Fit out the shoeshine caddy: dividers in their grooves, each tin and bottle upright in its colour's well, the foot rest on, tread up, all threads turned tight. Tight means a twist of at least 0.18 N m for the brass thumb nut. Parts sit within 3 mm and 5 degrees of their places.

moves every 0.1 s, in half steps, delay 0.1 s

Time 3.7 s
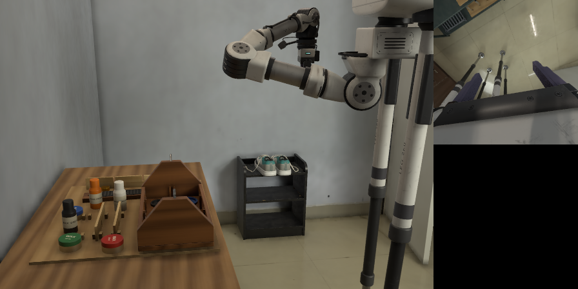C515 R579551628501600500510500600110e517524570

hold
B504502500
B515506500
B529511500
B542516500
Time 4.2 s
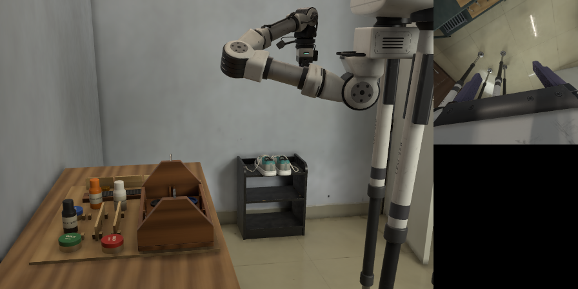C515 R574551626500600500510500600110e511524568

B551519500
B555520500
B554520500
B548519500
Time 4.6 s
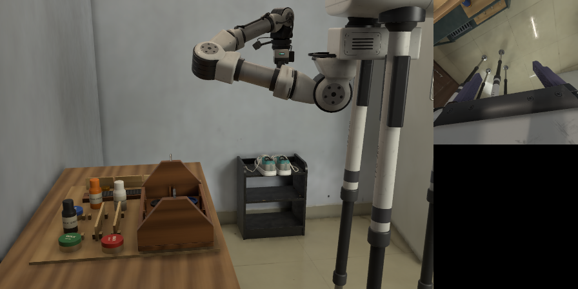C515 R550551620501600500510500600110e488524562

B539515499
B526510499
B512504500
hold
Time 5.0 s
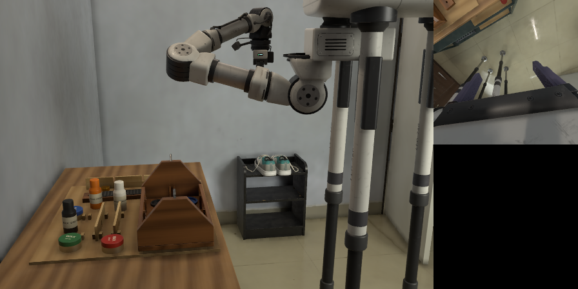C515 R537551616501600500510500600110e475524558

hold
hold
hold
hold
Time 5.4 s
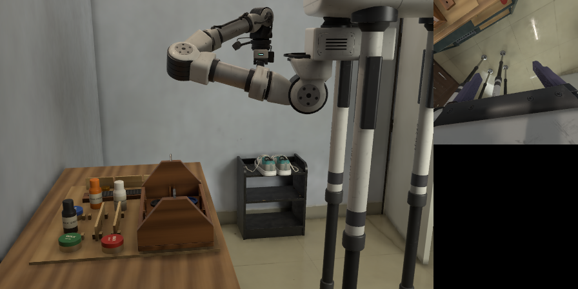C515 R538551617501600500510500600110e475524559

hold
R474514493500498500495e496492458
R446528484500496500487e496480415
R422540476500496500500e501474386
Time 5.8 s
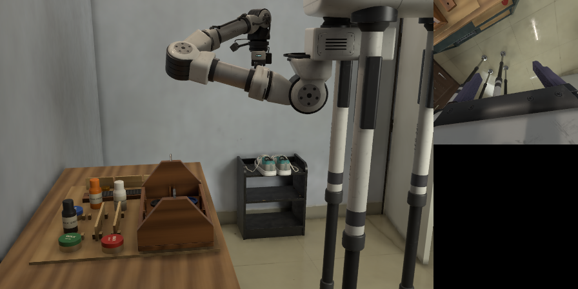C515 R532554615500600500508500600103e475522550

R411546472500496500486e510476380
R405548471500494500500e509502395
R403548471500494500492e503534416
R403550471500496500500e501550429
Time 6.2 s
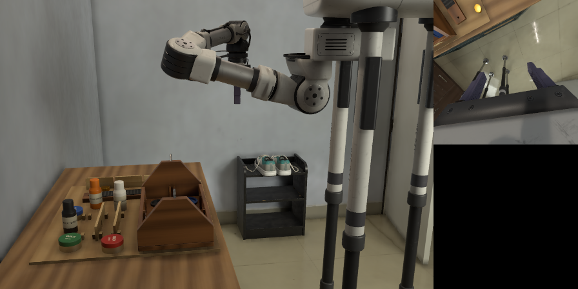C515 R513564609501600500505500600081e476523528

R405550471500496500492e508536433
R405550471500494502500e513524437
R405548471500494502492e512528445
R405550471500494500500e510538455
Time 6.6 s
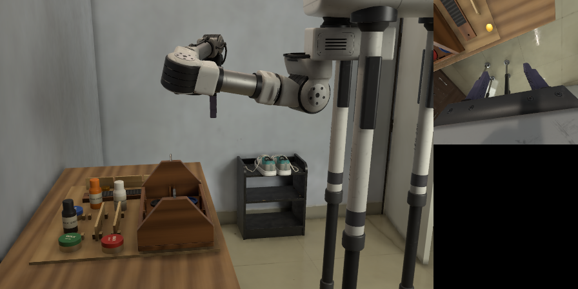C515 R492575603501600500501500600065e478530515

R403550473500494500493e509536462
R403550473500494502500
R405548471500494502492
R405548471500494502500
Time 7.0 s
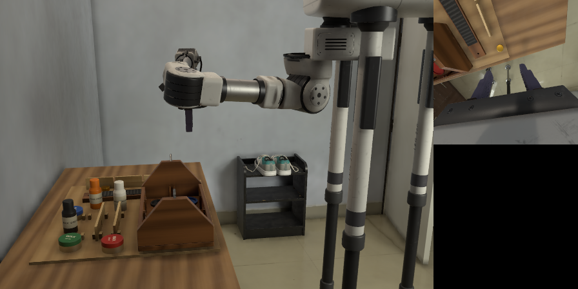C515 R472586597501600500497500600050e480538507

R405548473498494502492e504526487
R405550473e501520496
R403550473500496500492e501520496
R403550471500494500500e498524500
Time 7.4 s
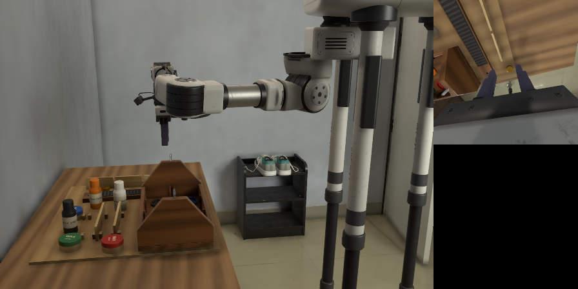C515 R452596592501600500494500600034e480543506

R403548471500494502493
R410546474500494502500
R416542477500494502497e492516520
R434534482
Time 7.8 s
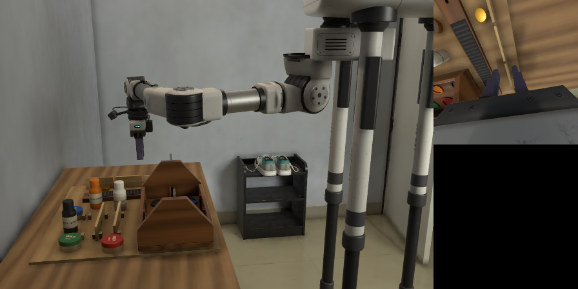C515 R432606586501600500489500599024e479548508

R453524488500498502500
R477512496
hold
hold
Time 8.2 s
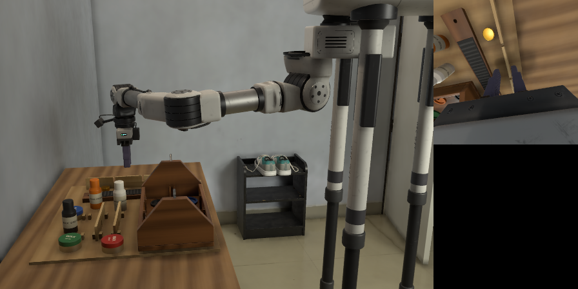C515 R426610584501600500488500599024e479550510

hold
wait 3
R500498502
hold
hold
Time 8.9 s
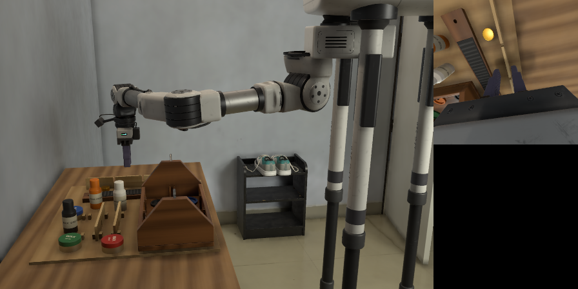C515 R426609584500600500488500599024e478550510

hold
R500526502
R498548502
R500554502
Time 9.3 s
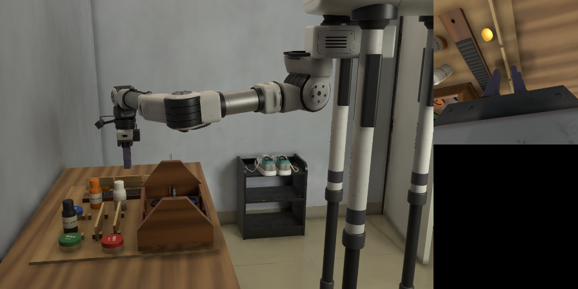C515 R426614585500600500488500599024e479553511

R500544500
R500536502
R500532500e500508502
R500520500e500500500
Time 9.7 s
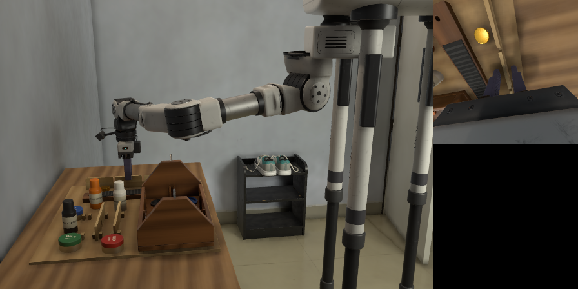C515 R426623585500600500488500599024e479557511

hold
hold
R500500500500500500476
hold
hold
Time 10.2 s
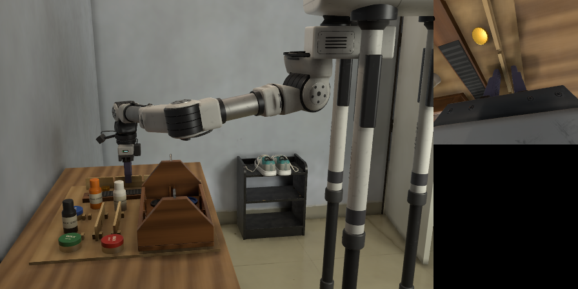C515 R426624585500600500488500599024e479556511

hold
hold
hold
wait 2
R503472495
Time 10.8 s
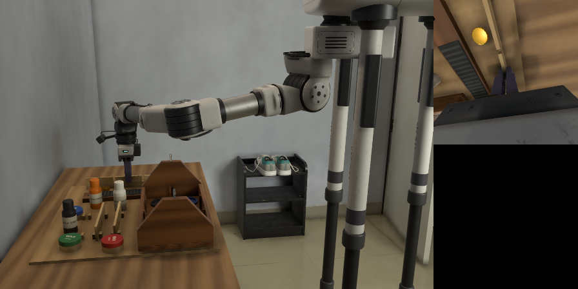C515 R426624585500600500488500599004e479556511

R508444488500496500500
R520428468500484500500
R535426447500470500500
R544428433500464500500e535468428
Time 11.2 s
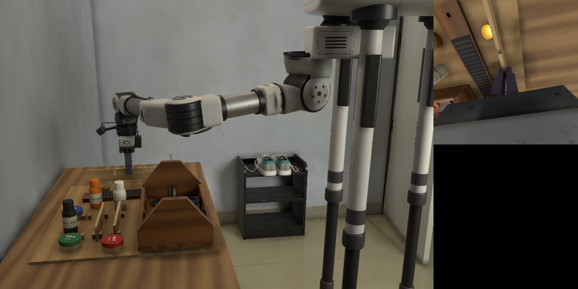C515 R429612580500600500480500598004e482551503

R547430426500462498500e541466427
R549432426500462498500e544464429
R547434426500462498500e546470432
R547434426500462498500
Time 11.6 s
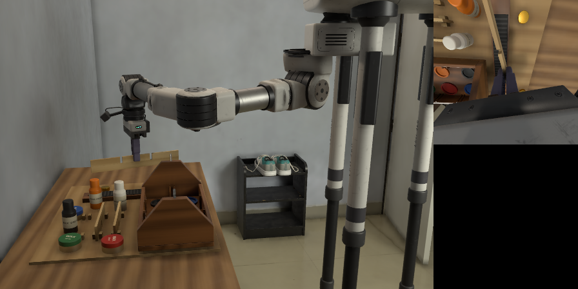C515 R439598565500600500454500589004e491545488

R547430426500460500500
R551440423500460500500e562468440
R552450421500460498500e570470438
R555470414500456498500e578482439
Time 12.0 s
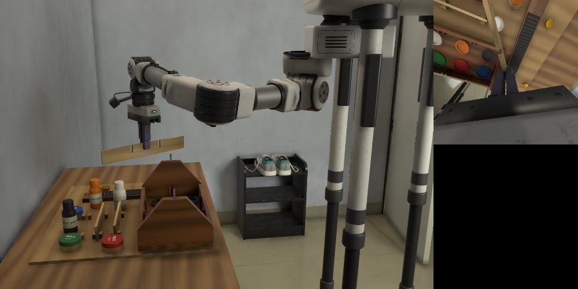C515 R449584549500600500431500572004e504538475

R558490410500454500500
R558508410500452500500
R559520412500454498500
R556532416500456498500
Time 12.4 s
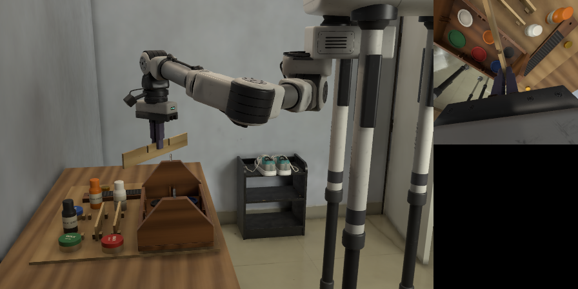C515 R461583530500600500411499545004e524540462

R549540424500462500500
R531548449500474500500e563520478
R516556477500488498500
R505560493
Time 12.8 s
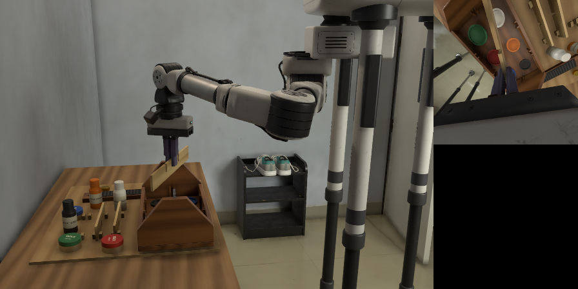C515 R470592517500600500403500523004e538545457

R500562498
R500554500
R500542500
R500524500
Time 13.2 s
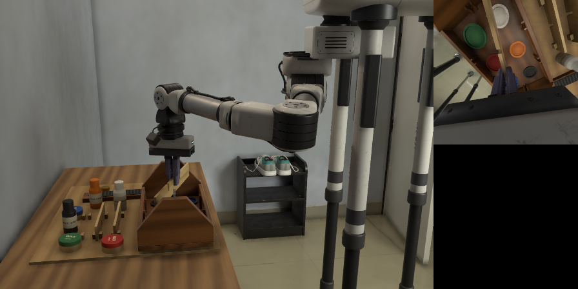C515 R470604516501600500403501523004e539552457

hold
hold
hold
R498502498500470502500e502496500
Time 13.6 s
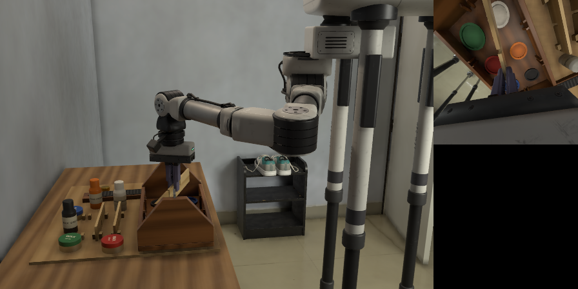C515 R470606516501600500403501523004e539552457

R497506496500444502500
R497510496500448502500
R500512498500468500500
R500514500500484500500
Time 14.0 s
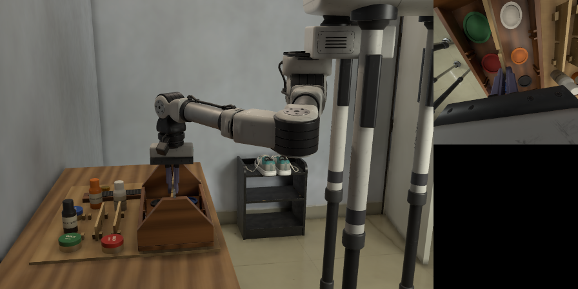C515 R469608516500600500401500490004e539554457

R500516500
R500516500
R500518500
R500524500
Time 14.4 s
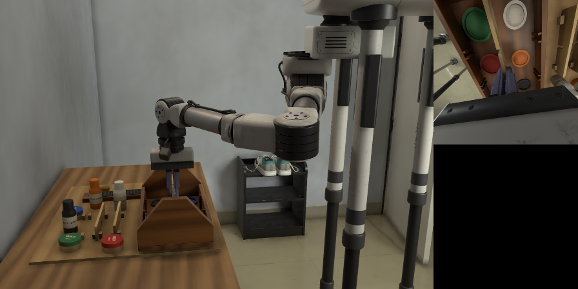C515 R470611516500600500401500487004e540556457

R500530500
R498530500
R498526500
R498522502
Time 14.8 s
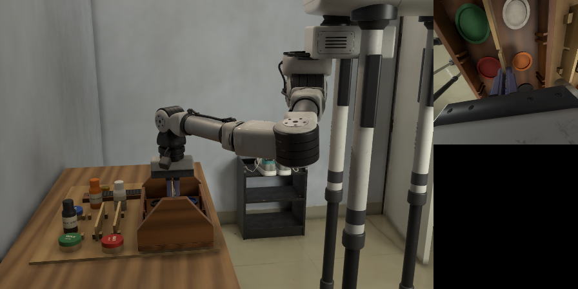C515 R469618516500600500401500488004e540559458

R496518503e498502500
hold
hold
hold
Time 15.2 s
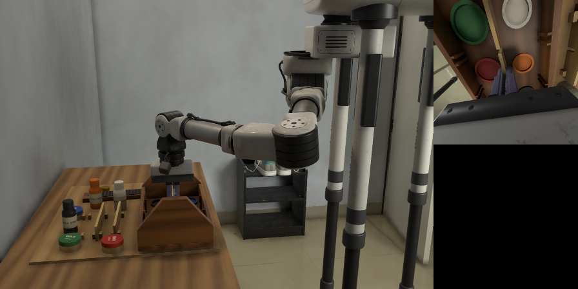C515 R469619516500600500401500488004e539559458

R498504500500500502513
hold
hold
hold
hold
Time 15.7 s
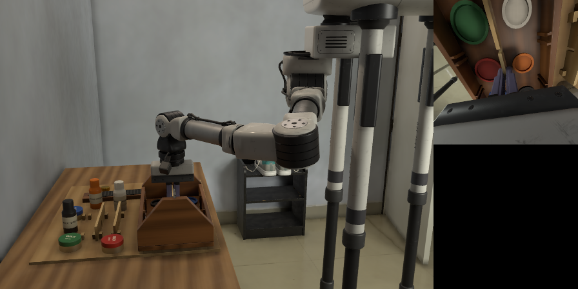C515 R469620516499600500401499488016e540559458

hold
R500484500
R500458500
R492442500
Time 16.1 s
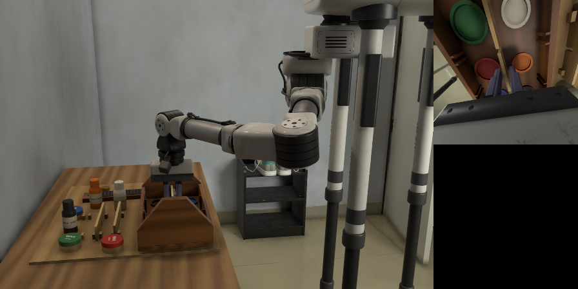C515 R469616516499600500401499488017e540558458

R478438500
R453452499500500498503e459472508
R420476499e434476518
R398496497500500500505
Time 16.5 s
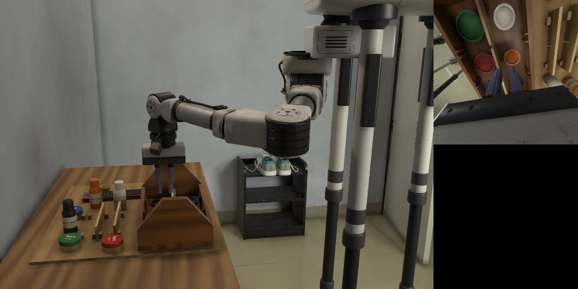C515 R459606516500600500401500488017e531552460

R392502498
R398508497500500500506
R406518497e434500537
R428530497
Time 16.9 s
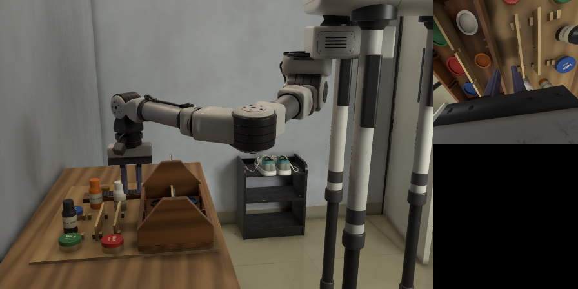C515 R438608515501600501401501488023e515552467

R459536498
R482532499
R494516499
hold
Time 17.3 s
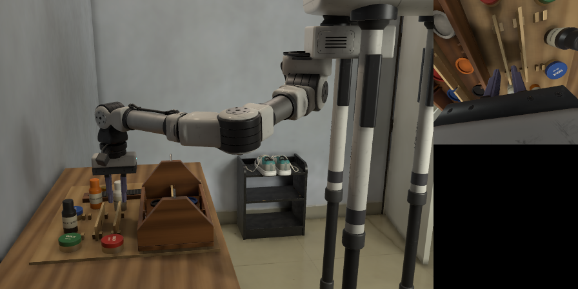C515 R432614515500600501401500488023e511555470

hold
hold
R500516502
R498534502
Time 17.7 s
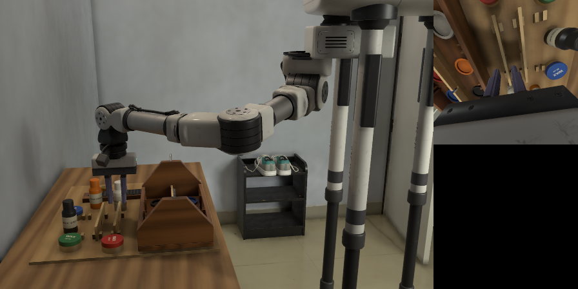C515 R432615515500600500401500488023e511555470

R498540502
R500538500
R500534500e500510502
R500530500
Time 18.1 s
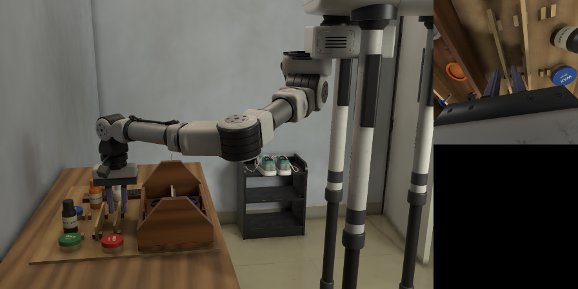C515 R432623515500600501401500488023e511559471

R500518500
hold
hold
R500500498500502500476
hold
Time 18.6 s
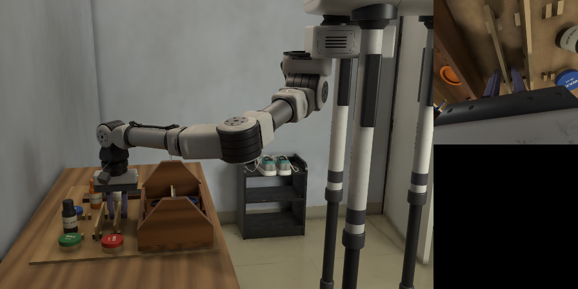C515 R432625515500600500401500488023e511560471

R500500500
hold
hold
hold
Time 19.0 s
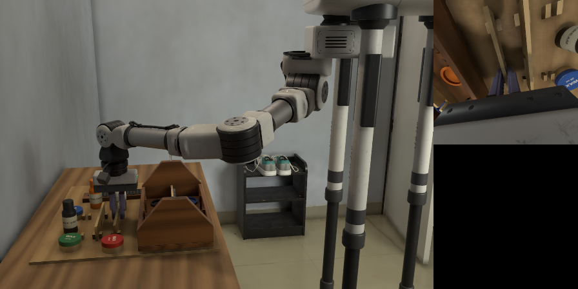C515 R432625515500600500401500489005e511560471

hold
hold
R500474500
R500446500
R500428500
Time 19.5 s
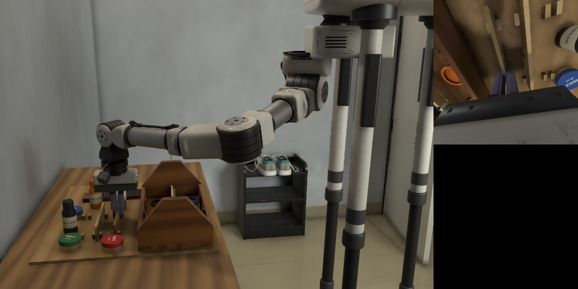C515 R432622515500600500401500489005e511558471

R504428501500502500500e499460494
R517444505500516500500
R532466508500534500500
R548486516500552498500
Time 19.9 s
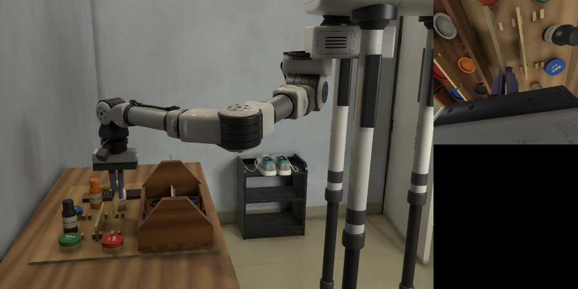C515 R434609516499600500400499496005e513552468

R559498520500564498500e529498482
R563504521500568500500e531496482
R563504519500568500500e533496482
R563502519500568498500e533496482
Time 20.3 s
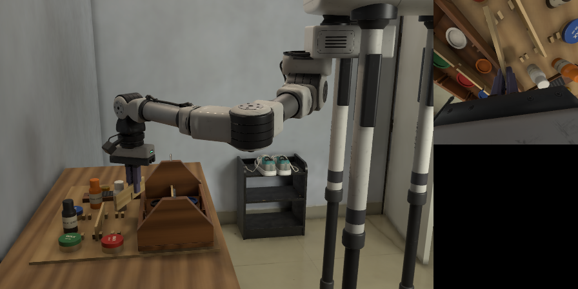C515 R446608520499600500409499541005e520551464

R563500519500568498500
R563502521500568498500
R563502521502568498500
R563502521502568500500e534498486
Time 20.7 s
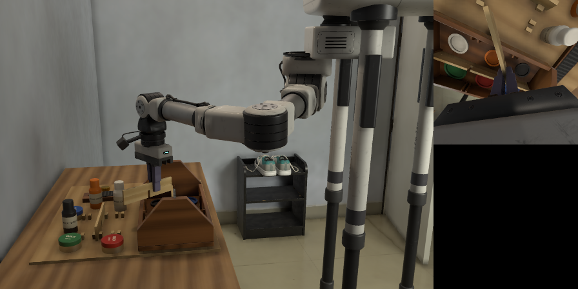C515 R460609524500600500440500580005e527552461

R563502519500566500500e530494488
R554500514500556500500e525492491
R539500513500544498500
R521502506500524498500
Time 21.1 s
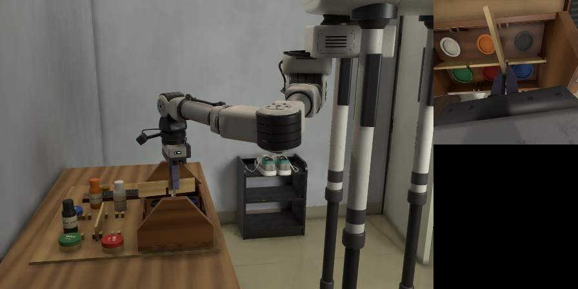C515 R472609527500600500480500598005e532550459

hold
hold
R500500500500500500500
hold
R500506500
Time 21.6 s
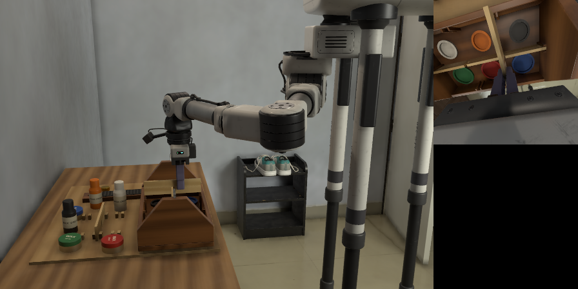C515 R474609528500600500488500599005e532550459

R498512500
R498516500502502502500
R498514500
R500514500500500500500
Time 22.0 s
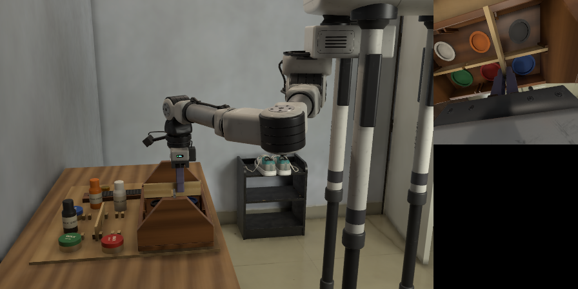C515 R473612528500600501489499599005e533552459

R500514500
R500518502
R498520502
R498518502
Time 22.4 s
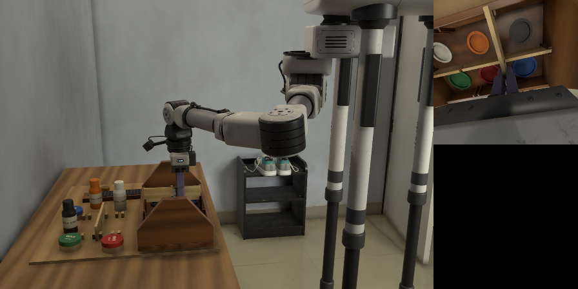C515 R473615528500600500488500599005e533554459

R498514502
hold
hold
hold
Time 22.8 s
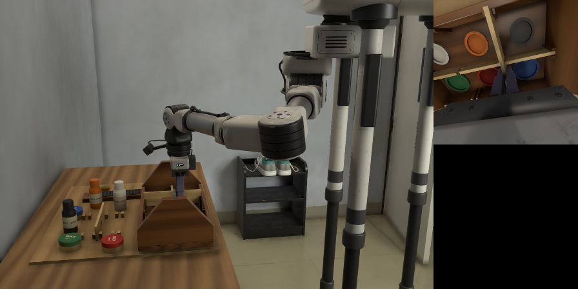C515 R473617528500600500488500599005e533555459

R500514502
R500524500
R500524500
R500516500
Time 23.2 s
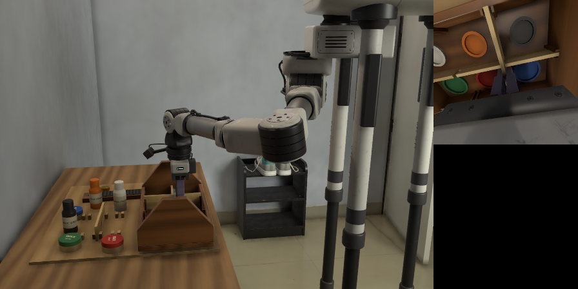C515 R473621528500600500488500599005e533557459

R500508502
hold
hold
R500504500500500500513
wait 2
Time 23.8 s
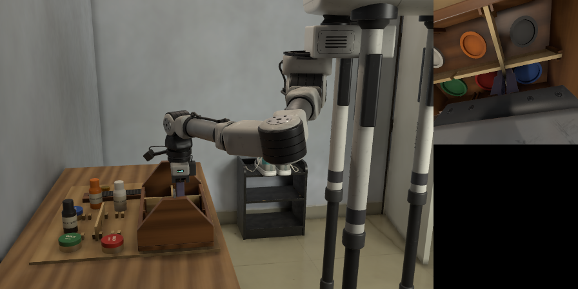C515 R473621528500600500488500599005e533557460

hold
hold
hold
R500486500
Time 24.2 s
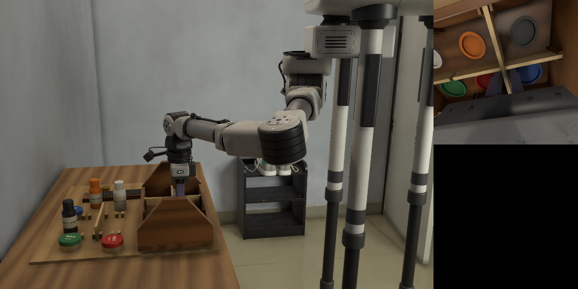C515 R473622528500600500488500599018e533558460

R500462500e497472496
R500438500
R498426500
R482440491500516500500
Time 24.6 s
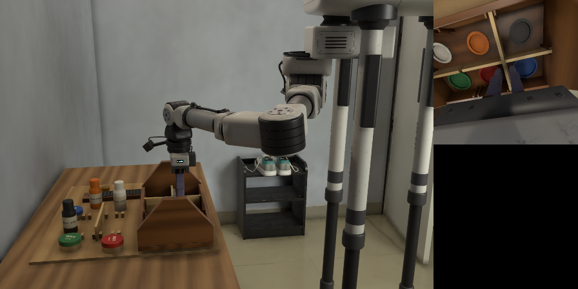C515 R473611528500600500488500599018e532551459

R455470476500542500500
R433492466500560500500
R424500461500566500500
R422500462500568500503e464490515
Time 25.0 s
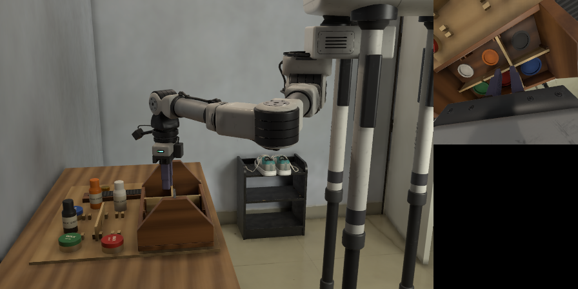C515 R461607522500600501526499597018e528549460

R422500462500570500500e464486515
R424500461500570500500
R424502461500570502500
R424504461500568502505
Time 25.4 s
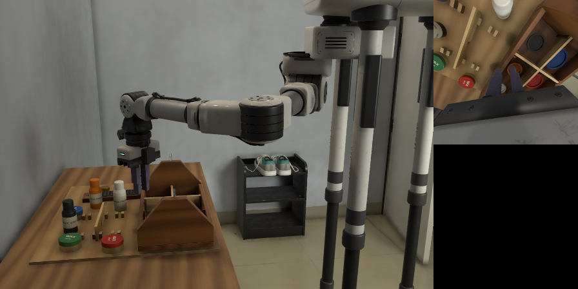C515 R444607514501600501569499572021e520548464

R422506462498568502500e461494521
R424514463498568502500
R426522465498568502500
R437530469500556502500
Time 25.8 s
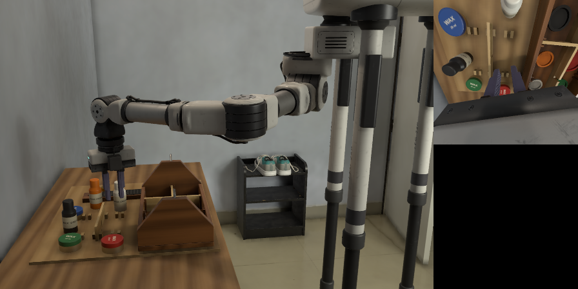C515 R428609506500600501595499530023e511548469

R457530477500538502500
R477522488498520500500
R491510496498508500500
hold
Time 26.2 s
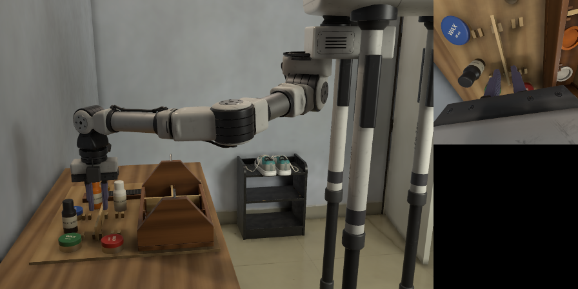C515 R422614503501600500599499512023e507551472

hold
hold
R500518502
R498534502e500512502
R498542500e502512502
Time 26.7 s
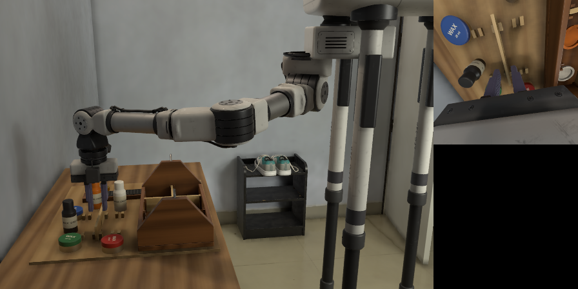C515 R422616503500600500599500512023e507552473

R500538500
R502534500
R500530500
R498518500
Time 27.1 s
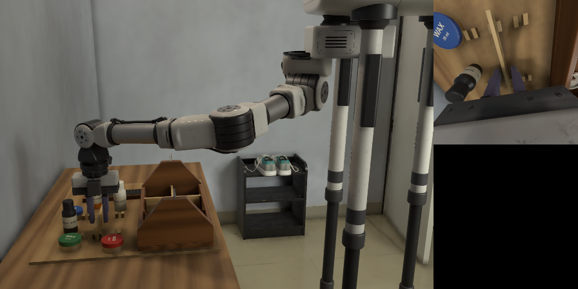C515 R422624503500600500599500512023e507555473

hold
R500500500
R502500500500500502477
hold
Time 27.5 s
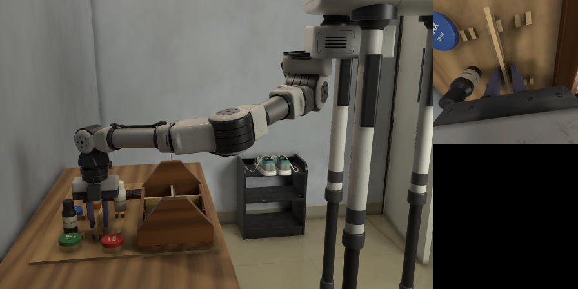C515 R422626503500600500599500512023e507556473

R500500500500500500500
hold
hold
hold
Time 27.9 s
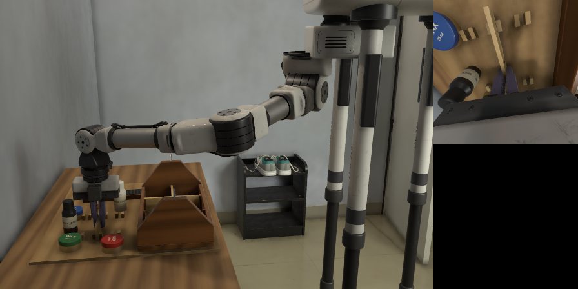C515 R422626503500600500599500512005e507556473

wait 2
R500474500
R504446499500496500500
R524430500500480500500e523462479
R549432501500460500500
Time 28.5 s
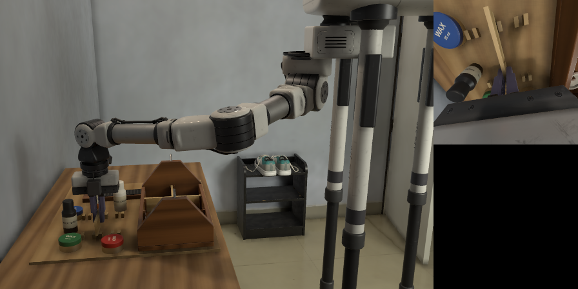C515 R423618503499600500599500515005e509551471

R569442501500444500500
R580458503502436498500
R582474503502432498500e561486466
R584488503502430498500
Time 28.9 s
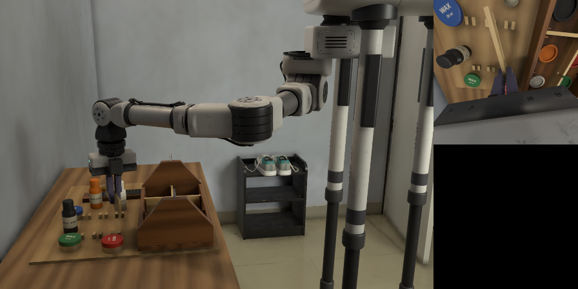C515 R437607504499600500585501553005e521547463

R586498502500428498500
R584502505500428498500
R584502505502430500500e569502477
R584502503502430500500
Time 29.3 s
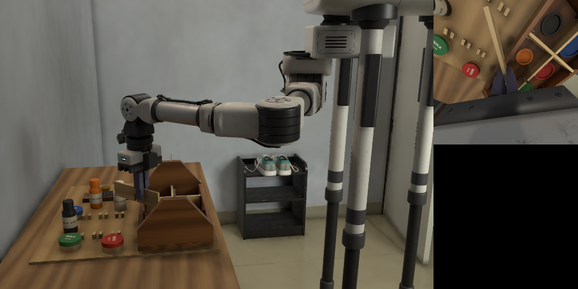C515 R455607504500600500547500588005e536548458

R584500503502430500500
R580504503502432498500
R562510503500446498500e553506490
R543516502500464498500e534504496
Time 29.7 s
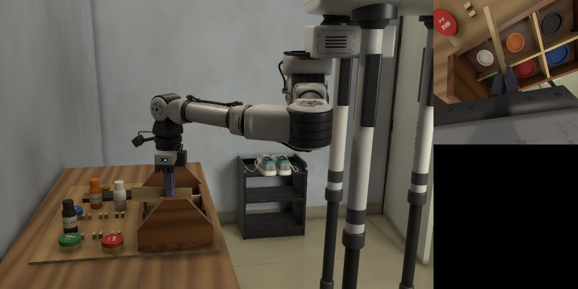C515 R472607505500600500499500600005e550549455

R521512502500482500500
R506506501
hold
hold
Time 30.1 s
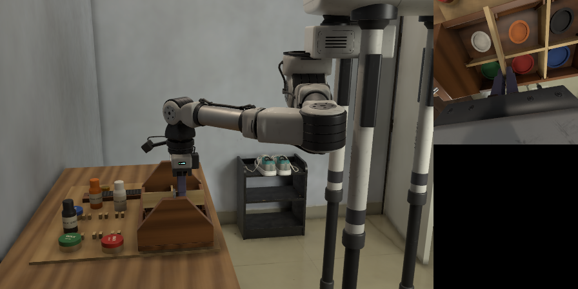C515 R476609505500600500488500599005e552550454

hold
hold
R500506498
R500512498500500498500
R500516498
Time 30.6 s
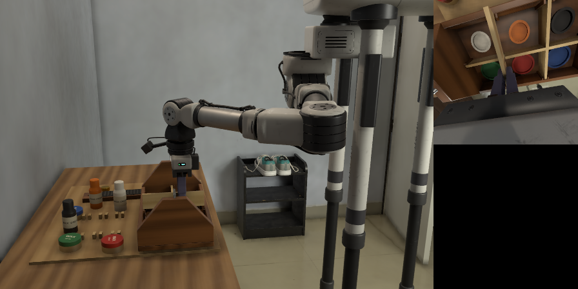C515 R476610505500600500488500599005e552551454

R500514500
R500514500
R500514500
R498516500
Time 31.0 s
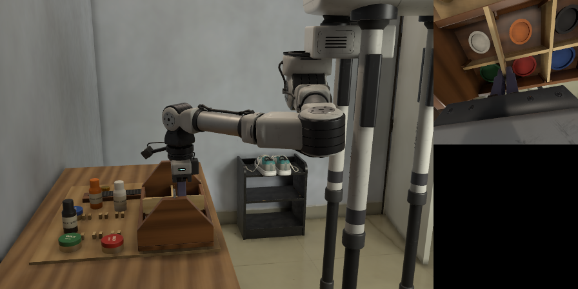C515 R476614505501600500488500599005e552552455

R498518502
R498518502
R498514502
R498508502
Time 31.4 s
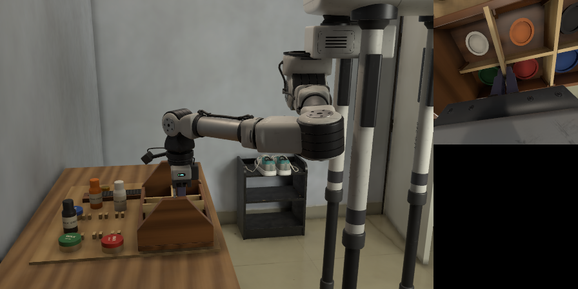C515 R476617505501600500488500599005e551554455

hold
hold
R500514500
R500526500
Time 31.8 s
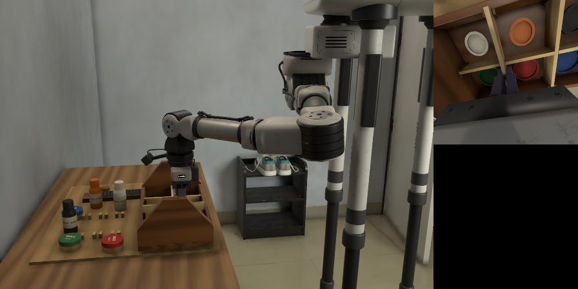C515 R476618505501600500488500599005e551555455

R500524500
R500516500
hold
hold
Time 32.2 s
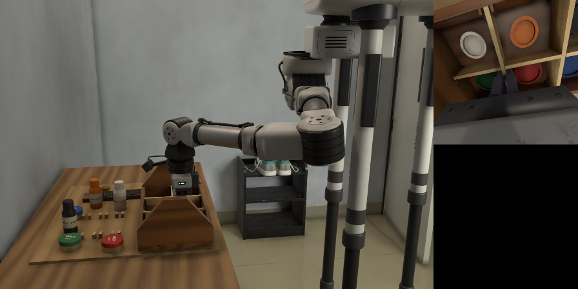C515 R476622505500600500488500599005e552557455

R500504500500500500513
hold
hold
hold
R500494500
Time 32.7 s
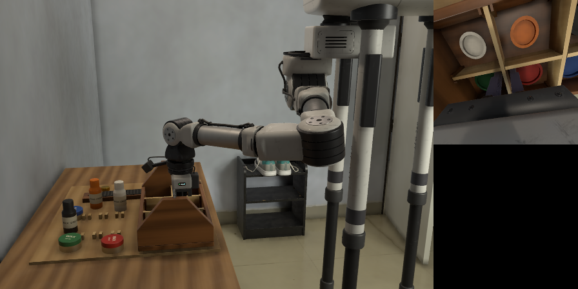C515 R476622505500600500488500599018e552557455

R500472500e498482498
R500448500e499468496
R498428498e497462496
R491420496500500500508e493460497
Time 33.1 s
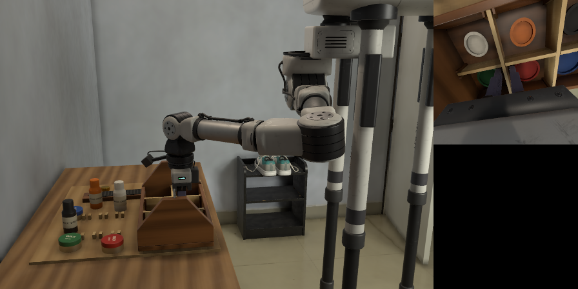C515 R476615505500600500488500599018e552552455

R475420484e486462499
R456424472502500500517e472460503
R442428462
R435434457500500500517
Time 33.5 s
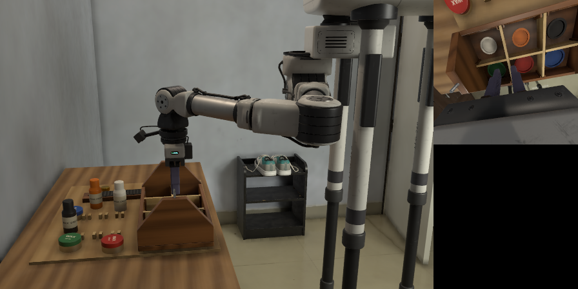C515 R469598500500600501488499599035e547543455

R428452452
R424476451498500500509
R426518453e450500513
R431552456500500500508
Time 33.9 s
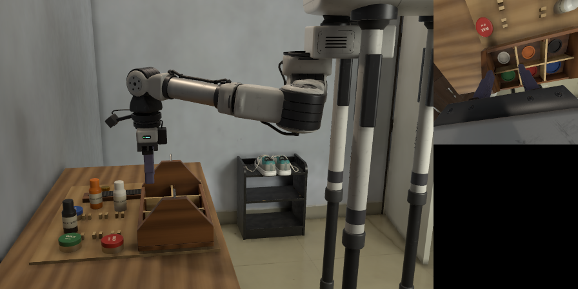C515 R454590491500600500488500599055e536540457

R437574459
R442580462498500502505
R451584468e466540514
R461582475e472536513
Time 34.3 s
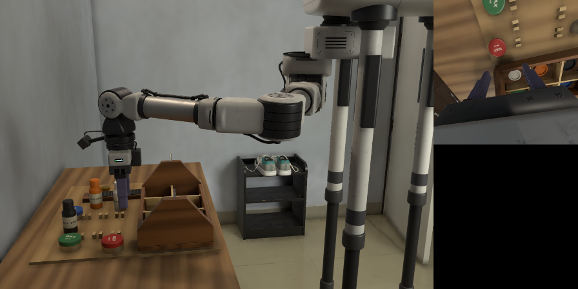C515 R441604482500600501488500599068e528548460

R474568482e481526510
R486550488
R493524495
hold
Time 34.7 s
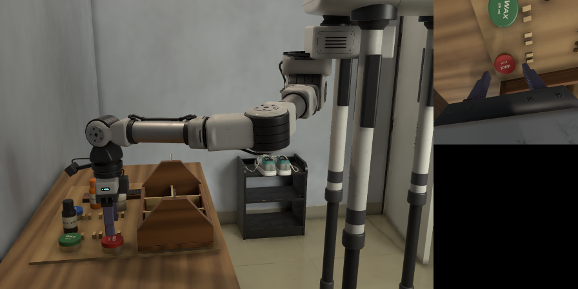C515 R436617479500600500488500599068e525553462

hold
hold
R500510500
R500520498
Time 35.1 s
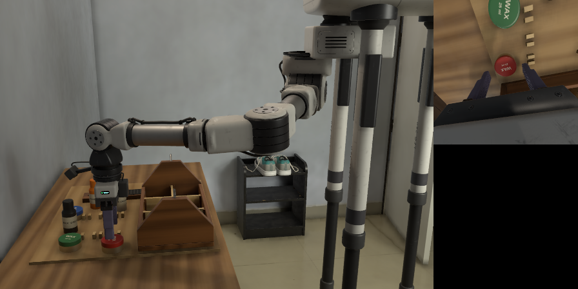C515 R436618479500600500488500599068e525553462

R500526500
R500526500502502500500
R500524500
R500520500500500500500
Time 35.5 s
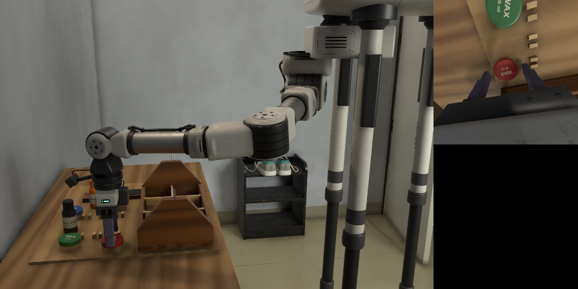C515 R436623479500600501489499599068e525556463

R500512500
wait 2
R500500500500500500460
R500500500500500500460
R500500500500500500460
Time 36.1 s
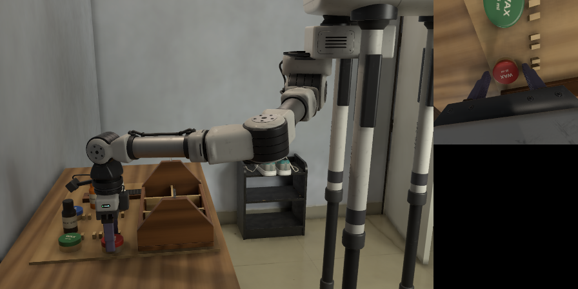C515 R436625479500600500488500599068e525557463

R500500500500500500460
R500500500500500500460
R500500500500500500490
R500500500500500500490
R500500500500500500490
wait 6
R503470504
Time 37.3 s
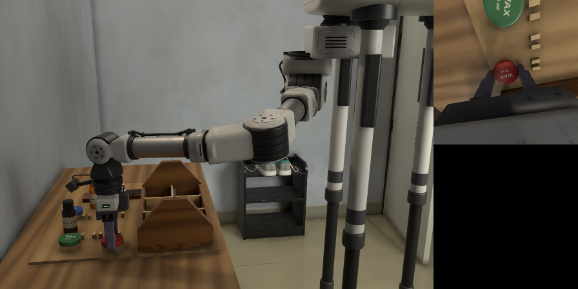C515 R436625479500600501488499599050e525557463

R507438507e505468493
R522414518e518450486
R538412531
R558434550
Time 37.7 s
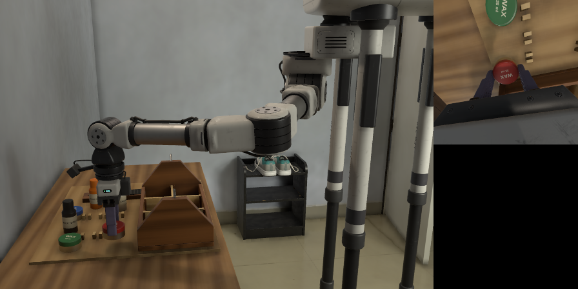C515 R439612482500600500488500599050e529549460

R573462566
R583488574
R585502576e544502488
R587508575e541504490
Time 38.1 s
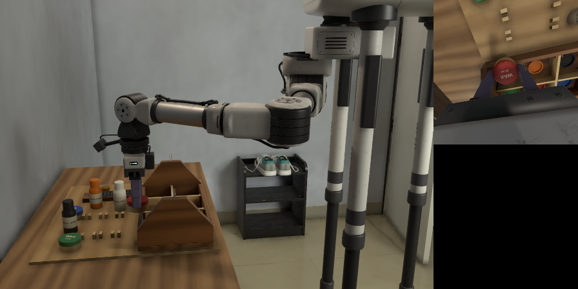C515 R454605495499600500488500599050e539548457

R587510575e539502491
R583512574e529510494
R576510569e524512496
R559512552e512510500
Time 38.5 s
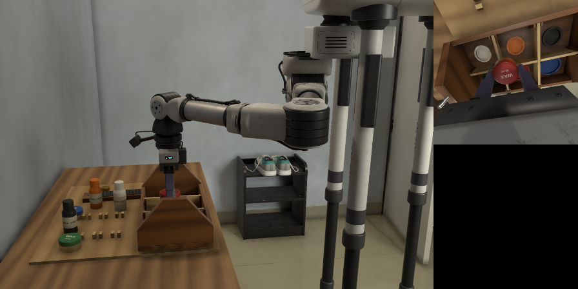C515 R472606511499600500488500599050e545549455

R541516535
R520512519
hold
hold
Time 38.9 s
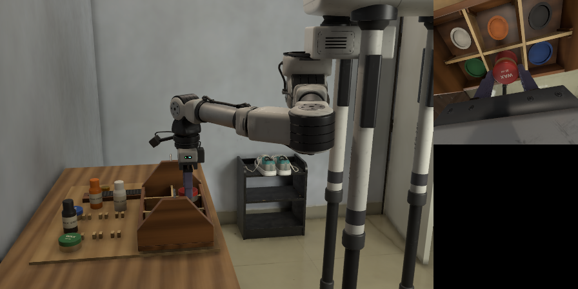C515 R480609517500600500488500599050e547551455

R500500500
R500504500
R502520500
R502538500498498500500
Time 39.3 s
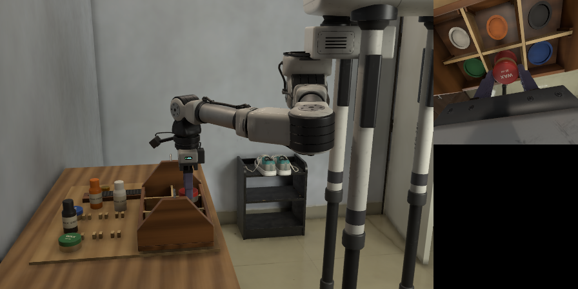C515 R480611517500600501488499599051e547552455

R502544498
R502540500
R500526500
R498514500
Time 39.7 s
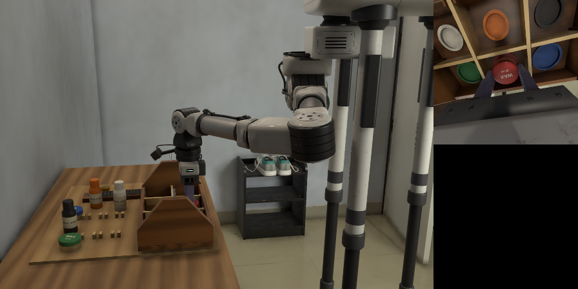C515 R480619517500600500487500599050e547556456

R496508501
R496508501
R498510500
R500512500
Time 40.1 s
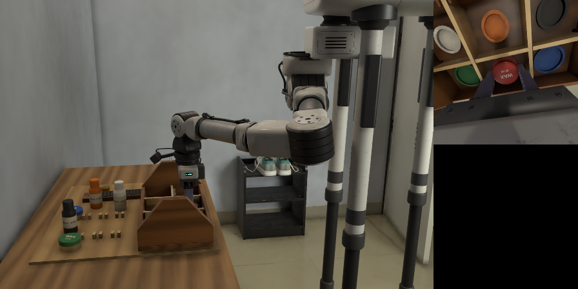C515 R479621517500600500487500599050e546557456

hold
hold
R500506500500500500510
R500506500500500500507
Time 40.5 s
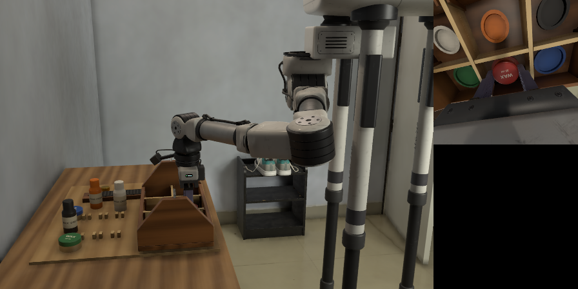C515 R479621517500600500487500599050e547557456

hold
hold
hold
hold
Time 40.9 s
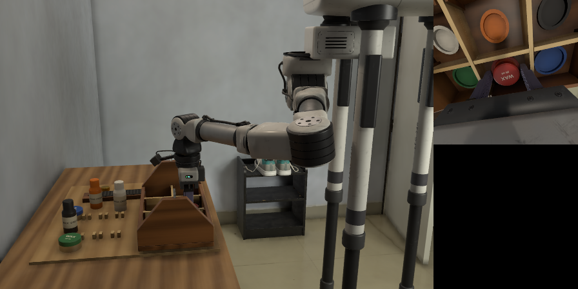C515 R479622517500600500487500599057e547558456

R502494500
R500472500e496476499
R500444498e499468496
R498422500e495460497
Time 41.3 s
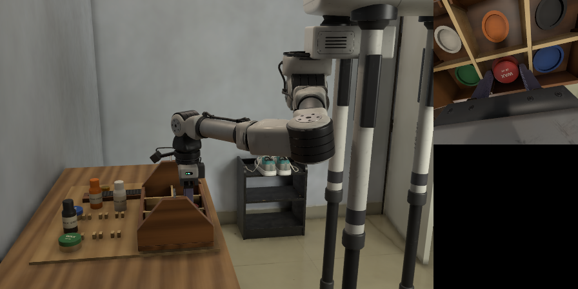C515 R479616517500600500487500599057e547554456

R493416503500500500497e489460498
R466428514e458464506
R436446526500500498495e424474516
R411464535e401478527
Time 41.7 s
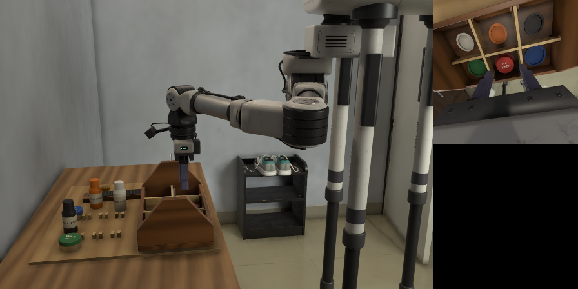C515 R472601520500600500487500599055e538546457

R399476539500500500494e397480536
R396480542
R396478542500500502497
R398482541
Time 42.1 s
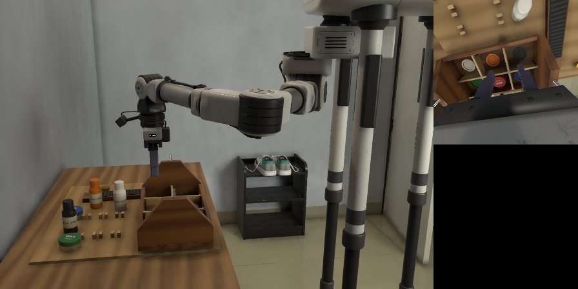C515 R451596528501600500487500599046e517543466

R398488540e417488556
R407508536e425496557
R420526529e440510550
R449540520e465516529
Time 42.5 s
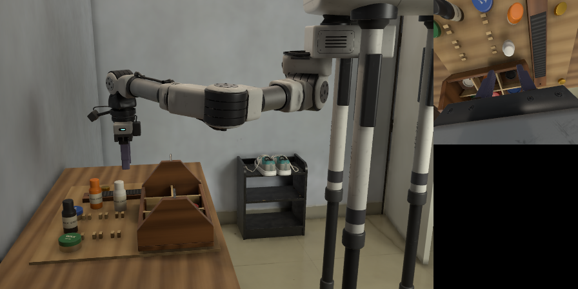C515 R432596536501600500487500599046e501543478

R475542509500500502497
R492528500500500502497
R498510498500500502497
hold
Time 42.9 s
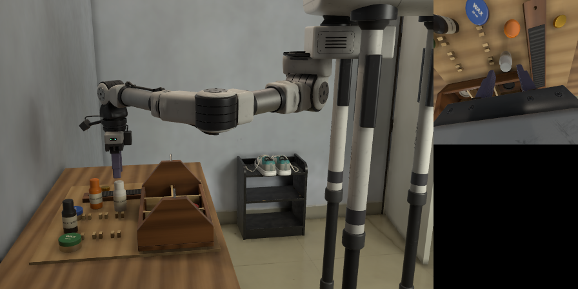C515 R428602537500600500487500599046e499545480

R502500500500500500497
hold
R500500500
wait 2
R500514500
R502528500500502498500
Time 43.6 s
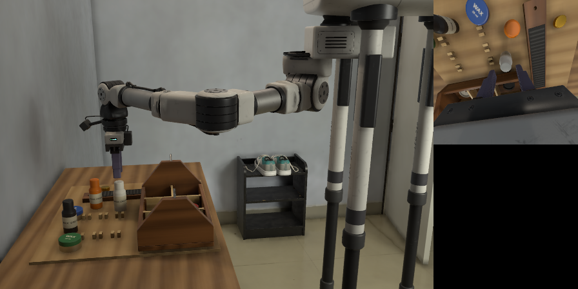C515 R428602537500600500487500599043e499546479

R502534500
R500534500
R500530500
R500528502
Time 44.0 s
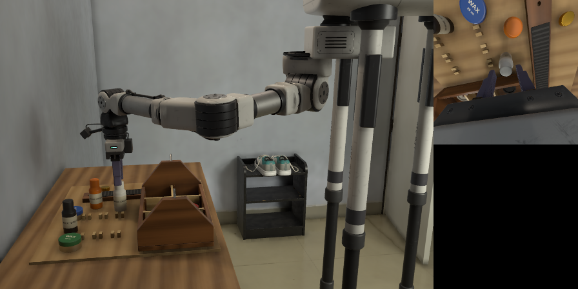C515 R429609537501600500488500599043e499550480

R500518500
hold
hold
R500498500500500500460
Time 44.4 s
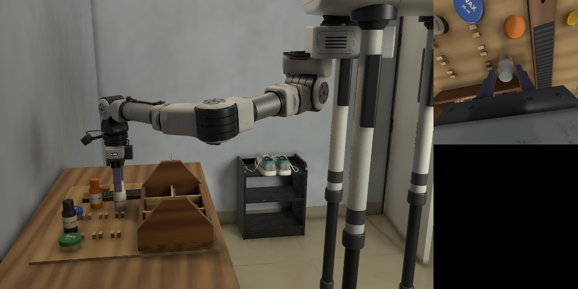C515 R429612537500600500488500599043e499551480

R500500500500500500460
R500500500500500500460
hold
R500500500500500500465
hold
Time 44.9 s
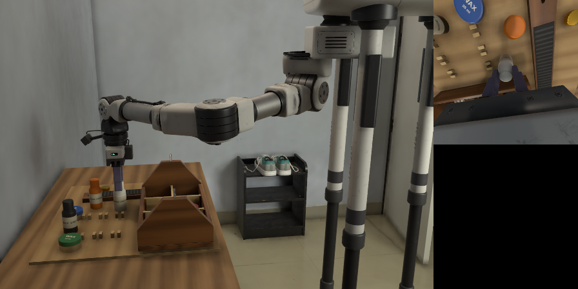C515 R429612537501600500488500599025e499551480

hold
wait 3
R505474495
R511450484e514470485
R526434463e531464470
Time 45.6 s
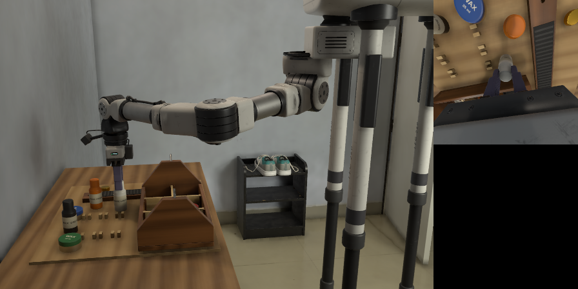C515 R429609537500600500488500599024e500548478

R540436444e550464454
R552450429
R557466422
R560484418
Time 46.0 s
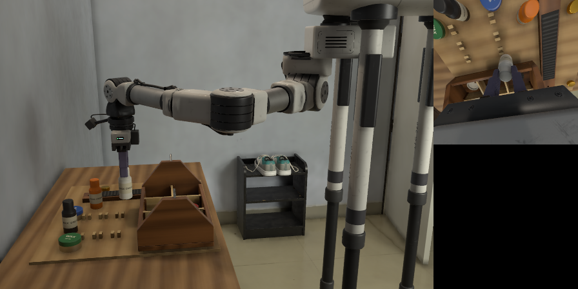C515 R438597524500600500488500599024e513543468

R562496417e583500454
R562500417e586500458
R562500417e585498466
R558500420e584502470
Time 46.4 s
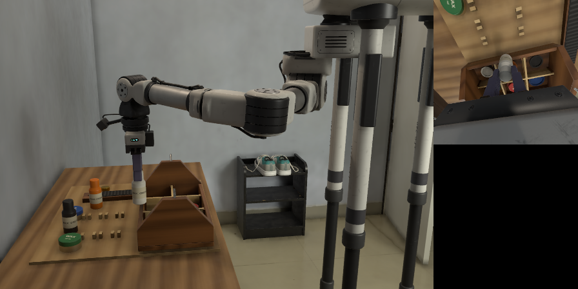C515 R451596507500600500488500599024e531543459

R553500425e575502478
R540502444e560502483
R530504462
R515504481
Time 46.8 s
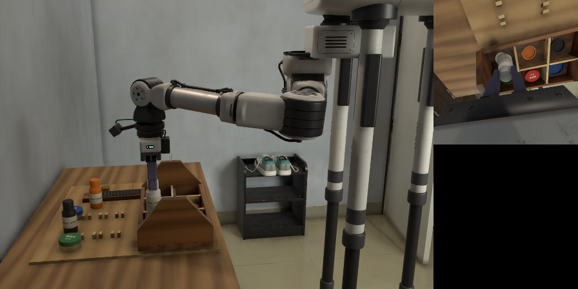C515 R461596493500600501488499599024e544544455

hold
R500500500
hold
R500502500
R500518500
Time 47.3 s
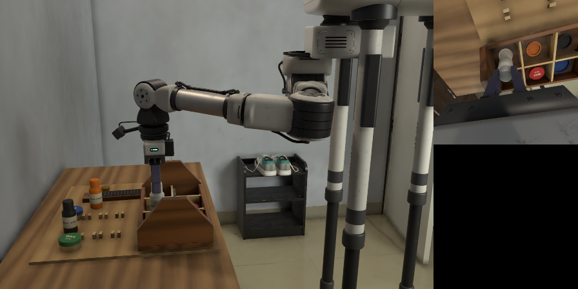C515 R462596491500600500488500599024e545544455

R502536500
R502542500
R502538500
R500526500
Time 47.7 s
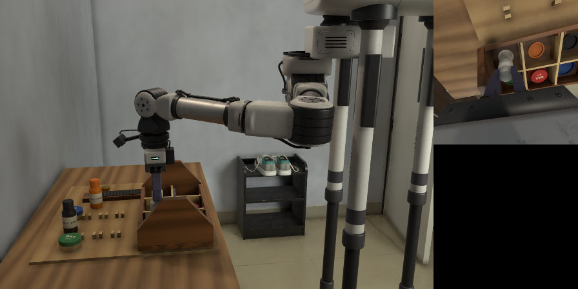C515 R462604491500600500488500599024e546549455

R498516500
R496508501
R496506501
R498510500e496494501
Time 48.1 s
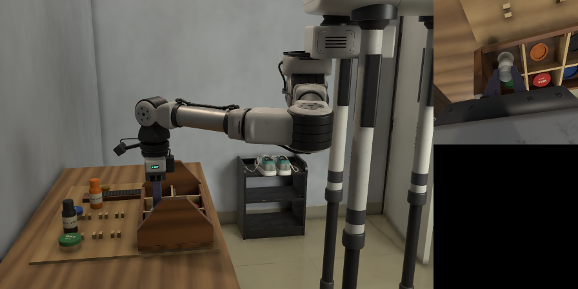C515 R462607491500600500488500599024e545550455

R500512500e500498500
R500508500
hold
hold
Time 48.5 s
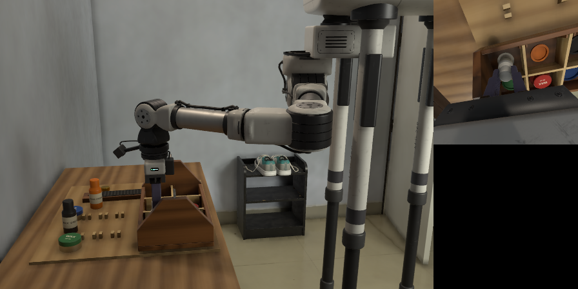C515 R462608491500600500488500599024e545550455

R500506500502498498514
hold
R502506500500500500500
hold
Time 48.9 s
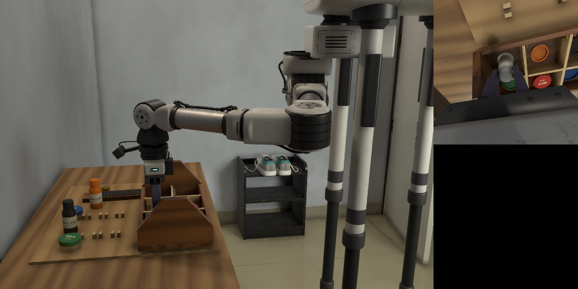C515 R462609491501600500488500599038e545550455

hold
hold
R498484500
R498458500
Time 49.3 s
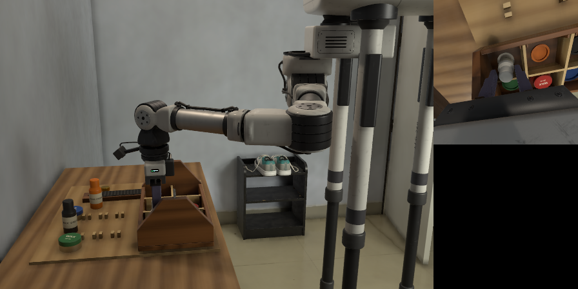C515 R462608491501600500488500599038e545550455

R482444503
R453448509
R421468515e424476518
R400492519e406484528
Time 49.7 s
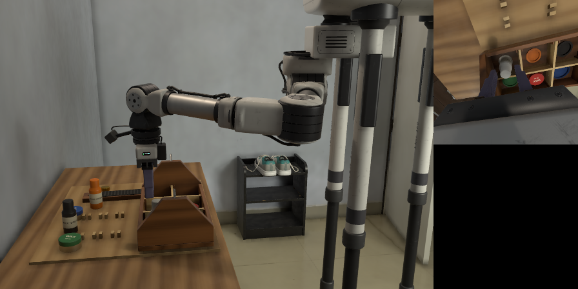C515 R453598493501600500488500599038e536545457

R390506521500500500503e398498540
R388510521500500502500e401502545
R390512521500500502504e408502550
R390512521e409504558
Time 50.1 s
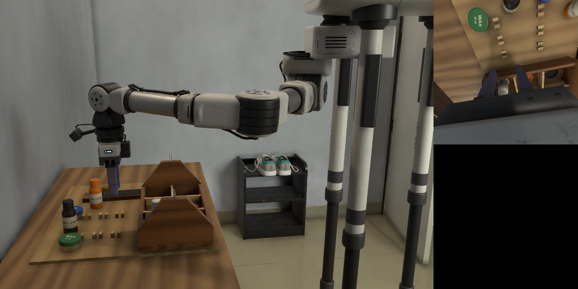C515 R430599497501600501488499599042e515544467

R390512521e411502566
R394510520498500502500
R410508517
R433508513
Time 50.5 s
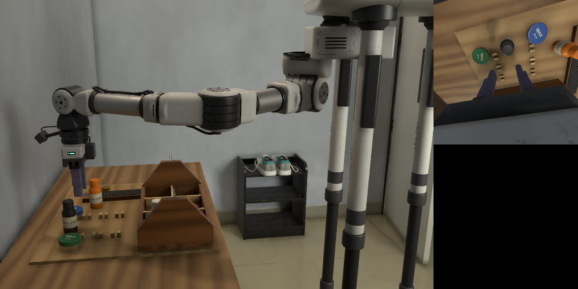C515 R408601502501600501488500599042e496545482

R460506505
R482502501
hold
hold
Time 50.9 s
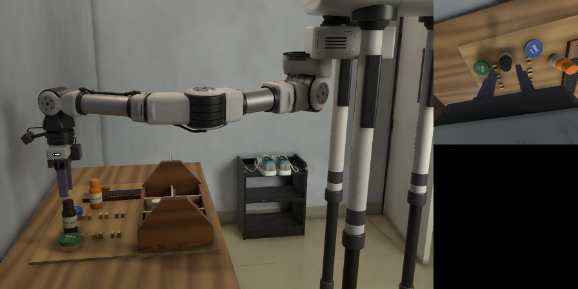C515 R403602503500600500488500599042e492545487

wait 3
R500500498
hold
R500500498
hold
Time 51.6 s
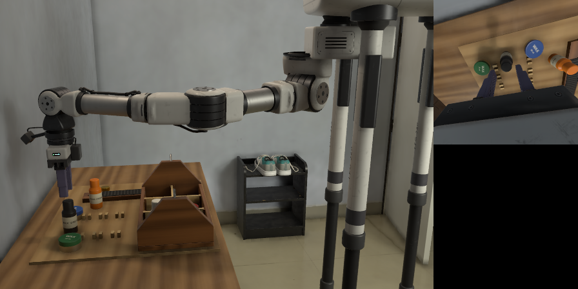C515 R403602502500600500488500599042e492545487

hold
R502514502
R503528504
R502534502
R500534502e504512499
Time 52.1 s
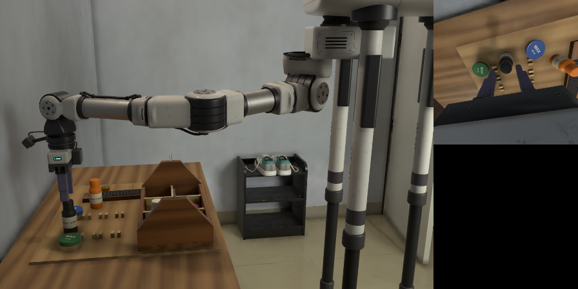C515 R403607503500600500488500599042e493548486

R500532500e504508499
R500528500
R500516500
R500506500
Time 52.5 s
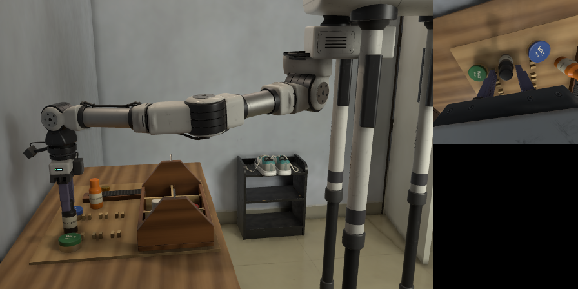C515 R403612503500600500488500599042e493550487

hold
R500500500500500500460
R500500500500500500460
R500500500500500500460
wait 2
R500500500500500500467
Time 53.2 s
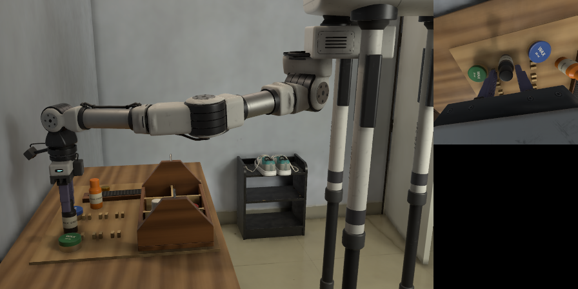C515 R403612503500600500488500599026e493550486

hold
hold
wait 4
R512478508
R526456520
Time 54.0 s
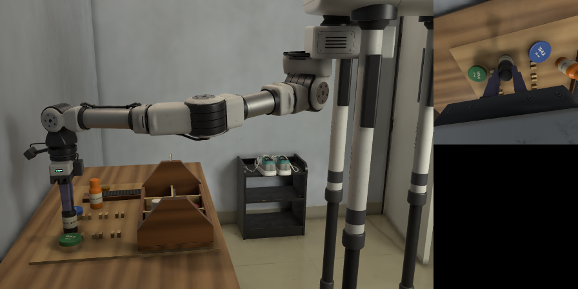C515 R404611503500600500488500599025e493549486

R553452535
R576462549e550482450
R588470557
R588472559
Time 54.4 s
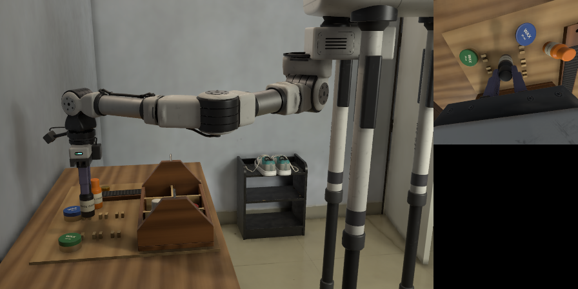C515 R418602512499600500488500599025e502546476

R589470561
R589474561e534488473
R590478558e534490475
R590484558e527496481
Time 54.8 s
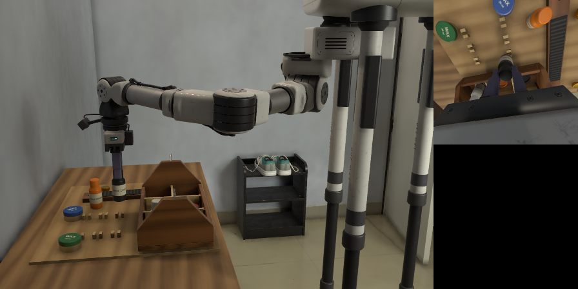C515 R437596525499600500488500599025e510543470

R588494559e522502486
R580498556e518500488
R563502543e509502494
R544504530e506502497
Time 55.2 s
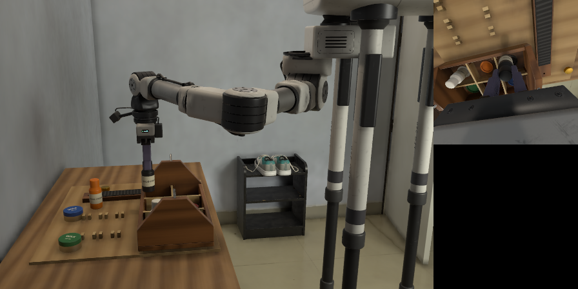C515 R454596535500600500488500599025e514543468

R521504516
hold
hold
hold
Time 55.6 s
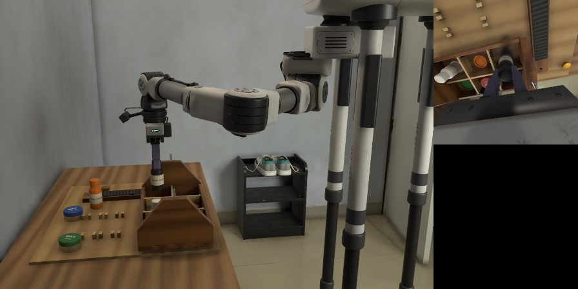C515 R456596537500600500488500599025e514544467

R502518502
R504538501
R504546501
R502540500
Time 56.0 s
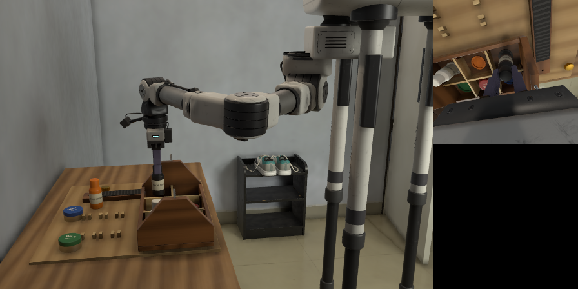C515 R457603538500600500488500599025e514547467

R500526500
R496514499
R496508501
R496508501
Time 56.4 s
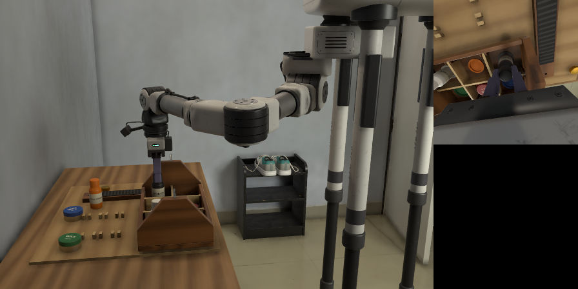C515 R456607538500600500488500599025e514550467

R498510500
R500512500
hold
hold
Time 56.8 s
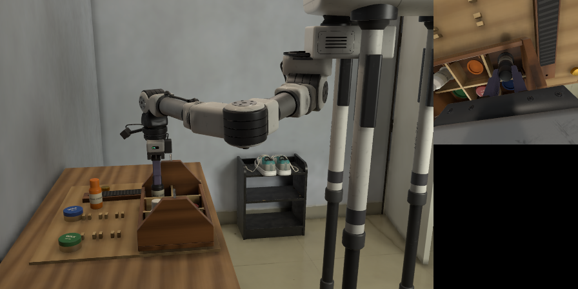C515 R456608538500600500488500599025e514550468

R500506500
hold
R500506500502500500513
hold
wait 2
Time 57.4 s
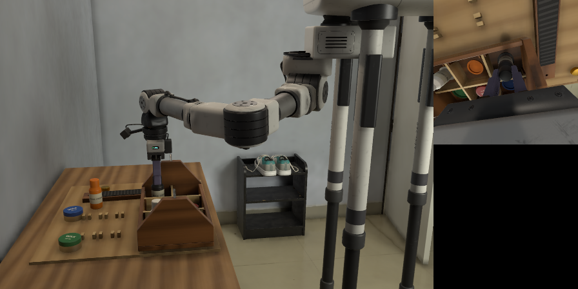C515 R456608538500600501488499599032e514551468

hold
hold
R500496500
R500476500e498480500
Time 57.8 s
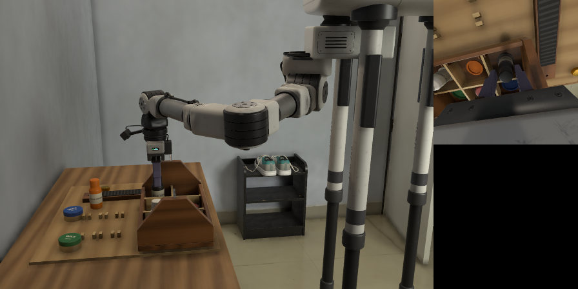C515 R456609538500600501488499599038e514551467

R498452500e496470501
R490436500e489464506
R472438503e479468510
R442464507e462482525
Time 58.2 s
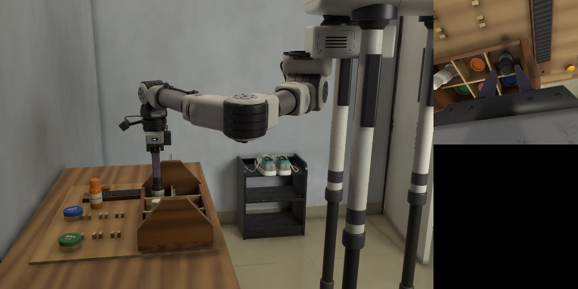C515 R455598538500600501488499599038e512544469

R416496508500500500503e446496539
R404514510e441502546
R400516511498500500504e440502550
R400516511e443502553
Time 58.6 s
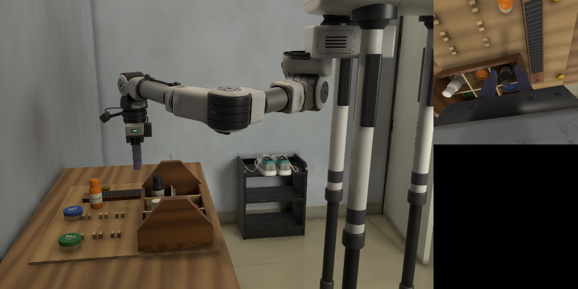C515 R437597540501600501488499599042e501544478

R402518508500500502500e447508555
R408518507e449508556
R416516508e453502556
R434512506
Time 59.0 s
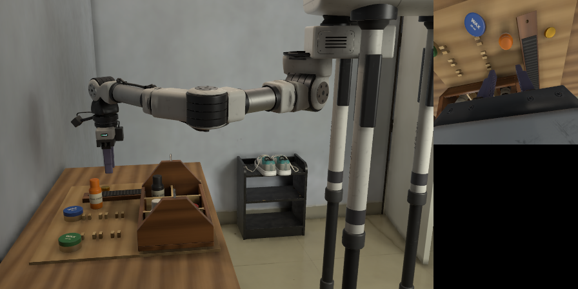C515 R418600542501600501488499599042e490545490

R454508505
R476504500
hold
hold
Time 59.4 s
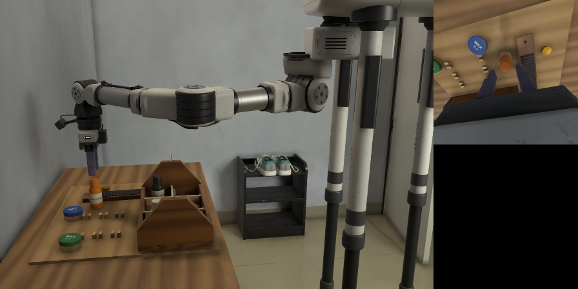C515 R409602543500600501488499599042e486545494

hold
R500514502
R502526502498502500500
R502534502
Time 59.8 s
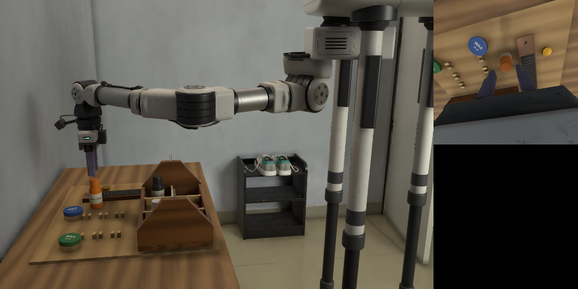C515 R409604543500600501488499599042e486547494

R500534500
R500532500
R500528500
R500516500
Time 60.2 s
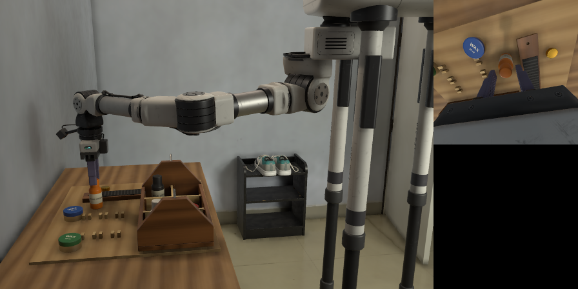C515 R410611543500600500489500599042e487550495

hold
R500500500
R500500500500500502460
R500500500500500502460
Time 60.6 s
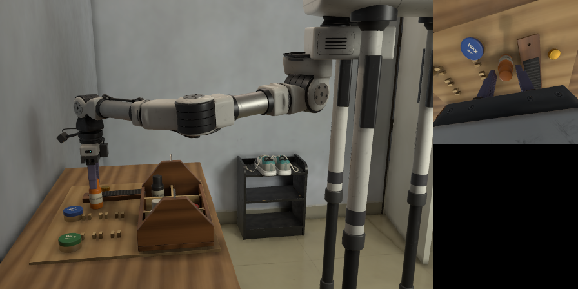C515 R410612543499600500489500599042e487551494

R500500500500500500460
R500500500500500500464
hold
hold
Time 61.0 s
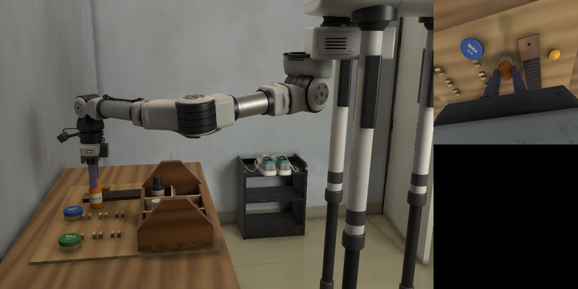C515 R410612543499600500489500599024e487551494

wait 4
R509478494e504482491
R522456488
R548450473
R570458460
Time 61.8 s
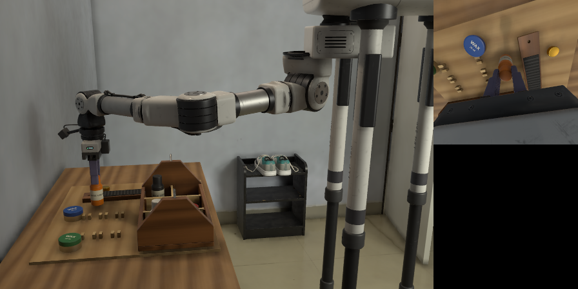C515 R413606541499600500489500599024e490547489

R581464452
R585466452e565480433
R587468453e571480436
R587472451e573486442
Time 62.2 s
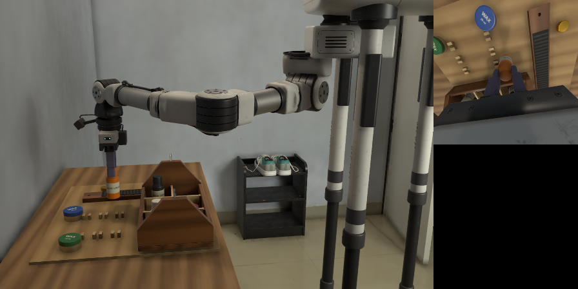C515 R430599531498600500489500599024e504544474

R588482451e577496445
R588494449e582502448
R585500452e583504454
R577500457e578502461
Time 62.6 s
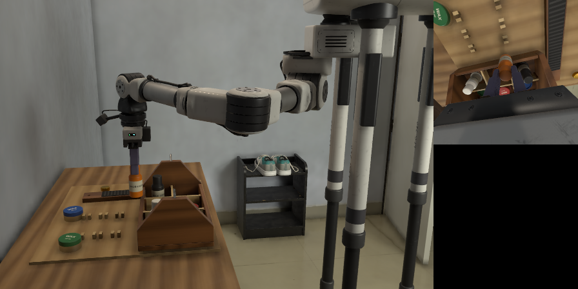C515 R448596521499600500489500599024e522544463

R559502469e562502472
R541504478e543502482
R520504488
R507502495500498500500
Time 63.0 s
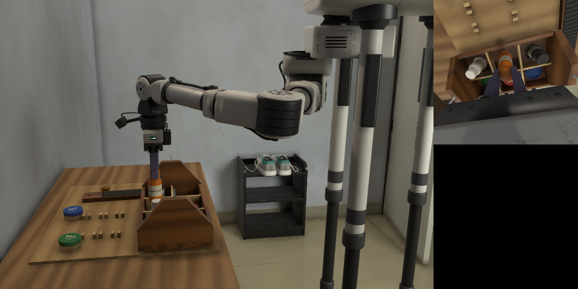C515 R459596514499600500489500599024e532544459

R500500500
hold
hold
hold
R502518502500500498500
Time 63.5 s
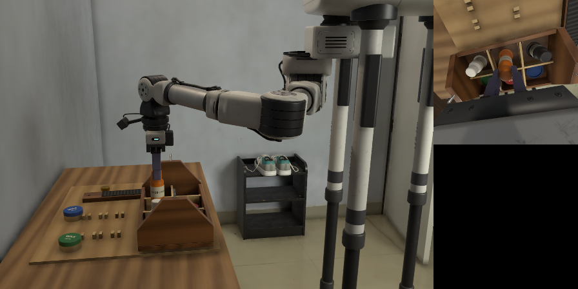C515 R459596514499600500488500599024e532544459

R502538502
R502546500
R502540500
R500526500
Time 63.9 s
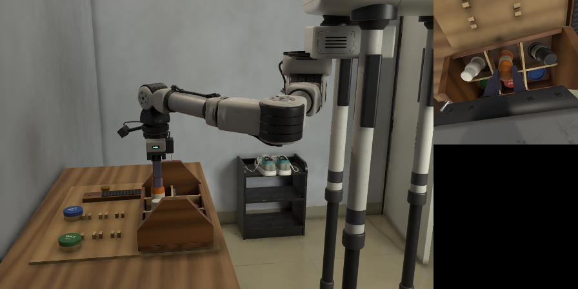C515 R460604514500600500488500599024e532549459

R498514500
R496508501502500500500
R496506501
R498510500
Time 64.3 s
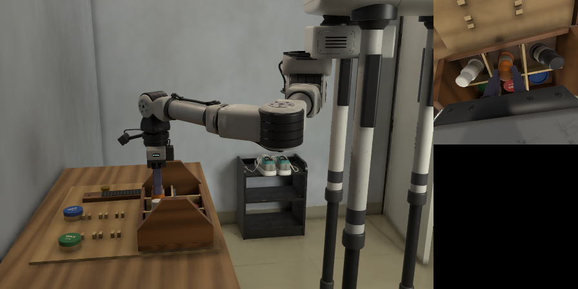C515 R459607514500600501488499599024e532550459

R500512500
hold
hold
R500508500500500500514
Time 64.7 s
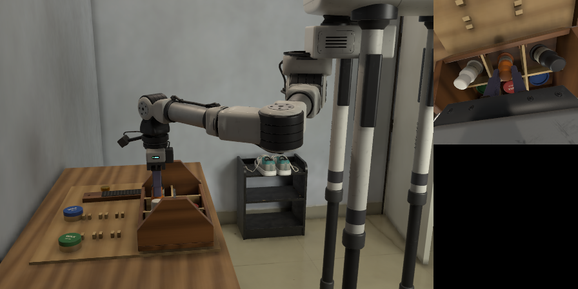C515 R459608515499600501488499599024e532551459

hold
hold
hold
hold
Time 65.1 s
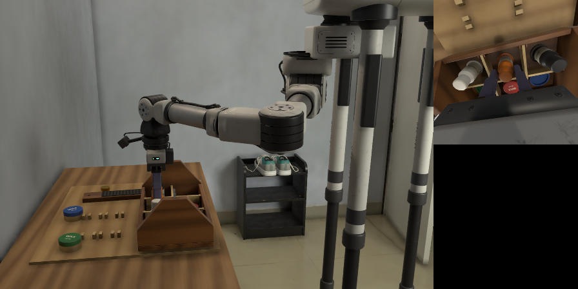C515 R459609515500600501488499599038e532551459

hold
R500484500e502484498
R500458498
R495440495500498500500
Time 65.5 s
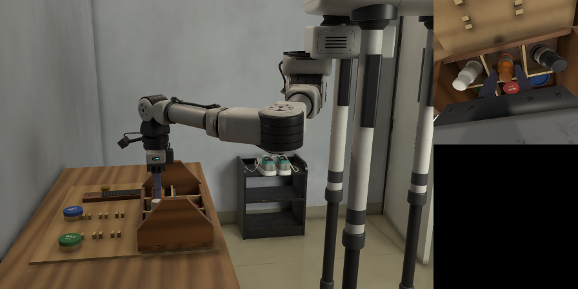C515 R459607515499600501488499599038e532549459

R484436489500494500500
R458452473498488502508
R430480454499480504500e475484509
R416508442499476506514e468494512
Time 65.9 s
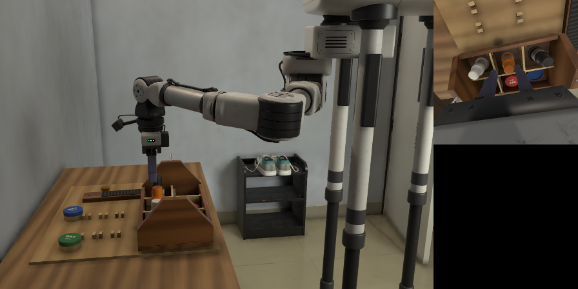C515 R453595510498600500482500598038e528544460

R414528441497474507500
R416540442497474507510
R416546444497474507500
R416548444497474505505
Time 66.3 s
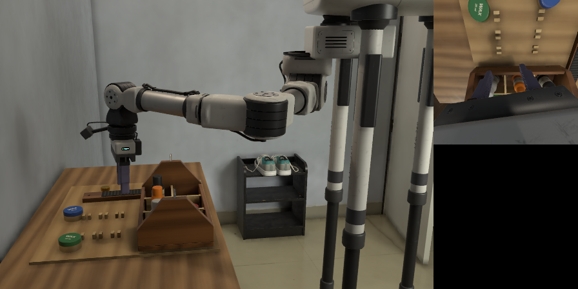C515 R435601498495600498464499593058e520547464

R414546445497474507500e449518530
R418546444495476507506e449516532
R423546447495476507500e451516534
R437544457497480505500e455520533
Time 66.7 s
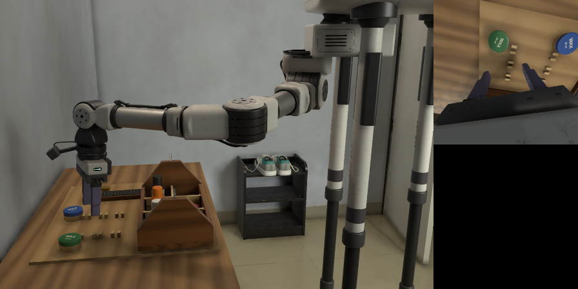C515 R418611487492600495447500585069e510551471

R456536470497488505500e470516524
R476526482498494502500
hold
R498504498
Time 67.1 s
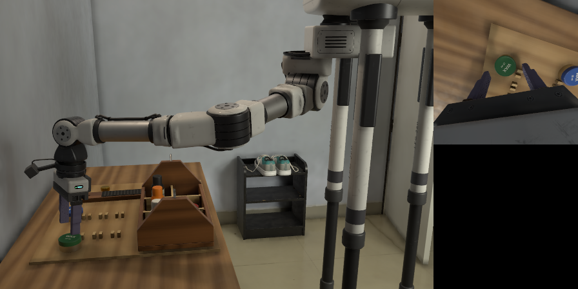C515 R410617481491599493440500580069e505553475

hold
hold
R500510500498500502500
R500520500
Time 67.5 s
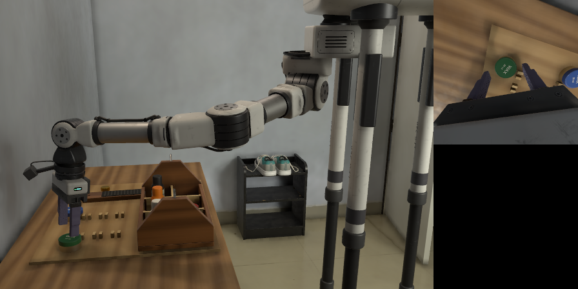C515 R409618481490599493440500580069e505554474

R500526500
R500526500500498500500
R500524502
R500520500
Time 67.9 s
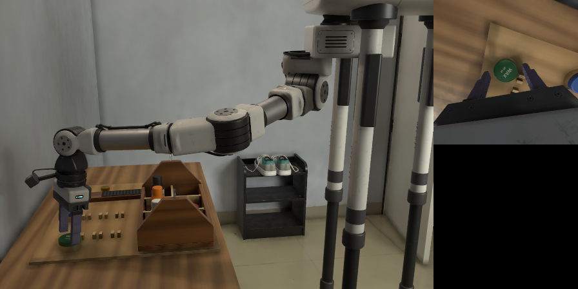C515 R410623481490599493440500580069e505557475

R500512500
hold
R500500500
R500500500500500500460
R500500500500500500460
R500500500500500500460
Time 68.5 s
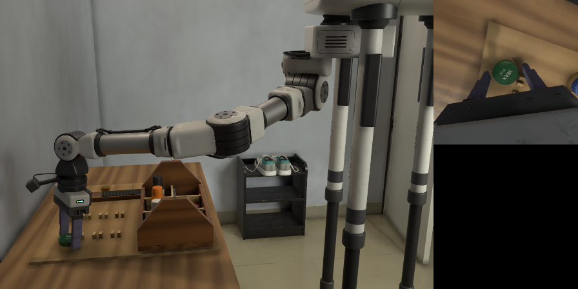C515 R410625481490599492440500580069e505558475

hold
R500500500500500500460
R500500500500500500490
R500500500500500500490
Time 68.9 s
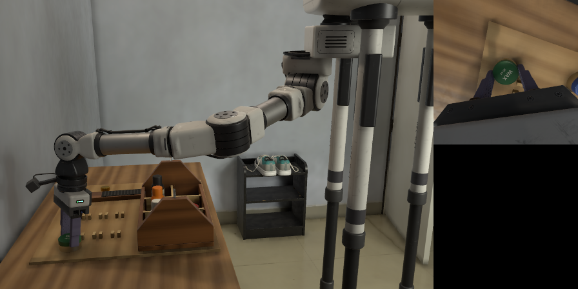C515 R410625481490599492440500580050e505558475

R500500500500500500490
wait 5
R508474500
R519450503e519470480
R546438508500498500500e544464463
R574442513502496500500e563472454
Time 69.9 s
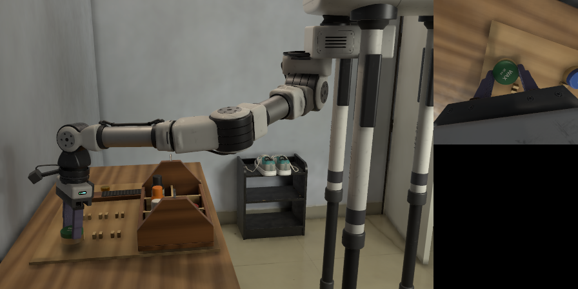C515 R414617482489599492439500579050e510553471

R588446514502496500500e574476452
R592450515500496500500e572480458
R592452515500496498500e571480464
R592450515502494498500e571476468
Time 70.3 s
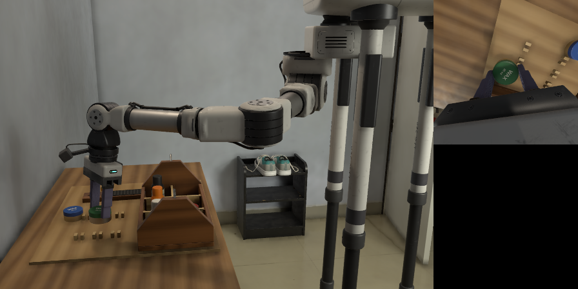C515 R433606485489599492437500578050e526548461

R593450517
R595452517500496498500
R593452517500494498500
R594456515
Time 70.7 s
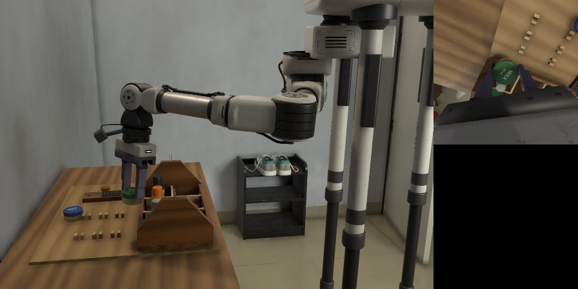C515 R453595488490599491434500575050e541544456

R597462517502496500500e577478488
R599470516502494500500e580480491
R597494518500494500500e584496492
R590518516500496498500e575508498
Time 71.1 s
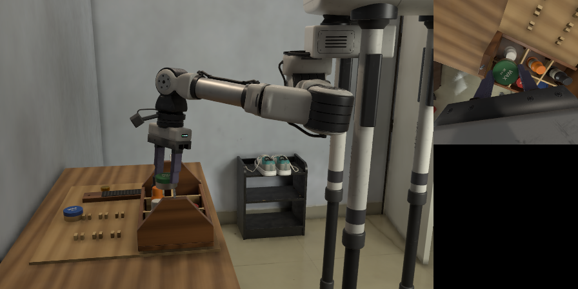C515 R473590492490599491431499573050e558541454

R563542513
R534556508502498498500
R513560502
R504560499
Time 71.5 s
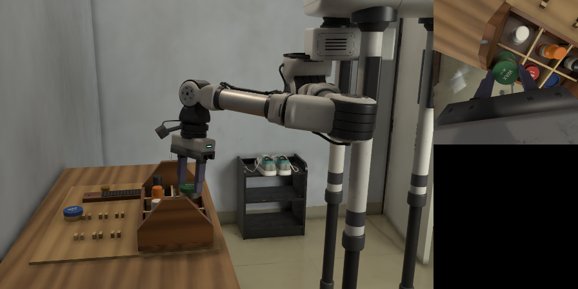C515 R482600493491599491430500571050e566547454

R500552500
R500540502e502518502
R500522500e502508502
R500508500e502498500
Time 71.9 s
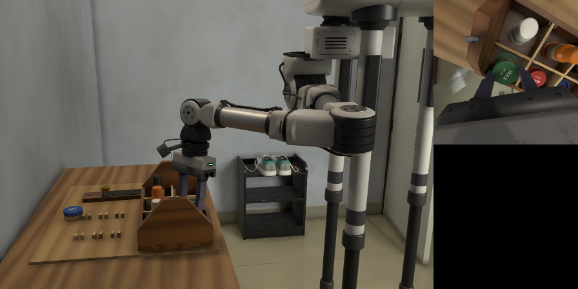C515 R482609493491599491430500572050e567551454

hold
hold
hold
hold
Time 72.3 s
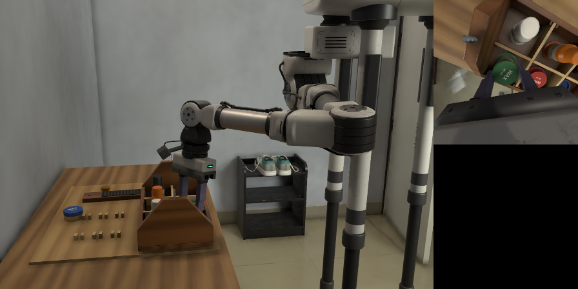C515 R482609493491599491430500572050e567551454

R502518500
R502536500500500502500
R502544502
R502538502
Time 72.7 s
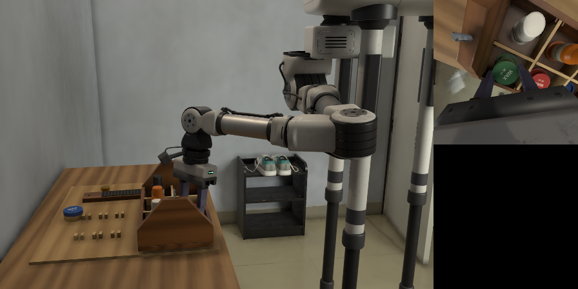C515 R483615494490599492430499572050e568555454

R500526500
R498514498
R495508497
R495508497
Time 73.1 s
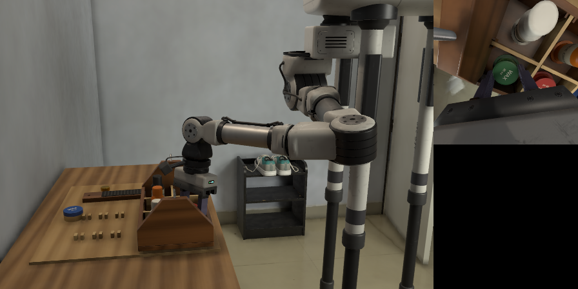C515 R482619493490599491430499572050e568557455

R498510500
R500512502
hold
R500506500
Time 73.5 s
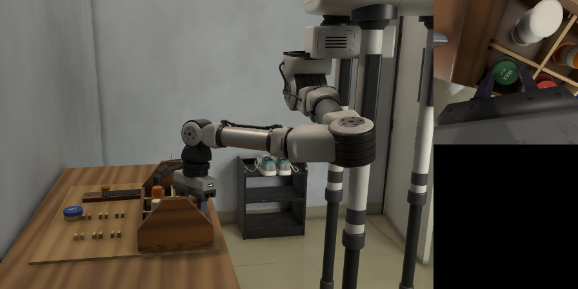C515 R482621493490599491430499572050e567558455

hold
hold
R500506500500500500510
R500506500500500500507
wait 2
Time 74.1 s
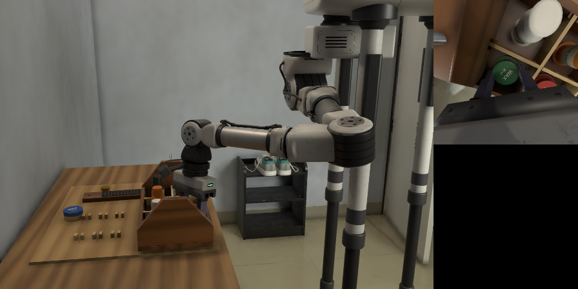C515 R482621493490599491430500572057e567558455

hold
R502498500
R502482500
R500456500e499474496
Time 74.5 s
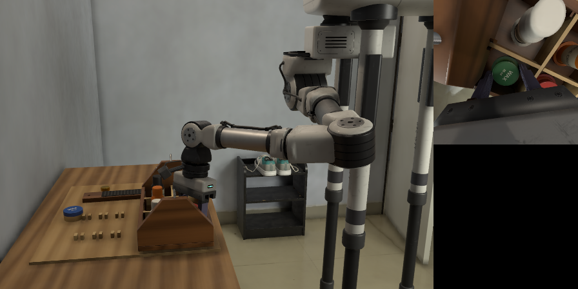C515 R482621493490599491430500572057e567557455

R500432498e501458494
R500416500
R493412503500502500500
R477416508500508500500
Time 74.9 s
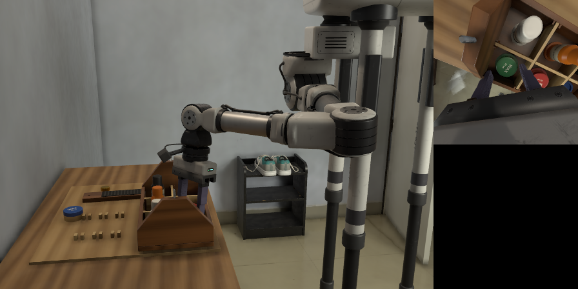C515 R482606493490599491430500572057e566549454

R450442517500522500503
R420480529500536500500e415482502
R399508535502544498504
R393520536500548500500
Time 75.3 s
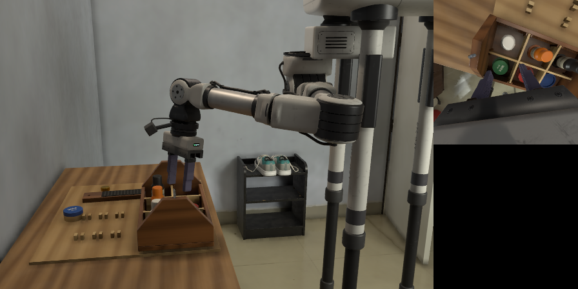C515 R470597498489599493445500584057e550545454

R393522538500548500506
R395524538500546500500e401510527
R395528538500546500500e404506532
R395532538500546502500e409512537
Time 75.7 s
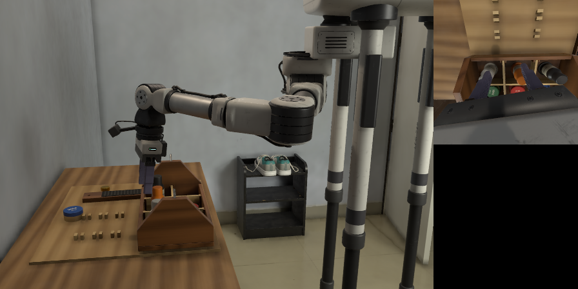C515 R447601506488599498476500597063e529547460

R397534538500546502503e410514543
R397534536498546502500
R397534536498546502500
R397534538500548502500
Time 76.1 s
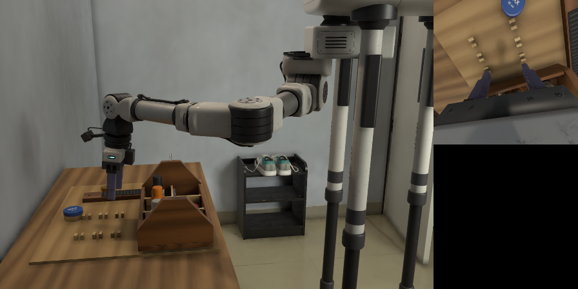C515 R426608514488599502510500600066e510550470

R399532535500546500503e419512568
R403530534498544502500e420508574
R416526530498536502500e436508569
R439522520500528502500
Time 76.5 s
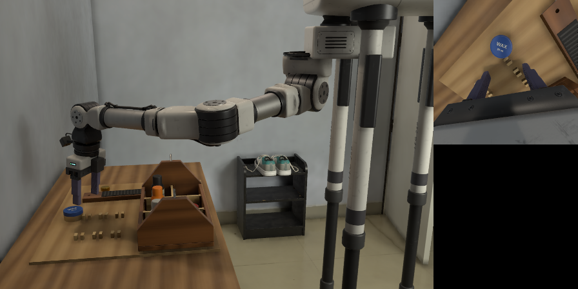C515 R405614522489599505542500591069e494553486

R461514511500516502500
hold
R496502499498502500500
hold
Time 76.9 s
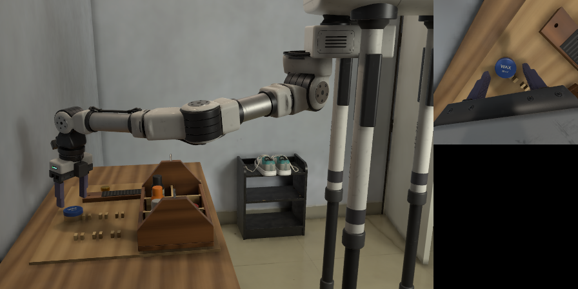C515 R398617524489599507550499586069e490554490

R500500500
R502506500
R502514498
R502524498
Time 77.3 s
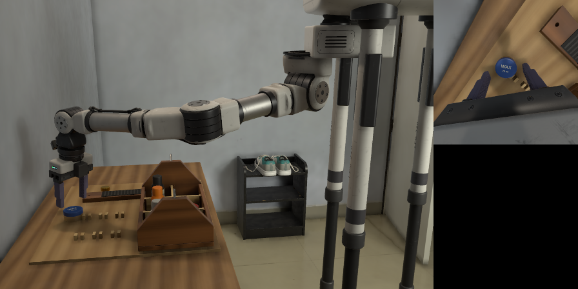C515 R398618524490599506551500586069e490554490

R502526498
R502526500
R500524500500500502500
R500518500
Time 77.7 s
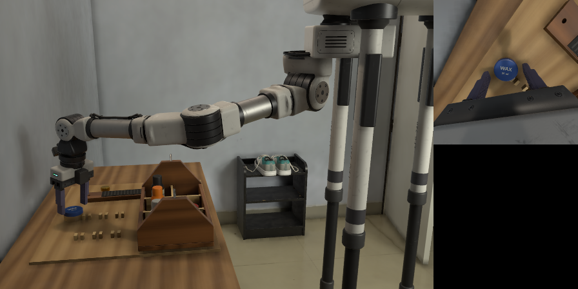C515 R399623524490599506551500586069e490557491

hold
hold
R500500500500500500460
R500500500500500500460
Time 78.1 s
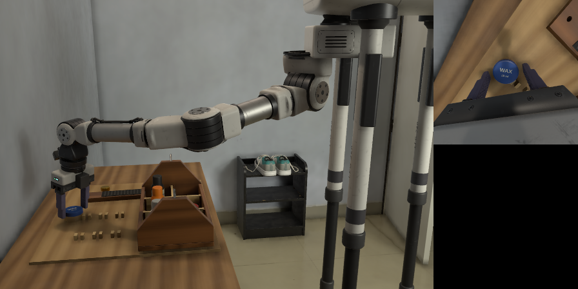C515 R399625524489599506551500586069e491558490

R500500500500500500460
R500500500500500500460
R500500500500500500460
R500500500500500500490
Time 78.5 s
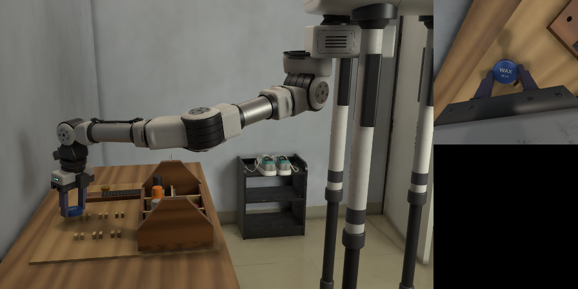C515 R399625524489599506551500586050e491558490

R500500500500500500490
R500500500500500500490
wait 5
R500472500e497478496
R504444501
R523426504
R544426508500502500500
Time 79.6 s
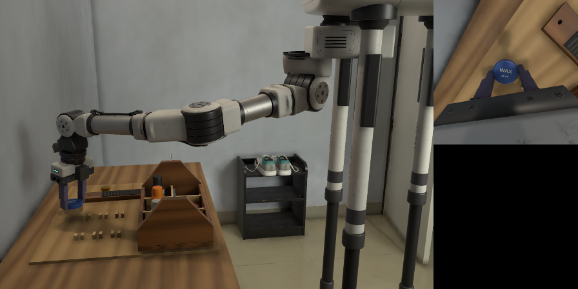C515 R401615524489599506551500586050e492553488

R570434513
R587446518502504498500e549472446
R595450521502506498500
R596450523502506498500
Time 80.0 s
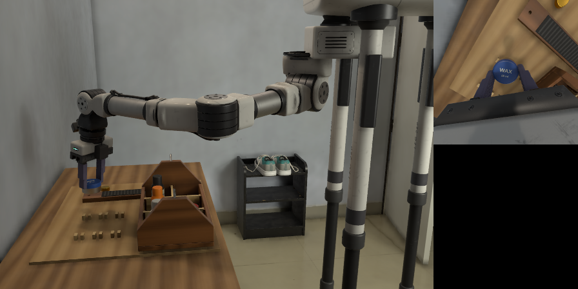C515 R417603527489599507553500585050e502547477

R596450523
R597452520500504498500e548476463
R595450521500506500500
R595450521500506500500
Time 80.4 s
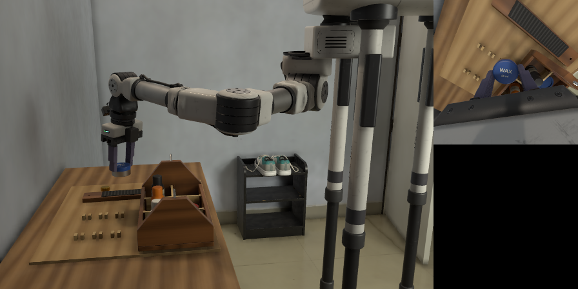C515 R437592532488599507556501583050e512543468

R596452523502506498500e546476473
R595452521e546470475
R597452520500504498500e543472480
R598458522500506500500e541482482
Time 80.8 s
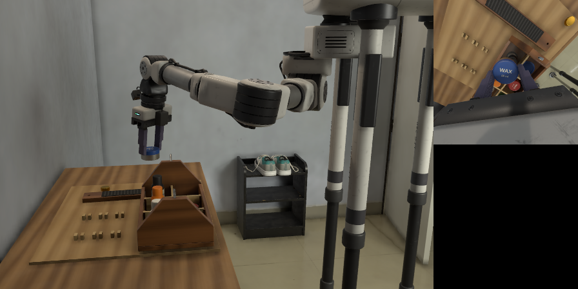C515 R458582536489599507559501581050e522537463

R593486521e541496482
R583520519502504498500e537512483
R560554515502504498500e528528487
R532574508
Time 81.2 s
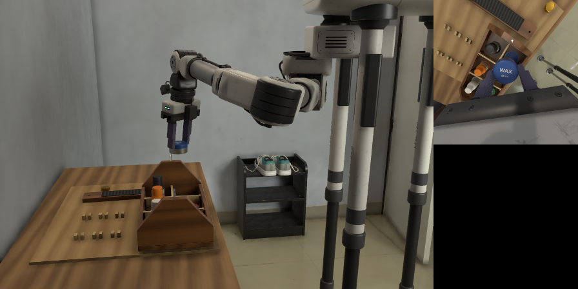C515 R475585540489599508561500579050e530539460

R513576504
R504566501
R502562502
R500560502
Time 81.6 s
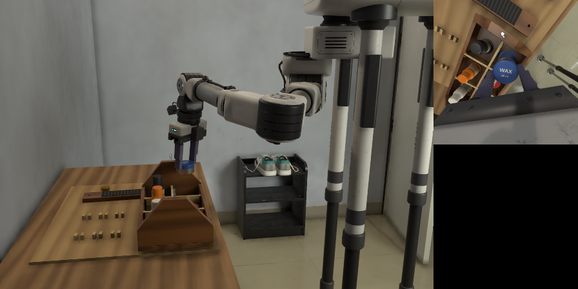C515 R477600540490599508562500579050e531548459

R500552500e504520499
R500542500
R500524500
R500508500
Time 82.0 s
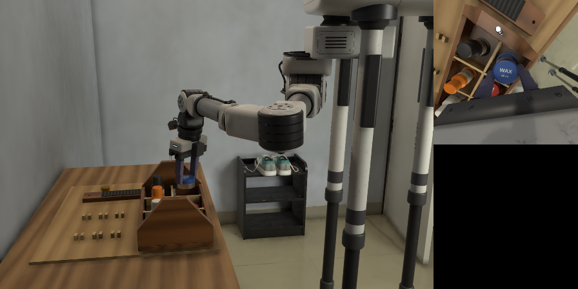C515 R477609540490599508562500579050e532551459

hold
hold
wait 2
R502520500
R504540499
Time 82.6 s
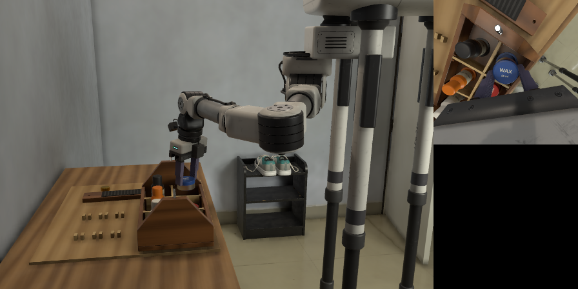C515 R477609540490599508562500579050e532552459

R504546499
R502538498
R500526500500502500500
R496514503
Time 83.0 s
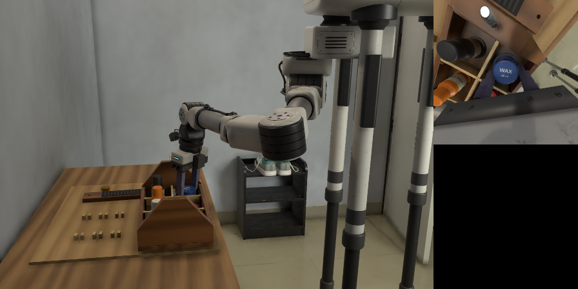C515 R477618540490599508562500579050e533557459

R497508505
R497508505
R498510502
R500512500
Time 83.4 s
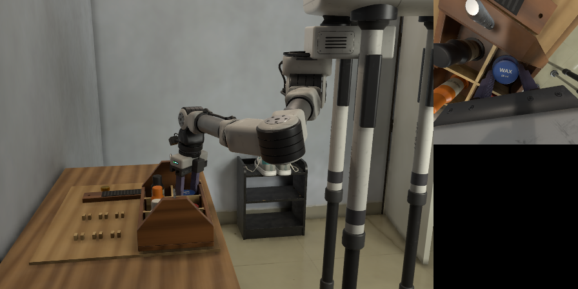C515 R477620540490599508562500578050e532558460

hold
R500508500
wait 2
R500508500500500500510
R500508500500500500508
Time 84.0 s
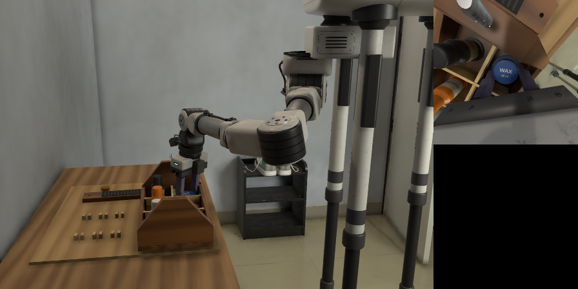C515 R477620540489599508562500578050e532558460

hold
hold
R500484500
R500454500
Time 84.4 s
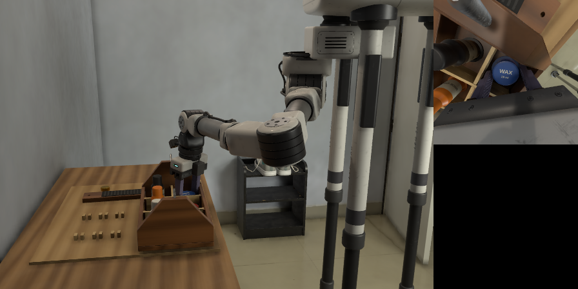C515 R477620541490599508562500578058e532558460

R500430500e495462497
R500416500e492452500
R493410503500494498500e484452501
R478408512500486498500e462448513
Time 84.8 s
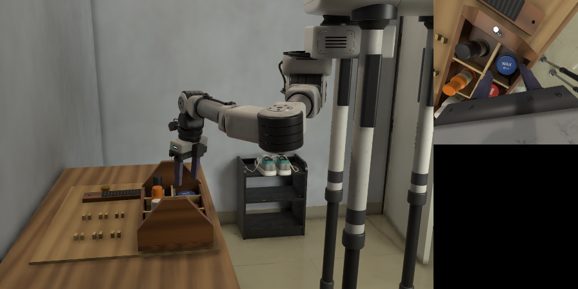C515 R476603541490599508561500579058e531549459

R458416524499476496500
R436430536497464494500
R421462545497454494500
R416502550499450492500e405480560
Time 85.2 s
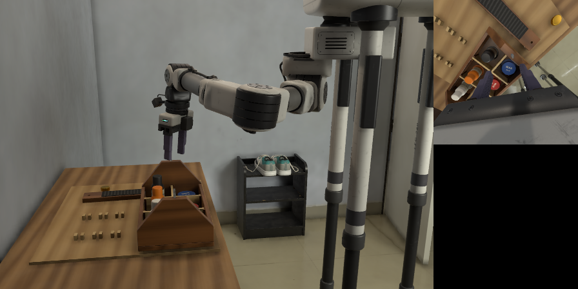C515 R464589548492600504540500592058e514539467

R415538548499450492503e416498561
R419558546499452494500
R423566545499456494500
R427564542499458496500
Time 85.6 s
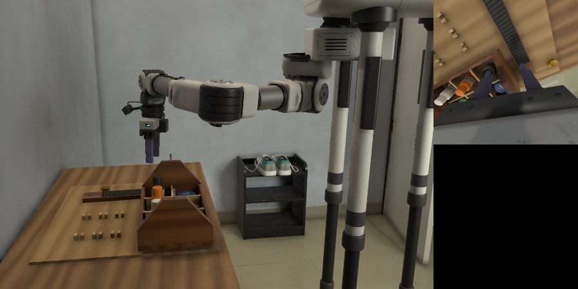C515 R447599558497600501506499600061e498542481

R438558536499464496500
R454544527500472498500
R472528515500484498500
R487512507500494500500
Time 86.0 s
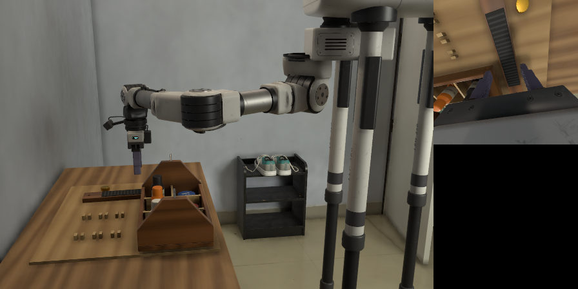C515 R437609564500600500485500599061e490547490

hold
hold
hold
R500524500
R500546500502498500500
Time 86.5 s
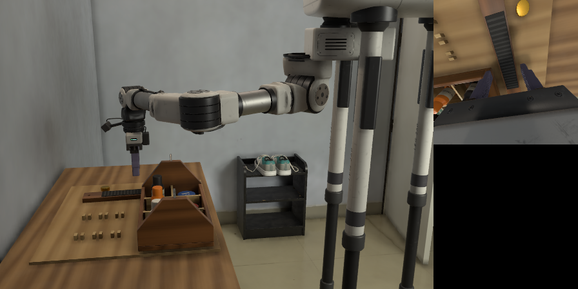C515 R437609564500600500485500599061e489548490

R500560500
R500560500
R502552502500500502500e500520502
R500540500
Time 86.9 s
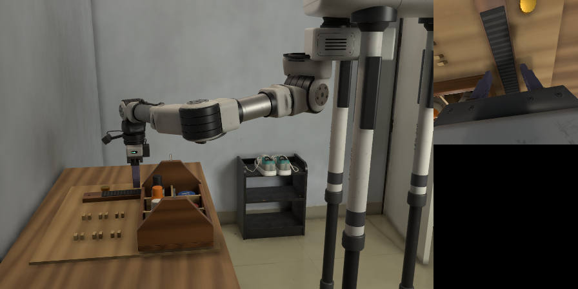C515 R437622564500600501484499599061e490555491

R500532500
R500526500
R500516500
R500506500
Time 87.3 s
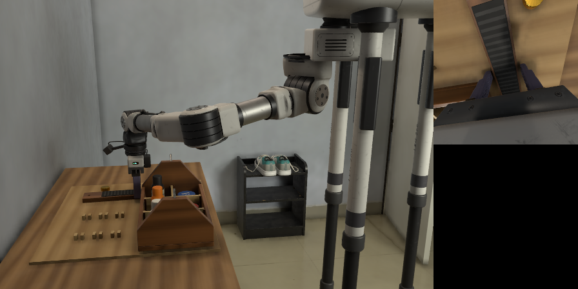C515 R437628564499600501484499599061e490557491

hold
R500500500500500500460
R500500500500500500460
R500500500500500500460
hold
R500500500500500500460
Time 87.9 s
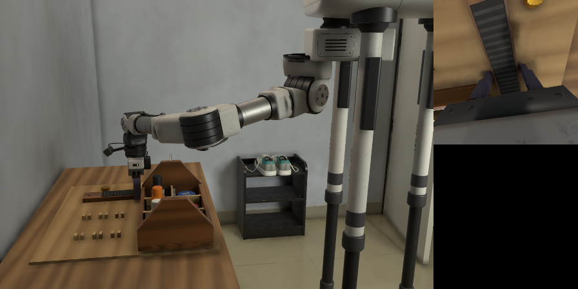C515 R437628564499600501484499599051e490558491

R500500500500500500490
R500500500500500500490
R500500500500500500490
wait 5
R500472500
R500444500
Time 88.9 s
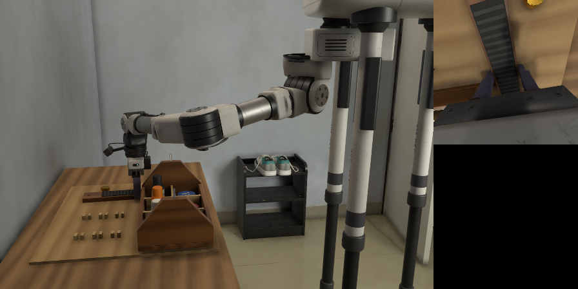C515 R437627564499600501484499599051e490557491

R500420500e499456494
R502412498e501454494
R503404495500496500500
R506400491500492500500
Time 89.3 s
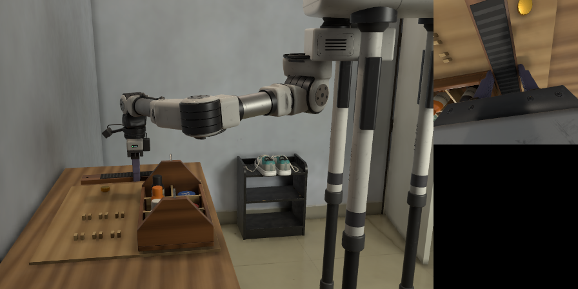C515 R437608564499600501483499599051e490548489

R513400481500484500500
R521404470500474500500e522446476
R532426453500458500500e536450463
R543452437500442498500e553464447
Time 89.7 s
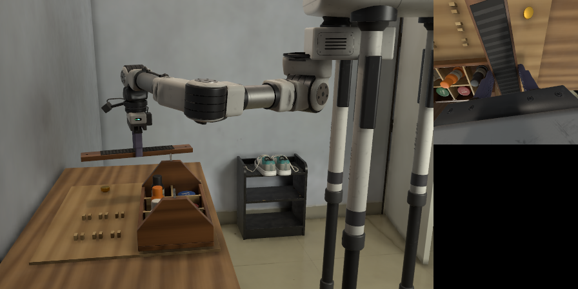C515 R441589558499600500464499593051e495538484

R551476425502434498500
R553492423500430500500
R554500421500430500500
R554500421500428498500e578494447
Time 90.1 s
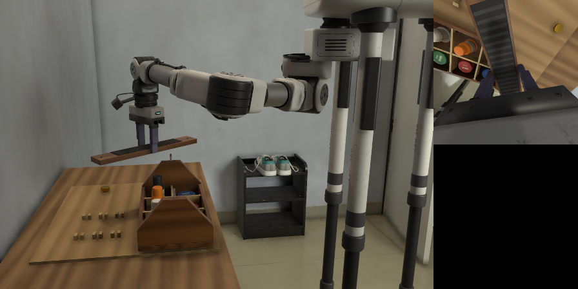C515 R452586541499600500423499564051e510536471

R554500421500428498500e582492450
R555500423500430498500e585490456
R553500425500432500500e590492459
R550500428500434500500e586492468
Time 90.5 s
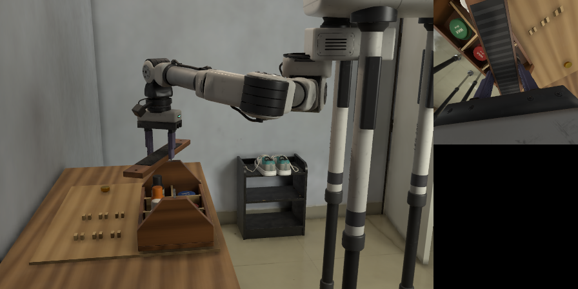C515 R463587525499600500401499517051e528534461

R540504442500448500500
R527508460500464498500
R513506481500482498500
R505502493
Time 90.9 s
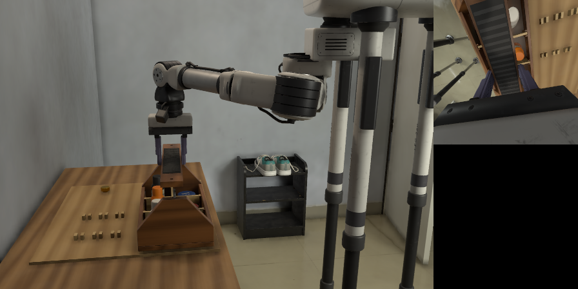C515 R470588516500600500401500488051e539534457

hold
hold
R498506500
R498514498498498500500
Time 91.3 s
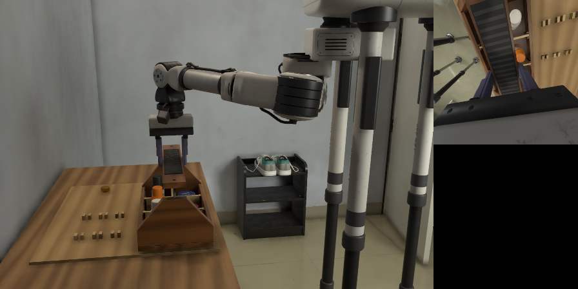C515 R470588515500600500401500488051e539535457

R500518498
R500516500
R500520500
R500522502
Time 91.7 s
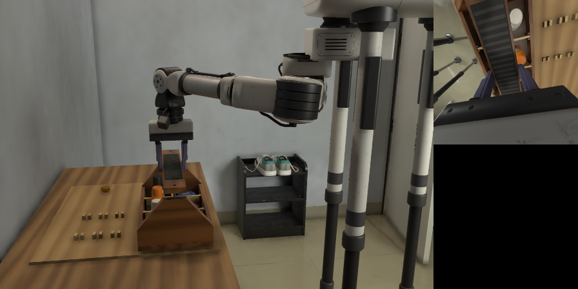C515 R469593515500600499401500487051e539537457

R500522502
R500518500
hold
hold
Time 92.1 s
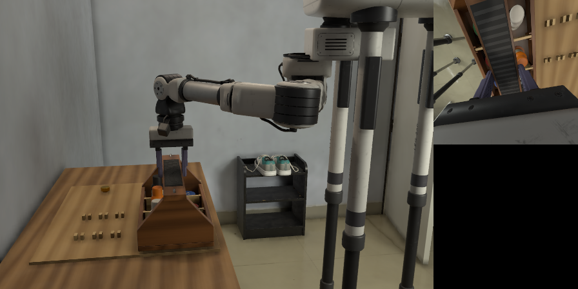C515 R469596515500600499401500487051e539539457

R502506500500500500513
hold
hold
hold
R500502500
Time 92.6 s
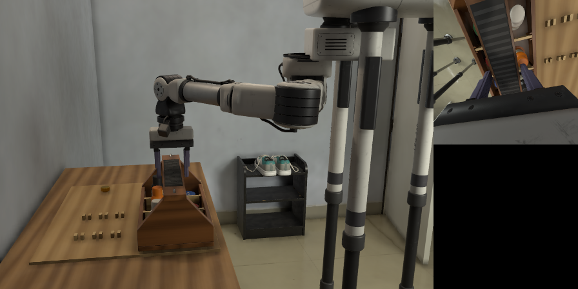C515 R470597515500600499401500487064e539539457

hold
R500494500
R500472502
R500450510500504500497e496470503
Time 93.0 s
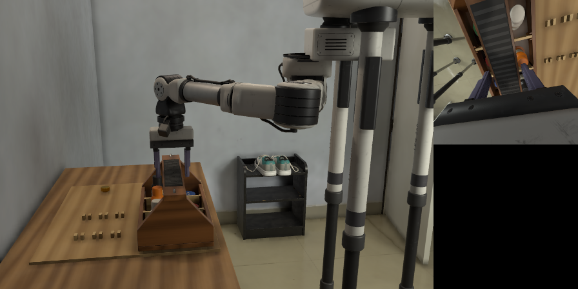C515 R470594516500600499401500487064e539538457

R499448541500520500500e475470509
R502460575500538500500e448480518
R502476599500548500497e429488525
R504486607500552500494e419492534
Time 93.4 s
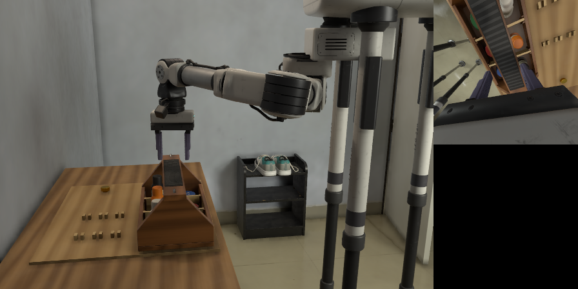C515 R470585529499600499401499511058e529533461

R504494609502552500500e416494540
R504498609502552500497e413494549
R504500609500552500500
R504504609500554500497
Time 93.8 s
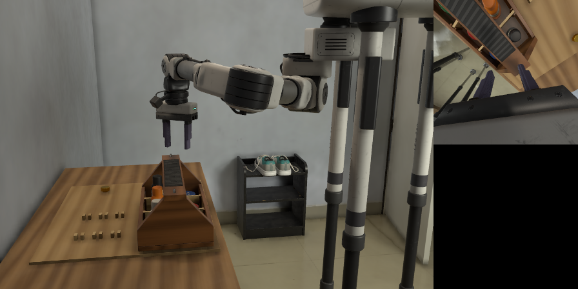C515 R471585552499600500412500547052e511532471

R502516608500552500500
R503534601502550500500
R502556587502542500500e435524565
R503576573500534500497
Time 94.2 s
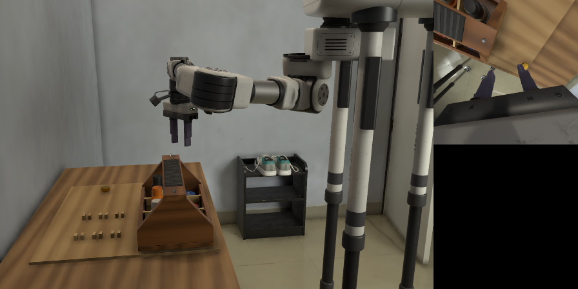C515 R472592574500600500434500575049e494535485

R502586565500530500500
R502588563502530500500
R501586559502528500500
R502580555500526500500e469538551
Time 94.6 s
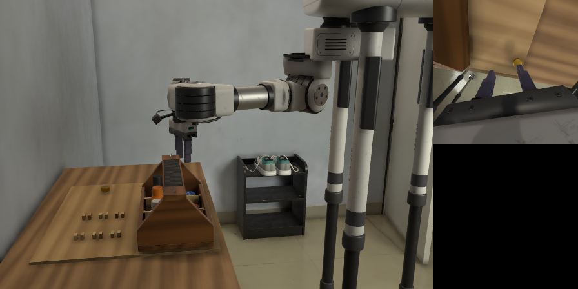C515 R473610587500600500452500588046e485545497

R502562542500520502500e477526541
R501542528500514502497e486518525
R501520514
R499504504
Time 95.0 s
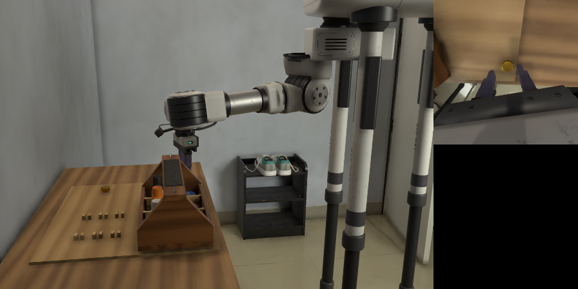C515 R473620594500600500462500593046e481550504

hold
hold
R500500500
hold
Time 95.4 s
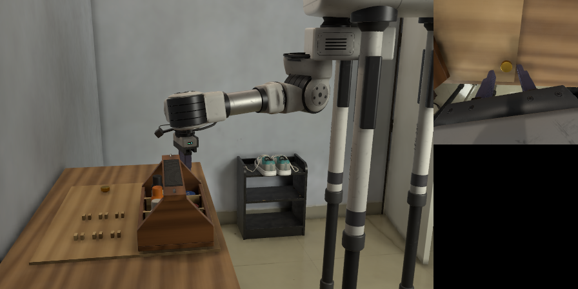C515 R473620594500600500462500593043e481550504

hold
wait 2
R500510502
R500520502
R500526502
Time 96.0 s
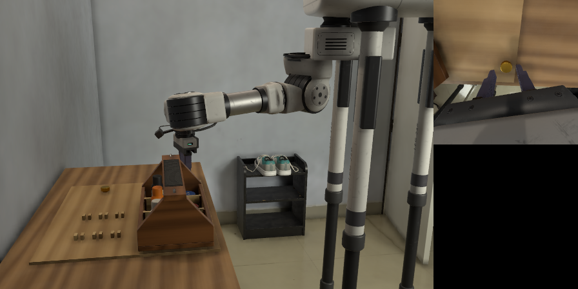C515 R473622594500600500462500593043e481551504

R500526502
R500526502
R500522500
R500514500
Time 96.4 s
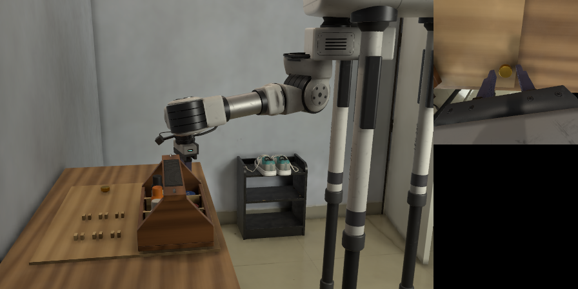C515 R473627594500600500462500593043e481554505

hold
R500500500
R500498500500500500460
R500498500500500500460
R500500500500500500460
hold
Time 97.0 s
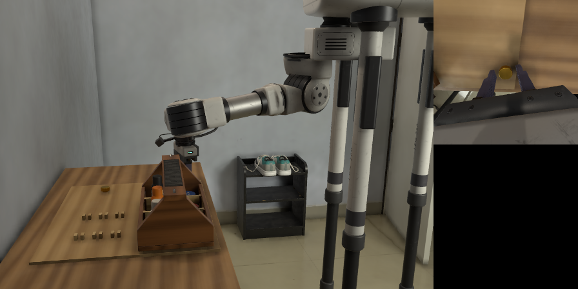C515 R473628594500600500462500593036e481554505

R500500500500500500471
hold
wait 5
R499476494e502482489
R497450486500502500500e505466483
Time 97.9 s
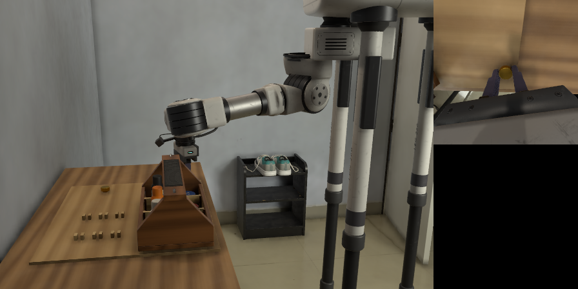C515 R473627594500600500462500593027e481553504

R496430466500504500500e516458465
R492424449500506498500e527458448
R493422438500506498500
R492422436500506500500
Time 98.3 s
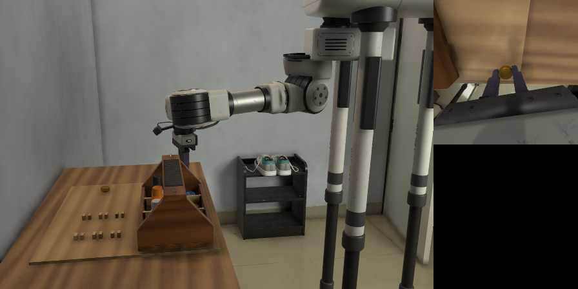C515 R472612586500600500465500594027e486544495

R492424436500506500500
R490422437498504500500e542456451
R489426433498506500500e546458453
R491434428500506500500e552468452
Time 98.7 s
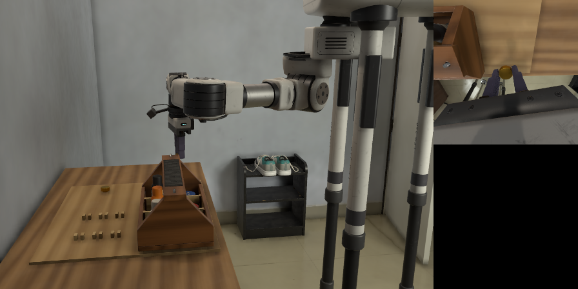C515 R470596572499600500469499595027e496536483

R490454425500506500500e556482449
R490474423500508500500
R490490437
R492496457498504500500
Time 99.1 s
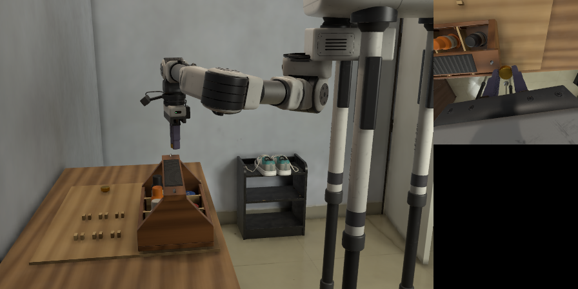C515 R467587556499600501474499597027e507534473

R496500478
hold
hold
R500500500
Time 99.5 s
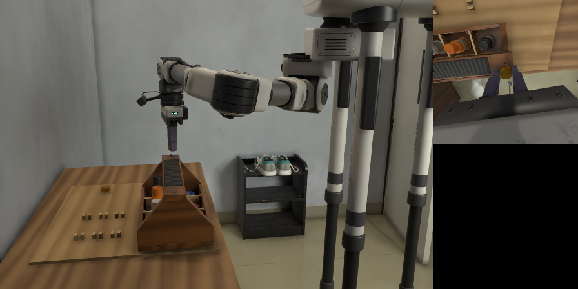C515 R467587553499600500475500597027e509535472

hold
R498506500502500498500
R494510501
R494510501
R496508501500496500500
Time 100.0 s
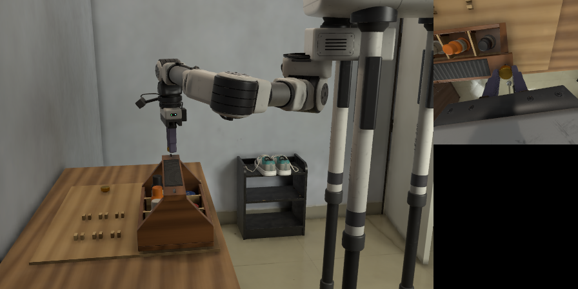C515 R466589553500600501475500597027e508536472

R496506501500476500500
R496506501500452500500e498492502
R498506498500428500500
R498504498500412500500e504482499
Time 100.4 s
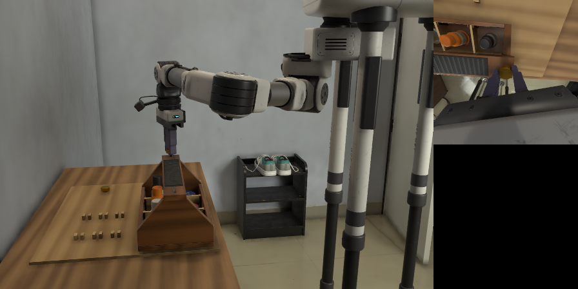C515 R465590553500600500446500584027e508535472

R498504498500406500500
R498504498500404500500
R500506498500402500500e504486499
R500506500500410500500
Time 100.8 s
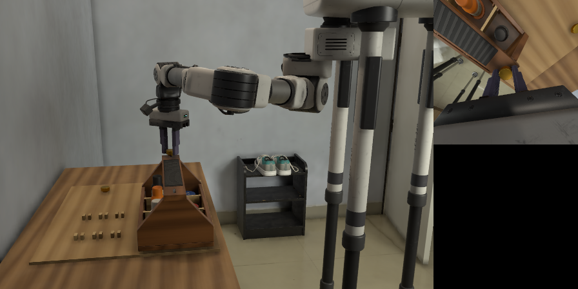C515 R465591552500600500405500532028e508532472

R500506500500442500500
R500506500500476500500
hold
hold
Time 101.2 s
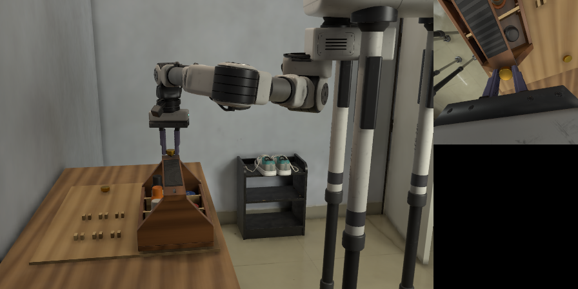C515 R465591552500600500400500506027e509530473

R500504500500546500500e500510498
R500504500500592500500
R500504500500614500500e498520498
R500504500500616500500
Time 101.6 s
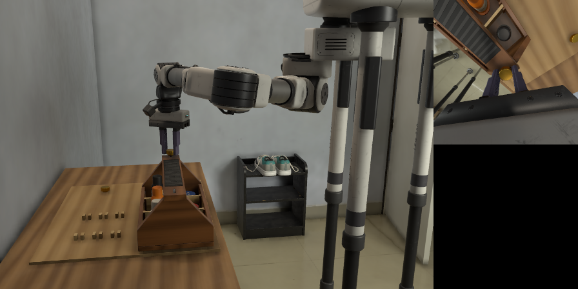C515 R465591552500600500416500555026e508533472

R502504500500618500500e500516498
R502504500500618500500
R502504500500618500500
R502504500500618500500e500518498
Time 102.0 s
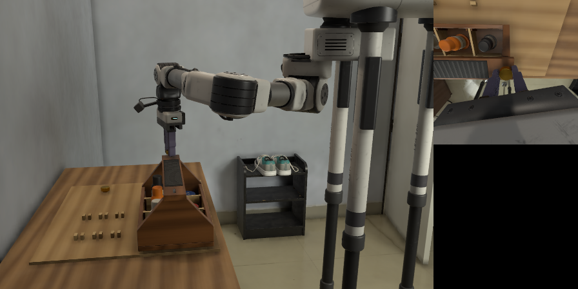C515 R465591553500600500484500599026e508537472

R502504498500618500500
R504504497500616500500
R504504497500616498500e498516500
R504504497498618498500
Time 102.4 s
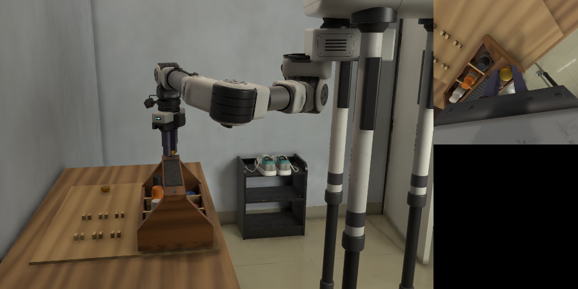C515 R465591553500600501562499578026e507540472

R503504495498618500500e500510500
R501504496500618500500
R501504496498616500500
R501504496498616500500e498512500
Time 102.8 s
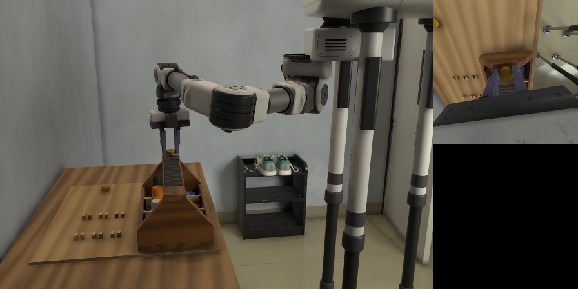C515 R465591553500600501600500506026e507544472

R501504496498618500500
R501504496498618500500
R499504494498616500500e500508498
R499504494500616500500
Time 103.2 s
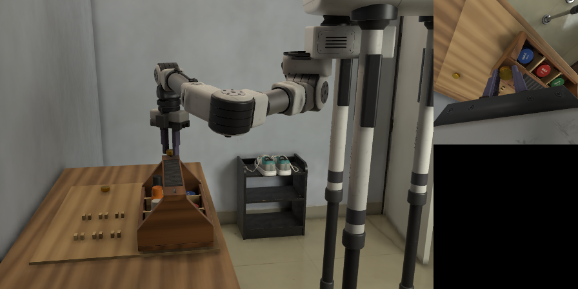C515 R465591553501600501571500430026e507545473

R499504496500616502500e502508500
R499504496500618502500
R499504496500618502500
R497504496500616500500e500510500
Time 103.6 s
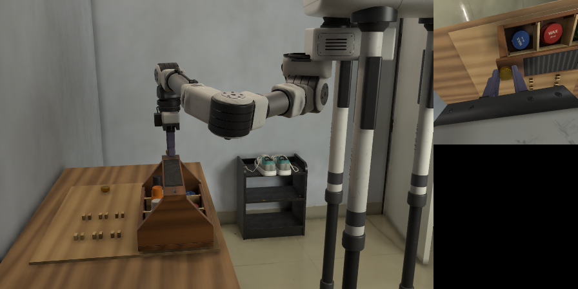C515 R465591553500600501496501400026e507548473

R497504496500616500500
R497504496500608500500e500508500
R498504498500570500500
hold
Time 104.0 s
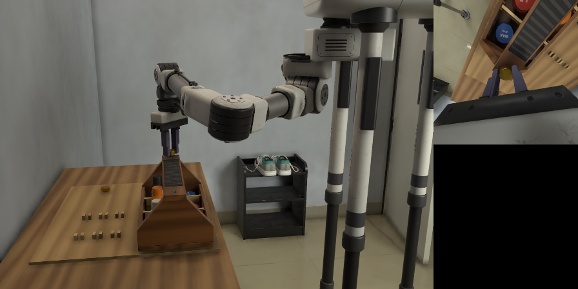C515 R465591552501600501433501426026e506549473

hold
hold
R498504498500502500510
hold
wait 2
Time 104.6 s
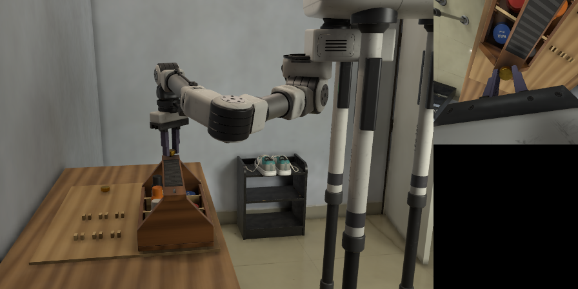C515 R465591552501600500431501427036e506549473

hold
hold
R502500500500476500500e505468495
R500500500500432500500e507448495
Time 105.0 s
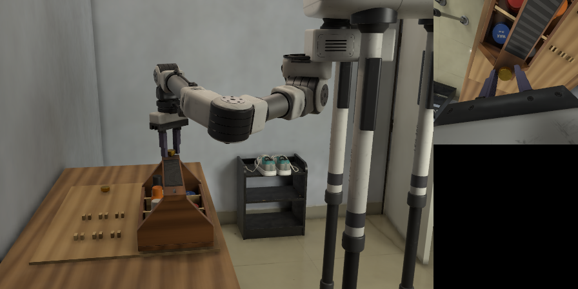C515 R465592552501600501436501423036e507547473

R500498500500398500500
R500500500500388500500e502484500
R500500500500386500500
R500500500500386500500e502486500
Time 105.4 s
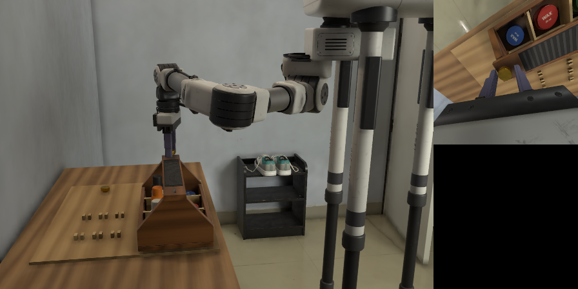C515 R465592552500600501508501400036e508541472

R500500500500386500500
R500500500500386500500e502484500
R500500500500386500500
R500500500500386500500e502478502
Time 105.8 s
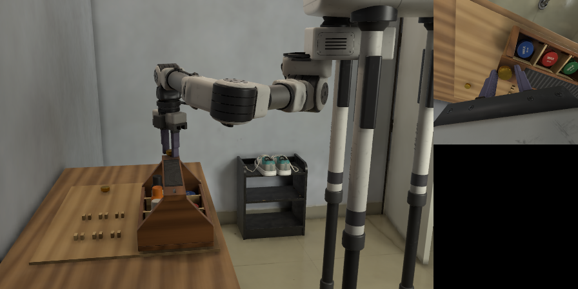C515 R465592552500600501579500439036e508538472

R500502500500384500500
R500500500500384500500e502480502
R500498500500386498500
R502500500500386498500e502478502
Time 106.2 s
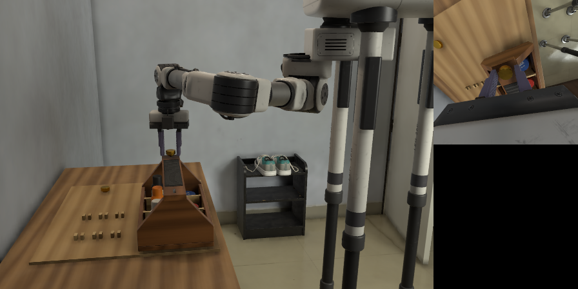C515 R465592552500600501598500518036e508534472

R500500502500386500500
R500500500500386500500e500500500
R500500500500386500500
R500500500500386500500e500490502
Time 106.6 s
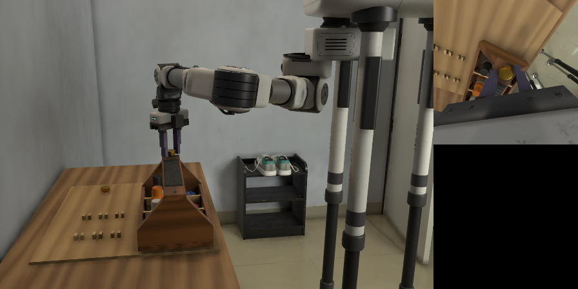C515 R465592552500600501553499585036e509533472

R500500500500386500500
R500500500500386500500e503476504
R500500500500386500500
R500500500500386500500e505472503
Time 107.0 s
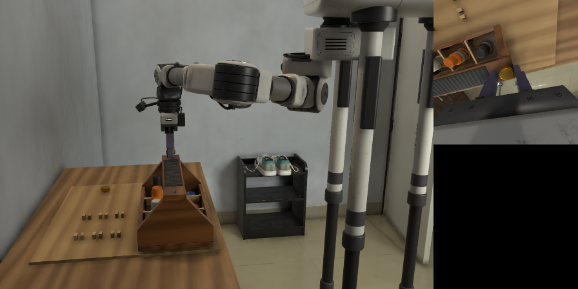C515 R465592552500600500473500596036e509528473

R500500500500386500500
R500500500500386500500e505474503
R500500500500394500500
R500500500500412500500
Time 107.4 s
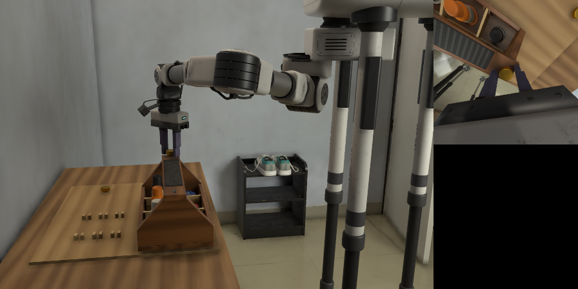C515 R465592552500600500411500547036e510523474

R500500500502442500500e503486504
R500500500502474500500
R500500500500492500500
hold
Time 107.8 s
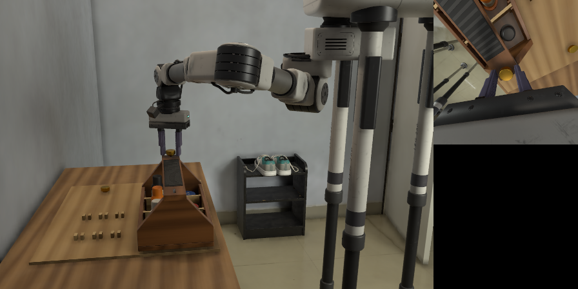C515 R465592552500600501402500521036e510521474

R500500500500502500463
hold
R500500500500500500500
hold
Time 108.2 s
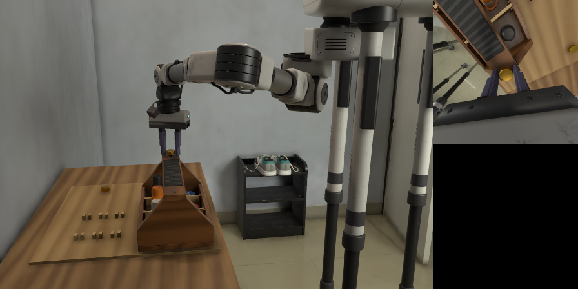C515 R465592552500600501402500522027e510521474

hold
hold
R502500500500526500500
R502500500500570500500
R502500500500602500500e497520496
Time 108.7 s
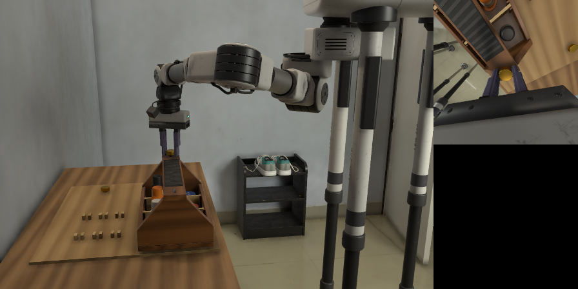C515 R465592552500600501406500534027e510523474

R502500500500612500500
R502500500500614500500
R502500500500616500500e495528497
R502500500500616500500
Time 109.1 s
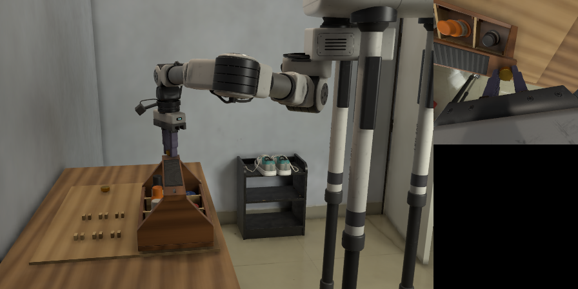C515 R465592552500600500460500591027e509528473

R502500500500616500500e499518496
R504500497500616500500
R504500497500616500500
R504500497500616500500e499522496
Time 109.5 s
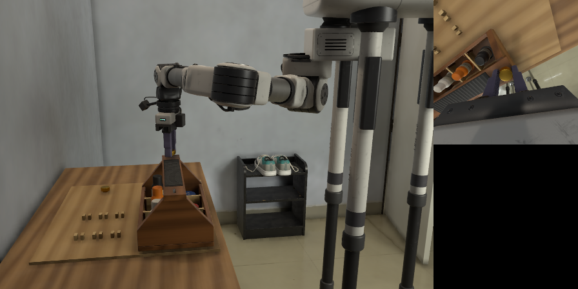C515 R465592553500600501541500591027e508533472

R502500498500616500500
R501500496500616500500e502512498
R501500496498614500500
R501500496498614500500
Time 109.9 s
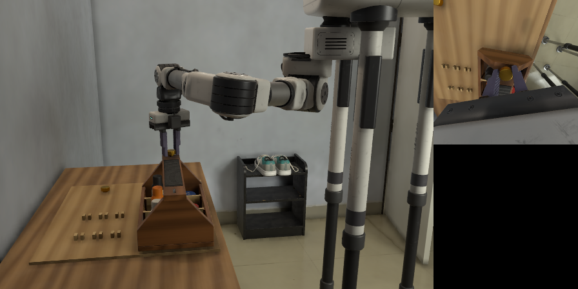C515 R465592553500600501595500531027e508536472

R501500496498616500500e498514500
R499500496498616500500
R499500496498616500500e498512500
R499500496500616500500
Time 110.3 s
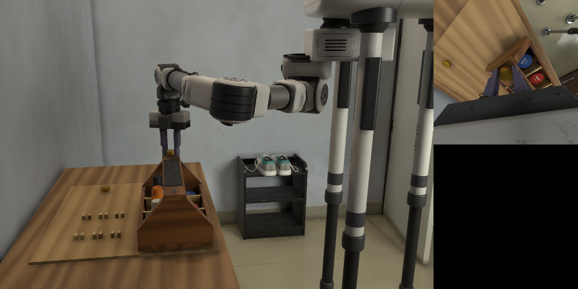C515 R465592553500600501587500450027e507540472

R499500496500616500500e498514500
R497500496500614502500
R497500496500614502500e500508502
R497500496500616502500
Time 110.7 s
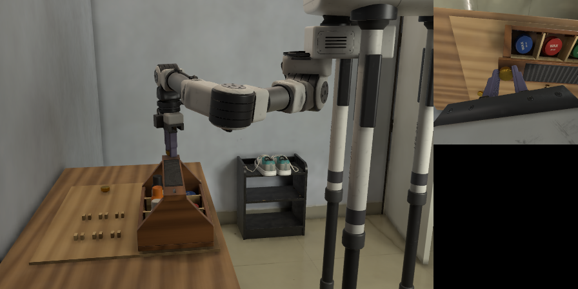C515 R466592553501600501522501402027e507543472

R498500498500616502500e500512500
R498500498500606502500
R498500498500588502500
R498500498500560500500e500504498
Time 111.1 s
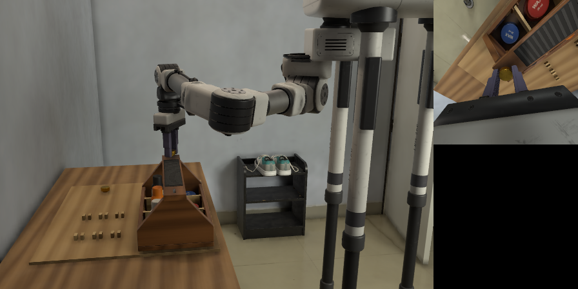C515 R466592552500600501446501416027e507546472

R498500498500528500500
hold
hold
R498500500500500500510
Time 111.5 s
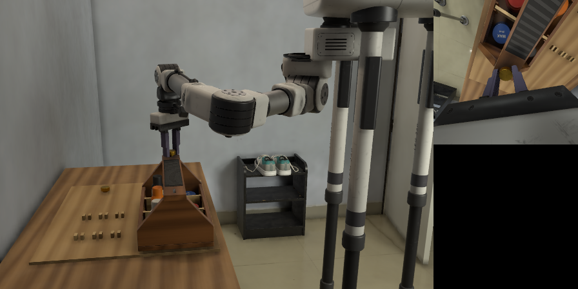C515 R465592552500600501431501428027e507545472

hold
hold
hold
R500500500500492500500
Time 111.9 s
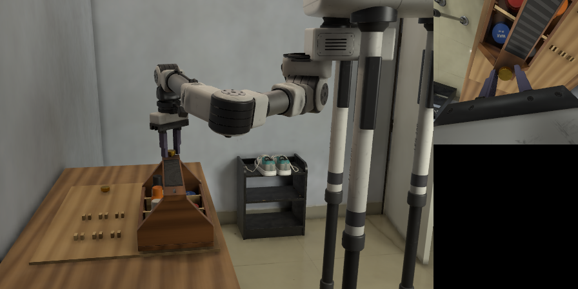C515 R465592552500600500431501428037e507545472

R500500500500452500500
R500500500500410500500e502492498
R500500500500390500500
R500500500500388500500e504484497
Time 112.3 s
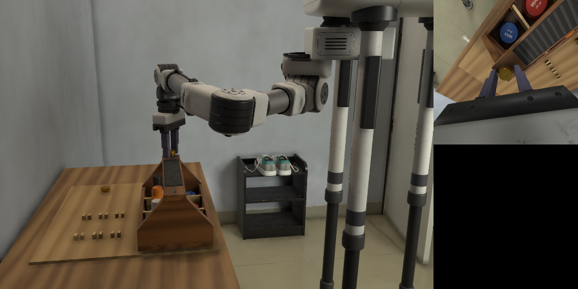C515 R465592552500600501477501403037e507544472

R500500500500386500500
R500498500500386500500
R500498500500386500500e502482500
R500500500500386500500
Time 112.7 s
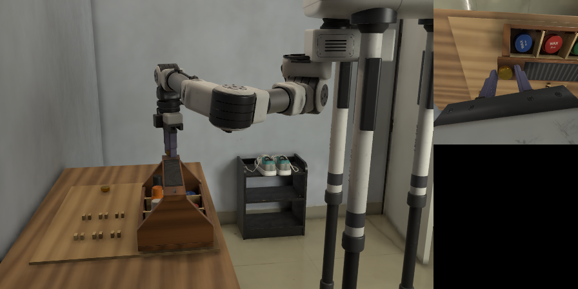C515 R465592552500600501556501417037e508541472

R500500500500386500500
R500502500500386500500e502484500
R500500500500384498500
R502500500500384498500
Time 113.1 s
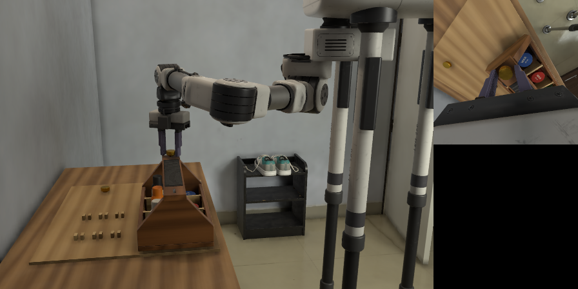C515 R465592552500600500599500487037e508538472

R500500500500386500500e502486500
R500500500500386500500
R500498500500386500500e502478502
R500500500500386500500
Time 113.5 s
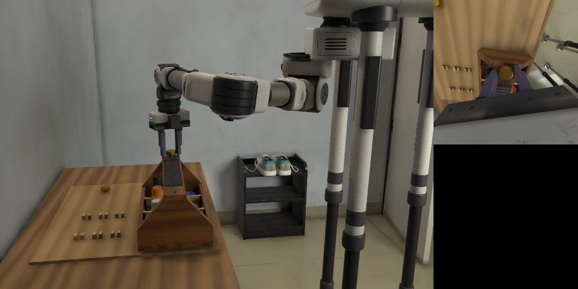C515 R465592552500600501576499564037e508535472

R500500500500386500500e504474501
R500500500500386500500
R500500500500386500500
R500500500500386500500e502482502
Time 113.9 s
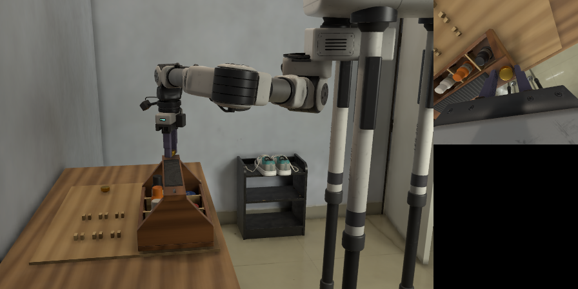C515 R465592552500600500504500600037e509531472

R500500498500386500500e505472503
R500500500500386500500
R500500500500386500500e503478504
R500498500500388500500
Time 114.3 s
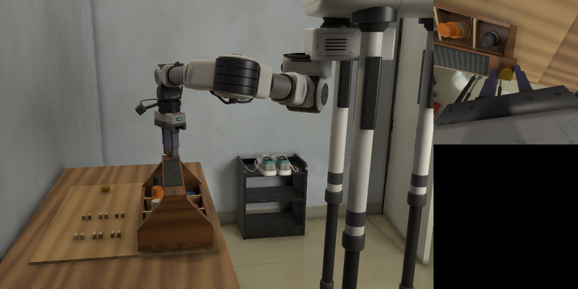C515 R465592552500600500429500570037e509525473

R500498500500404500500e505476503
R500500500502424500500
R500500500502456500500
hold
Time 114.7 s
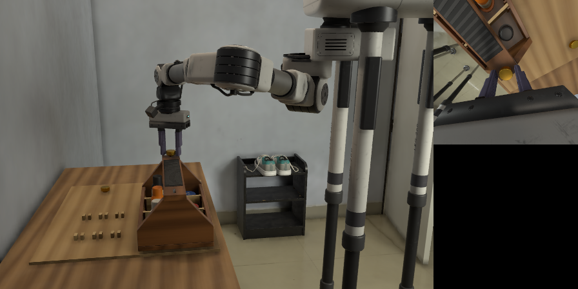C515 R465592552500600501402500522037e510522474

R500500500
R500500500500502500463
hold
hold
hold
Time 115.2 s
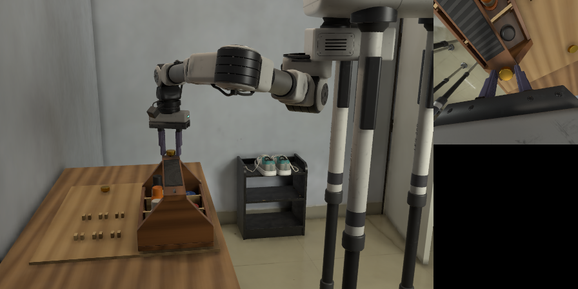C515 R465592552500600501402500522028e510522474

hold
hold
R500500500500508500500
R500500500500546500500e500504498
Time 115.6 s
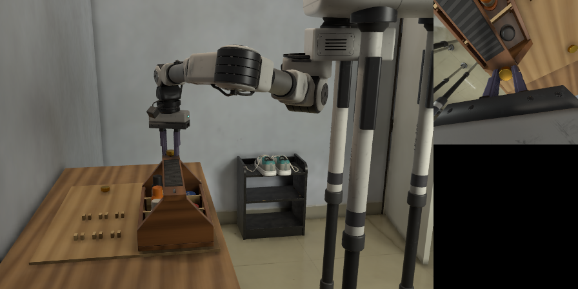C515 R465592552500600501403500524026e510522474

R500500500500588500500
R500500500500610500500
R502500500500614500500e495526497
R502500500500614500500
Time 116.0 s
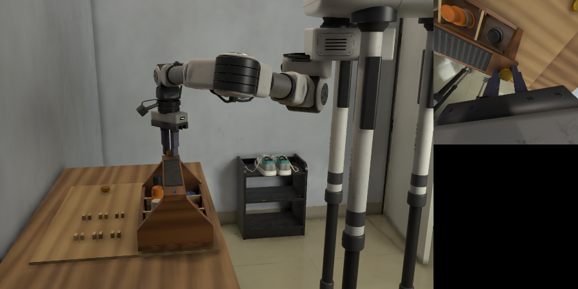C515 R465592552500600501443500582026e509527473

R502500500500614500500e497520496
R502500500500614500500
R502500500500614500500e499518496
R502500498500614500500
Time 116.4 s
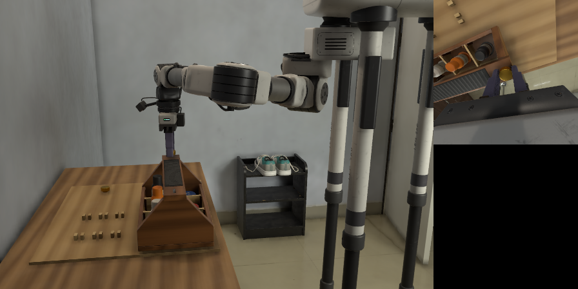C515 R465592553500600500522500598026e508531473

R502500498500614500500e499522496
R502500498500614500500
R502500498500614500500e501516496
R501500496500614500500
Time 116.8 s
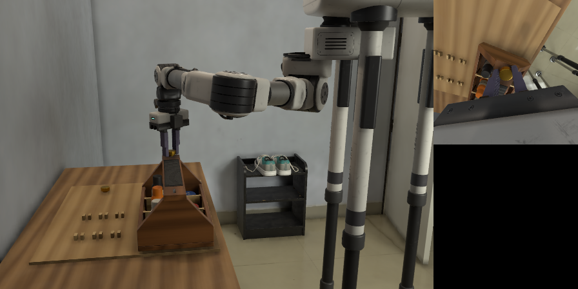C515 R465592553500600501587500550026e508536472

R501500496500614500500e502514498
R501500496500614500500
R501500496500616500500e500510500
R499500496498616500500
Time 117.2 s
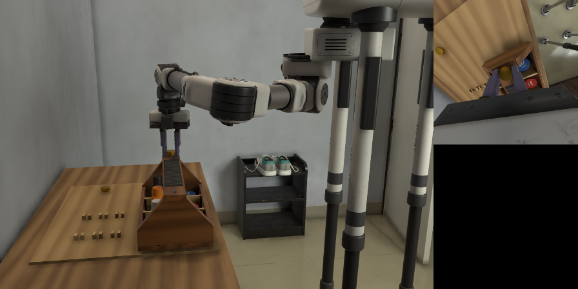C515 R465592553500600501595500469026e508539472

R499500496498614500500
R499500496500614500500e500510500
R497500496500614500500
R497500496500614502500e500510500
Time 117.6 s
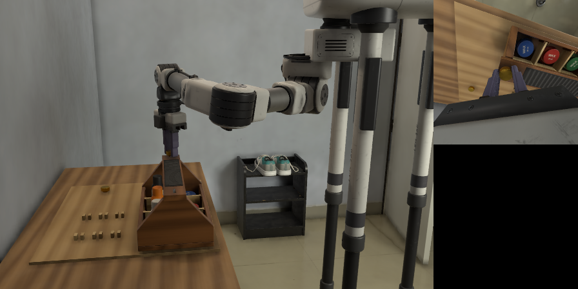C515 R466592553501600501540500409026e507542472

R497500496500614502500
R497500496500614502500
R498500498500610502500e500512500
R498500498500596502500
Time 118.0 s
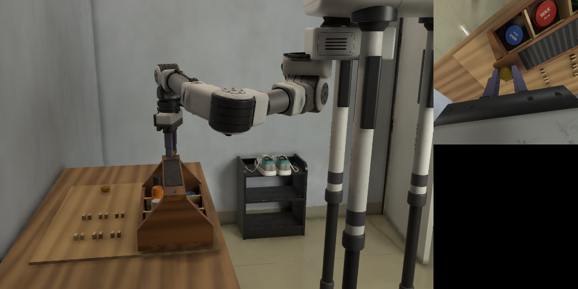C515 R466592552501600500461501408026e507545472

R498500498500576500500
R498500498500542500500
R498500498500514500500
hold
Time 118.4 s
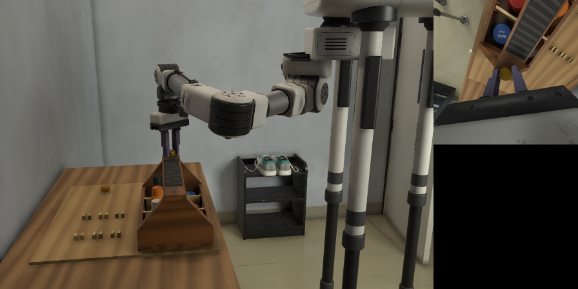C515 R466592552501600500431501428026e507546472

hold
R498500500500500500511
hold
hold
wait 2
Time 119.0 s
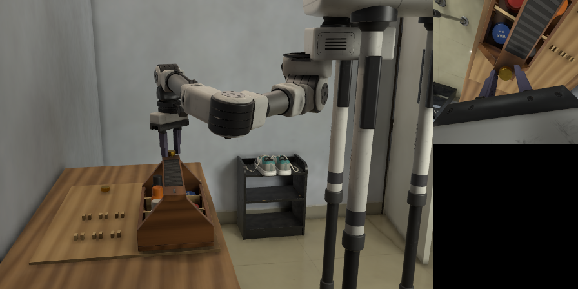C515 R465592552501600500431501428037e507546473

hold
R500500500500474500500e502492498
R500500500500430500500
R500500500500398500500e504484497
R500500500500388500500
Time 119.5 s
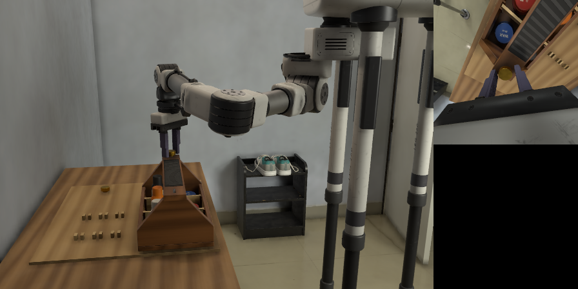C515 R465592552501600500458501409037e507544472

R500500500500386500500
R500498500500386500500e504486497
R500500500500386500500
R500500500500386500500
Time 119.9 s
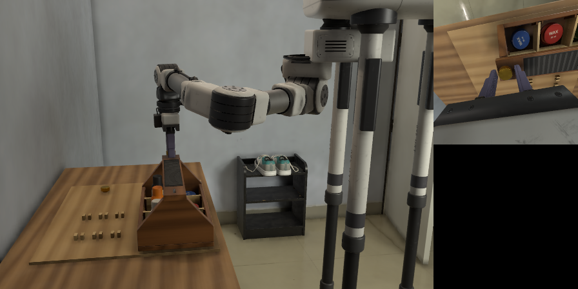C515 R465592552500600501538500408037e507542472

R500500500500384500500e502484500
R500500500500384500500
R500500500500386500500
R500500500500386500500e502484500
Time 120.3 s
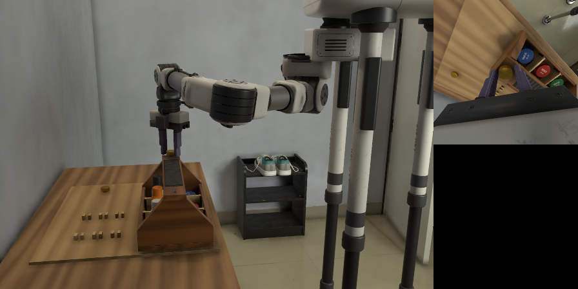C515 R465592552500600501594500467037e508539472

R500500500500386498500
R500500500500386498500e502480500
R500500500500386500500
R500500498498386500500
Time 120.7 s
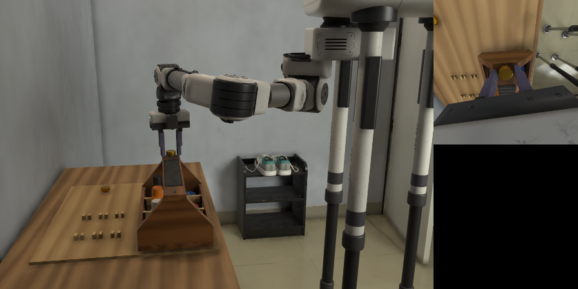C515 R465592552500600501588499547037e508535472

R500500500500386500500e502480502
R500500500500386500500
R502498500500386500500e504476501
R500500500500386500500
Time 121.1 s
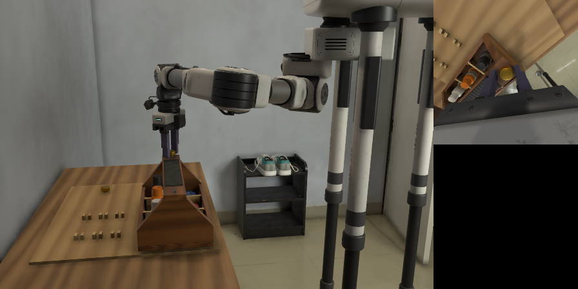C515 R465592552500600500524500597037e509531472

R500500500500386500500e503478504
R500500500500386500500
R500498500500386500500e505472503
R500500500500384500500
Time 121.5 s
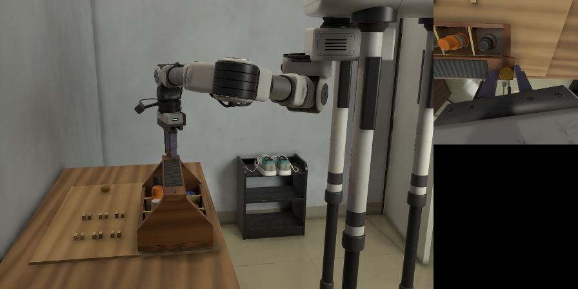C515 R465592552500600500445500583037e509526473

R500500500500394500500
R500500500502414500500e505480503
R500500500500442500500
R500500500500472500500
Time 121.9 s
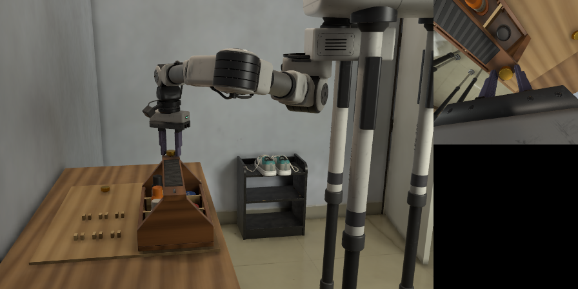C515 R465592552500600501404500528037e510522474

hold
hold
R500500500500502500463
hold
R500500500500500500500
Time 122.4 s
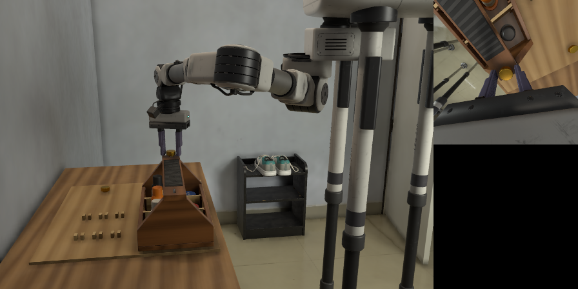C515 R465592552500600500402500522037e510522474

hold
hold
hold
R500500500500526500500
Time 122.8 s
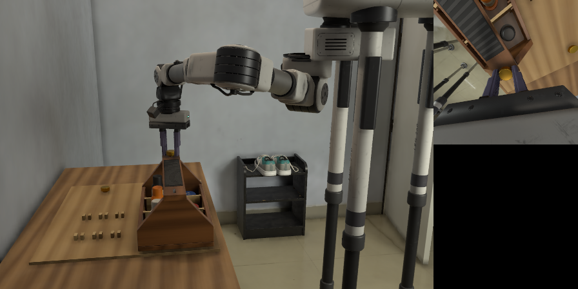C515 R465592552500600501402500521026e510522474

R500500500500570500500
R500500500500602500500e497522494
R500500500500612500500
R500500500500614500500
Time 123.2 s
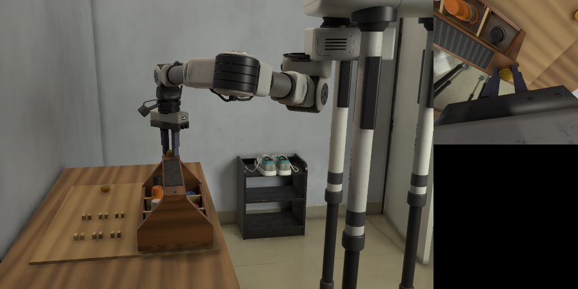C515 R465592552500600500434500575026e509526473

R502500500500614500500e499524494
R502500500500614500500
R502500498500614500500e501516496
R502500498500614500500
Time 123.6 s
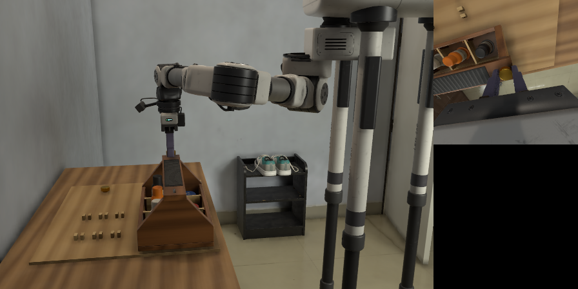C515 R465592553500600500511500599026e508531473

R502500498500614500500e499522496
R502500498500614500500
R502500498500614500500e500516498
R502500498500616500500
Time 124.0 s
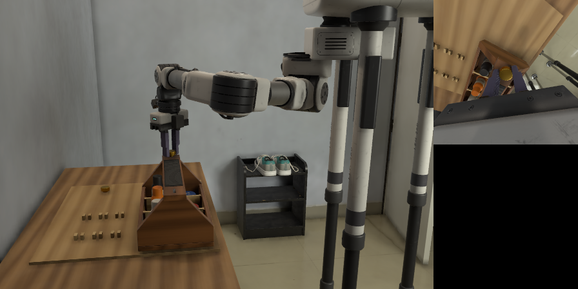C515 R465592553500600501581500558026e508536472

R501500496500616500500e502514498
R501500496500614500500
R499500496498614500500e498512500
R499500496498614500500
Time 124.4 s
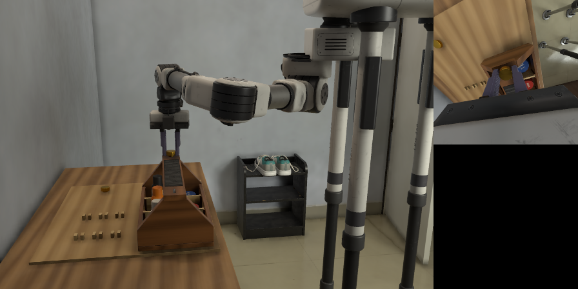C515 R465592553500600501598500479026e508539472

R499500496498614500500e498512500
R499500496500614500500
R499500496500614500500e500506500
R497500496500614500500
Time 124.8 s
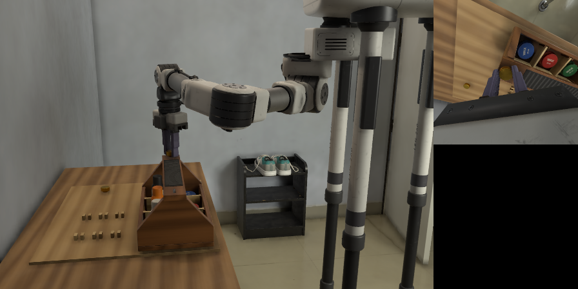C515 R466592553501600501550500413026e507542472

R497500496500614502500
R497500496500614502500e500512500
R498500498500614502500
R498500498500604502500
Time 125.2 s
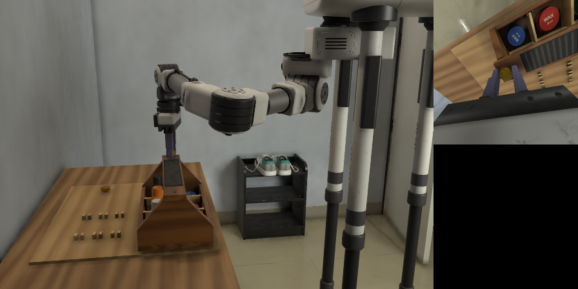C515 R466592553501600500470501405026e507545472

R498500498500588502500e500504500
R498500498500560500500
R498500498500528500500
hold
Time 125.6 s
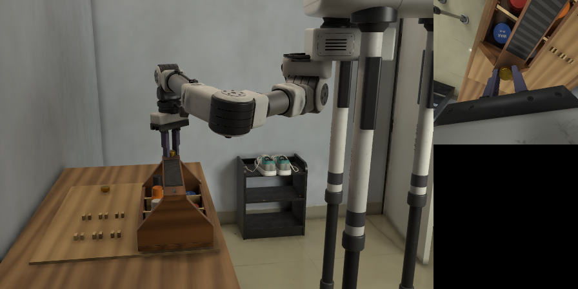C515 R465592552501600500431501428026e507546472

hold
R498500498500498500510
hold
hold
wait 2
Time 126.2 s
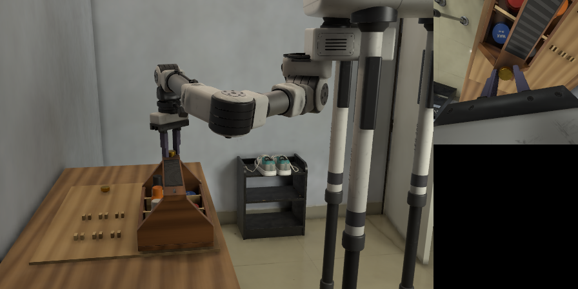C515 R465592552500600500431501428036e507546472

hold
R500500502500492500500
R500500502500454500500
R500500500500412500500e502492500
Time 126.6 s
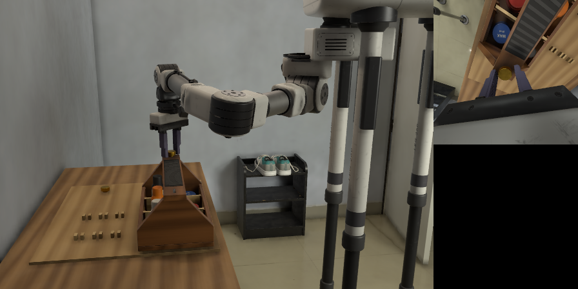C515 R465592552500600500441501419036e507546472

R500500500500390500500
R500500500500386500500e504484497
R500500500500386500500
R500498500500386500500
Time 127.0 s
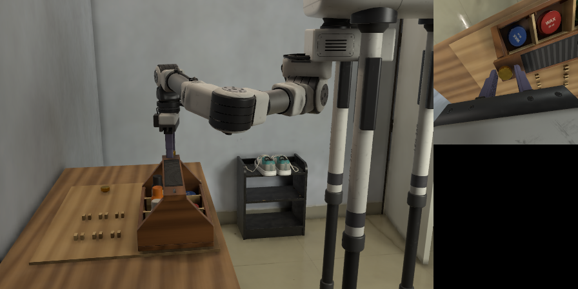C515 R465592552500600501518500402036e507543472

R500498500500386500500e502484500
R500500500500386500500
R500500500500386500500
R500500500500384500500e502484500
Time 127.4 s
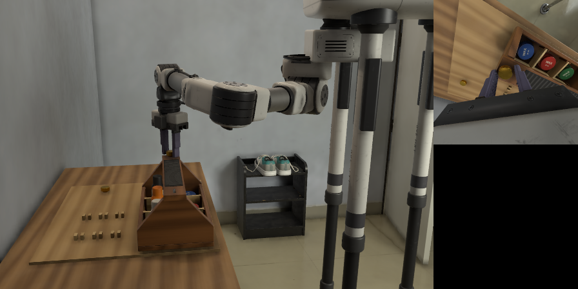C515 R465592552500600501585500447036e508541472

R500500500500384498500
R502500500500386498500
R500500500500386500500e502484500
R500500500500386500500
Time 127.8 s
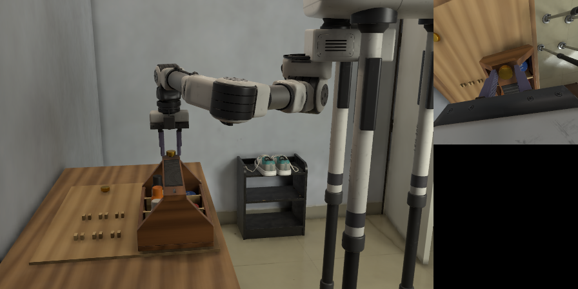C515 R465592552500600501596499528036e508537472

R500500500500386500500e502476502
R500500500500386500500
R500500500500386500500
R500500500500386500500e502482502
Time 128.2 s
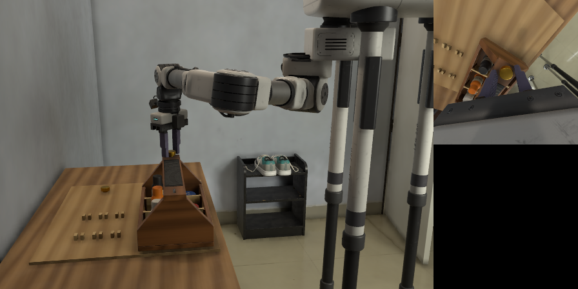C515 R465592552500600501544500590036e508534472

R500500500500386498500
R500498500500386500500e504474501
R500498500500386500500
R500500500500386500500e504476501
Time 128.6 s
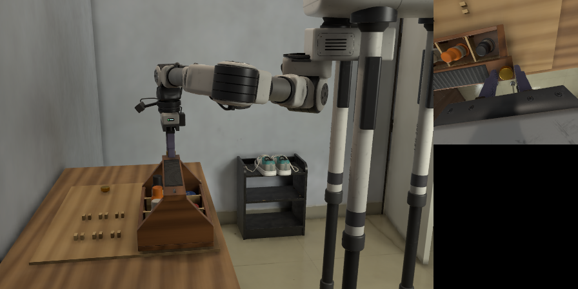C515 R465592552500600500463500593036e509529473

R500500500500386500500
R500500500500388500500e505474503
R500500500500404500500
R500500500500426500500
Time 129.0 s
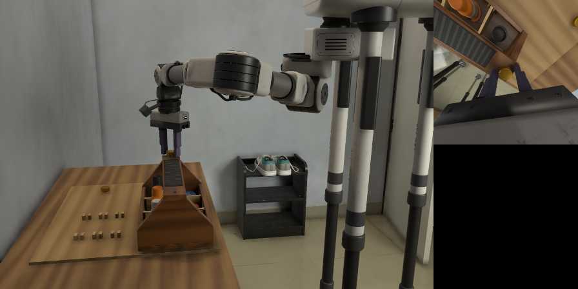C515 R465592552500600500408500540036e510524474

R500500500500456500500
hold
hold
R500500500500502500463
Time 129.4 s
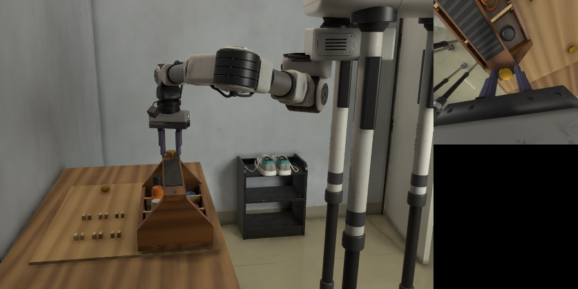C515 R465592552500600500402500521036e510523474

hold
hold
hold
hold
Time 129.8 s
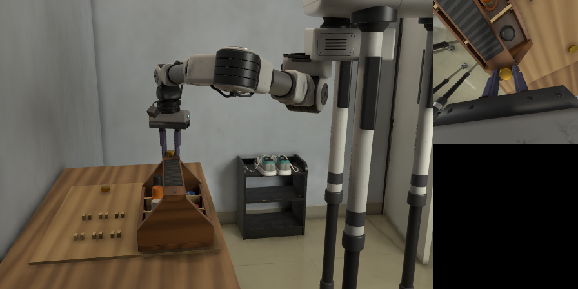C515 R465592552500600500402500522027e510523474

hold
R500500500500506500500
R500500500502546500500e502504498
R500500500502588500500
R500500500500610500500
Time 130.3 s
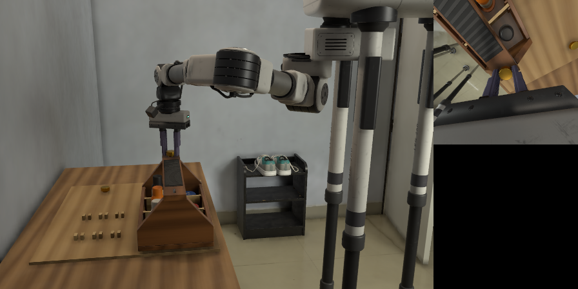C515 R465592552500600501410500543027e510525473

R500500500500614500500e497526494
R502500500500614500500
R502500500500614500500e497522496
R502502500500614500500
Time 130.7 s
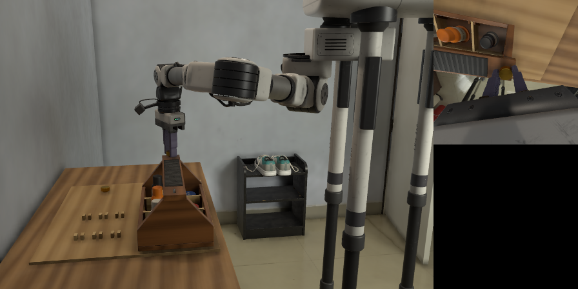C515 R465592553500600500470500595027e509530473

R502502498500614500500e499520496
R502502498500616500500
R502502498500616500500e500518498
R502502498500614500500
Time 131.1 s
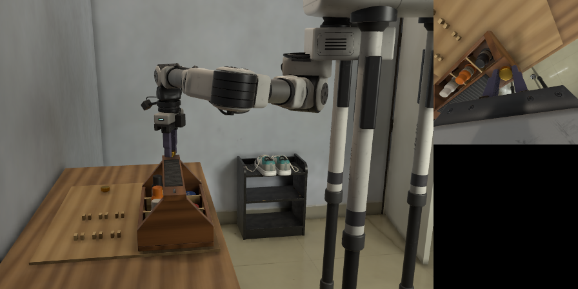C515 R465592553500600500551500586027e508534472

R502502498500614500500e500518498
R502502498500614500500
R501502496500614500500e502512498
R499502496500614500500
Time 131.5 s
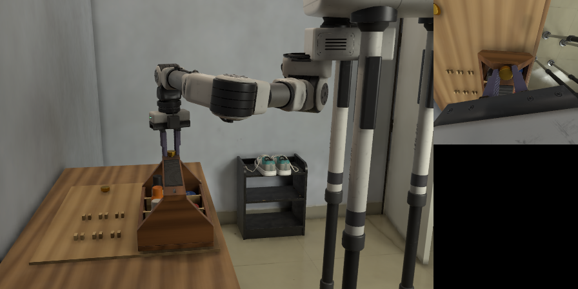C515 R465592553500600501598500520027e508538472

R499502496498614500500
R499502496498614500500e498512500
R499502496498614500500
R499504496500614500500e500508500
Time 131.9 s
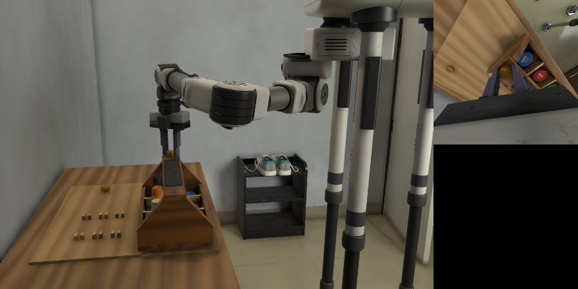C515 R465592553500600501581500441027e507541472

R497504496500610500500
R497504496500592502500
R497504496500568502500
R500504498498538500500
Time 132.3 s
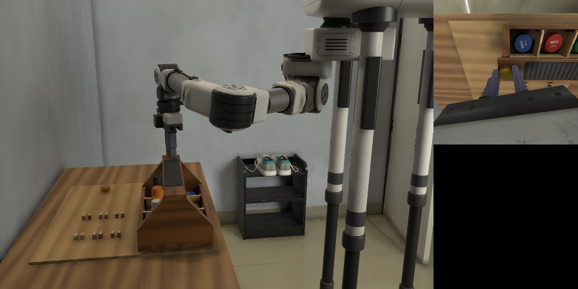C515 R465592553500600501522501403027e507544472

R502502498498516500500
hold
hold
R500502498500532498500e498500500
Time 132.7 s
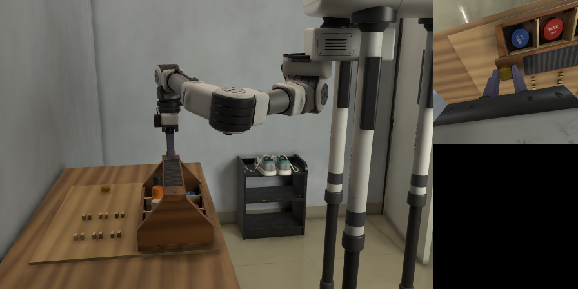C515 R465592553500600501511501401026e507544472

R500502498500566498500
R502502498500580500500e500504500
R502502498498582500500
R502502498498582500500
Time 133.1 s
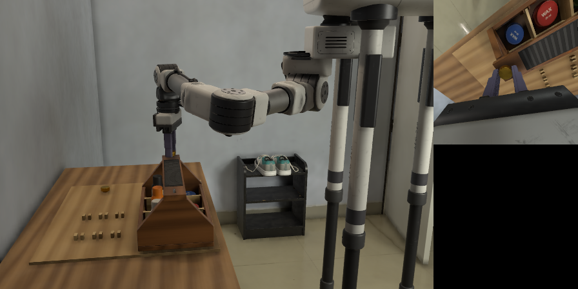C515 R465592553500600501468501405027e507545472

R500502498500576500500e500504500
R500502498500550500500
hold
hold
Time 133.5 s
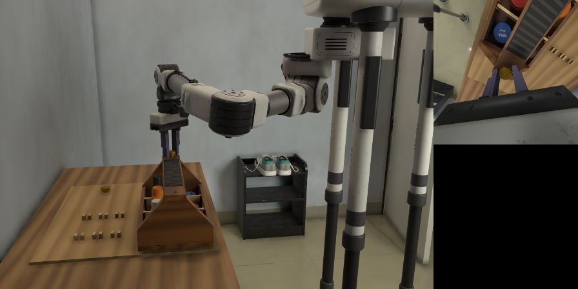C515 R465592553500600501432501427027e507546472

hold
R500502498500500500512
hold
hold
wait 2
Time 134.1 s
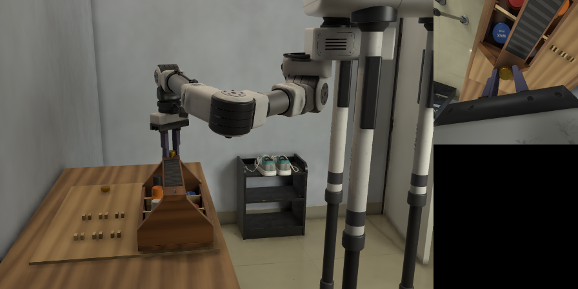C515 R465592552500600501431501427039e507546472

hold
R498486502
R498460500
R479456508500484500500
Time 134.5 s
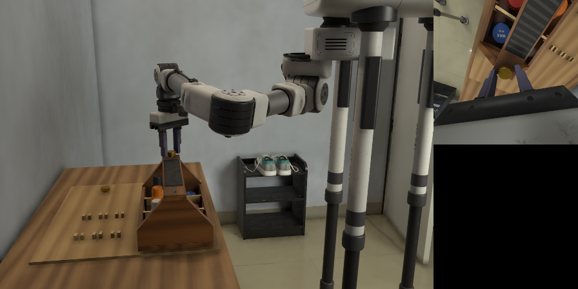C515 R465589552500600501431501427039e507544473

R447474520500458500500
R422506531500438500500e451484544
R413536535500432500500e450496548
R415554534500432500503
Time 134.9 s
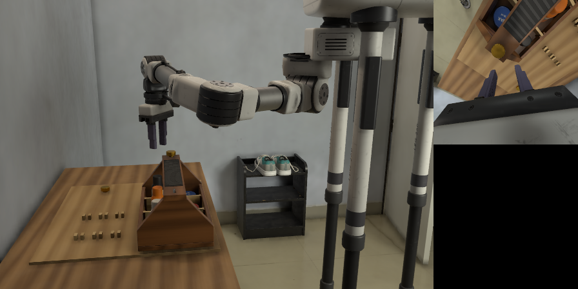C515 R451589558501600501464501407039e498541481

R415562534500432502500
R413562535498432502500
R413564535498432502500
R413564535500432502500e457526565
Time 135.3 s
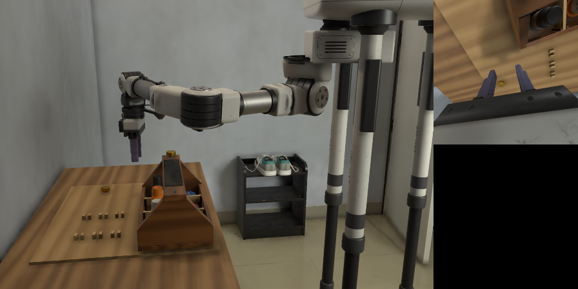C515 R433601565500600500512500401042e487547493

R414564532500432502500e460522567
R416562532500434502500
R420562531500436502500
R432550527500446502500
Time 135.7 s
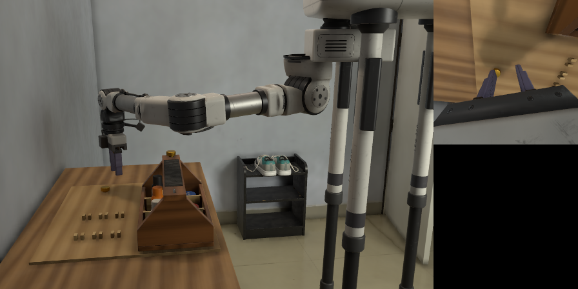C515 R416614572501600501557500418042e479553508

R449538520500460502500
R470522512500476502500
R487510505
hold
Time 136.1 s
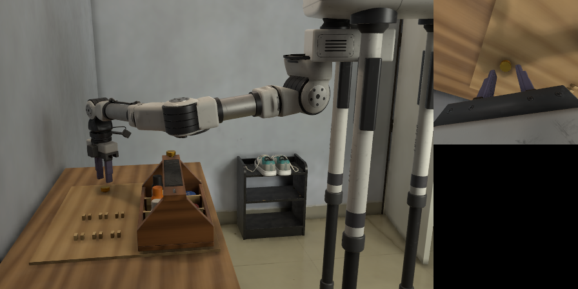C515 R408620575500600501572500431042e477556515

hold
hold
R500512500
R502522500498500500500
R502528500
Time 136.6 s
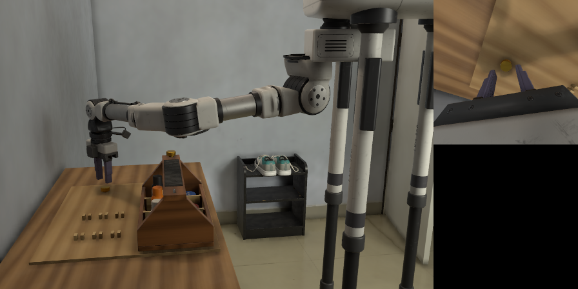C515 R408621575500600500572501431042e477557516

R500526502e501506504
R500526500e502506502
R500522500
R500514500
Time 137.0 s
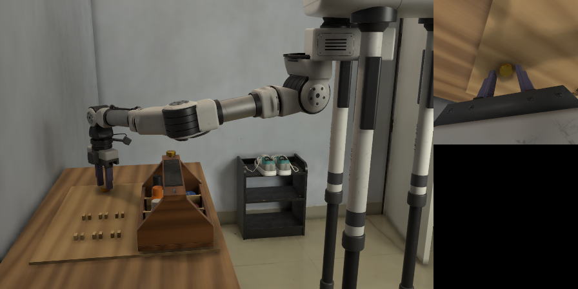C515 R409627575500600500572500431042e477559516

hold
R500500500
R500500500500500500460
R500500500500500500460
R500500500500500500460
hold
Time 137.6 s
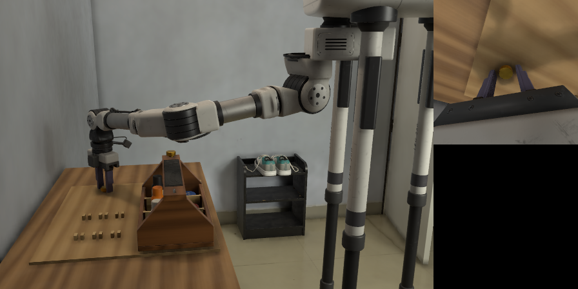C515 R408628575500600500572500431042e477559517

R500500500500500500460
hold
hold
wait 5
R506476491500490500500
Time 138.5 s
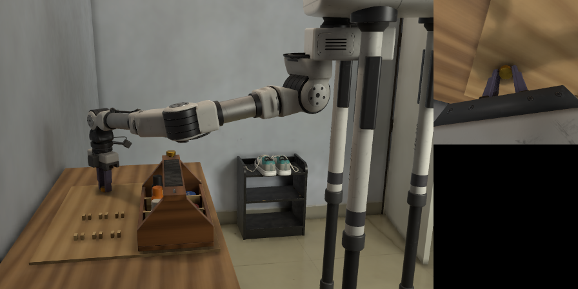C515 R408628575499600500572500431027e477559517

R516454477500478500500
R532450453500456500500
R547458434502436500500e534482418
R553464423502426498500e544484410
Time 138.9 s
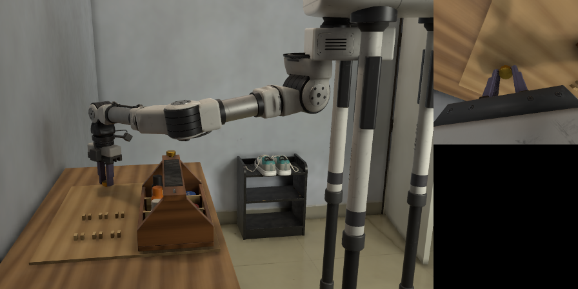C515 R413620569499600500586501449027e481556505

R554464421500424498500e546488418
R555464423500424498500e550488421
R555464423500426498500
R555464423500426498500
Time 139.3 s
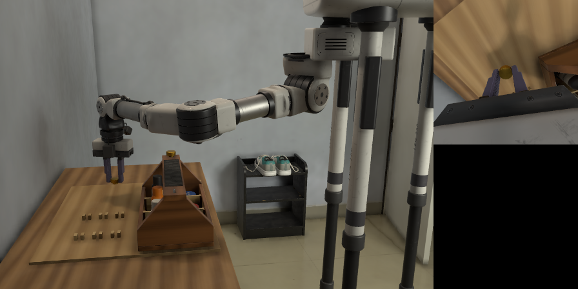C515 R424612552499600500600501502027e492553487

R555466423500424500500
R555466423500424500500e564490437
R555464423500424498500e566486441
R555464425500424498500e565484447
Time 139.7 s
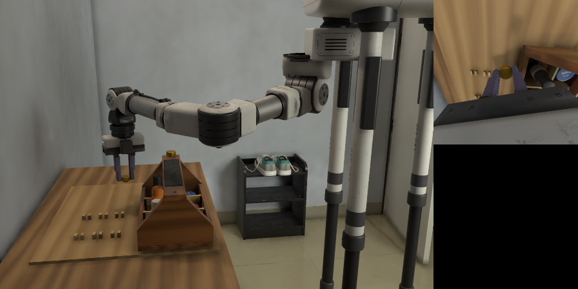C515 R436604536499600500584501554027e505551474

R555466425500426498500e572488448
R555464423500426500500e576490451
R555464423502424500500e575488457
R553466423502424498500e576486461
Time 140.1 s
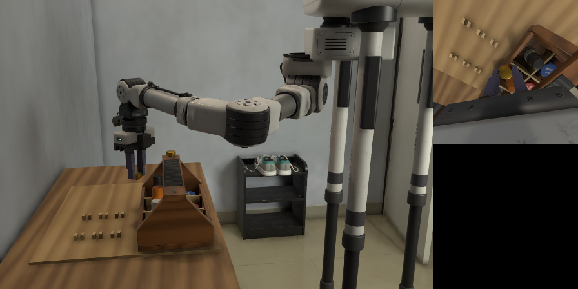C515 R447597520499600500544500590027e521549463

R553468425500426498500e573490468
R553470425500426498500e580482469
R555476423500426500500
R555484423500426500500e589458477
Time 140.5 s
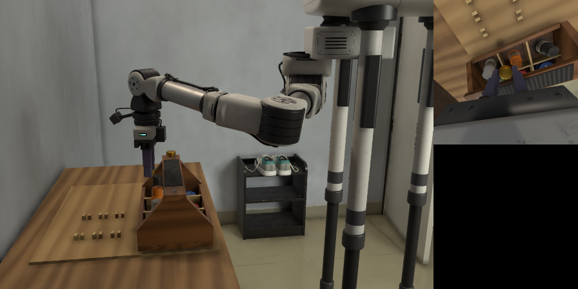C515 R459591503500600500490500599027e538546457

R553486425500426500500e583458485
R553490425500426498500e579474489
R552494429500428498500
R542496439500442500500
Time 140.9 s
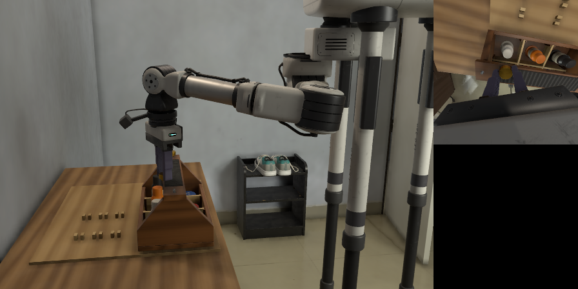C515 R470588487500600501440500580027e556540454

R531498458500458500500
R516500479500478500500
R505500493
hold
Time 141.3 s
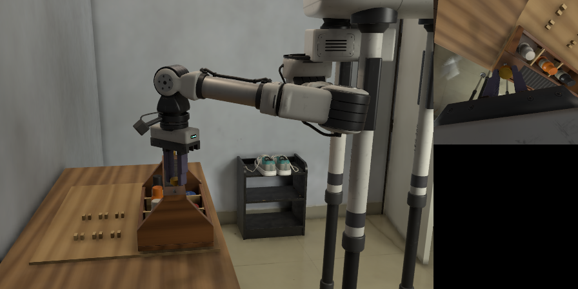C515 R475588480500600501421499562027e562541454

hold
R496502499
R493506495
R495508495
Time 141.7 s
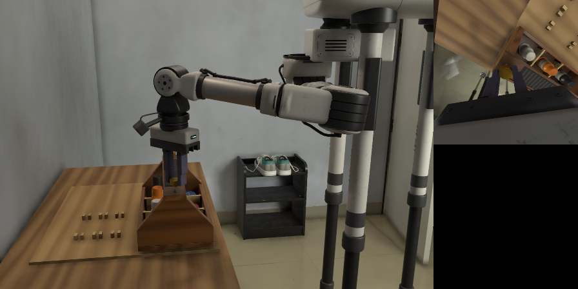C515 R474588479500600501421500562027e561541454

R497508496498496500500
R498506498498476500500
R498506498500452500500e498492500
R498506498500428500500
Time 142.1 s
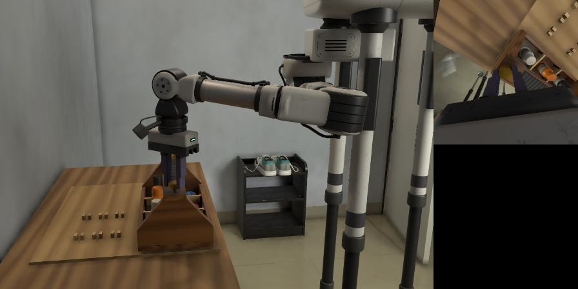C515 R474590478500600500412500547027e561541454

R499504496500412500500
R499506496500406500500e504496499
R499506496500404500500
R502504498498404500500e504486501
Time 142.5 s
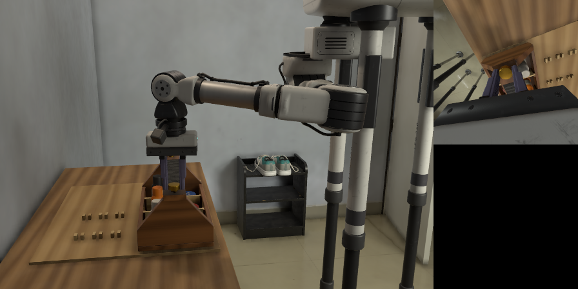C515 R474591478500600500401500484027e561540454

R500506502500410500500
R500506500500444500500
R500506500500476500500
hold
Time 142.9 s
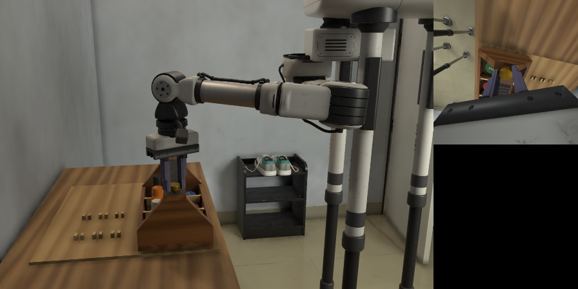C515 R474591478500600500416500445026e561538454

hold
R500504500500546500500
R498504500500592500500e500506500
R498504500500614500500
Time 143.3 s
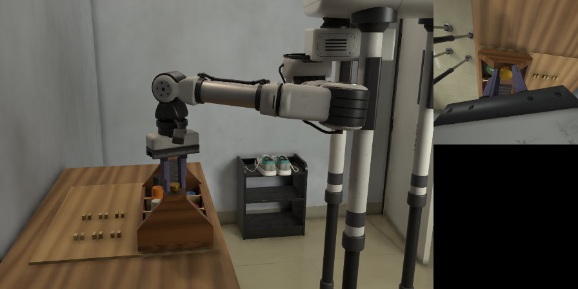C515 R474591478500600500404500473026e561539454

R500504500500616500500e498512498
R500504500500616500500
R500504502500616500500e496506501
R500504502500616498500
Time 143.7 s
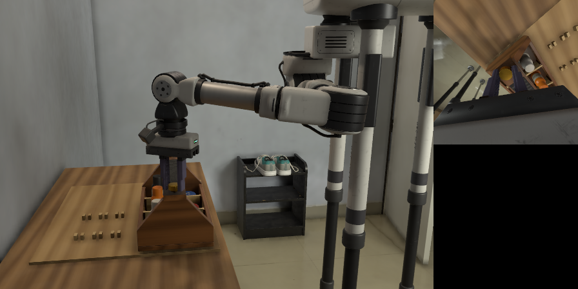C515 R474591478499600500415500553026e561541454

R500504502500616498500
R502504502500616498500e498508498
R502504502500616498500
R502504502500616498500
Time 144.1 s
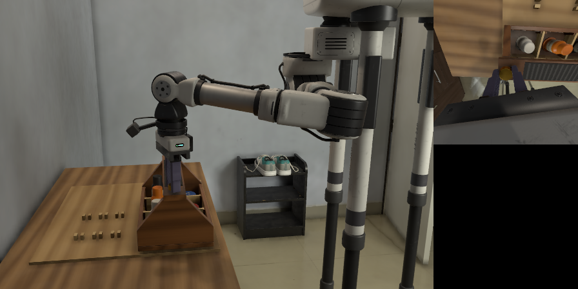C515 R473591478499600500482500598026e561543454

R502504500500616498500e498508498
R502504500500616498500
R502504500500616498500e498504498
R502504500500616498500
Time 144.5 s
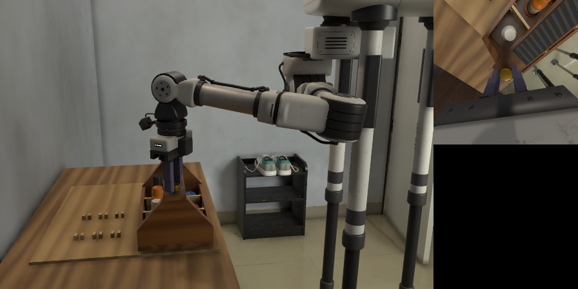C515 R473591479500600501561500579026e560545454

R502504500498616500500e502502500
R502504500500616500500
R502504498500616498500
R502504498500616500500e504502499
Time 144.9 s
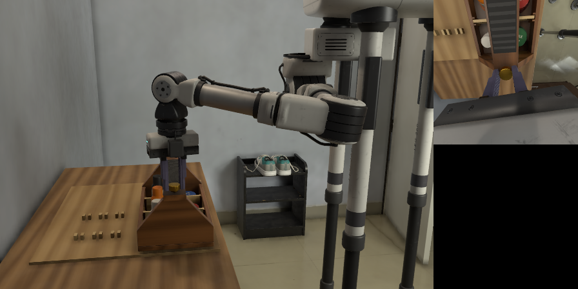C515 R474591479500600500600500508026e560546454

R502504498500614500500
R502504498498614500500
R502502498498616500500e502502500
R502502498500616498500
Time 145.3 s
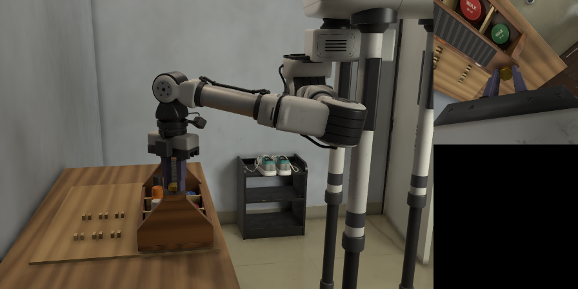C515 R474591479499600500573500432026e561547454

R500502498500612498500e496506501
R500502498500598500500
R500502498500578500500e500500500
R500502498500546500500
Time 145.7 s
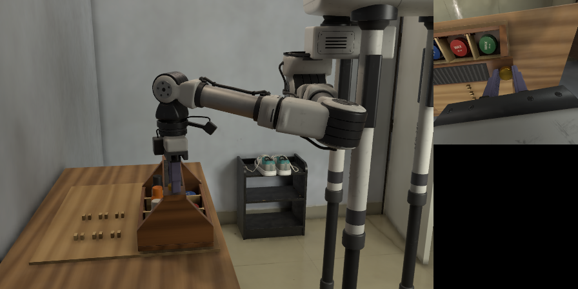C515 R474591478500600500511501401026e560548454

hold
hold
hold
R500502498500500500510
hold
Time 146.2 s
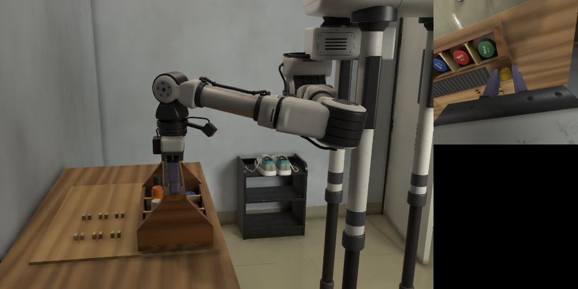C515 R474591478500600501504501400026e560548454

hold
hold
R500500500500474500500
R500500500500430500500e498494500
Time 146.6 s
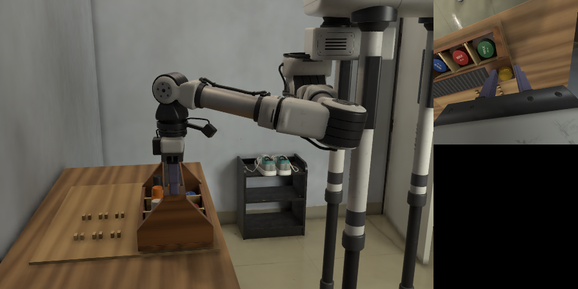C515 R474592478500600501510501401036e561548454

R498500500500398500500
R500500500498388500500e496492501
R500500502500386500500
R500500502500386500500e498492500
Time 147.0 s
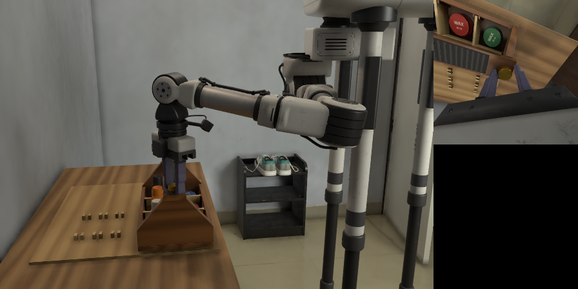C515 R474592478500600500577500436036e560547454

R500500500500386500500
R500500500500386500500e500492500
R500500500500386500500
R500500500500386500500e500492500
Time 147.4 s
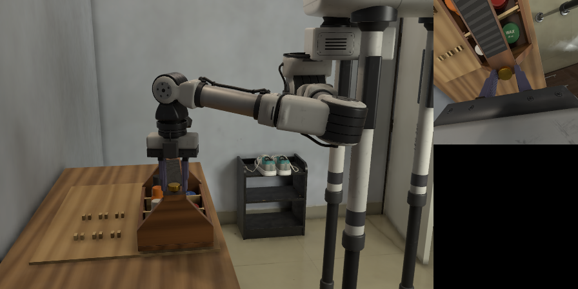C515 R474592478500600500599500514036e561546454

R500500500500386500500
R500500500500384500500e500494498
R500500500500384500500
R500500500500386500500e500492500
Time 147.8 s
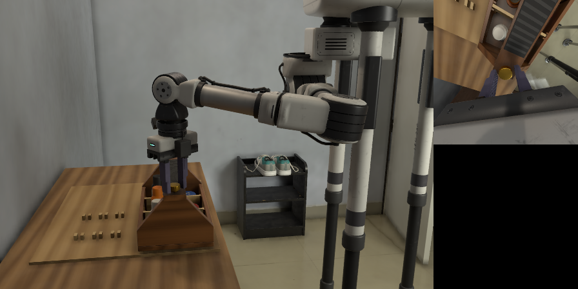C515 R474591478500600500555500583036e561545454

R500500500500386500500
R500500500500386500500
R500500500500386500500
R498500500500386500500
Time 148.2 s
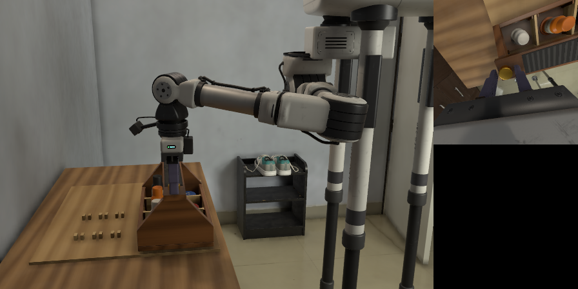C515 R474591478500600500476500597036e561545454

R500500500500386500500
R500500500500386500500
R500500500500386500500
R500500500500386500500
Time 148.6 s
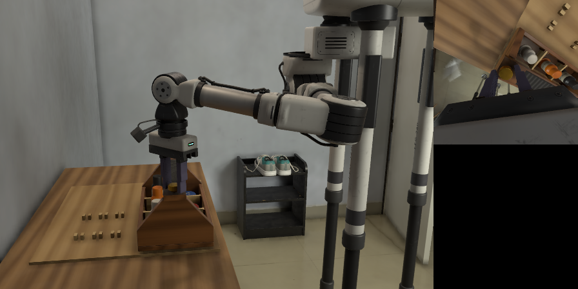C515 R474591478500600500412500547036e560546454

R500500500500386500500
R500500500500386500500
R500500500500392500500
R500500500500406500500
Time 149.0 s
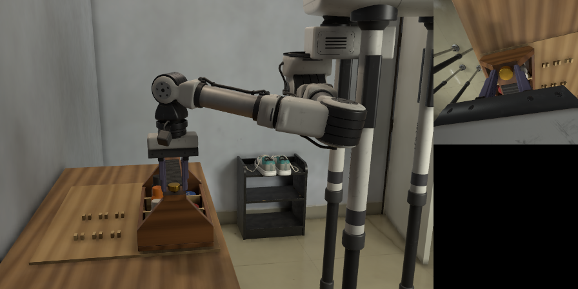C515 R474591478500600500405500468036e560548454

R500500500500434500500
R500500500500470500500e509422502
hold
hold
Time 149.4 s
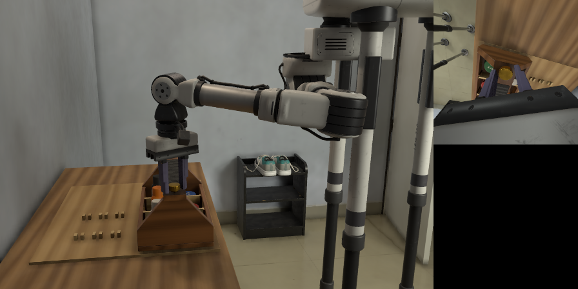C515 R474592478500600500419500442036e561538454

R500500500500500500464
hold
hold
hold
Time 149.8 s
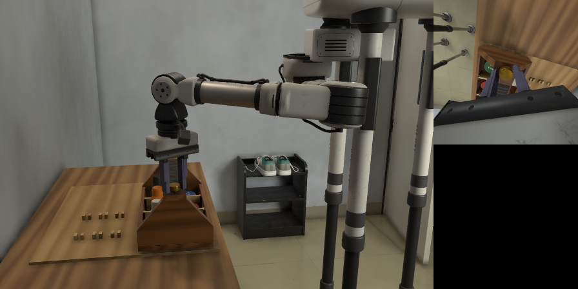C515 R474592478500600500419500442026e561538454

hold
hold
R500500502500526500500
R500500502500570500500
R500500502500602500500e502514498
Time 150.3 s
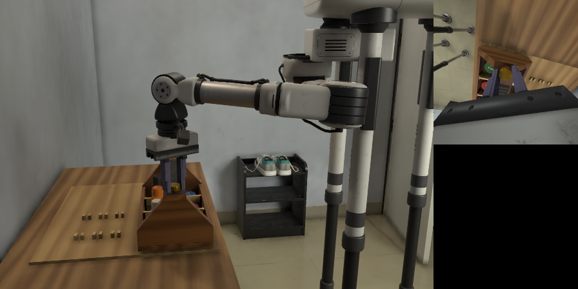C515 R474592478500600500412500453026e561539454

R500500502500612500500
R500500502500616500500e500506500
R500500502502616500500
R500500502502616500500e500510500
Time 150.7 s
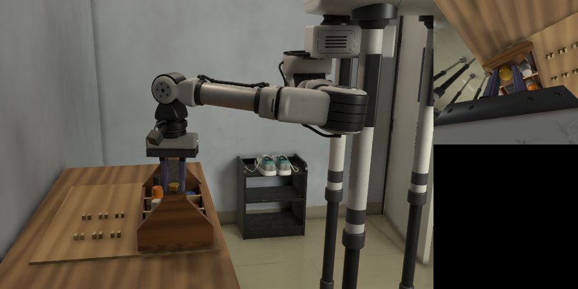C515 R474592478500600500405500532026e561542454

R502500502500616500500
R502500502500616500500e500506500
R502500502500614498500
R502500500500614498500e498508498
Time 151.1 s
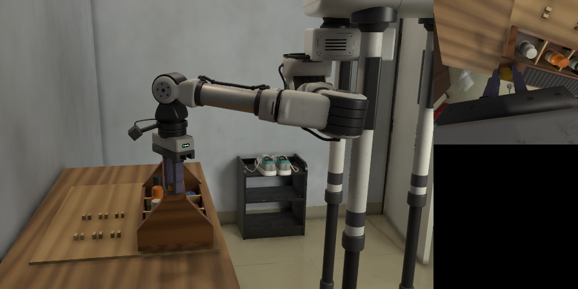C515 R474592478500600500460500592026e561543454

R502500500500614498500
R502500500500614498500e498504498
R502500500500616498500
R502500500500616498500e500504498
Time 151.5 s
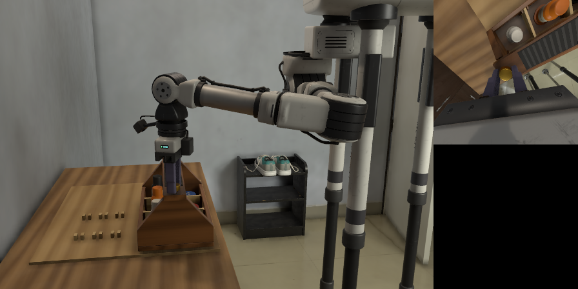C515 R474592478500600500541500591026e560545454

R502500500500614500500
R502500500500614500500e500500500
R502500500500614498500
R502500500500614498500
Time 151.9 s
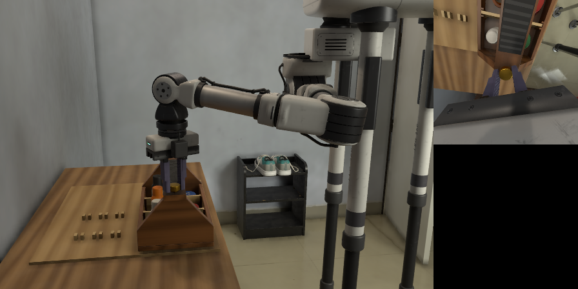C515 R474592479500600500595500531026e560546454

R502500500500614500500e502502500
R502500500500614498500
R500500500500616498500
R500500500500616500500e500504500
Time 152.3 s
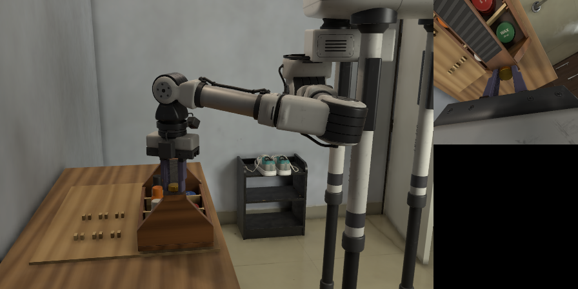C515 R474592479500600500587500450026e560548454

R500500500500614500500
R500500500500606498500
R500500500500594498500e496502501
R500500500500566500500
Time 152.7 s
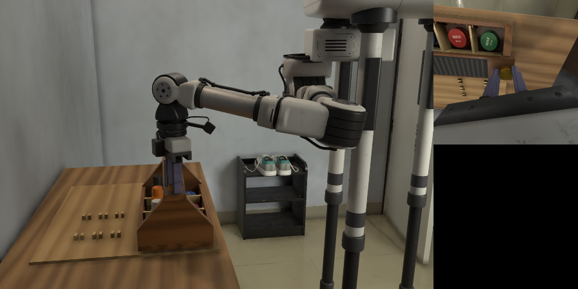C515 R474592478500600500525500403026e560548454

R500500500500532500500
hold
hold
hold
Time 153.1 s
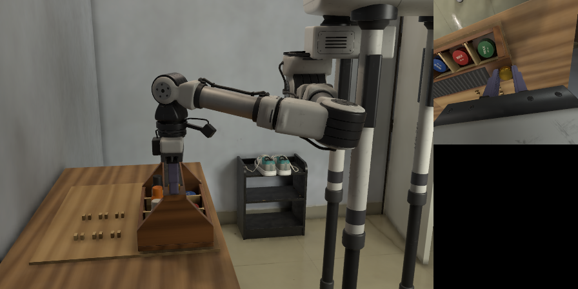C515 R474592478500600500504500400026e560548454

R500500500500500500511
hold
hold
hold
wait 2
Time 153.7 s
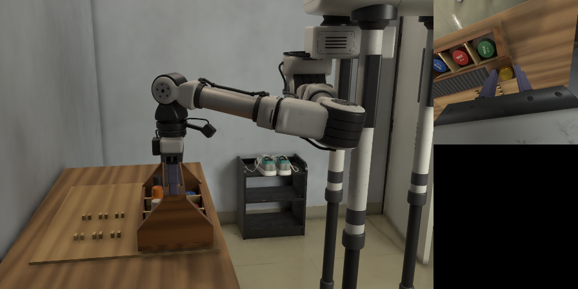C515 R474592478500600500504500400037e560548454

R500500500500474500500e500484500
R500500500500430500500
R500500500500398500500
R500500500500388500500
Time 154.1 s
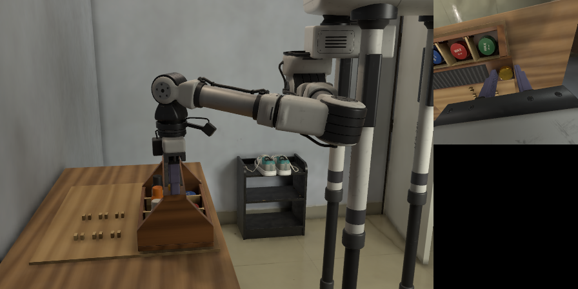C515 R474592479500600500536500407037e560547454

R500500500498386500500
R500500500498386500500
R500500500500386500500
R500500500500386500500
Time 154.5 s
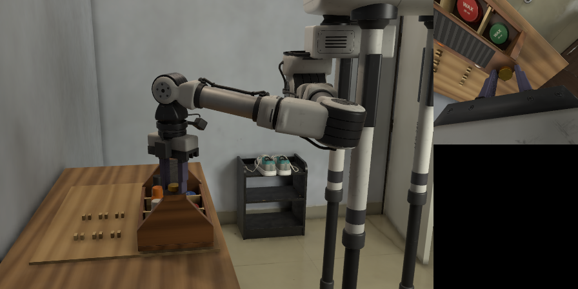C515 R474592479500600500593500463037e560549454

R500500500500386500500
R500498500500386500500
R500500500500384500500
R500500500500384500500
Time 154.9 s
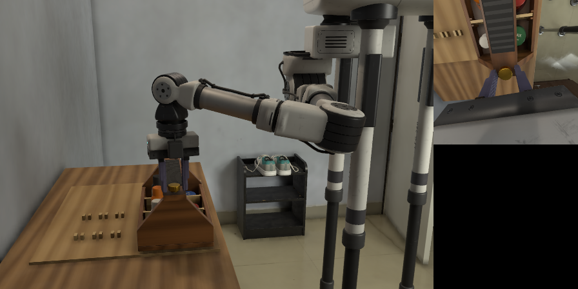C515 R474591478500600500590500544037e560551454

R500500500500386500500e512396500
R500500500500386500500
R502498498498384500500e507436503
R500500500500384500500
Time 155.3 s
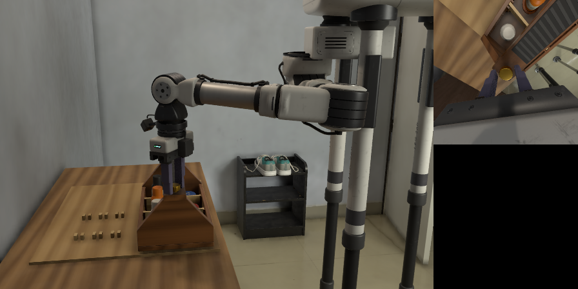C515 R474592479500600500527500596037e561537454

R500500498500386500500
R500498500500386500500e502488500
R500498500500386500500e502480502
R500500500500386500500
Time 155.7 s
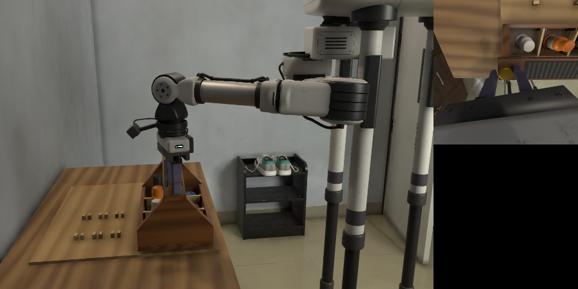C515 R474591478500600500447500585037e561534454

R500502500500386500500e502488502
R500498500500386500500
R502500500500384500500e502484502
R500500500500384500500
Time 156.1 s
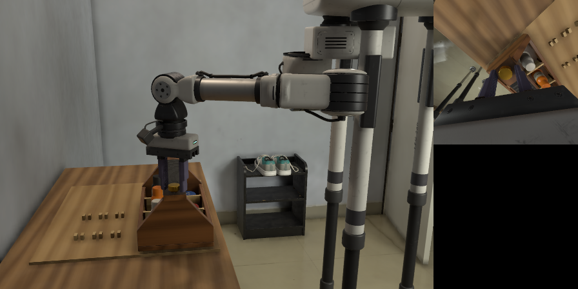C515 R474591478500600500402500518037e561531455

R500500500500394500500e503478504
R500500500500408502500
R500500500498434500500
R500500500500468500500
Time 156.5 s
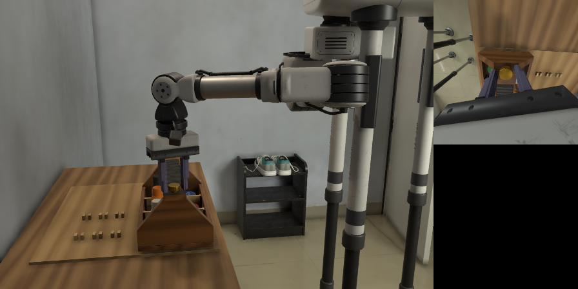C515 R474591478500600500415500448037e562528455

hold
R500500500
R500500500500502500463
hold
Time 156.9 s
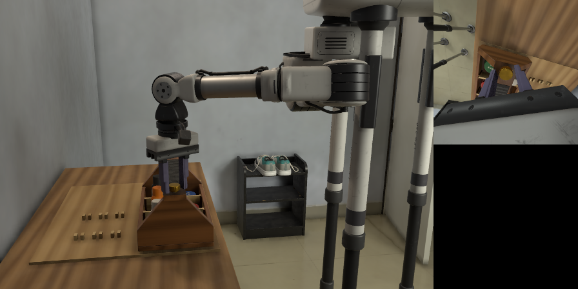C515 R474592478500600500419500442037e562528455

R500500500
hold
hold
hold
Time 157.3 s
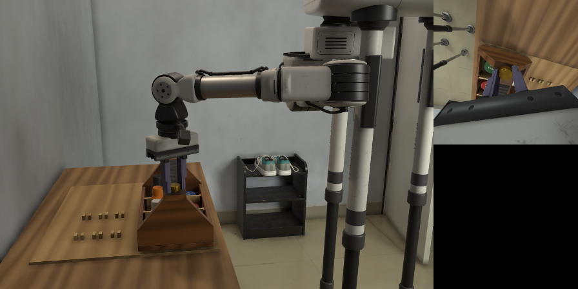C515 R474592478500600500419500442027e562528455

R500500502500524500500
R500500502500568500500e500510498
R500500502500602500500
R500500502500614500500e500514498
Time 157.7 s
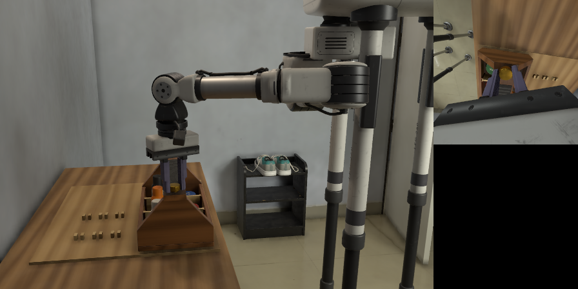C515 R474592478500600500405500470027e562530455

R500500502500616500500
R500500502500616500500e500514498
R500500502500616500500
R500500502500616500500e500514498
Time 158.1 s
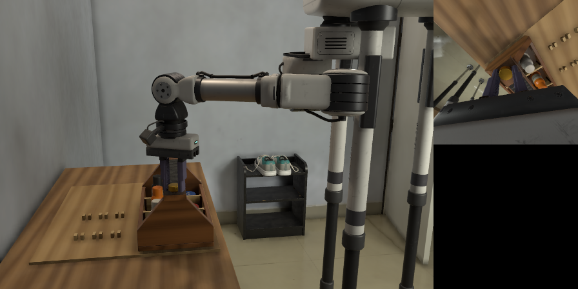C515 R474592478500600500414500550027e562534454

R502500502500616500500
R502500502500616500500e500510500
R502500502500616498500
R502500500500616498500
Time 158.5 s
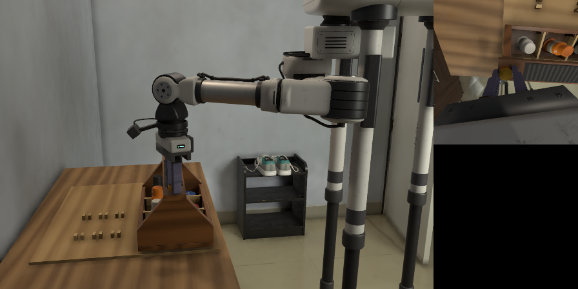C515 R474592478499600500480500598027e562536454

R502500500500616498500e498512498
R502500500500614498500
R502500500500614498500e500504500
R502500500500614500500
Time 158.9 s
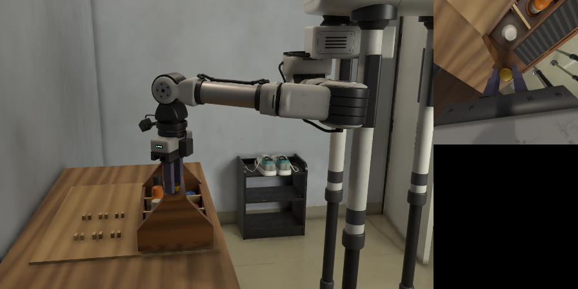C515 R474592479500600500559500581027e561539454

R502500500500614500500e498506500
R502500500500614500500
R502500500500614500500
R500500498500614498500e498508498
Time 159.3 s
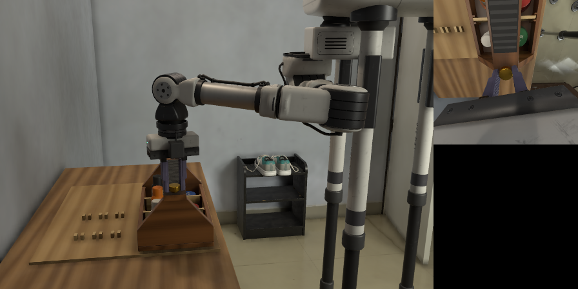C515 R474592479500600500599500511027e561541454

R500500498500614498500
R500500498500614500500
R500500498500616500500e498506498
R500500500500616500500
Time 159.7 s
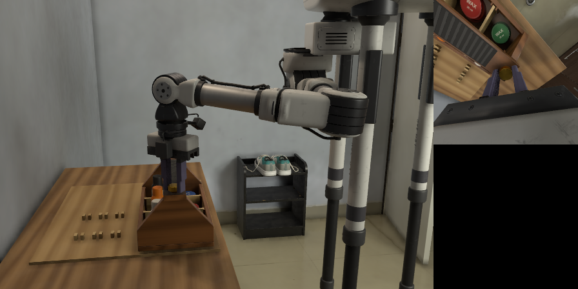C515 R474592479500600500575500434027e561543454

R500500500500606500500
R500500500500592500500e498502498
R500500500500566500500
R500500500500532500500
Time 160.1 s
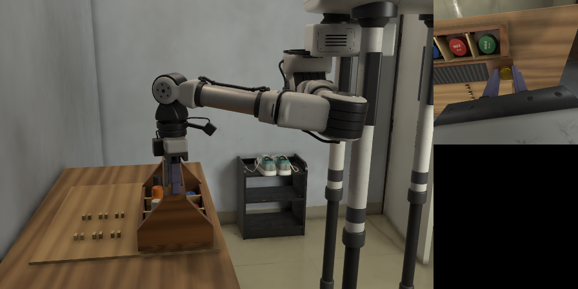C515 R474592478500600500512500401027e561544454

hold
hold
R500500500500500500510
hold
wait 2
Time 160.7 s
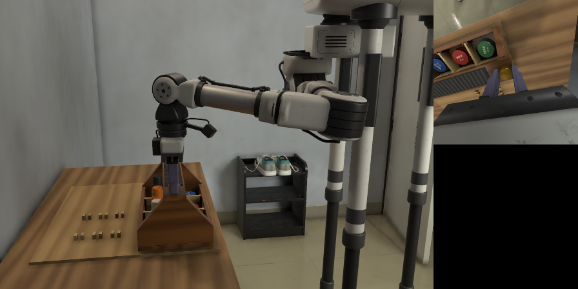C515 R474592478500600500504500400027e561544454

hold
hold
R500500500500492500500
R500500500500454500500
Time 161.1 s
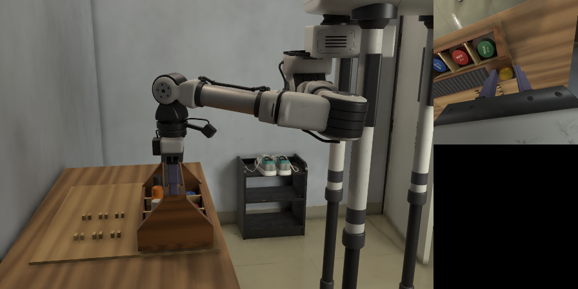C515 R474592478500600500504500400037e561544454

R500500500500412500500
R500500500500390500500
R498498500500386500500
R498498500500386500500
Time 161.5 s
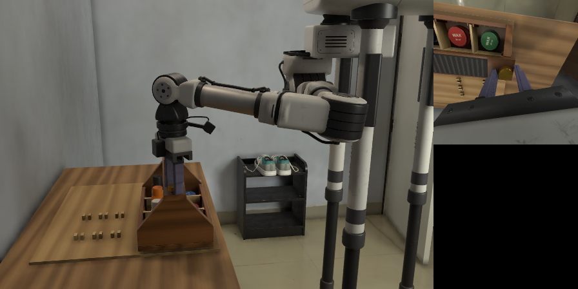C515 R474592478500600500562500422037e561545454

R500500500500386500500
R500502500500386500500
R500500500500386500500
R500500500500386500500
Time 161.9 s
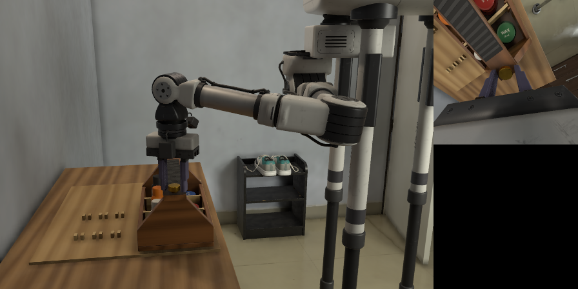C515 R474592478500600500600500494037e560547454

R500500500500386500500
R500500500500386500500
R500500500500386500500
R500500500500384500500e510418500
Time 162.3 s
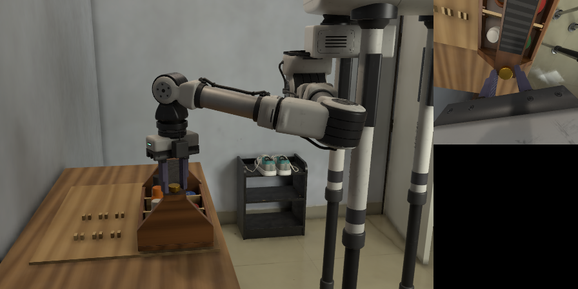C515 R474592478500600500572500569037e560549454

R500500500500384500500
R502498498500386500500e505450503
R500500502502386500500
R500498500500386500500
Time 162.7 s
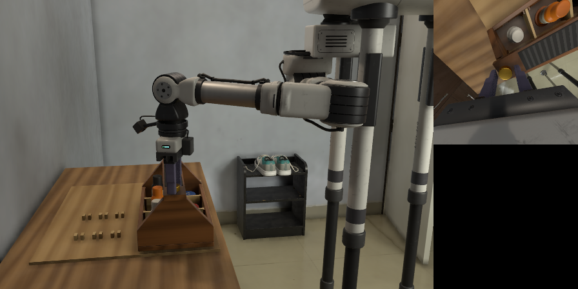C515 R474592478500600500497500600037e561537454

R500498500500386500500e500488500
R502500500500386500500
R500500498500386500500e500482502
R500502500500386500500
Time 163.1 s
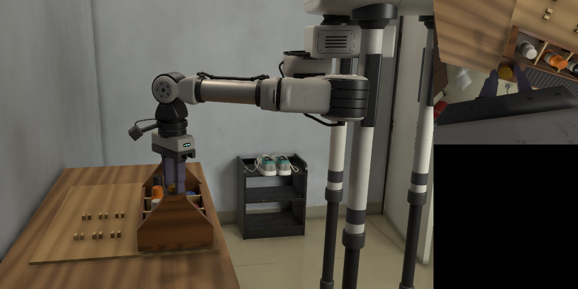C515 R474591478500600500424500565037e562534454

R500500500500384500500e500484502
R500500500500386500500
R500500500500388500500e500482502
R500500500500400500500
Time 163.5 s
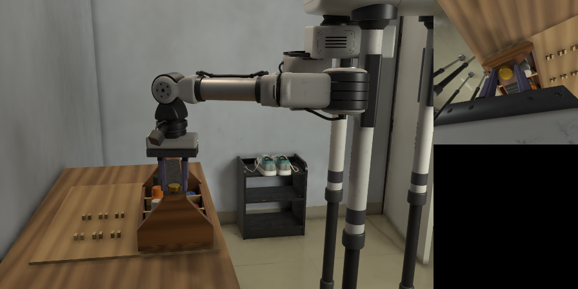C515 R474592478500600500401500487037e561531455

R500498500500418500500e501480504
R500500500500452500500
R500500500
hold
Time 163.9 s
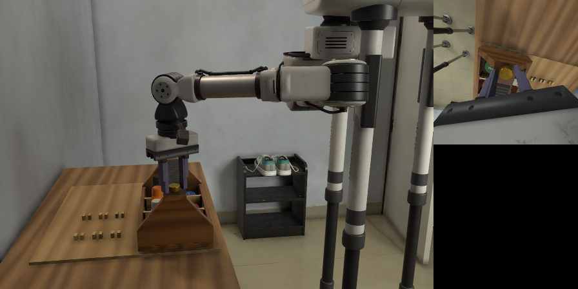C515 R474592478500600500419500442037e561528455

R500500500500500500463
hold
hold
hold
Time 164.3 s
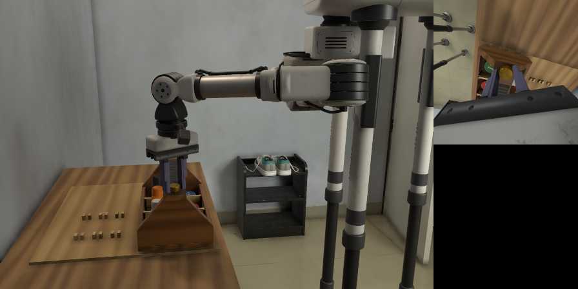C515 R474592478500600500419500442027e561528455

R500500500500508500500
R500500500500546500500
R500500500500588500500
R500500500500610500500e502514498
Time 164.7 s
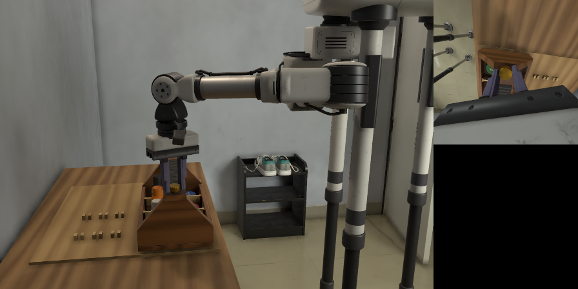C515 R474592478500600500404500471027e561530455

R500500500500614500500
R500500500500614500500
R500500500502614500500e500514498
R500500500502614500500
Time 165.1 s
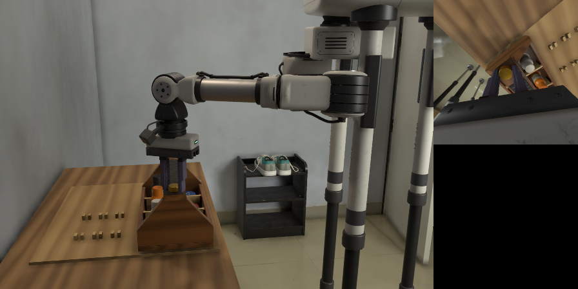C515 R474592478500600500414500551027e561534454

R500500500500614500500e500514498
R500500500500616500500
R500500500500616500500e500508500
R500500500500614500500
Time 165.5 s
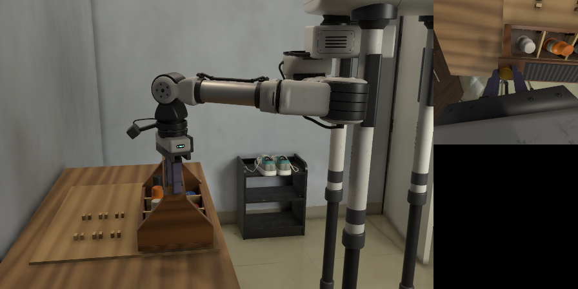C515 R474592478500600500480500598027e561536454

R500500500500614500500e500508500
R502500500500614500500
R502500500500614500500e500510498
R500500500500614500500
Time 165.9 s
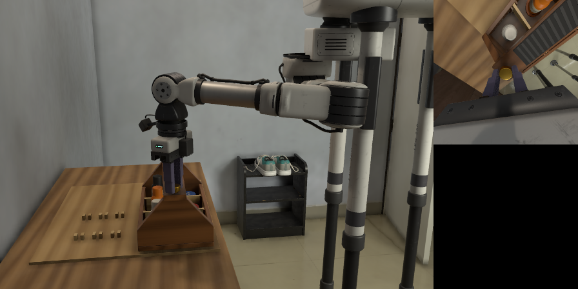C515 R474592478500600500559500581027e561539454

R500500500500614500500e496506501
R500500500500614500500
R500500500500616500500e500508500
R500500500500616500500
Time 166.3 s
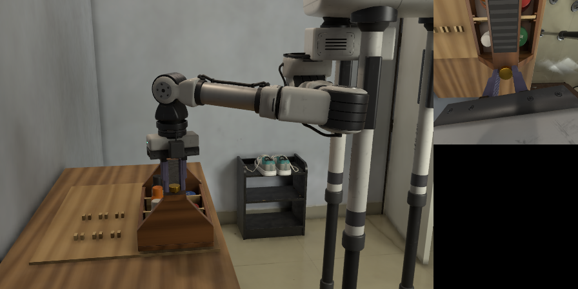C515 R474592478500600500599500510027e561541454

R500500500500614500500e496504501
R500500500500614498500
R500500500500614498500e498506498
R500500500500614500500
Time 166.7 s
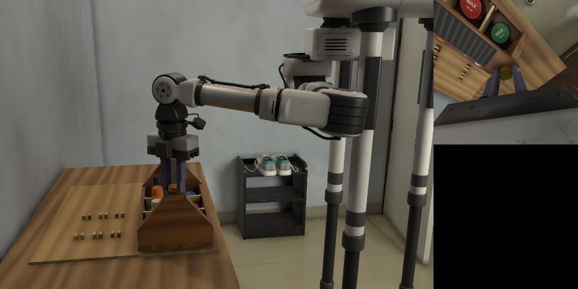C515 R474592478500600500575500433027e561543454

R500500500500612500500e498504498
R500500500500600500500
R500500500500582500500
R500500500500548500500
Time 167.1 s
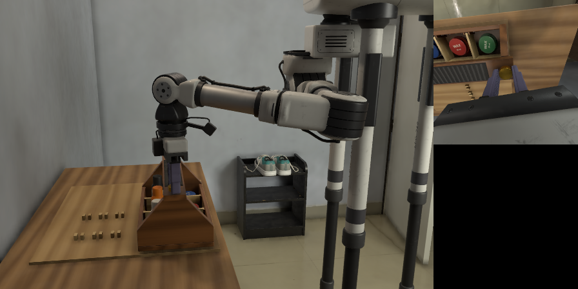C515 R474592478500600500512500401027e561544454

R500500500500518500500
hold
hold
R500500500500500500510
hold
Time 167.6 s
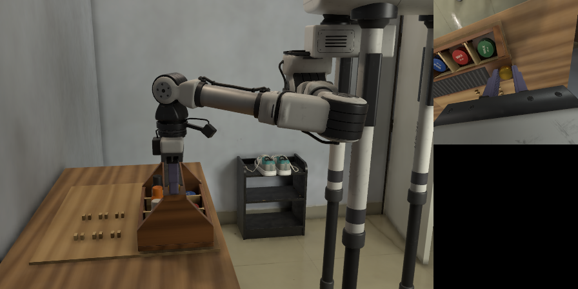C515 R474592478500600500504500400027e561545454

hold
hold
R500500500500492500500e498492498
R500500500500454500500e500490500
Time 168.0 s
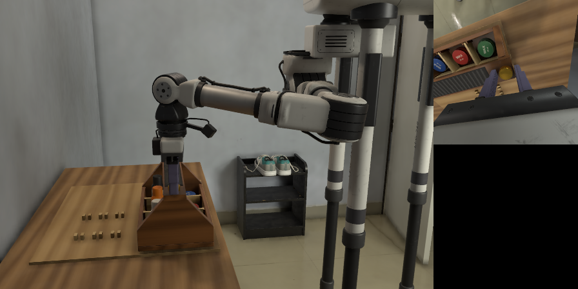C515 R474592478500600500505500400037e561544454

R500500500500412500500
R500500500500390500500
R500500500500386500500
R500500500500386500500
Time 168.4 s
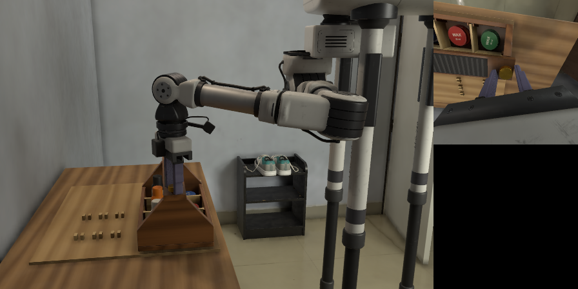C515 R474592478500600500562500422037e561544454

R500500500500386500500
R500500500500386500500
R500500500500386500500
R500500500500386500500
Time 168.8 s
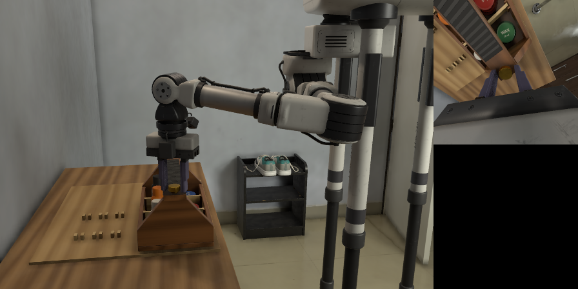C515 R474592478500600500600500494037e561546454

R500500500500386500500
R500500500500386500500
R500500500500386500500
R500500500500386500500e508426500
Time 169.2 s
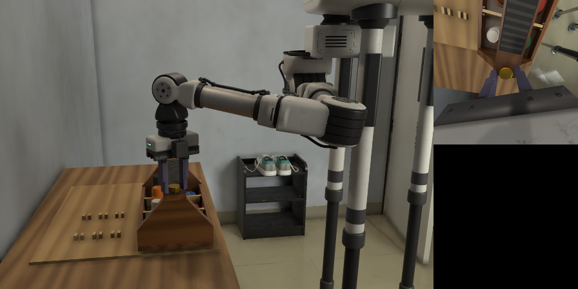C515 R474592478500600500572500570037e560548454

R500500500500386500500
R502496500500384500500e505456503
R500500502500384500500
R500500498500386500500
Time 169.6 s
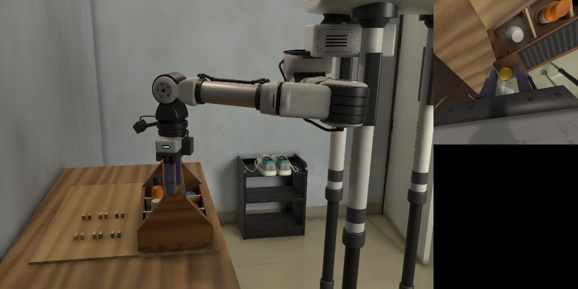C515 R474592479500600500496500600037e561537454

R500498500500386500500e500486500
R502500500500386500500
R500500500500386500500e500480502
R500502500500386500500
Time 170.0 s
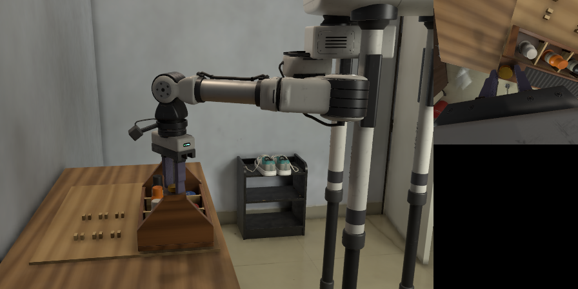C515 R474591478500600500424500565037e561534454

R500500500500386500500
R500500500500386502500e502486502
R500500500500388502500
R500498500500400500500e500484502
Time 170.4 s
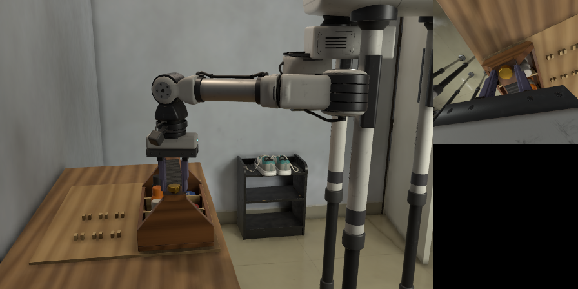C515 R474592478500600500401500487037e562531455

R500500500500418500500
R500500500500452500500
R500500500500482500500
hold
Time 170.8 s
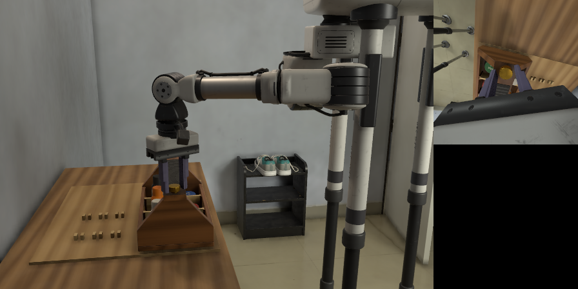C515 R474592478500600500418500442037e562530455

R500500500500500500463
hold
hold
hold
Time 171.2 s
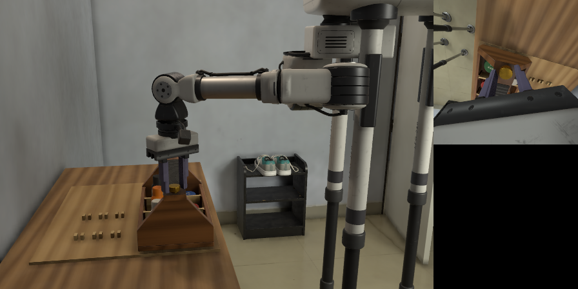C515 R474591478500600500419500442028e562530455

hold
hold
R500500500500508500500
R500500500500546500500e500502500
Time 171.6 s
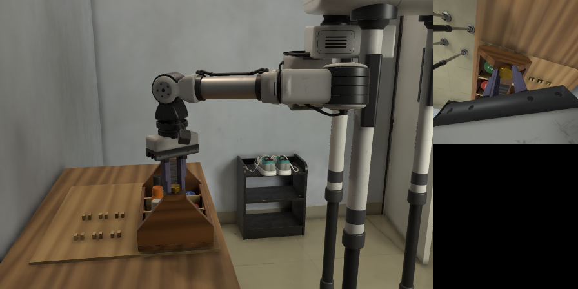C515 R474591478500600500418500443026e562530455

R500500500500588500500
R500502500500610500500e500514498
R500502500500614500500
R500502500500614500500e498516498
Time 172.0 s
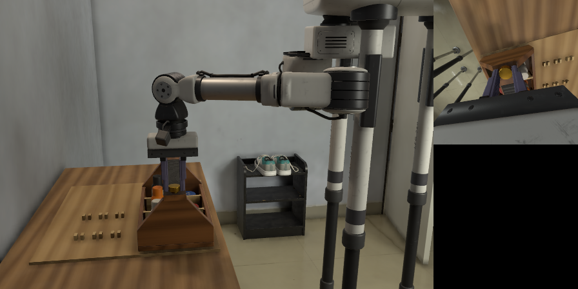C515 R474591478500600500401500512026e562532454

R500502500500614500500
R500502500500614500500e502514498
R500502500500616500500
R500502500500616500500e498508500
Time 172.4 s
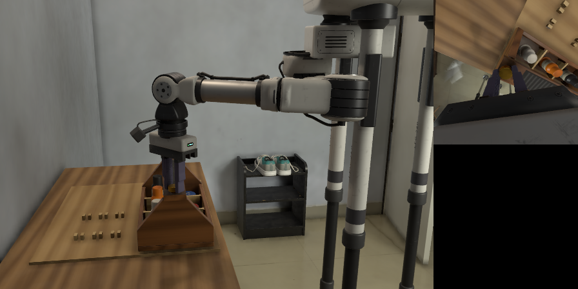C515 R474592478500600500442500581026e562536454

R500502500500614500500
R500502500500614500500
R502502500500614500500e498508500
R500502500500614500500
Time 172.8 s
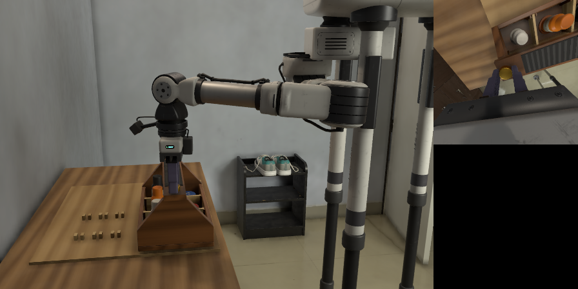C515 R474592478500600500521500598026e561538454

R500502500500614500500e498510498
R500502500500614500500
R500504500500616500500e496506501
R500504500500616500500
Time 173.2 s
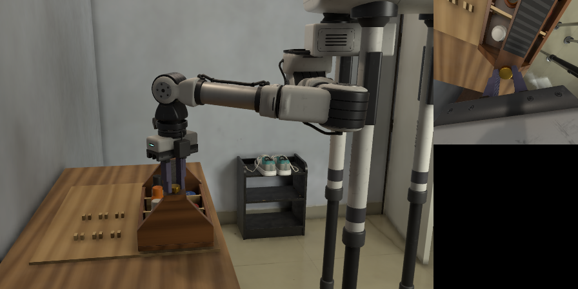C515 R474592478500600500587500550026e561540454

R500504500500614500500e498508500
R500504500500614500500
R500504500500612500500
R500504500500596500500e500504500
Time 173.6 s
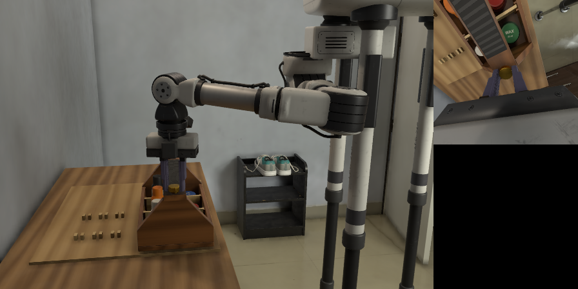C515 R474592478500600500595500470026e561542454

R500504500500574500500
R500504500500544500500
hold
hold
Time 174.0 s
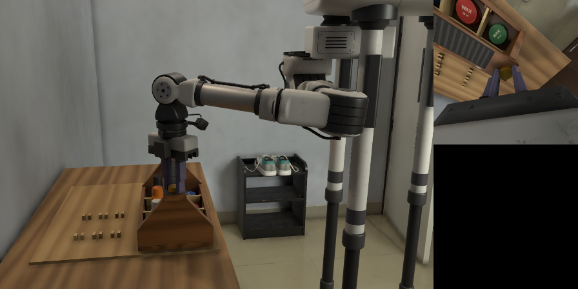C515 R474592478500600500580500440026e561542454

hold
R500504500500536500500
R500504500500568500500
R500504500500582500500e502504500
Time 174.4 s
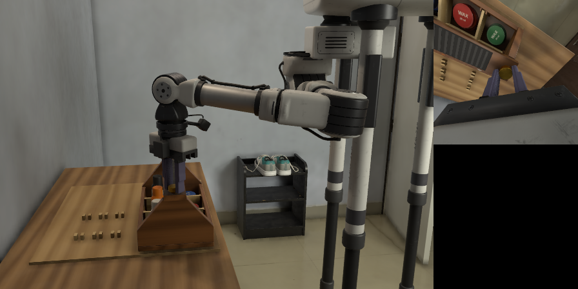C515 R474592478500600500564500423027e561543454

R500502500500584500500
R500502500500582500500
R500502500500574500500e498504498
R500502500500548500500
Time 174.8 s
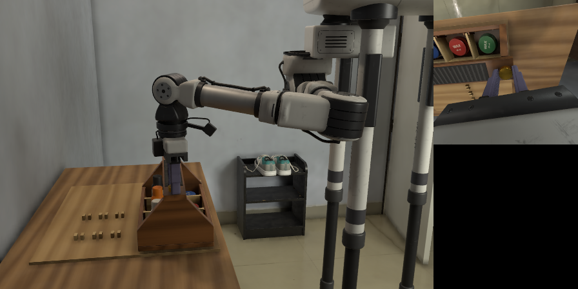C515 R474592478500600500513500401026e561544454

hold
hold
hold
R500500500500504498513
hold
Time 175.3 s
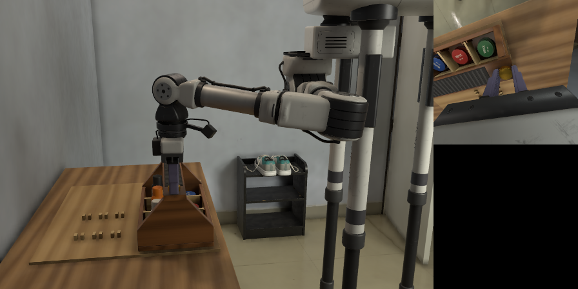C515 R474592478500600500505500400026e561544454

R500500500500502500500
hold
hold
R500500500
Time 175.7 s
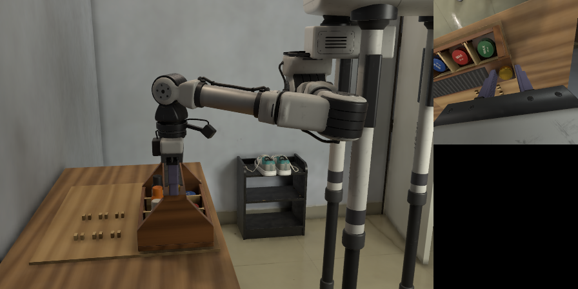C515 R474592478500600500504500400039e561544454

R500490500
R500472500
R500448500
R500432500e496458503
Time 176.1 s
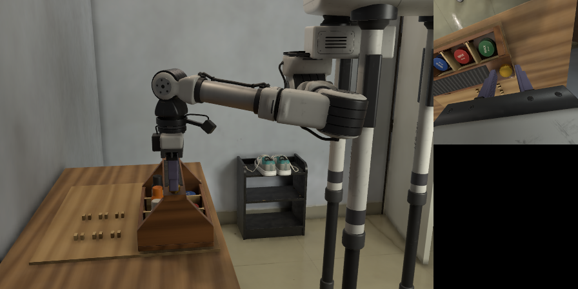C515 R474586478500600500504500400039e560541454

R500424500
R500422500e495450505
R500434500e499440506
R500452500e503444507
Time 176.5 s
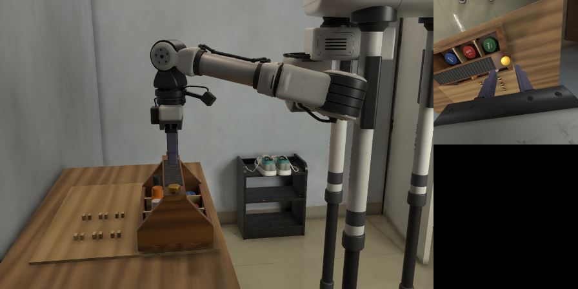C515 R474571478500600500504500400039e560530455

R500472500e503468506
hold
R500498500
hold
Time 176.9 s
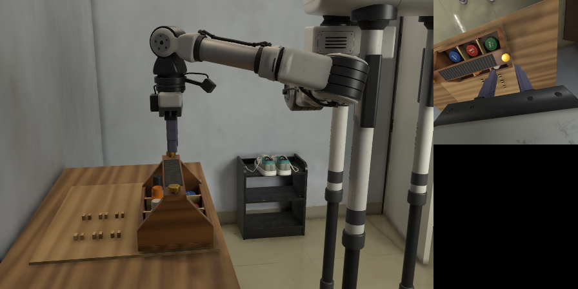C515 R474567478500600500504500400039e560526455

hold
hold
hold
hold
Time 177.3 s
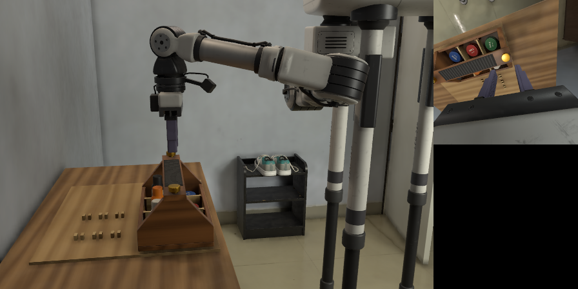C515 R474567478500600500504500400039e560526455

hold
hold
hold
hold
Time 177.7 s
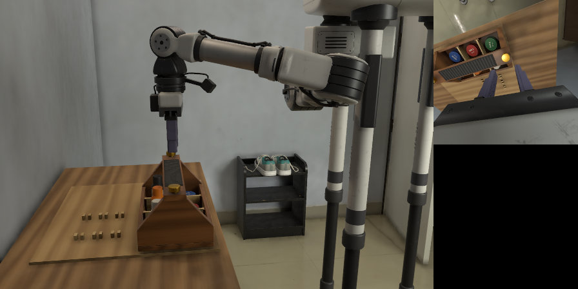C515 R474567478500600500504500400039e560526455

done
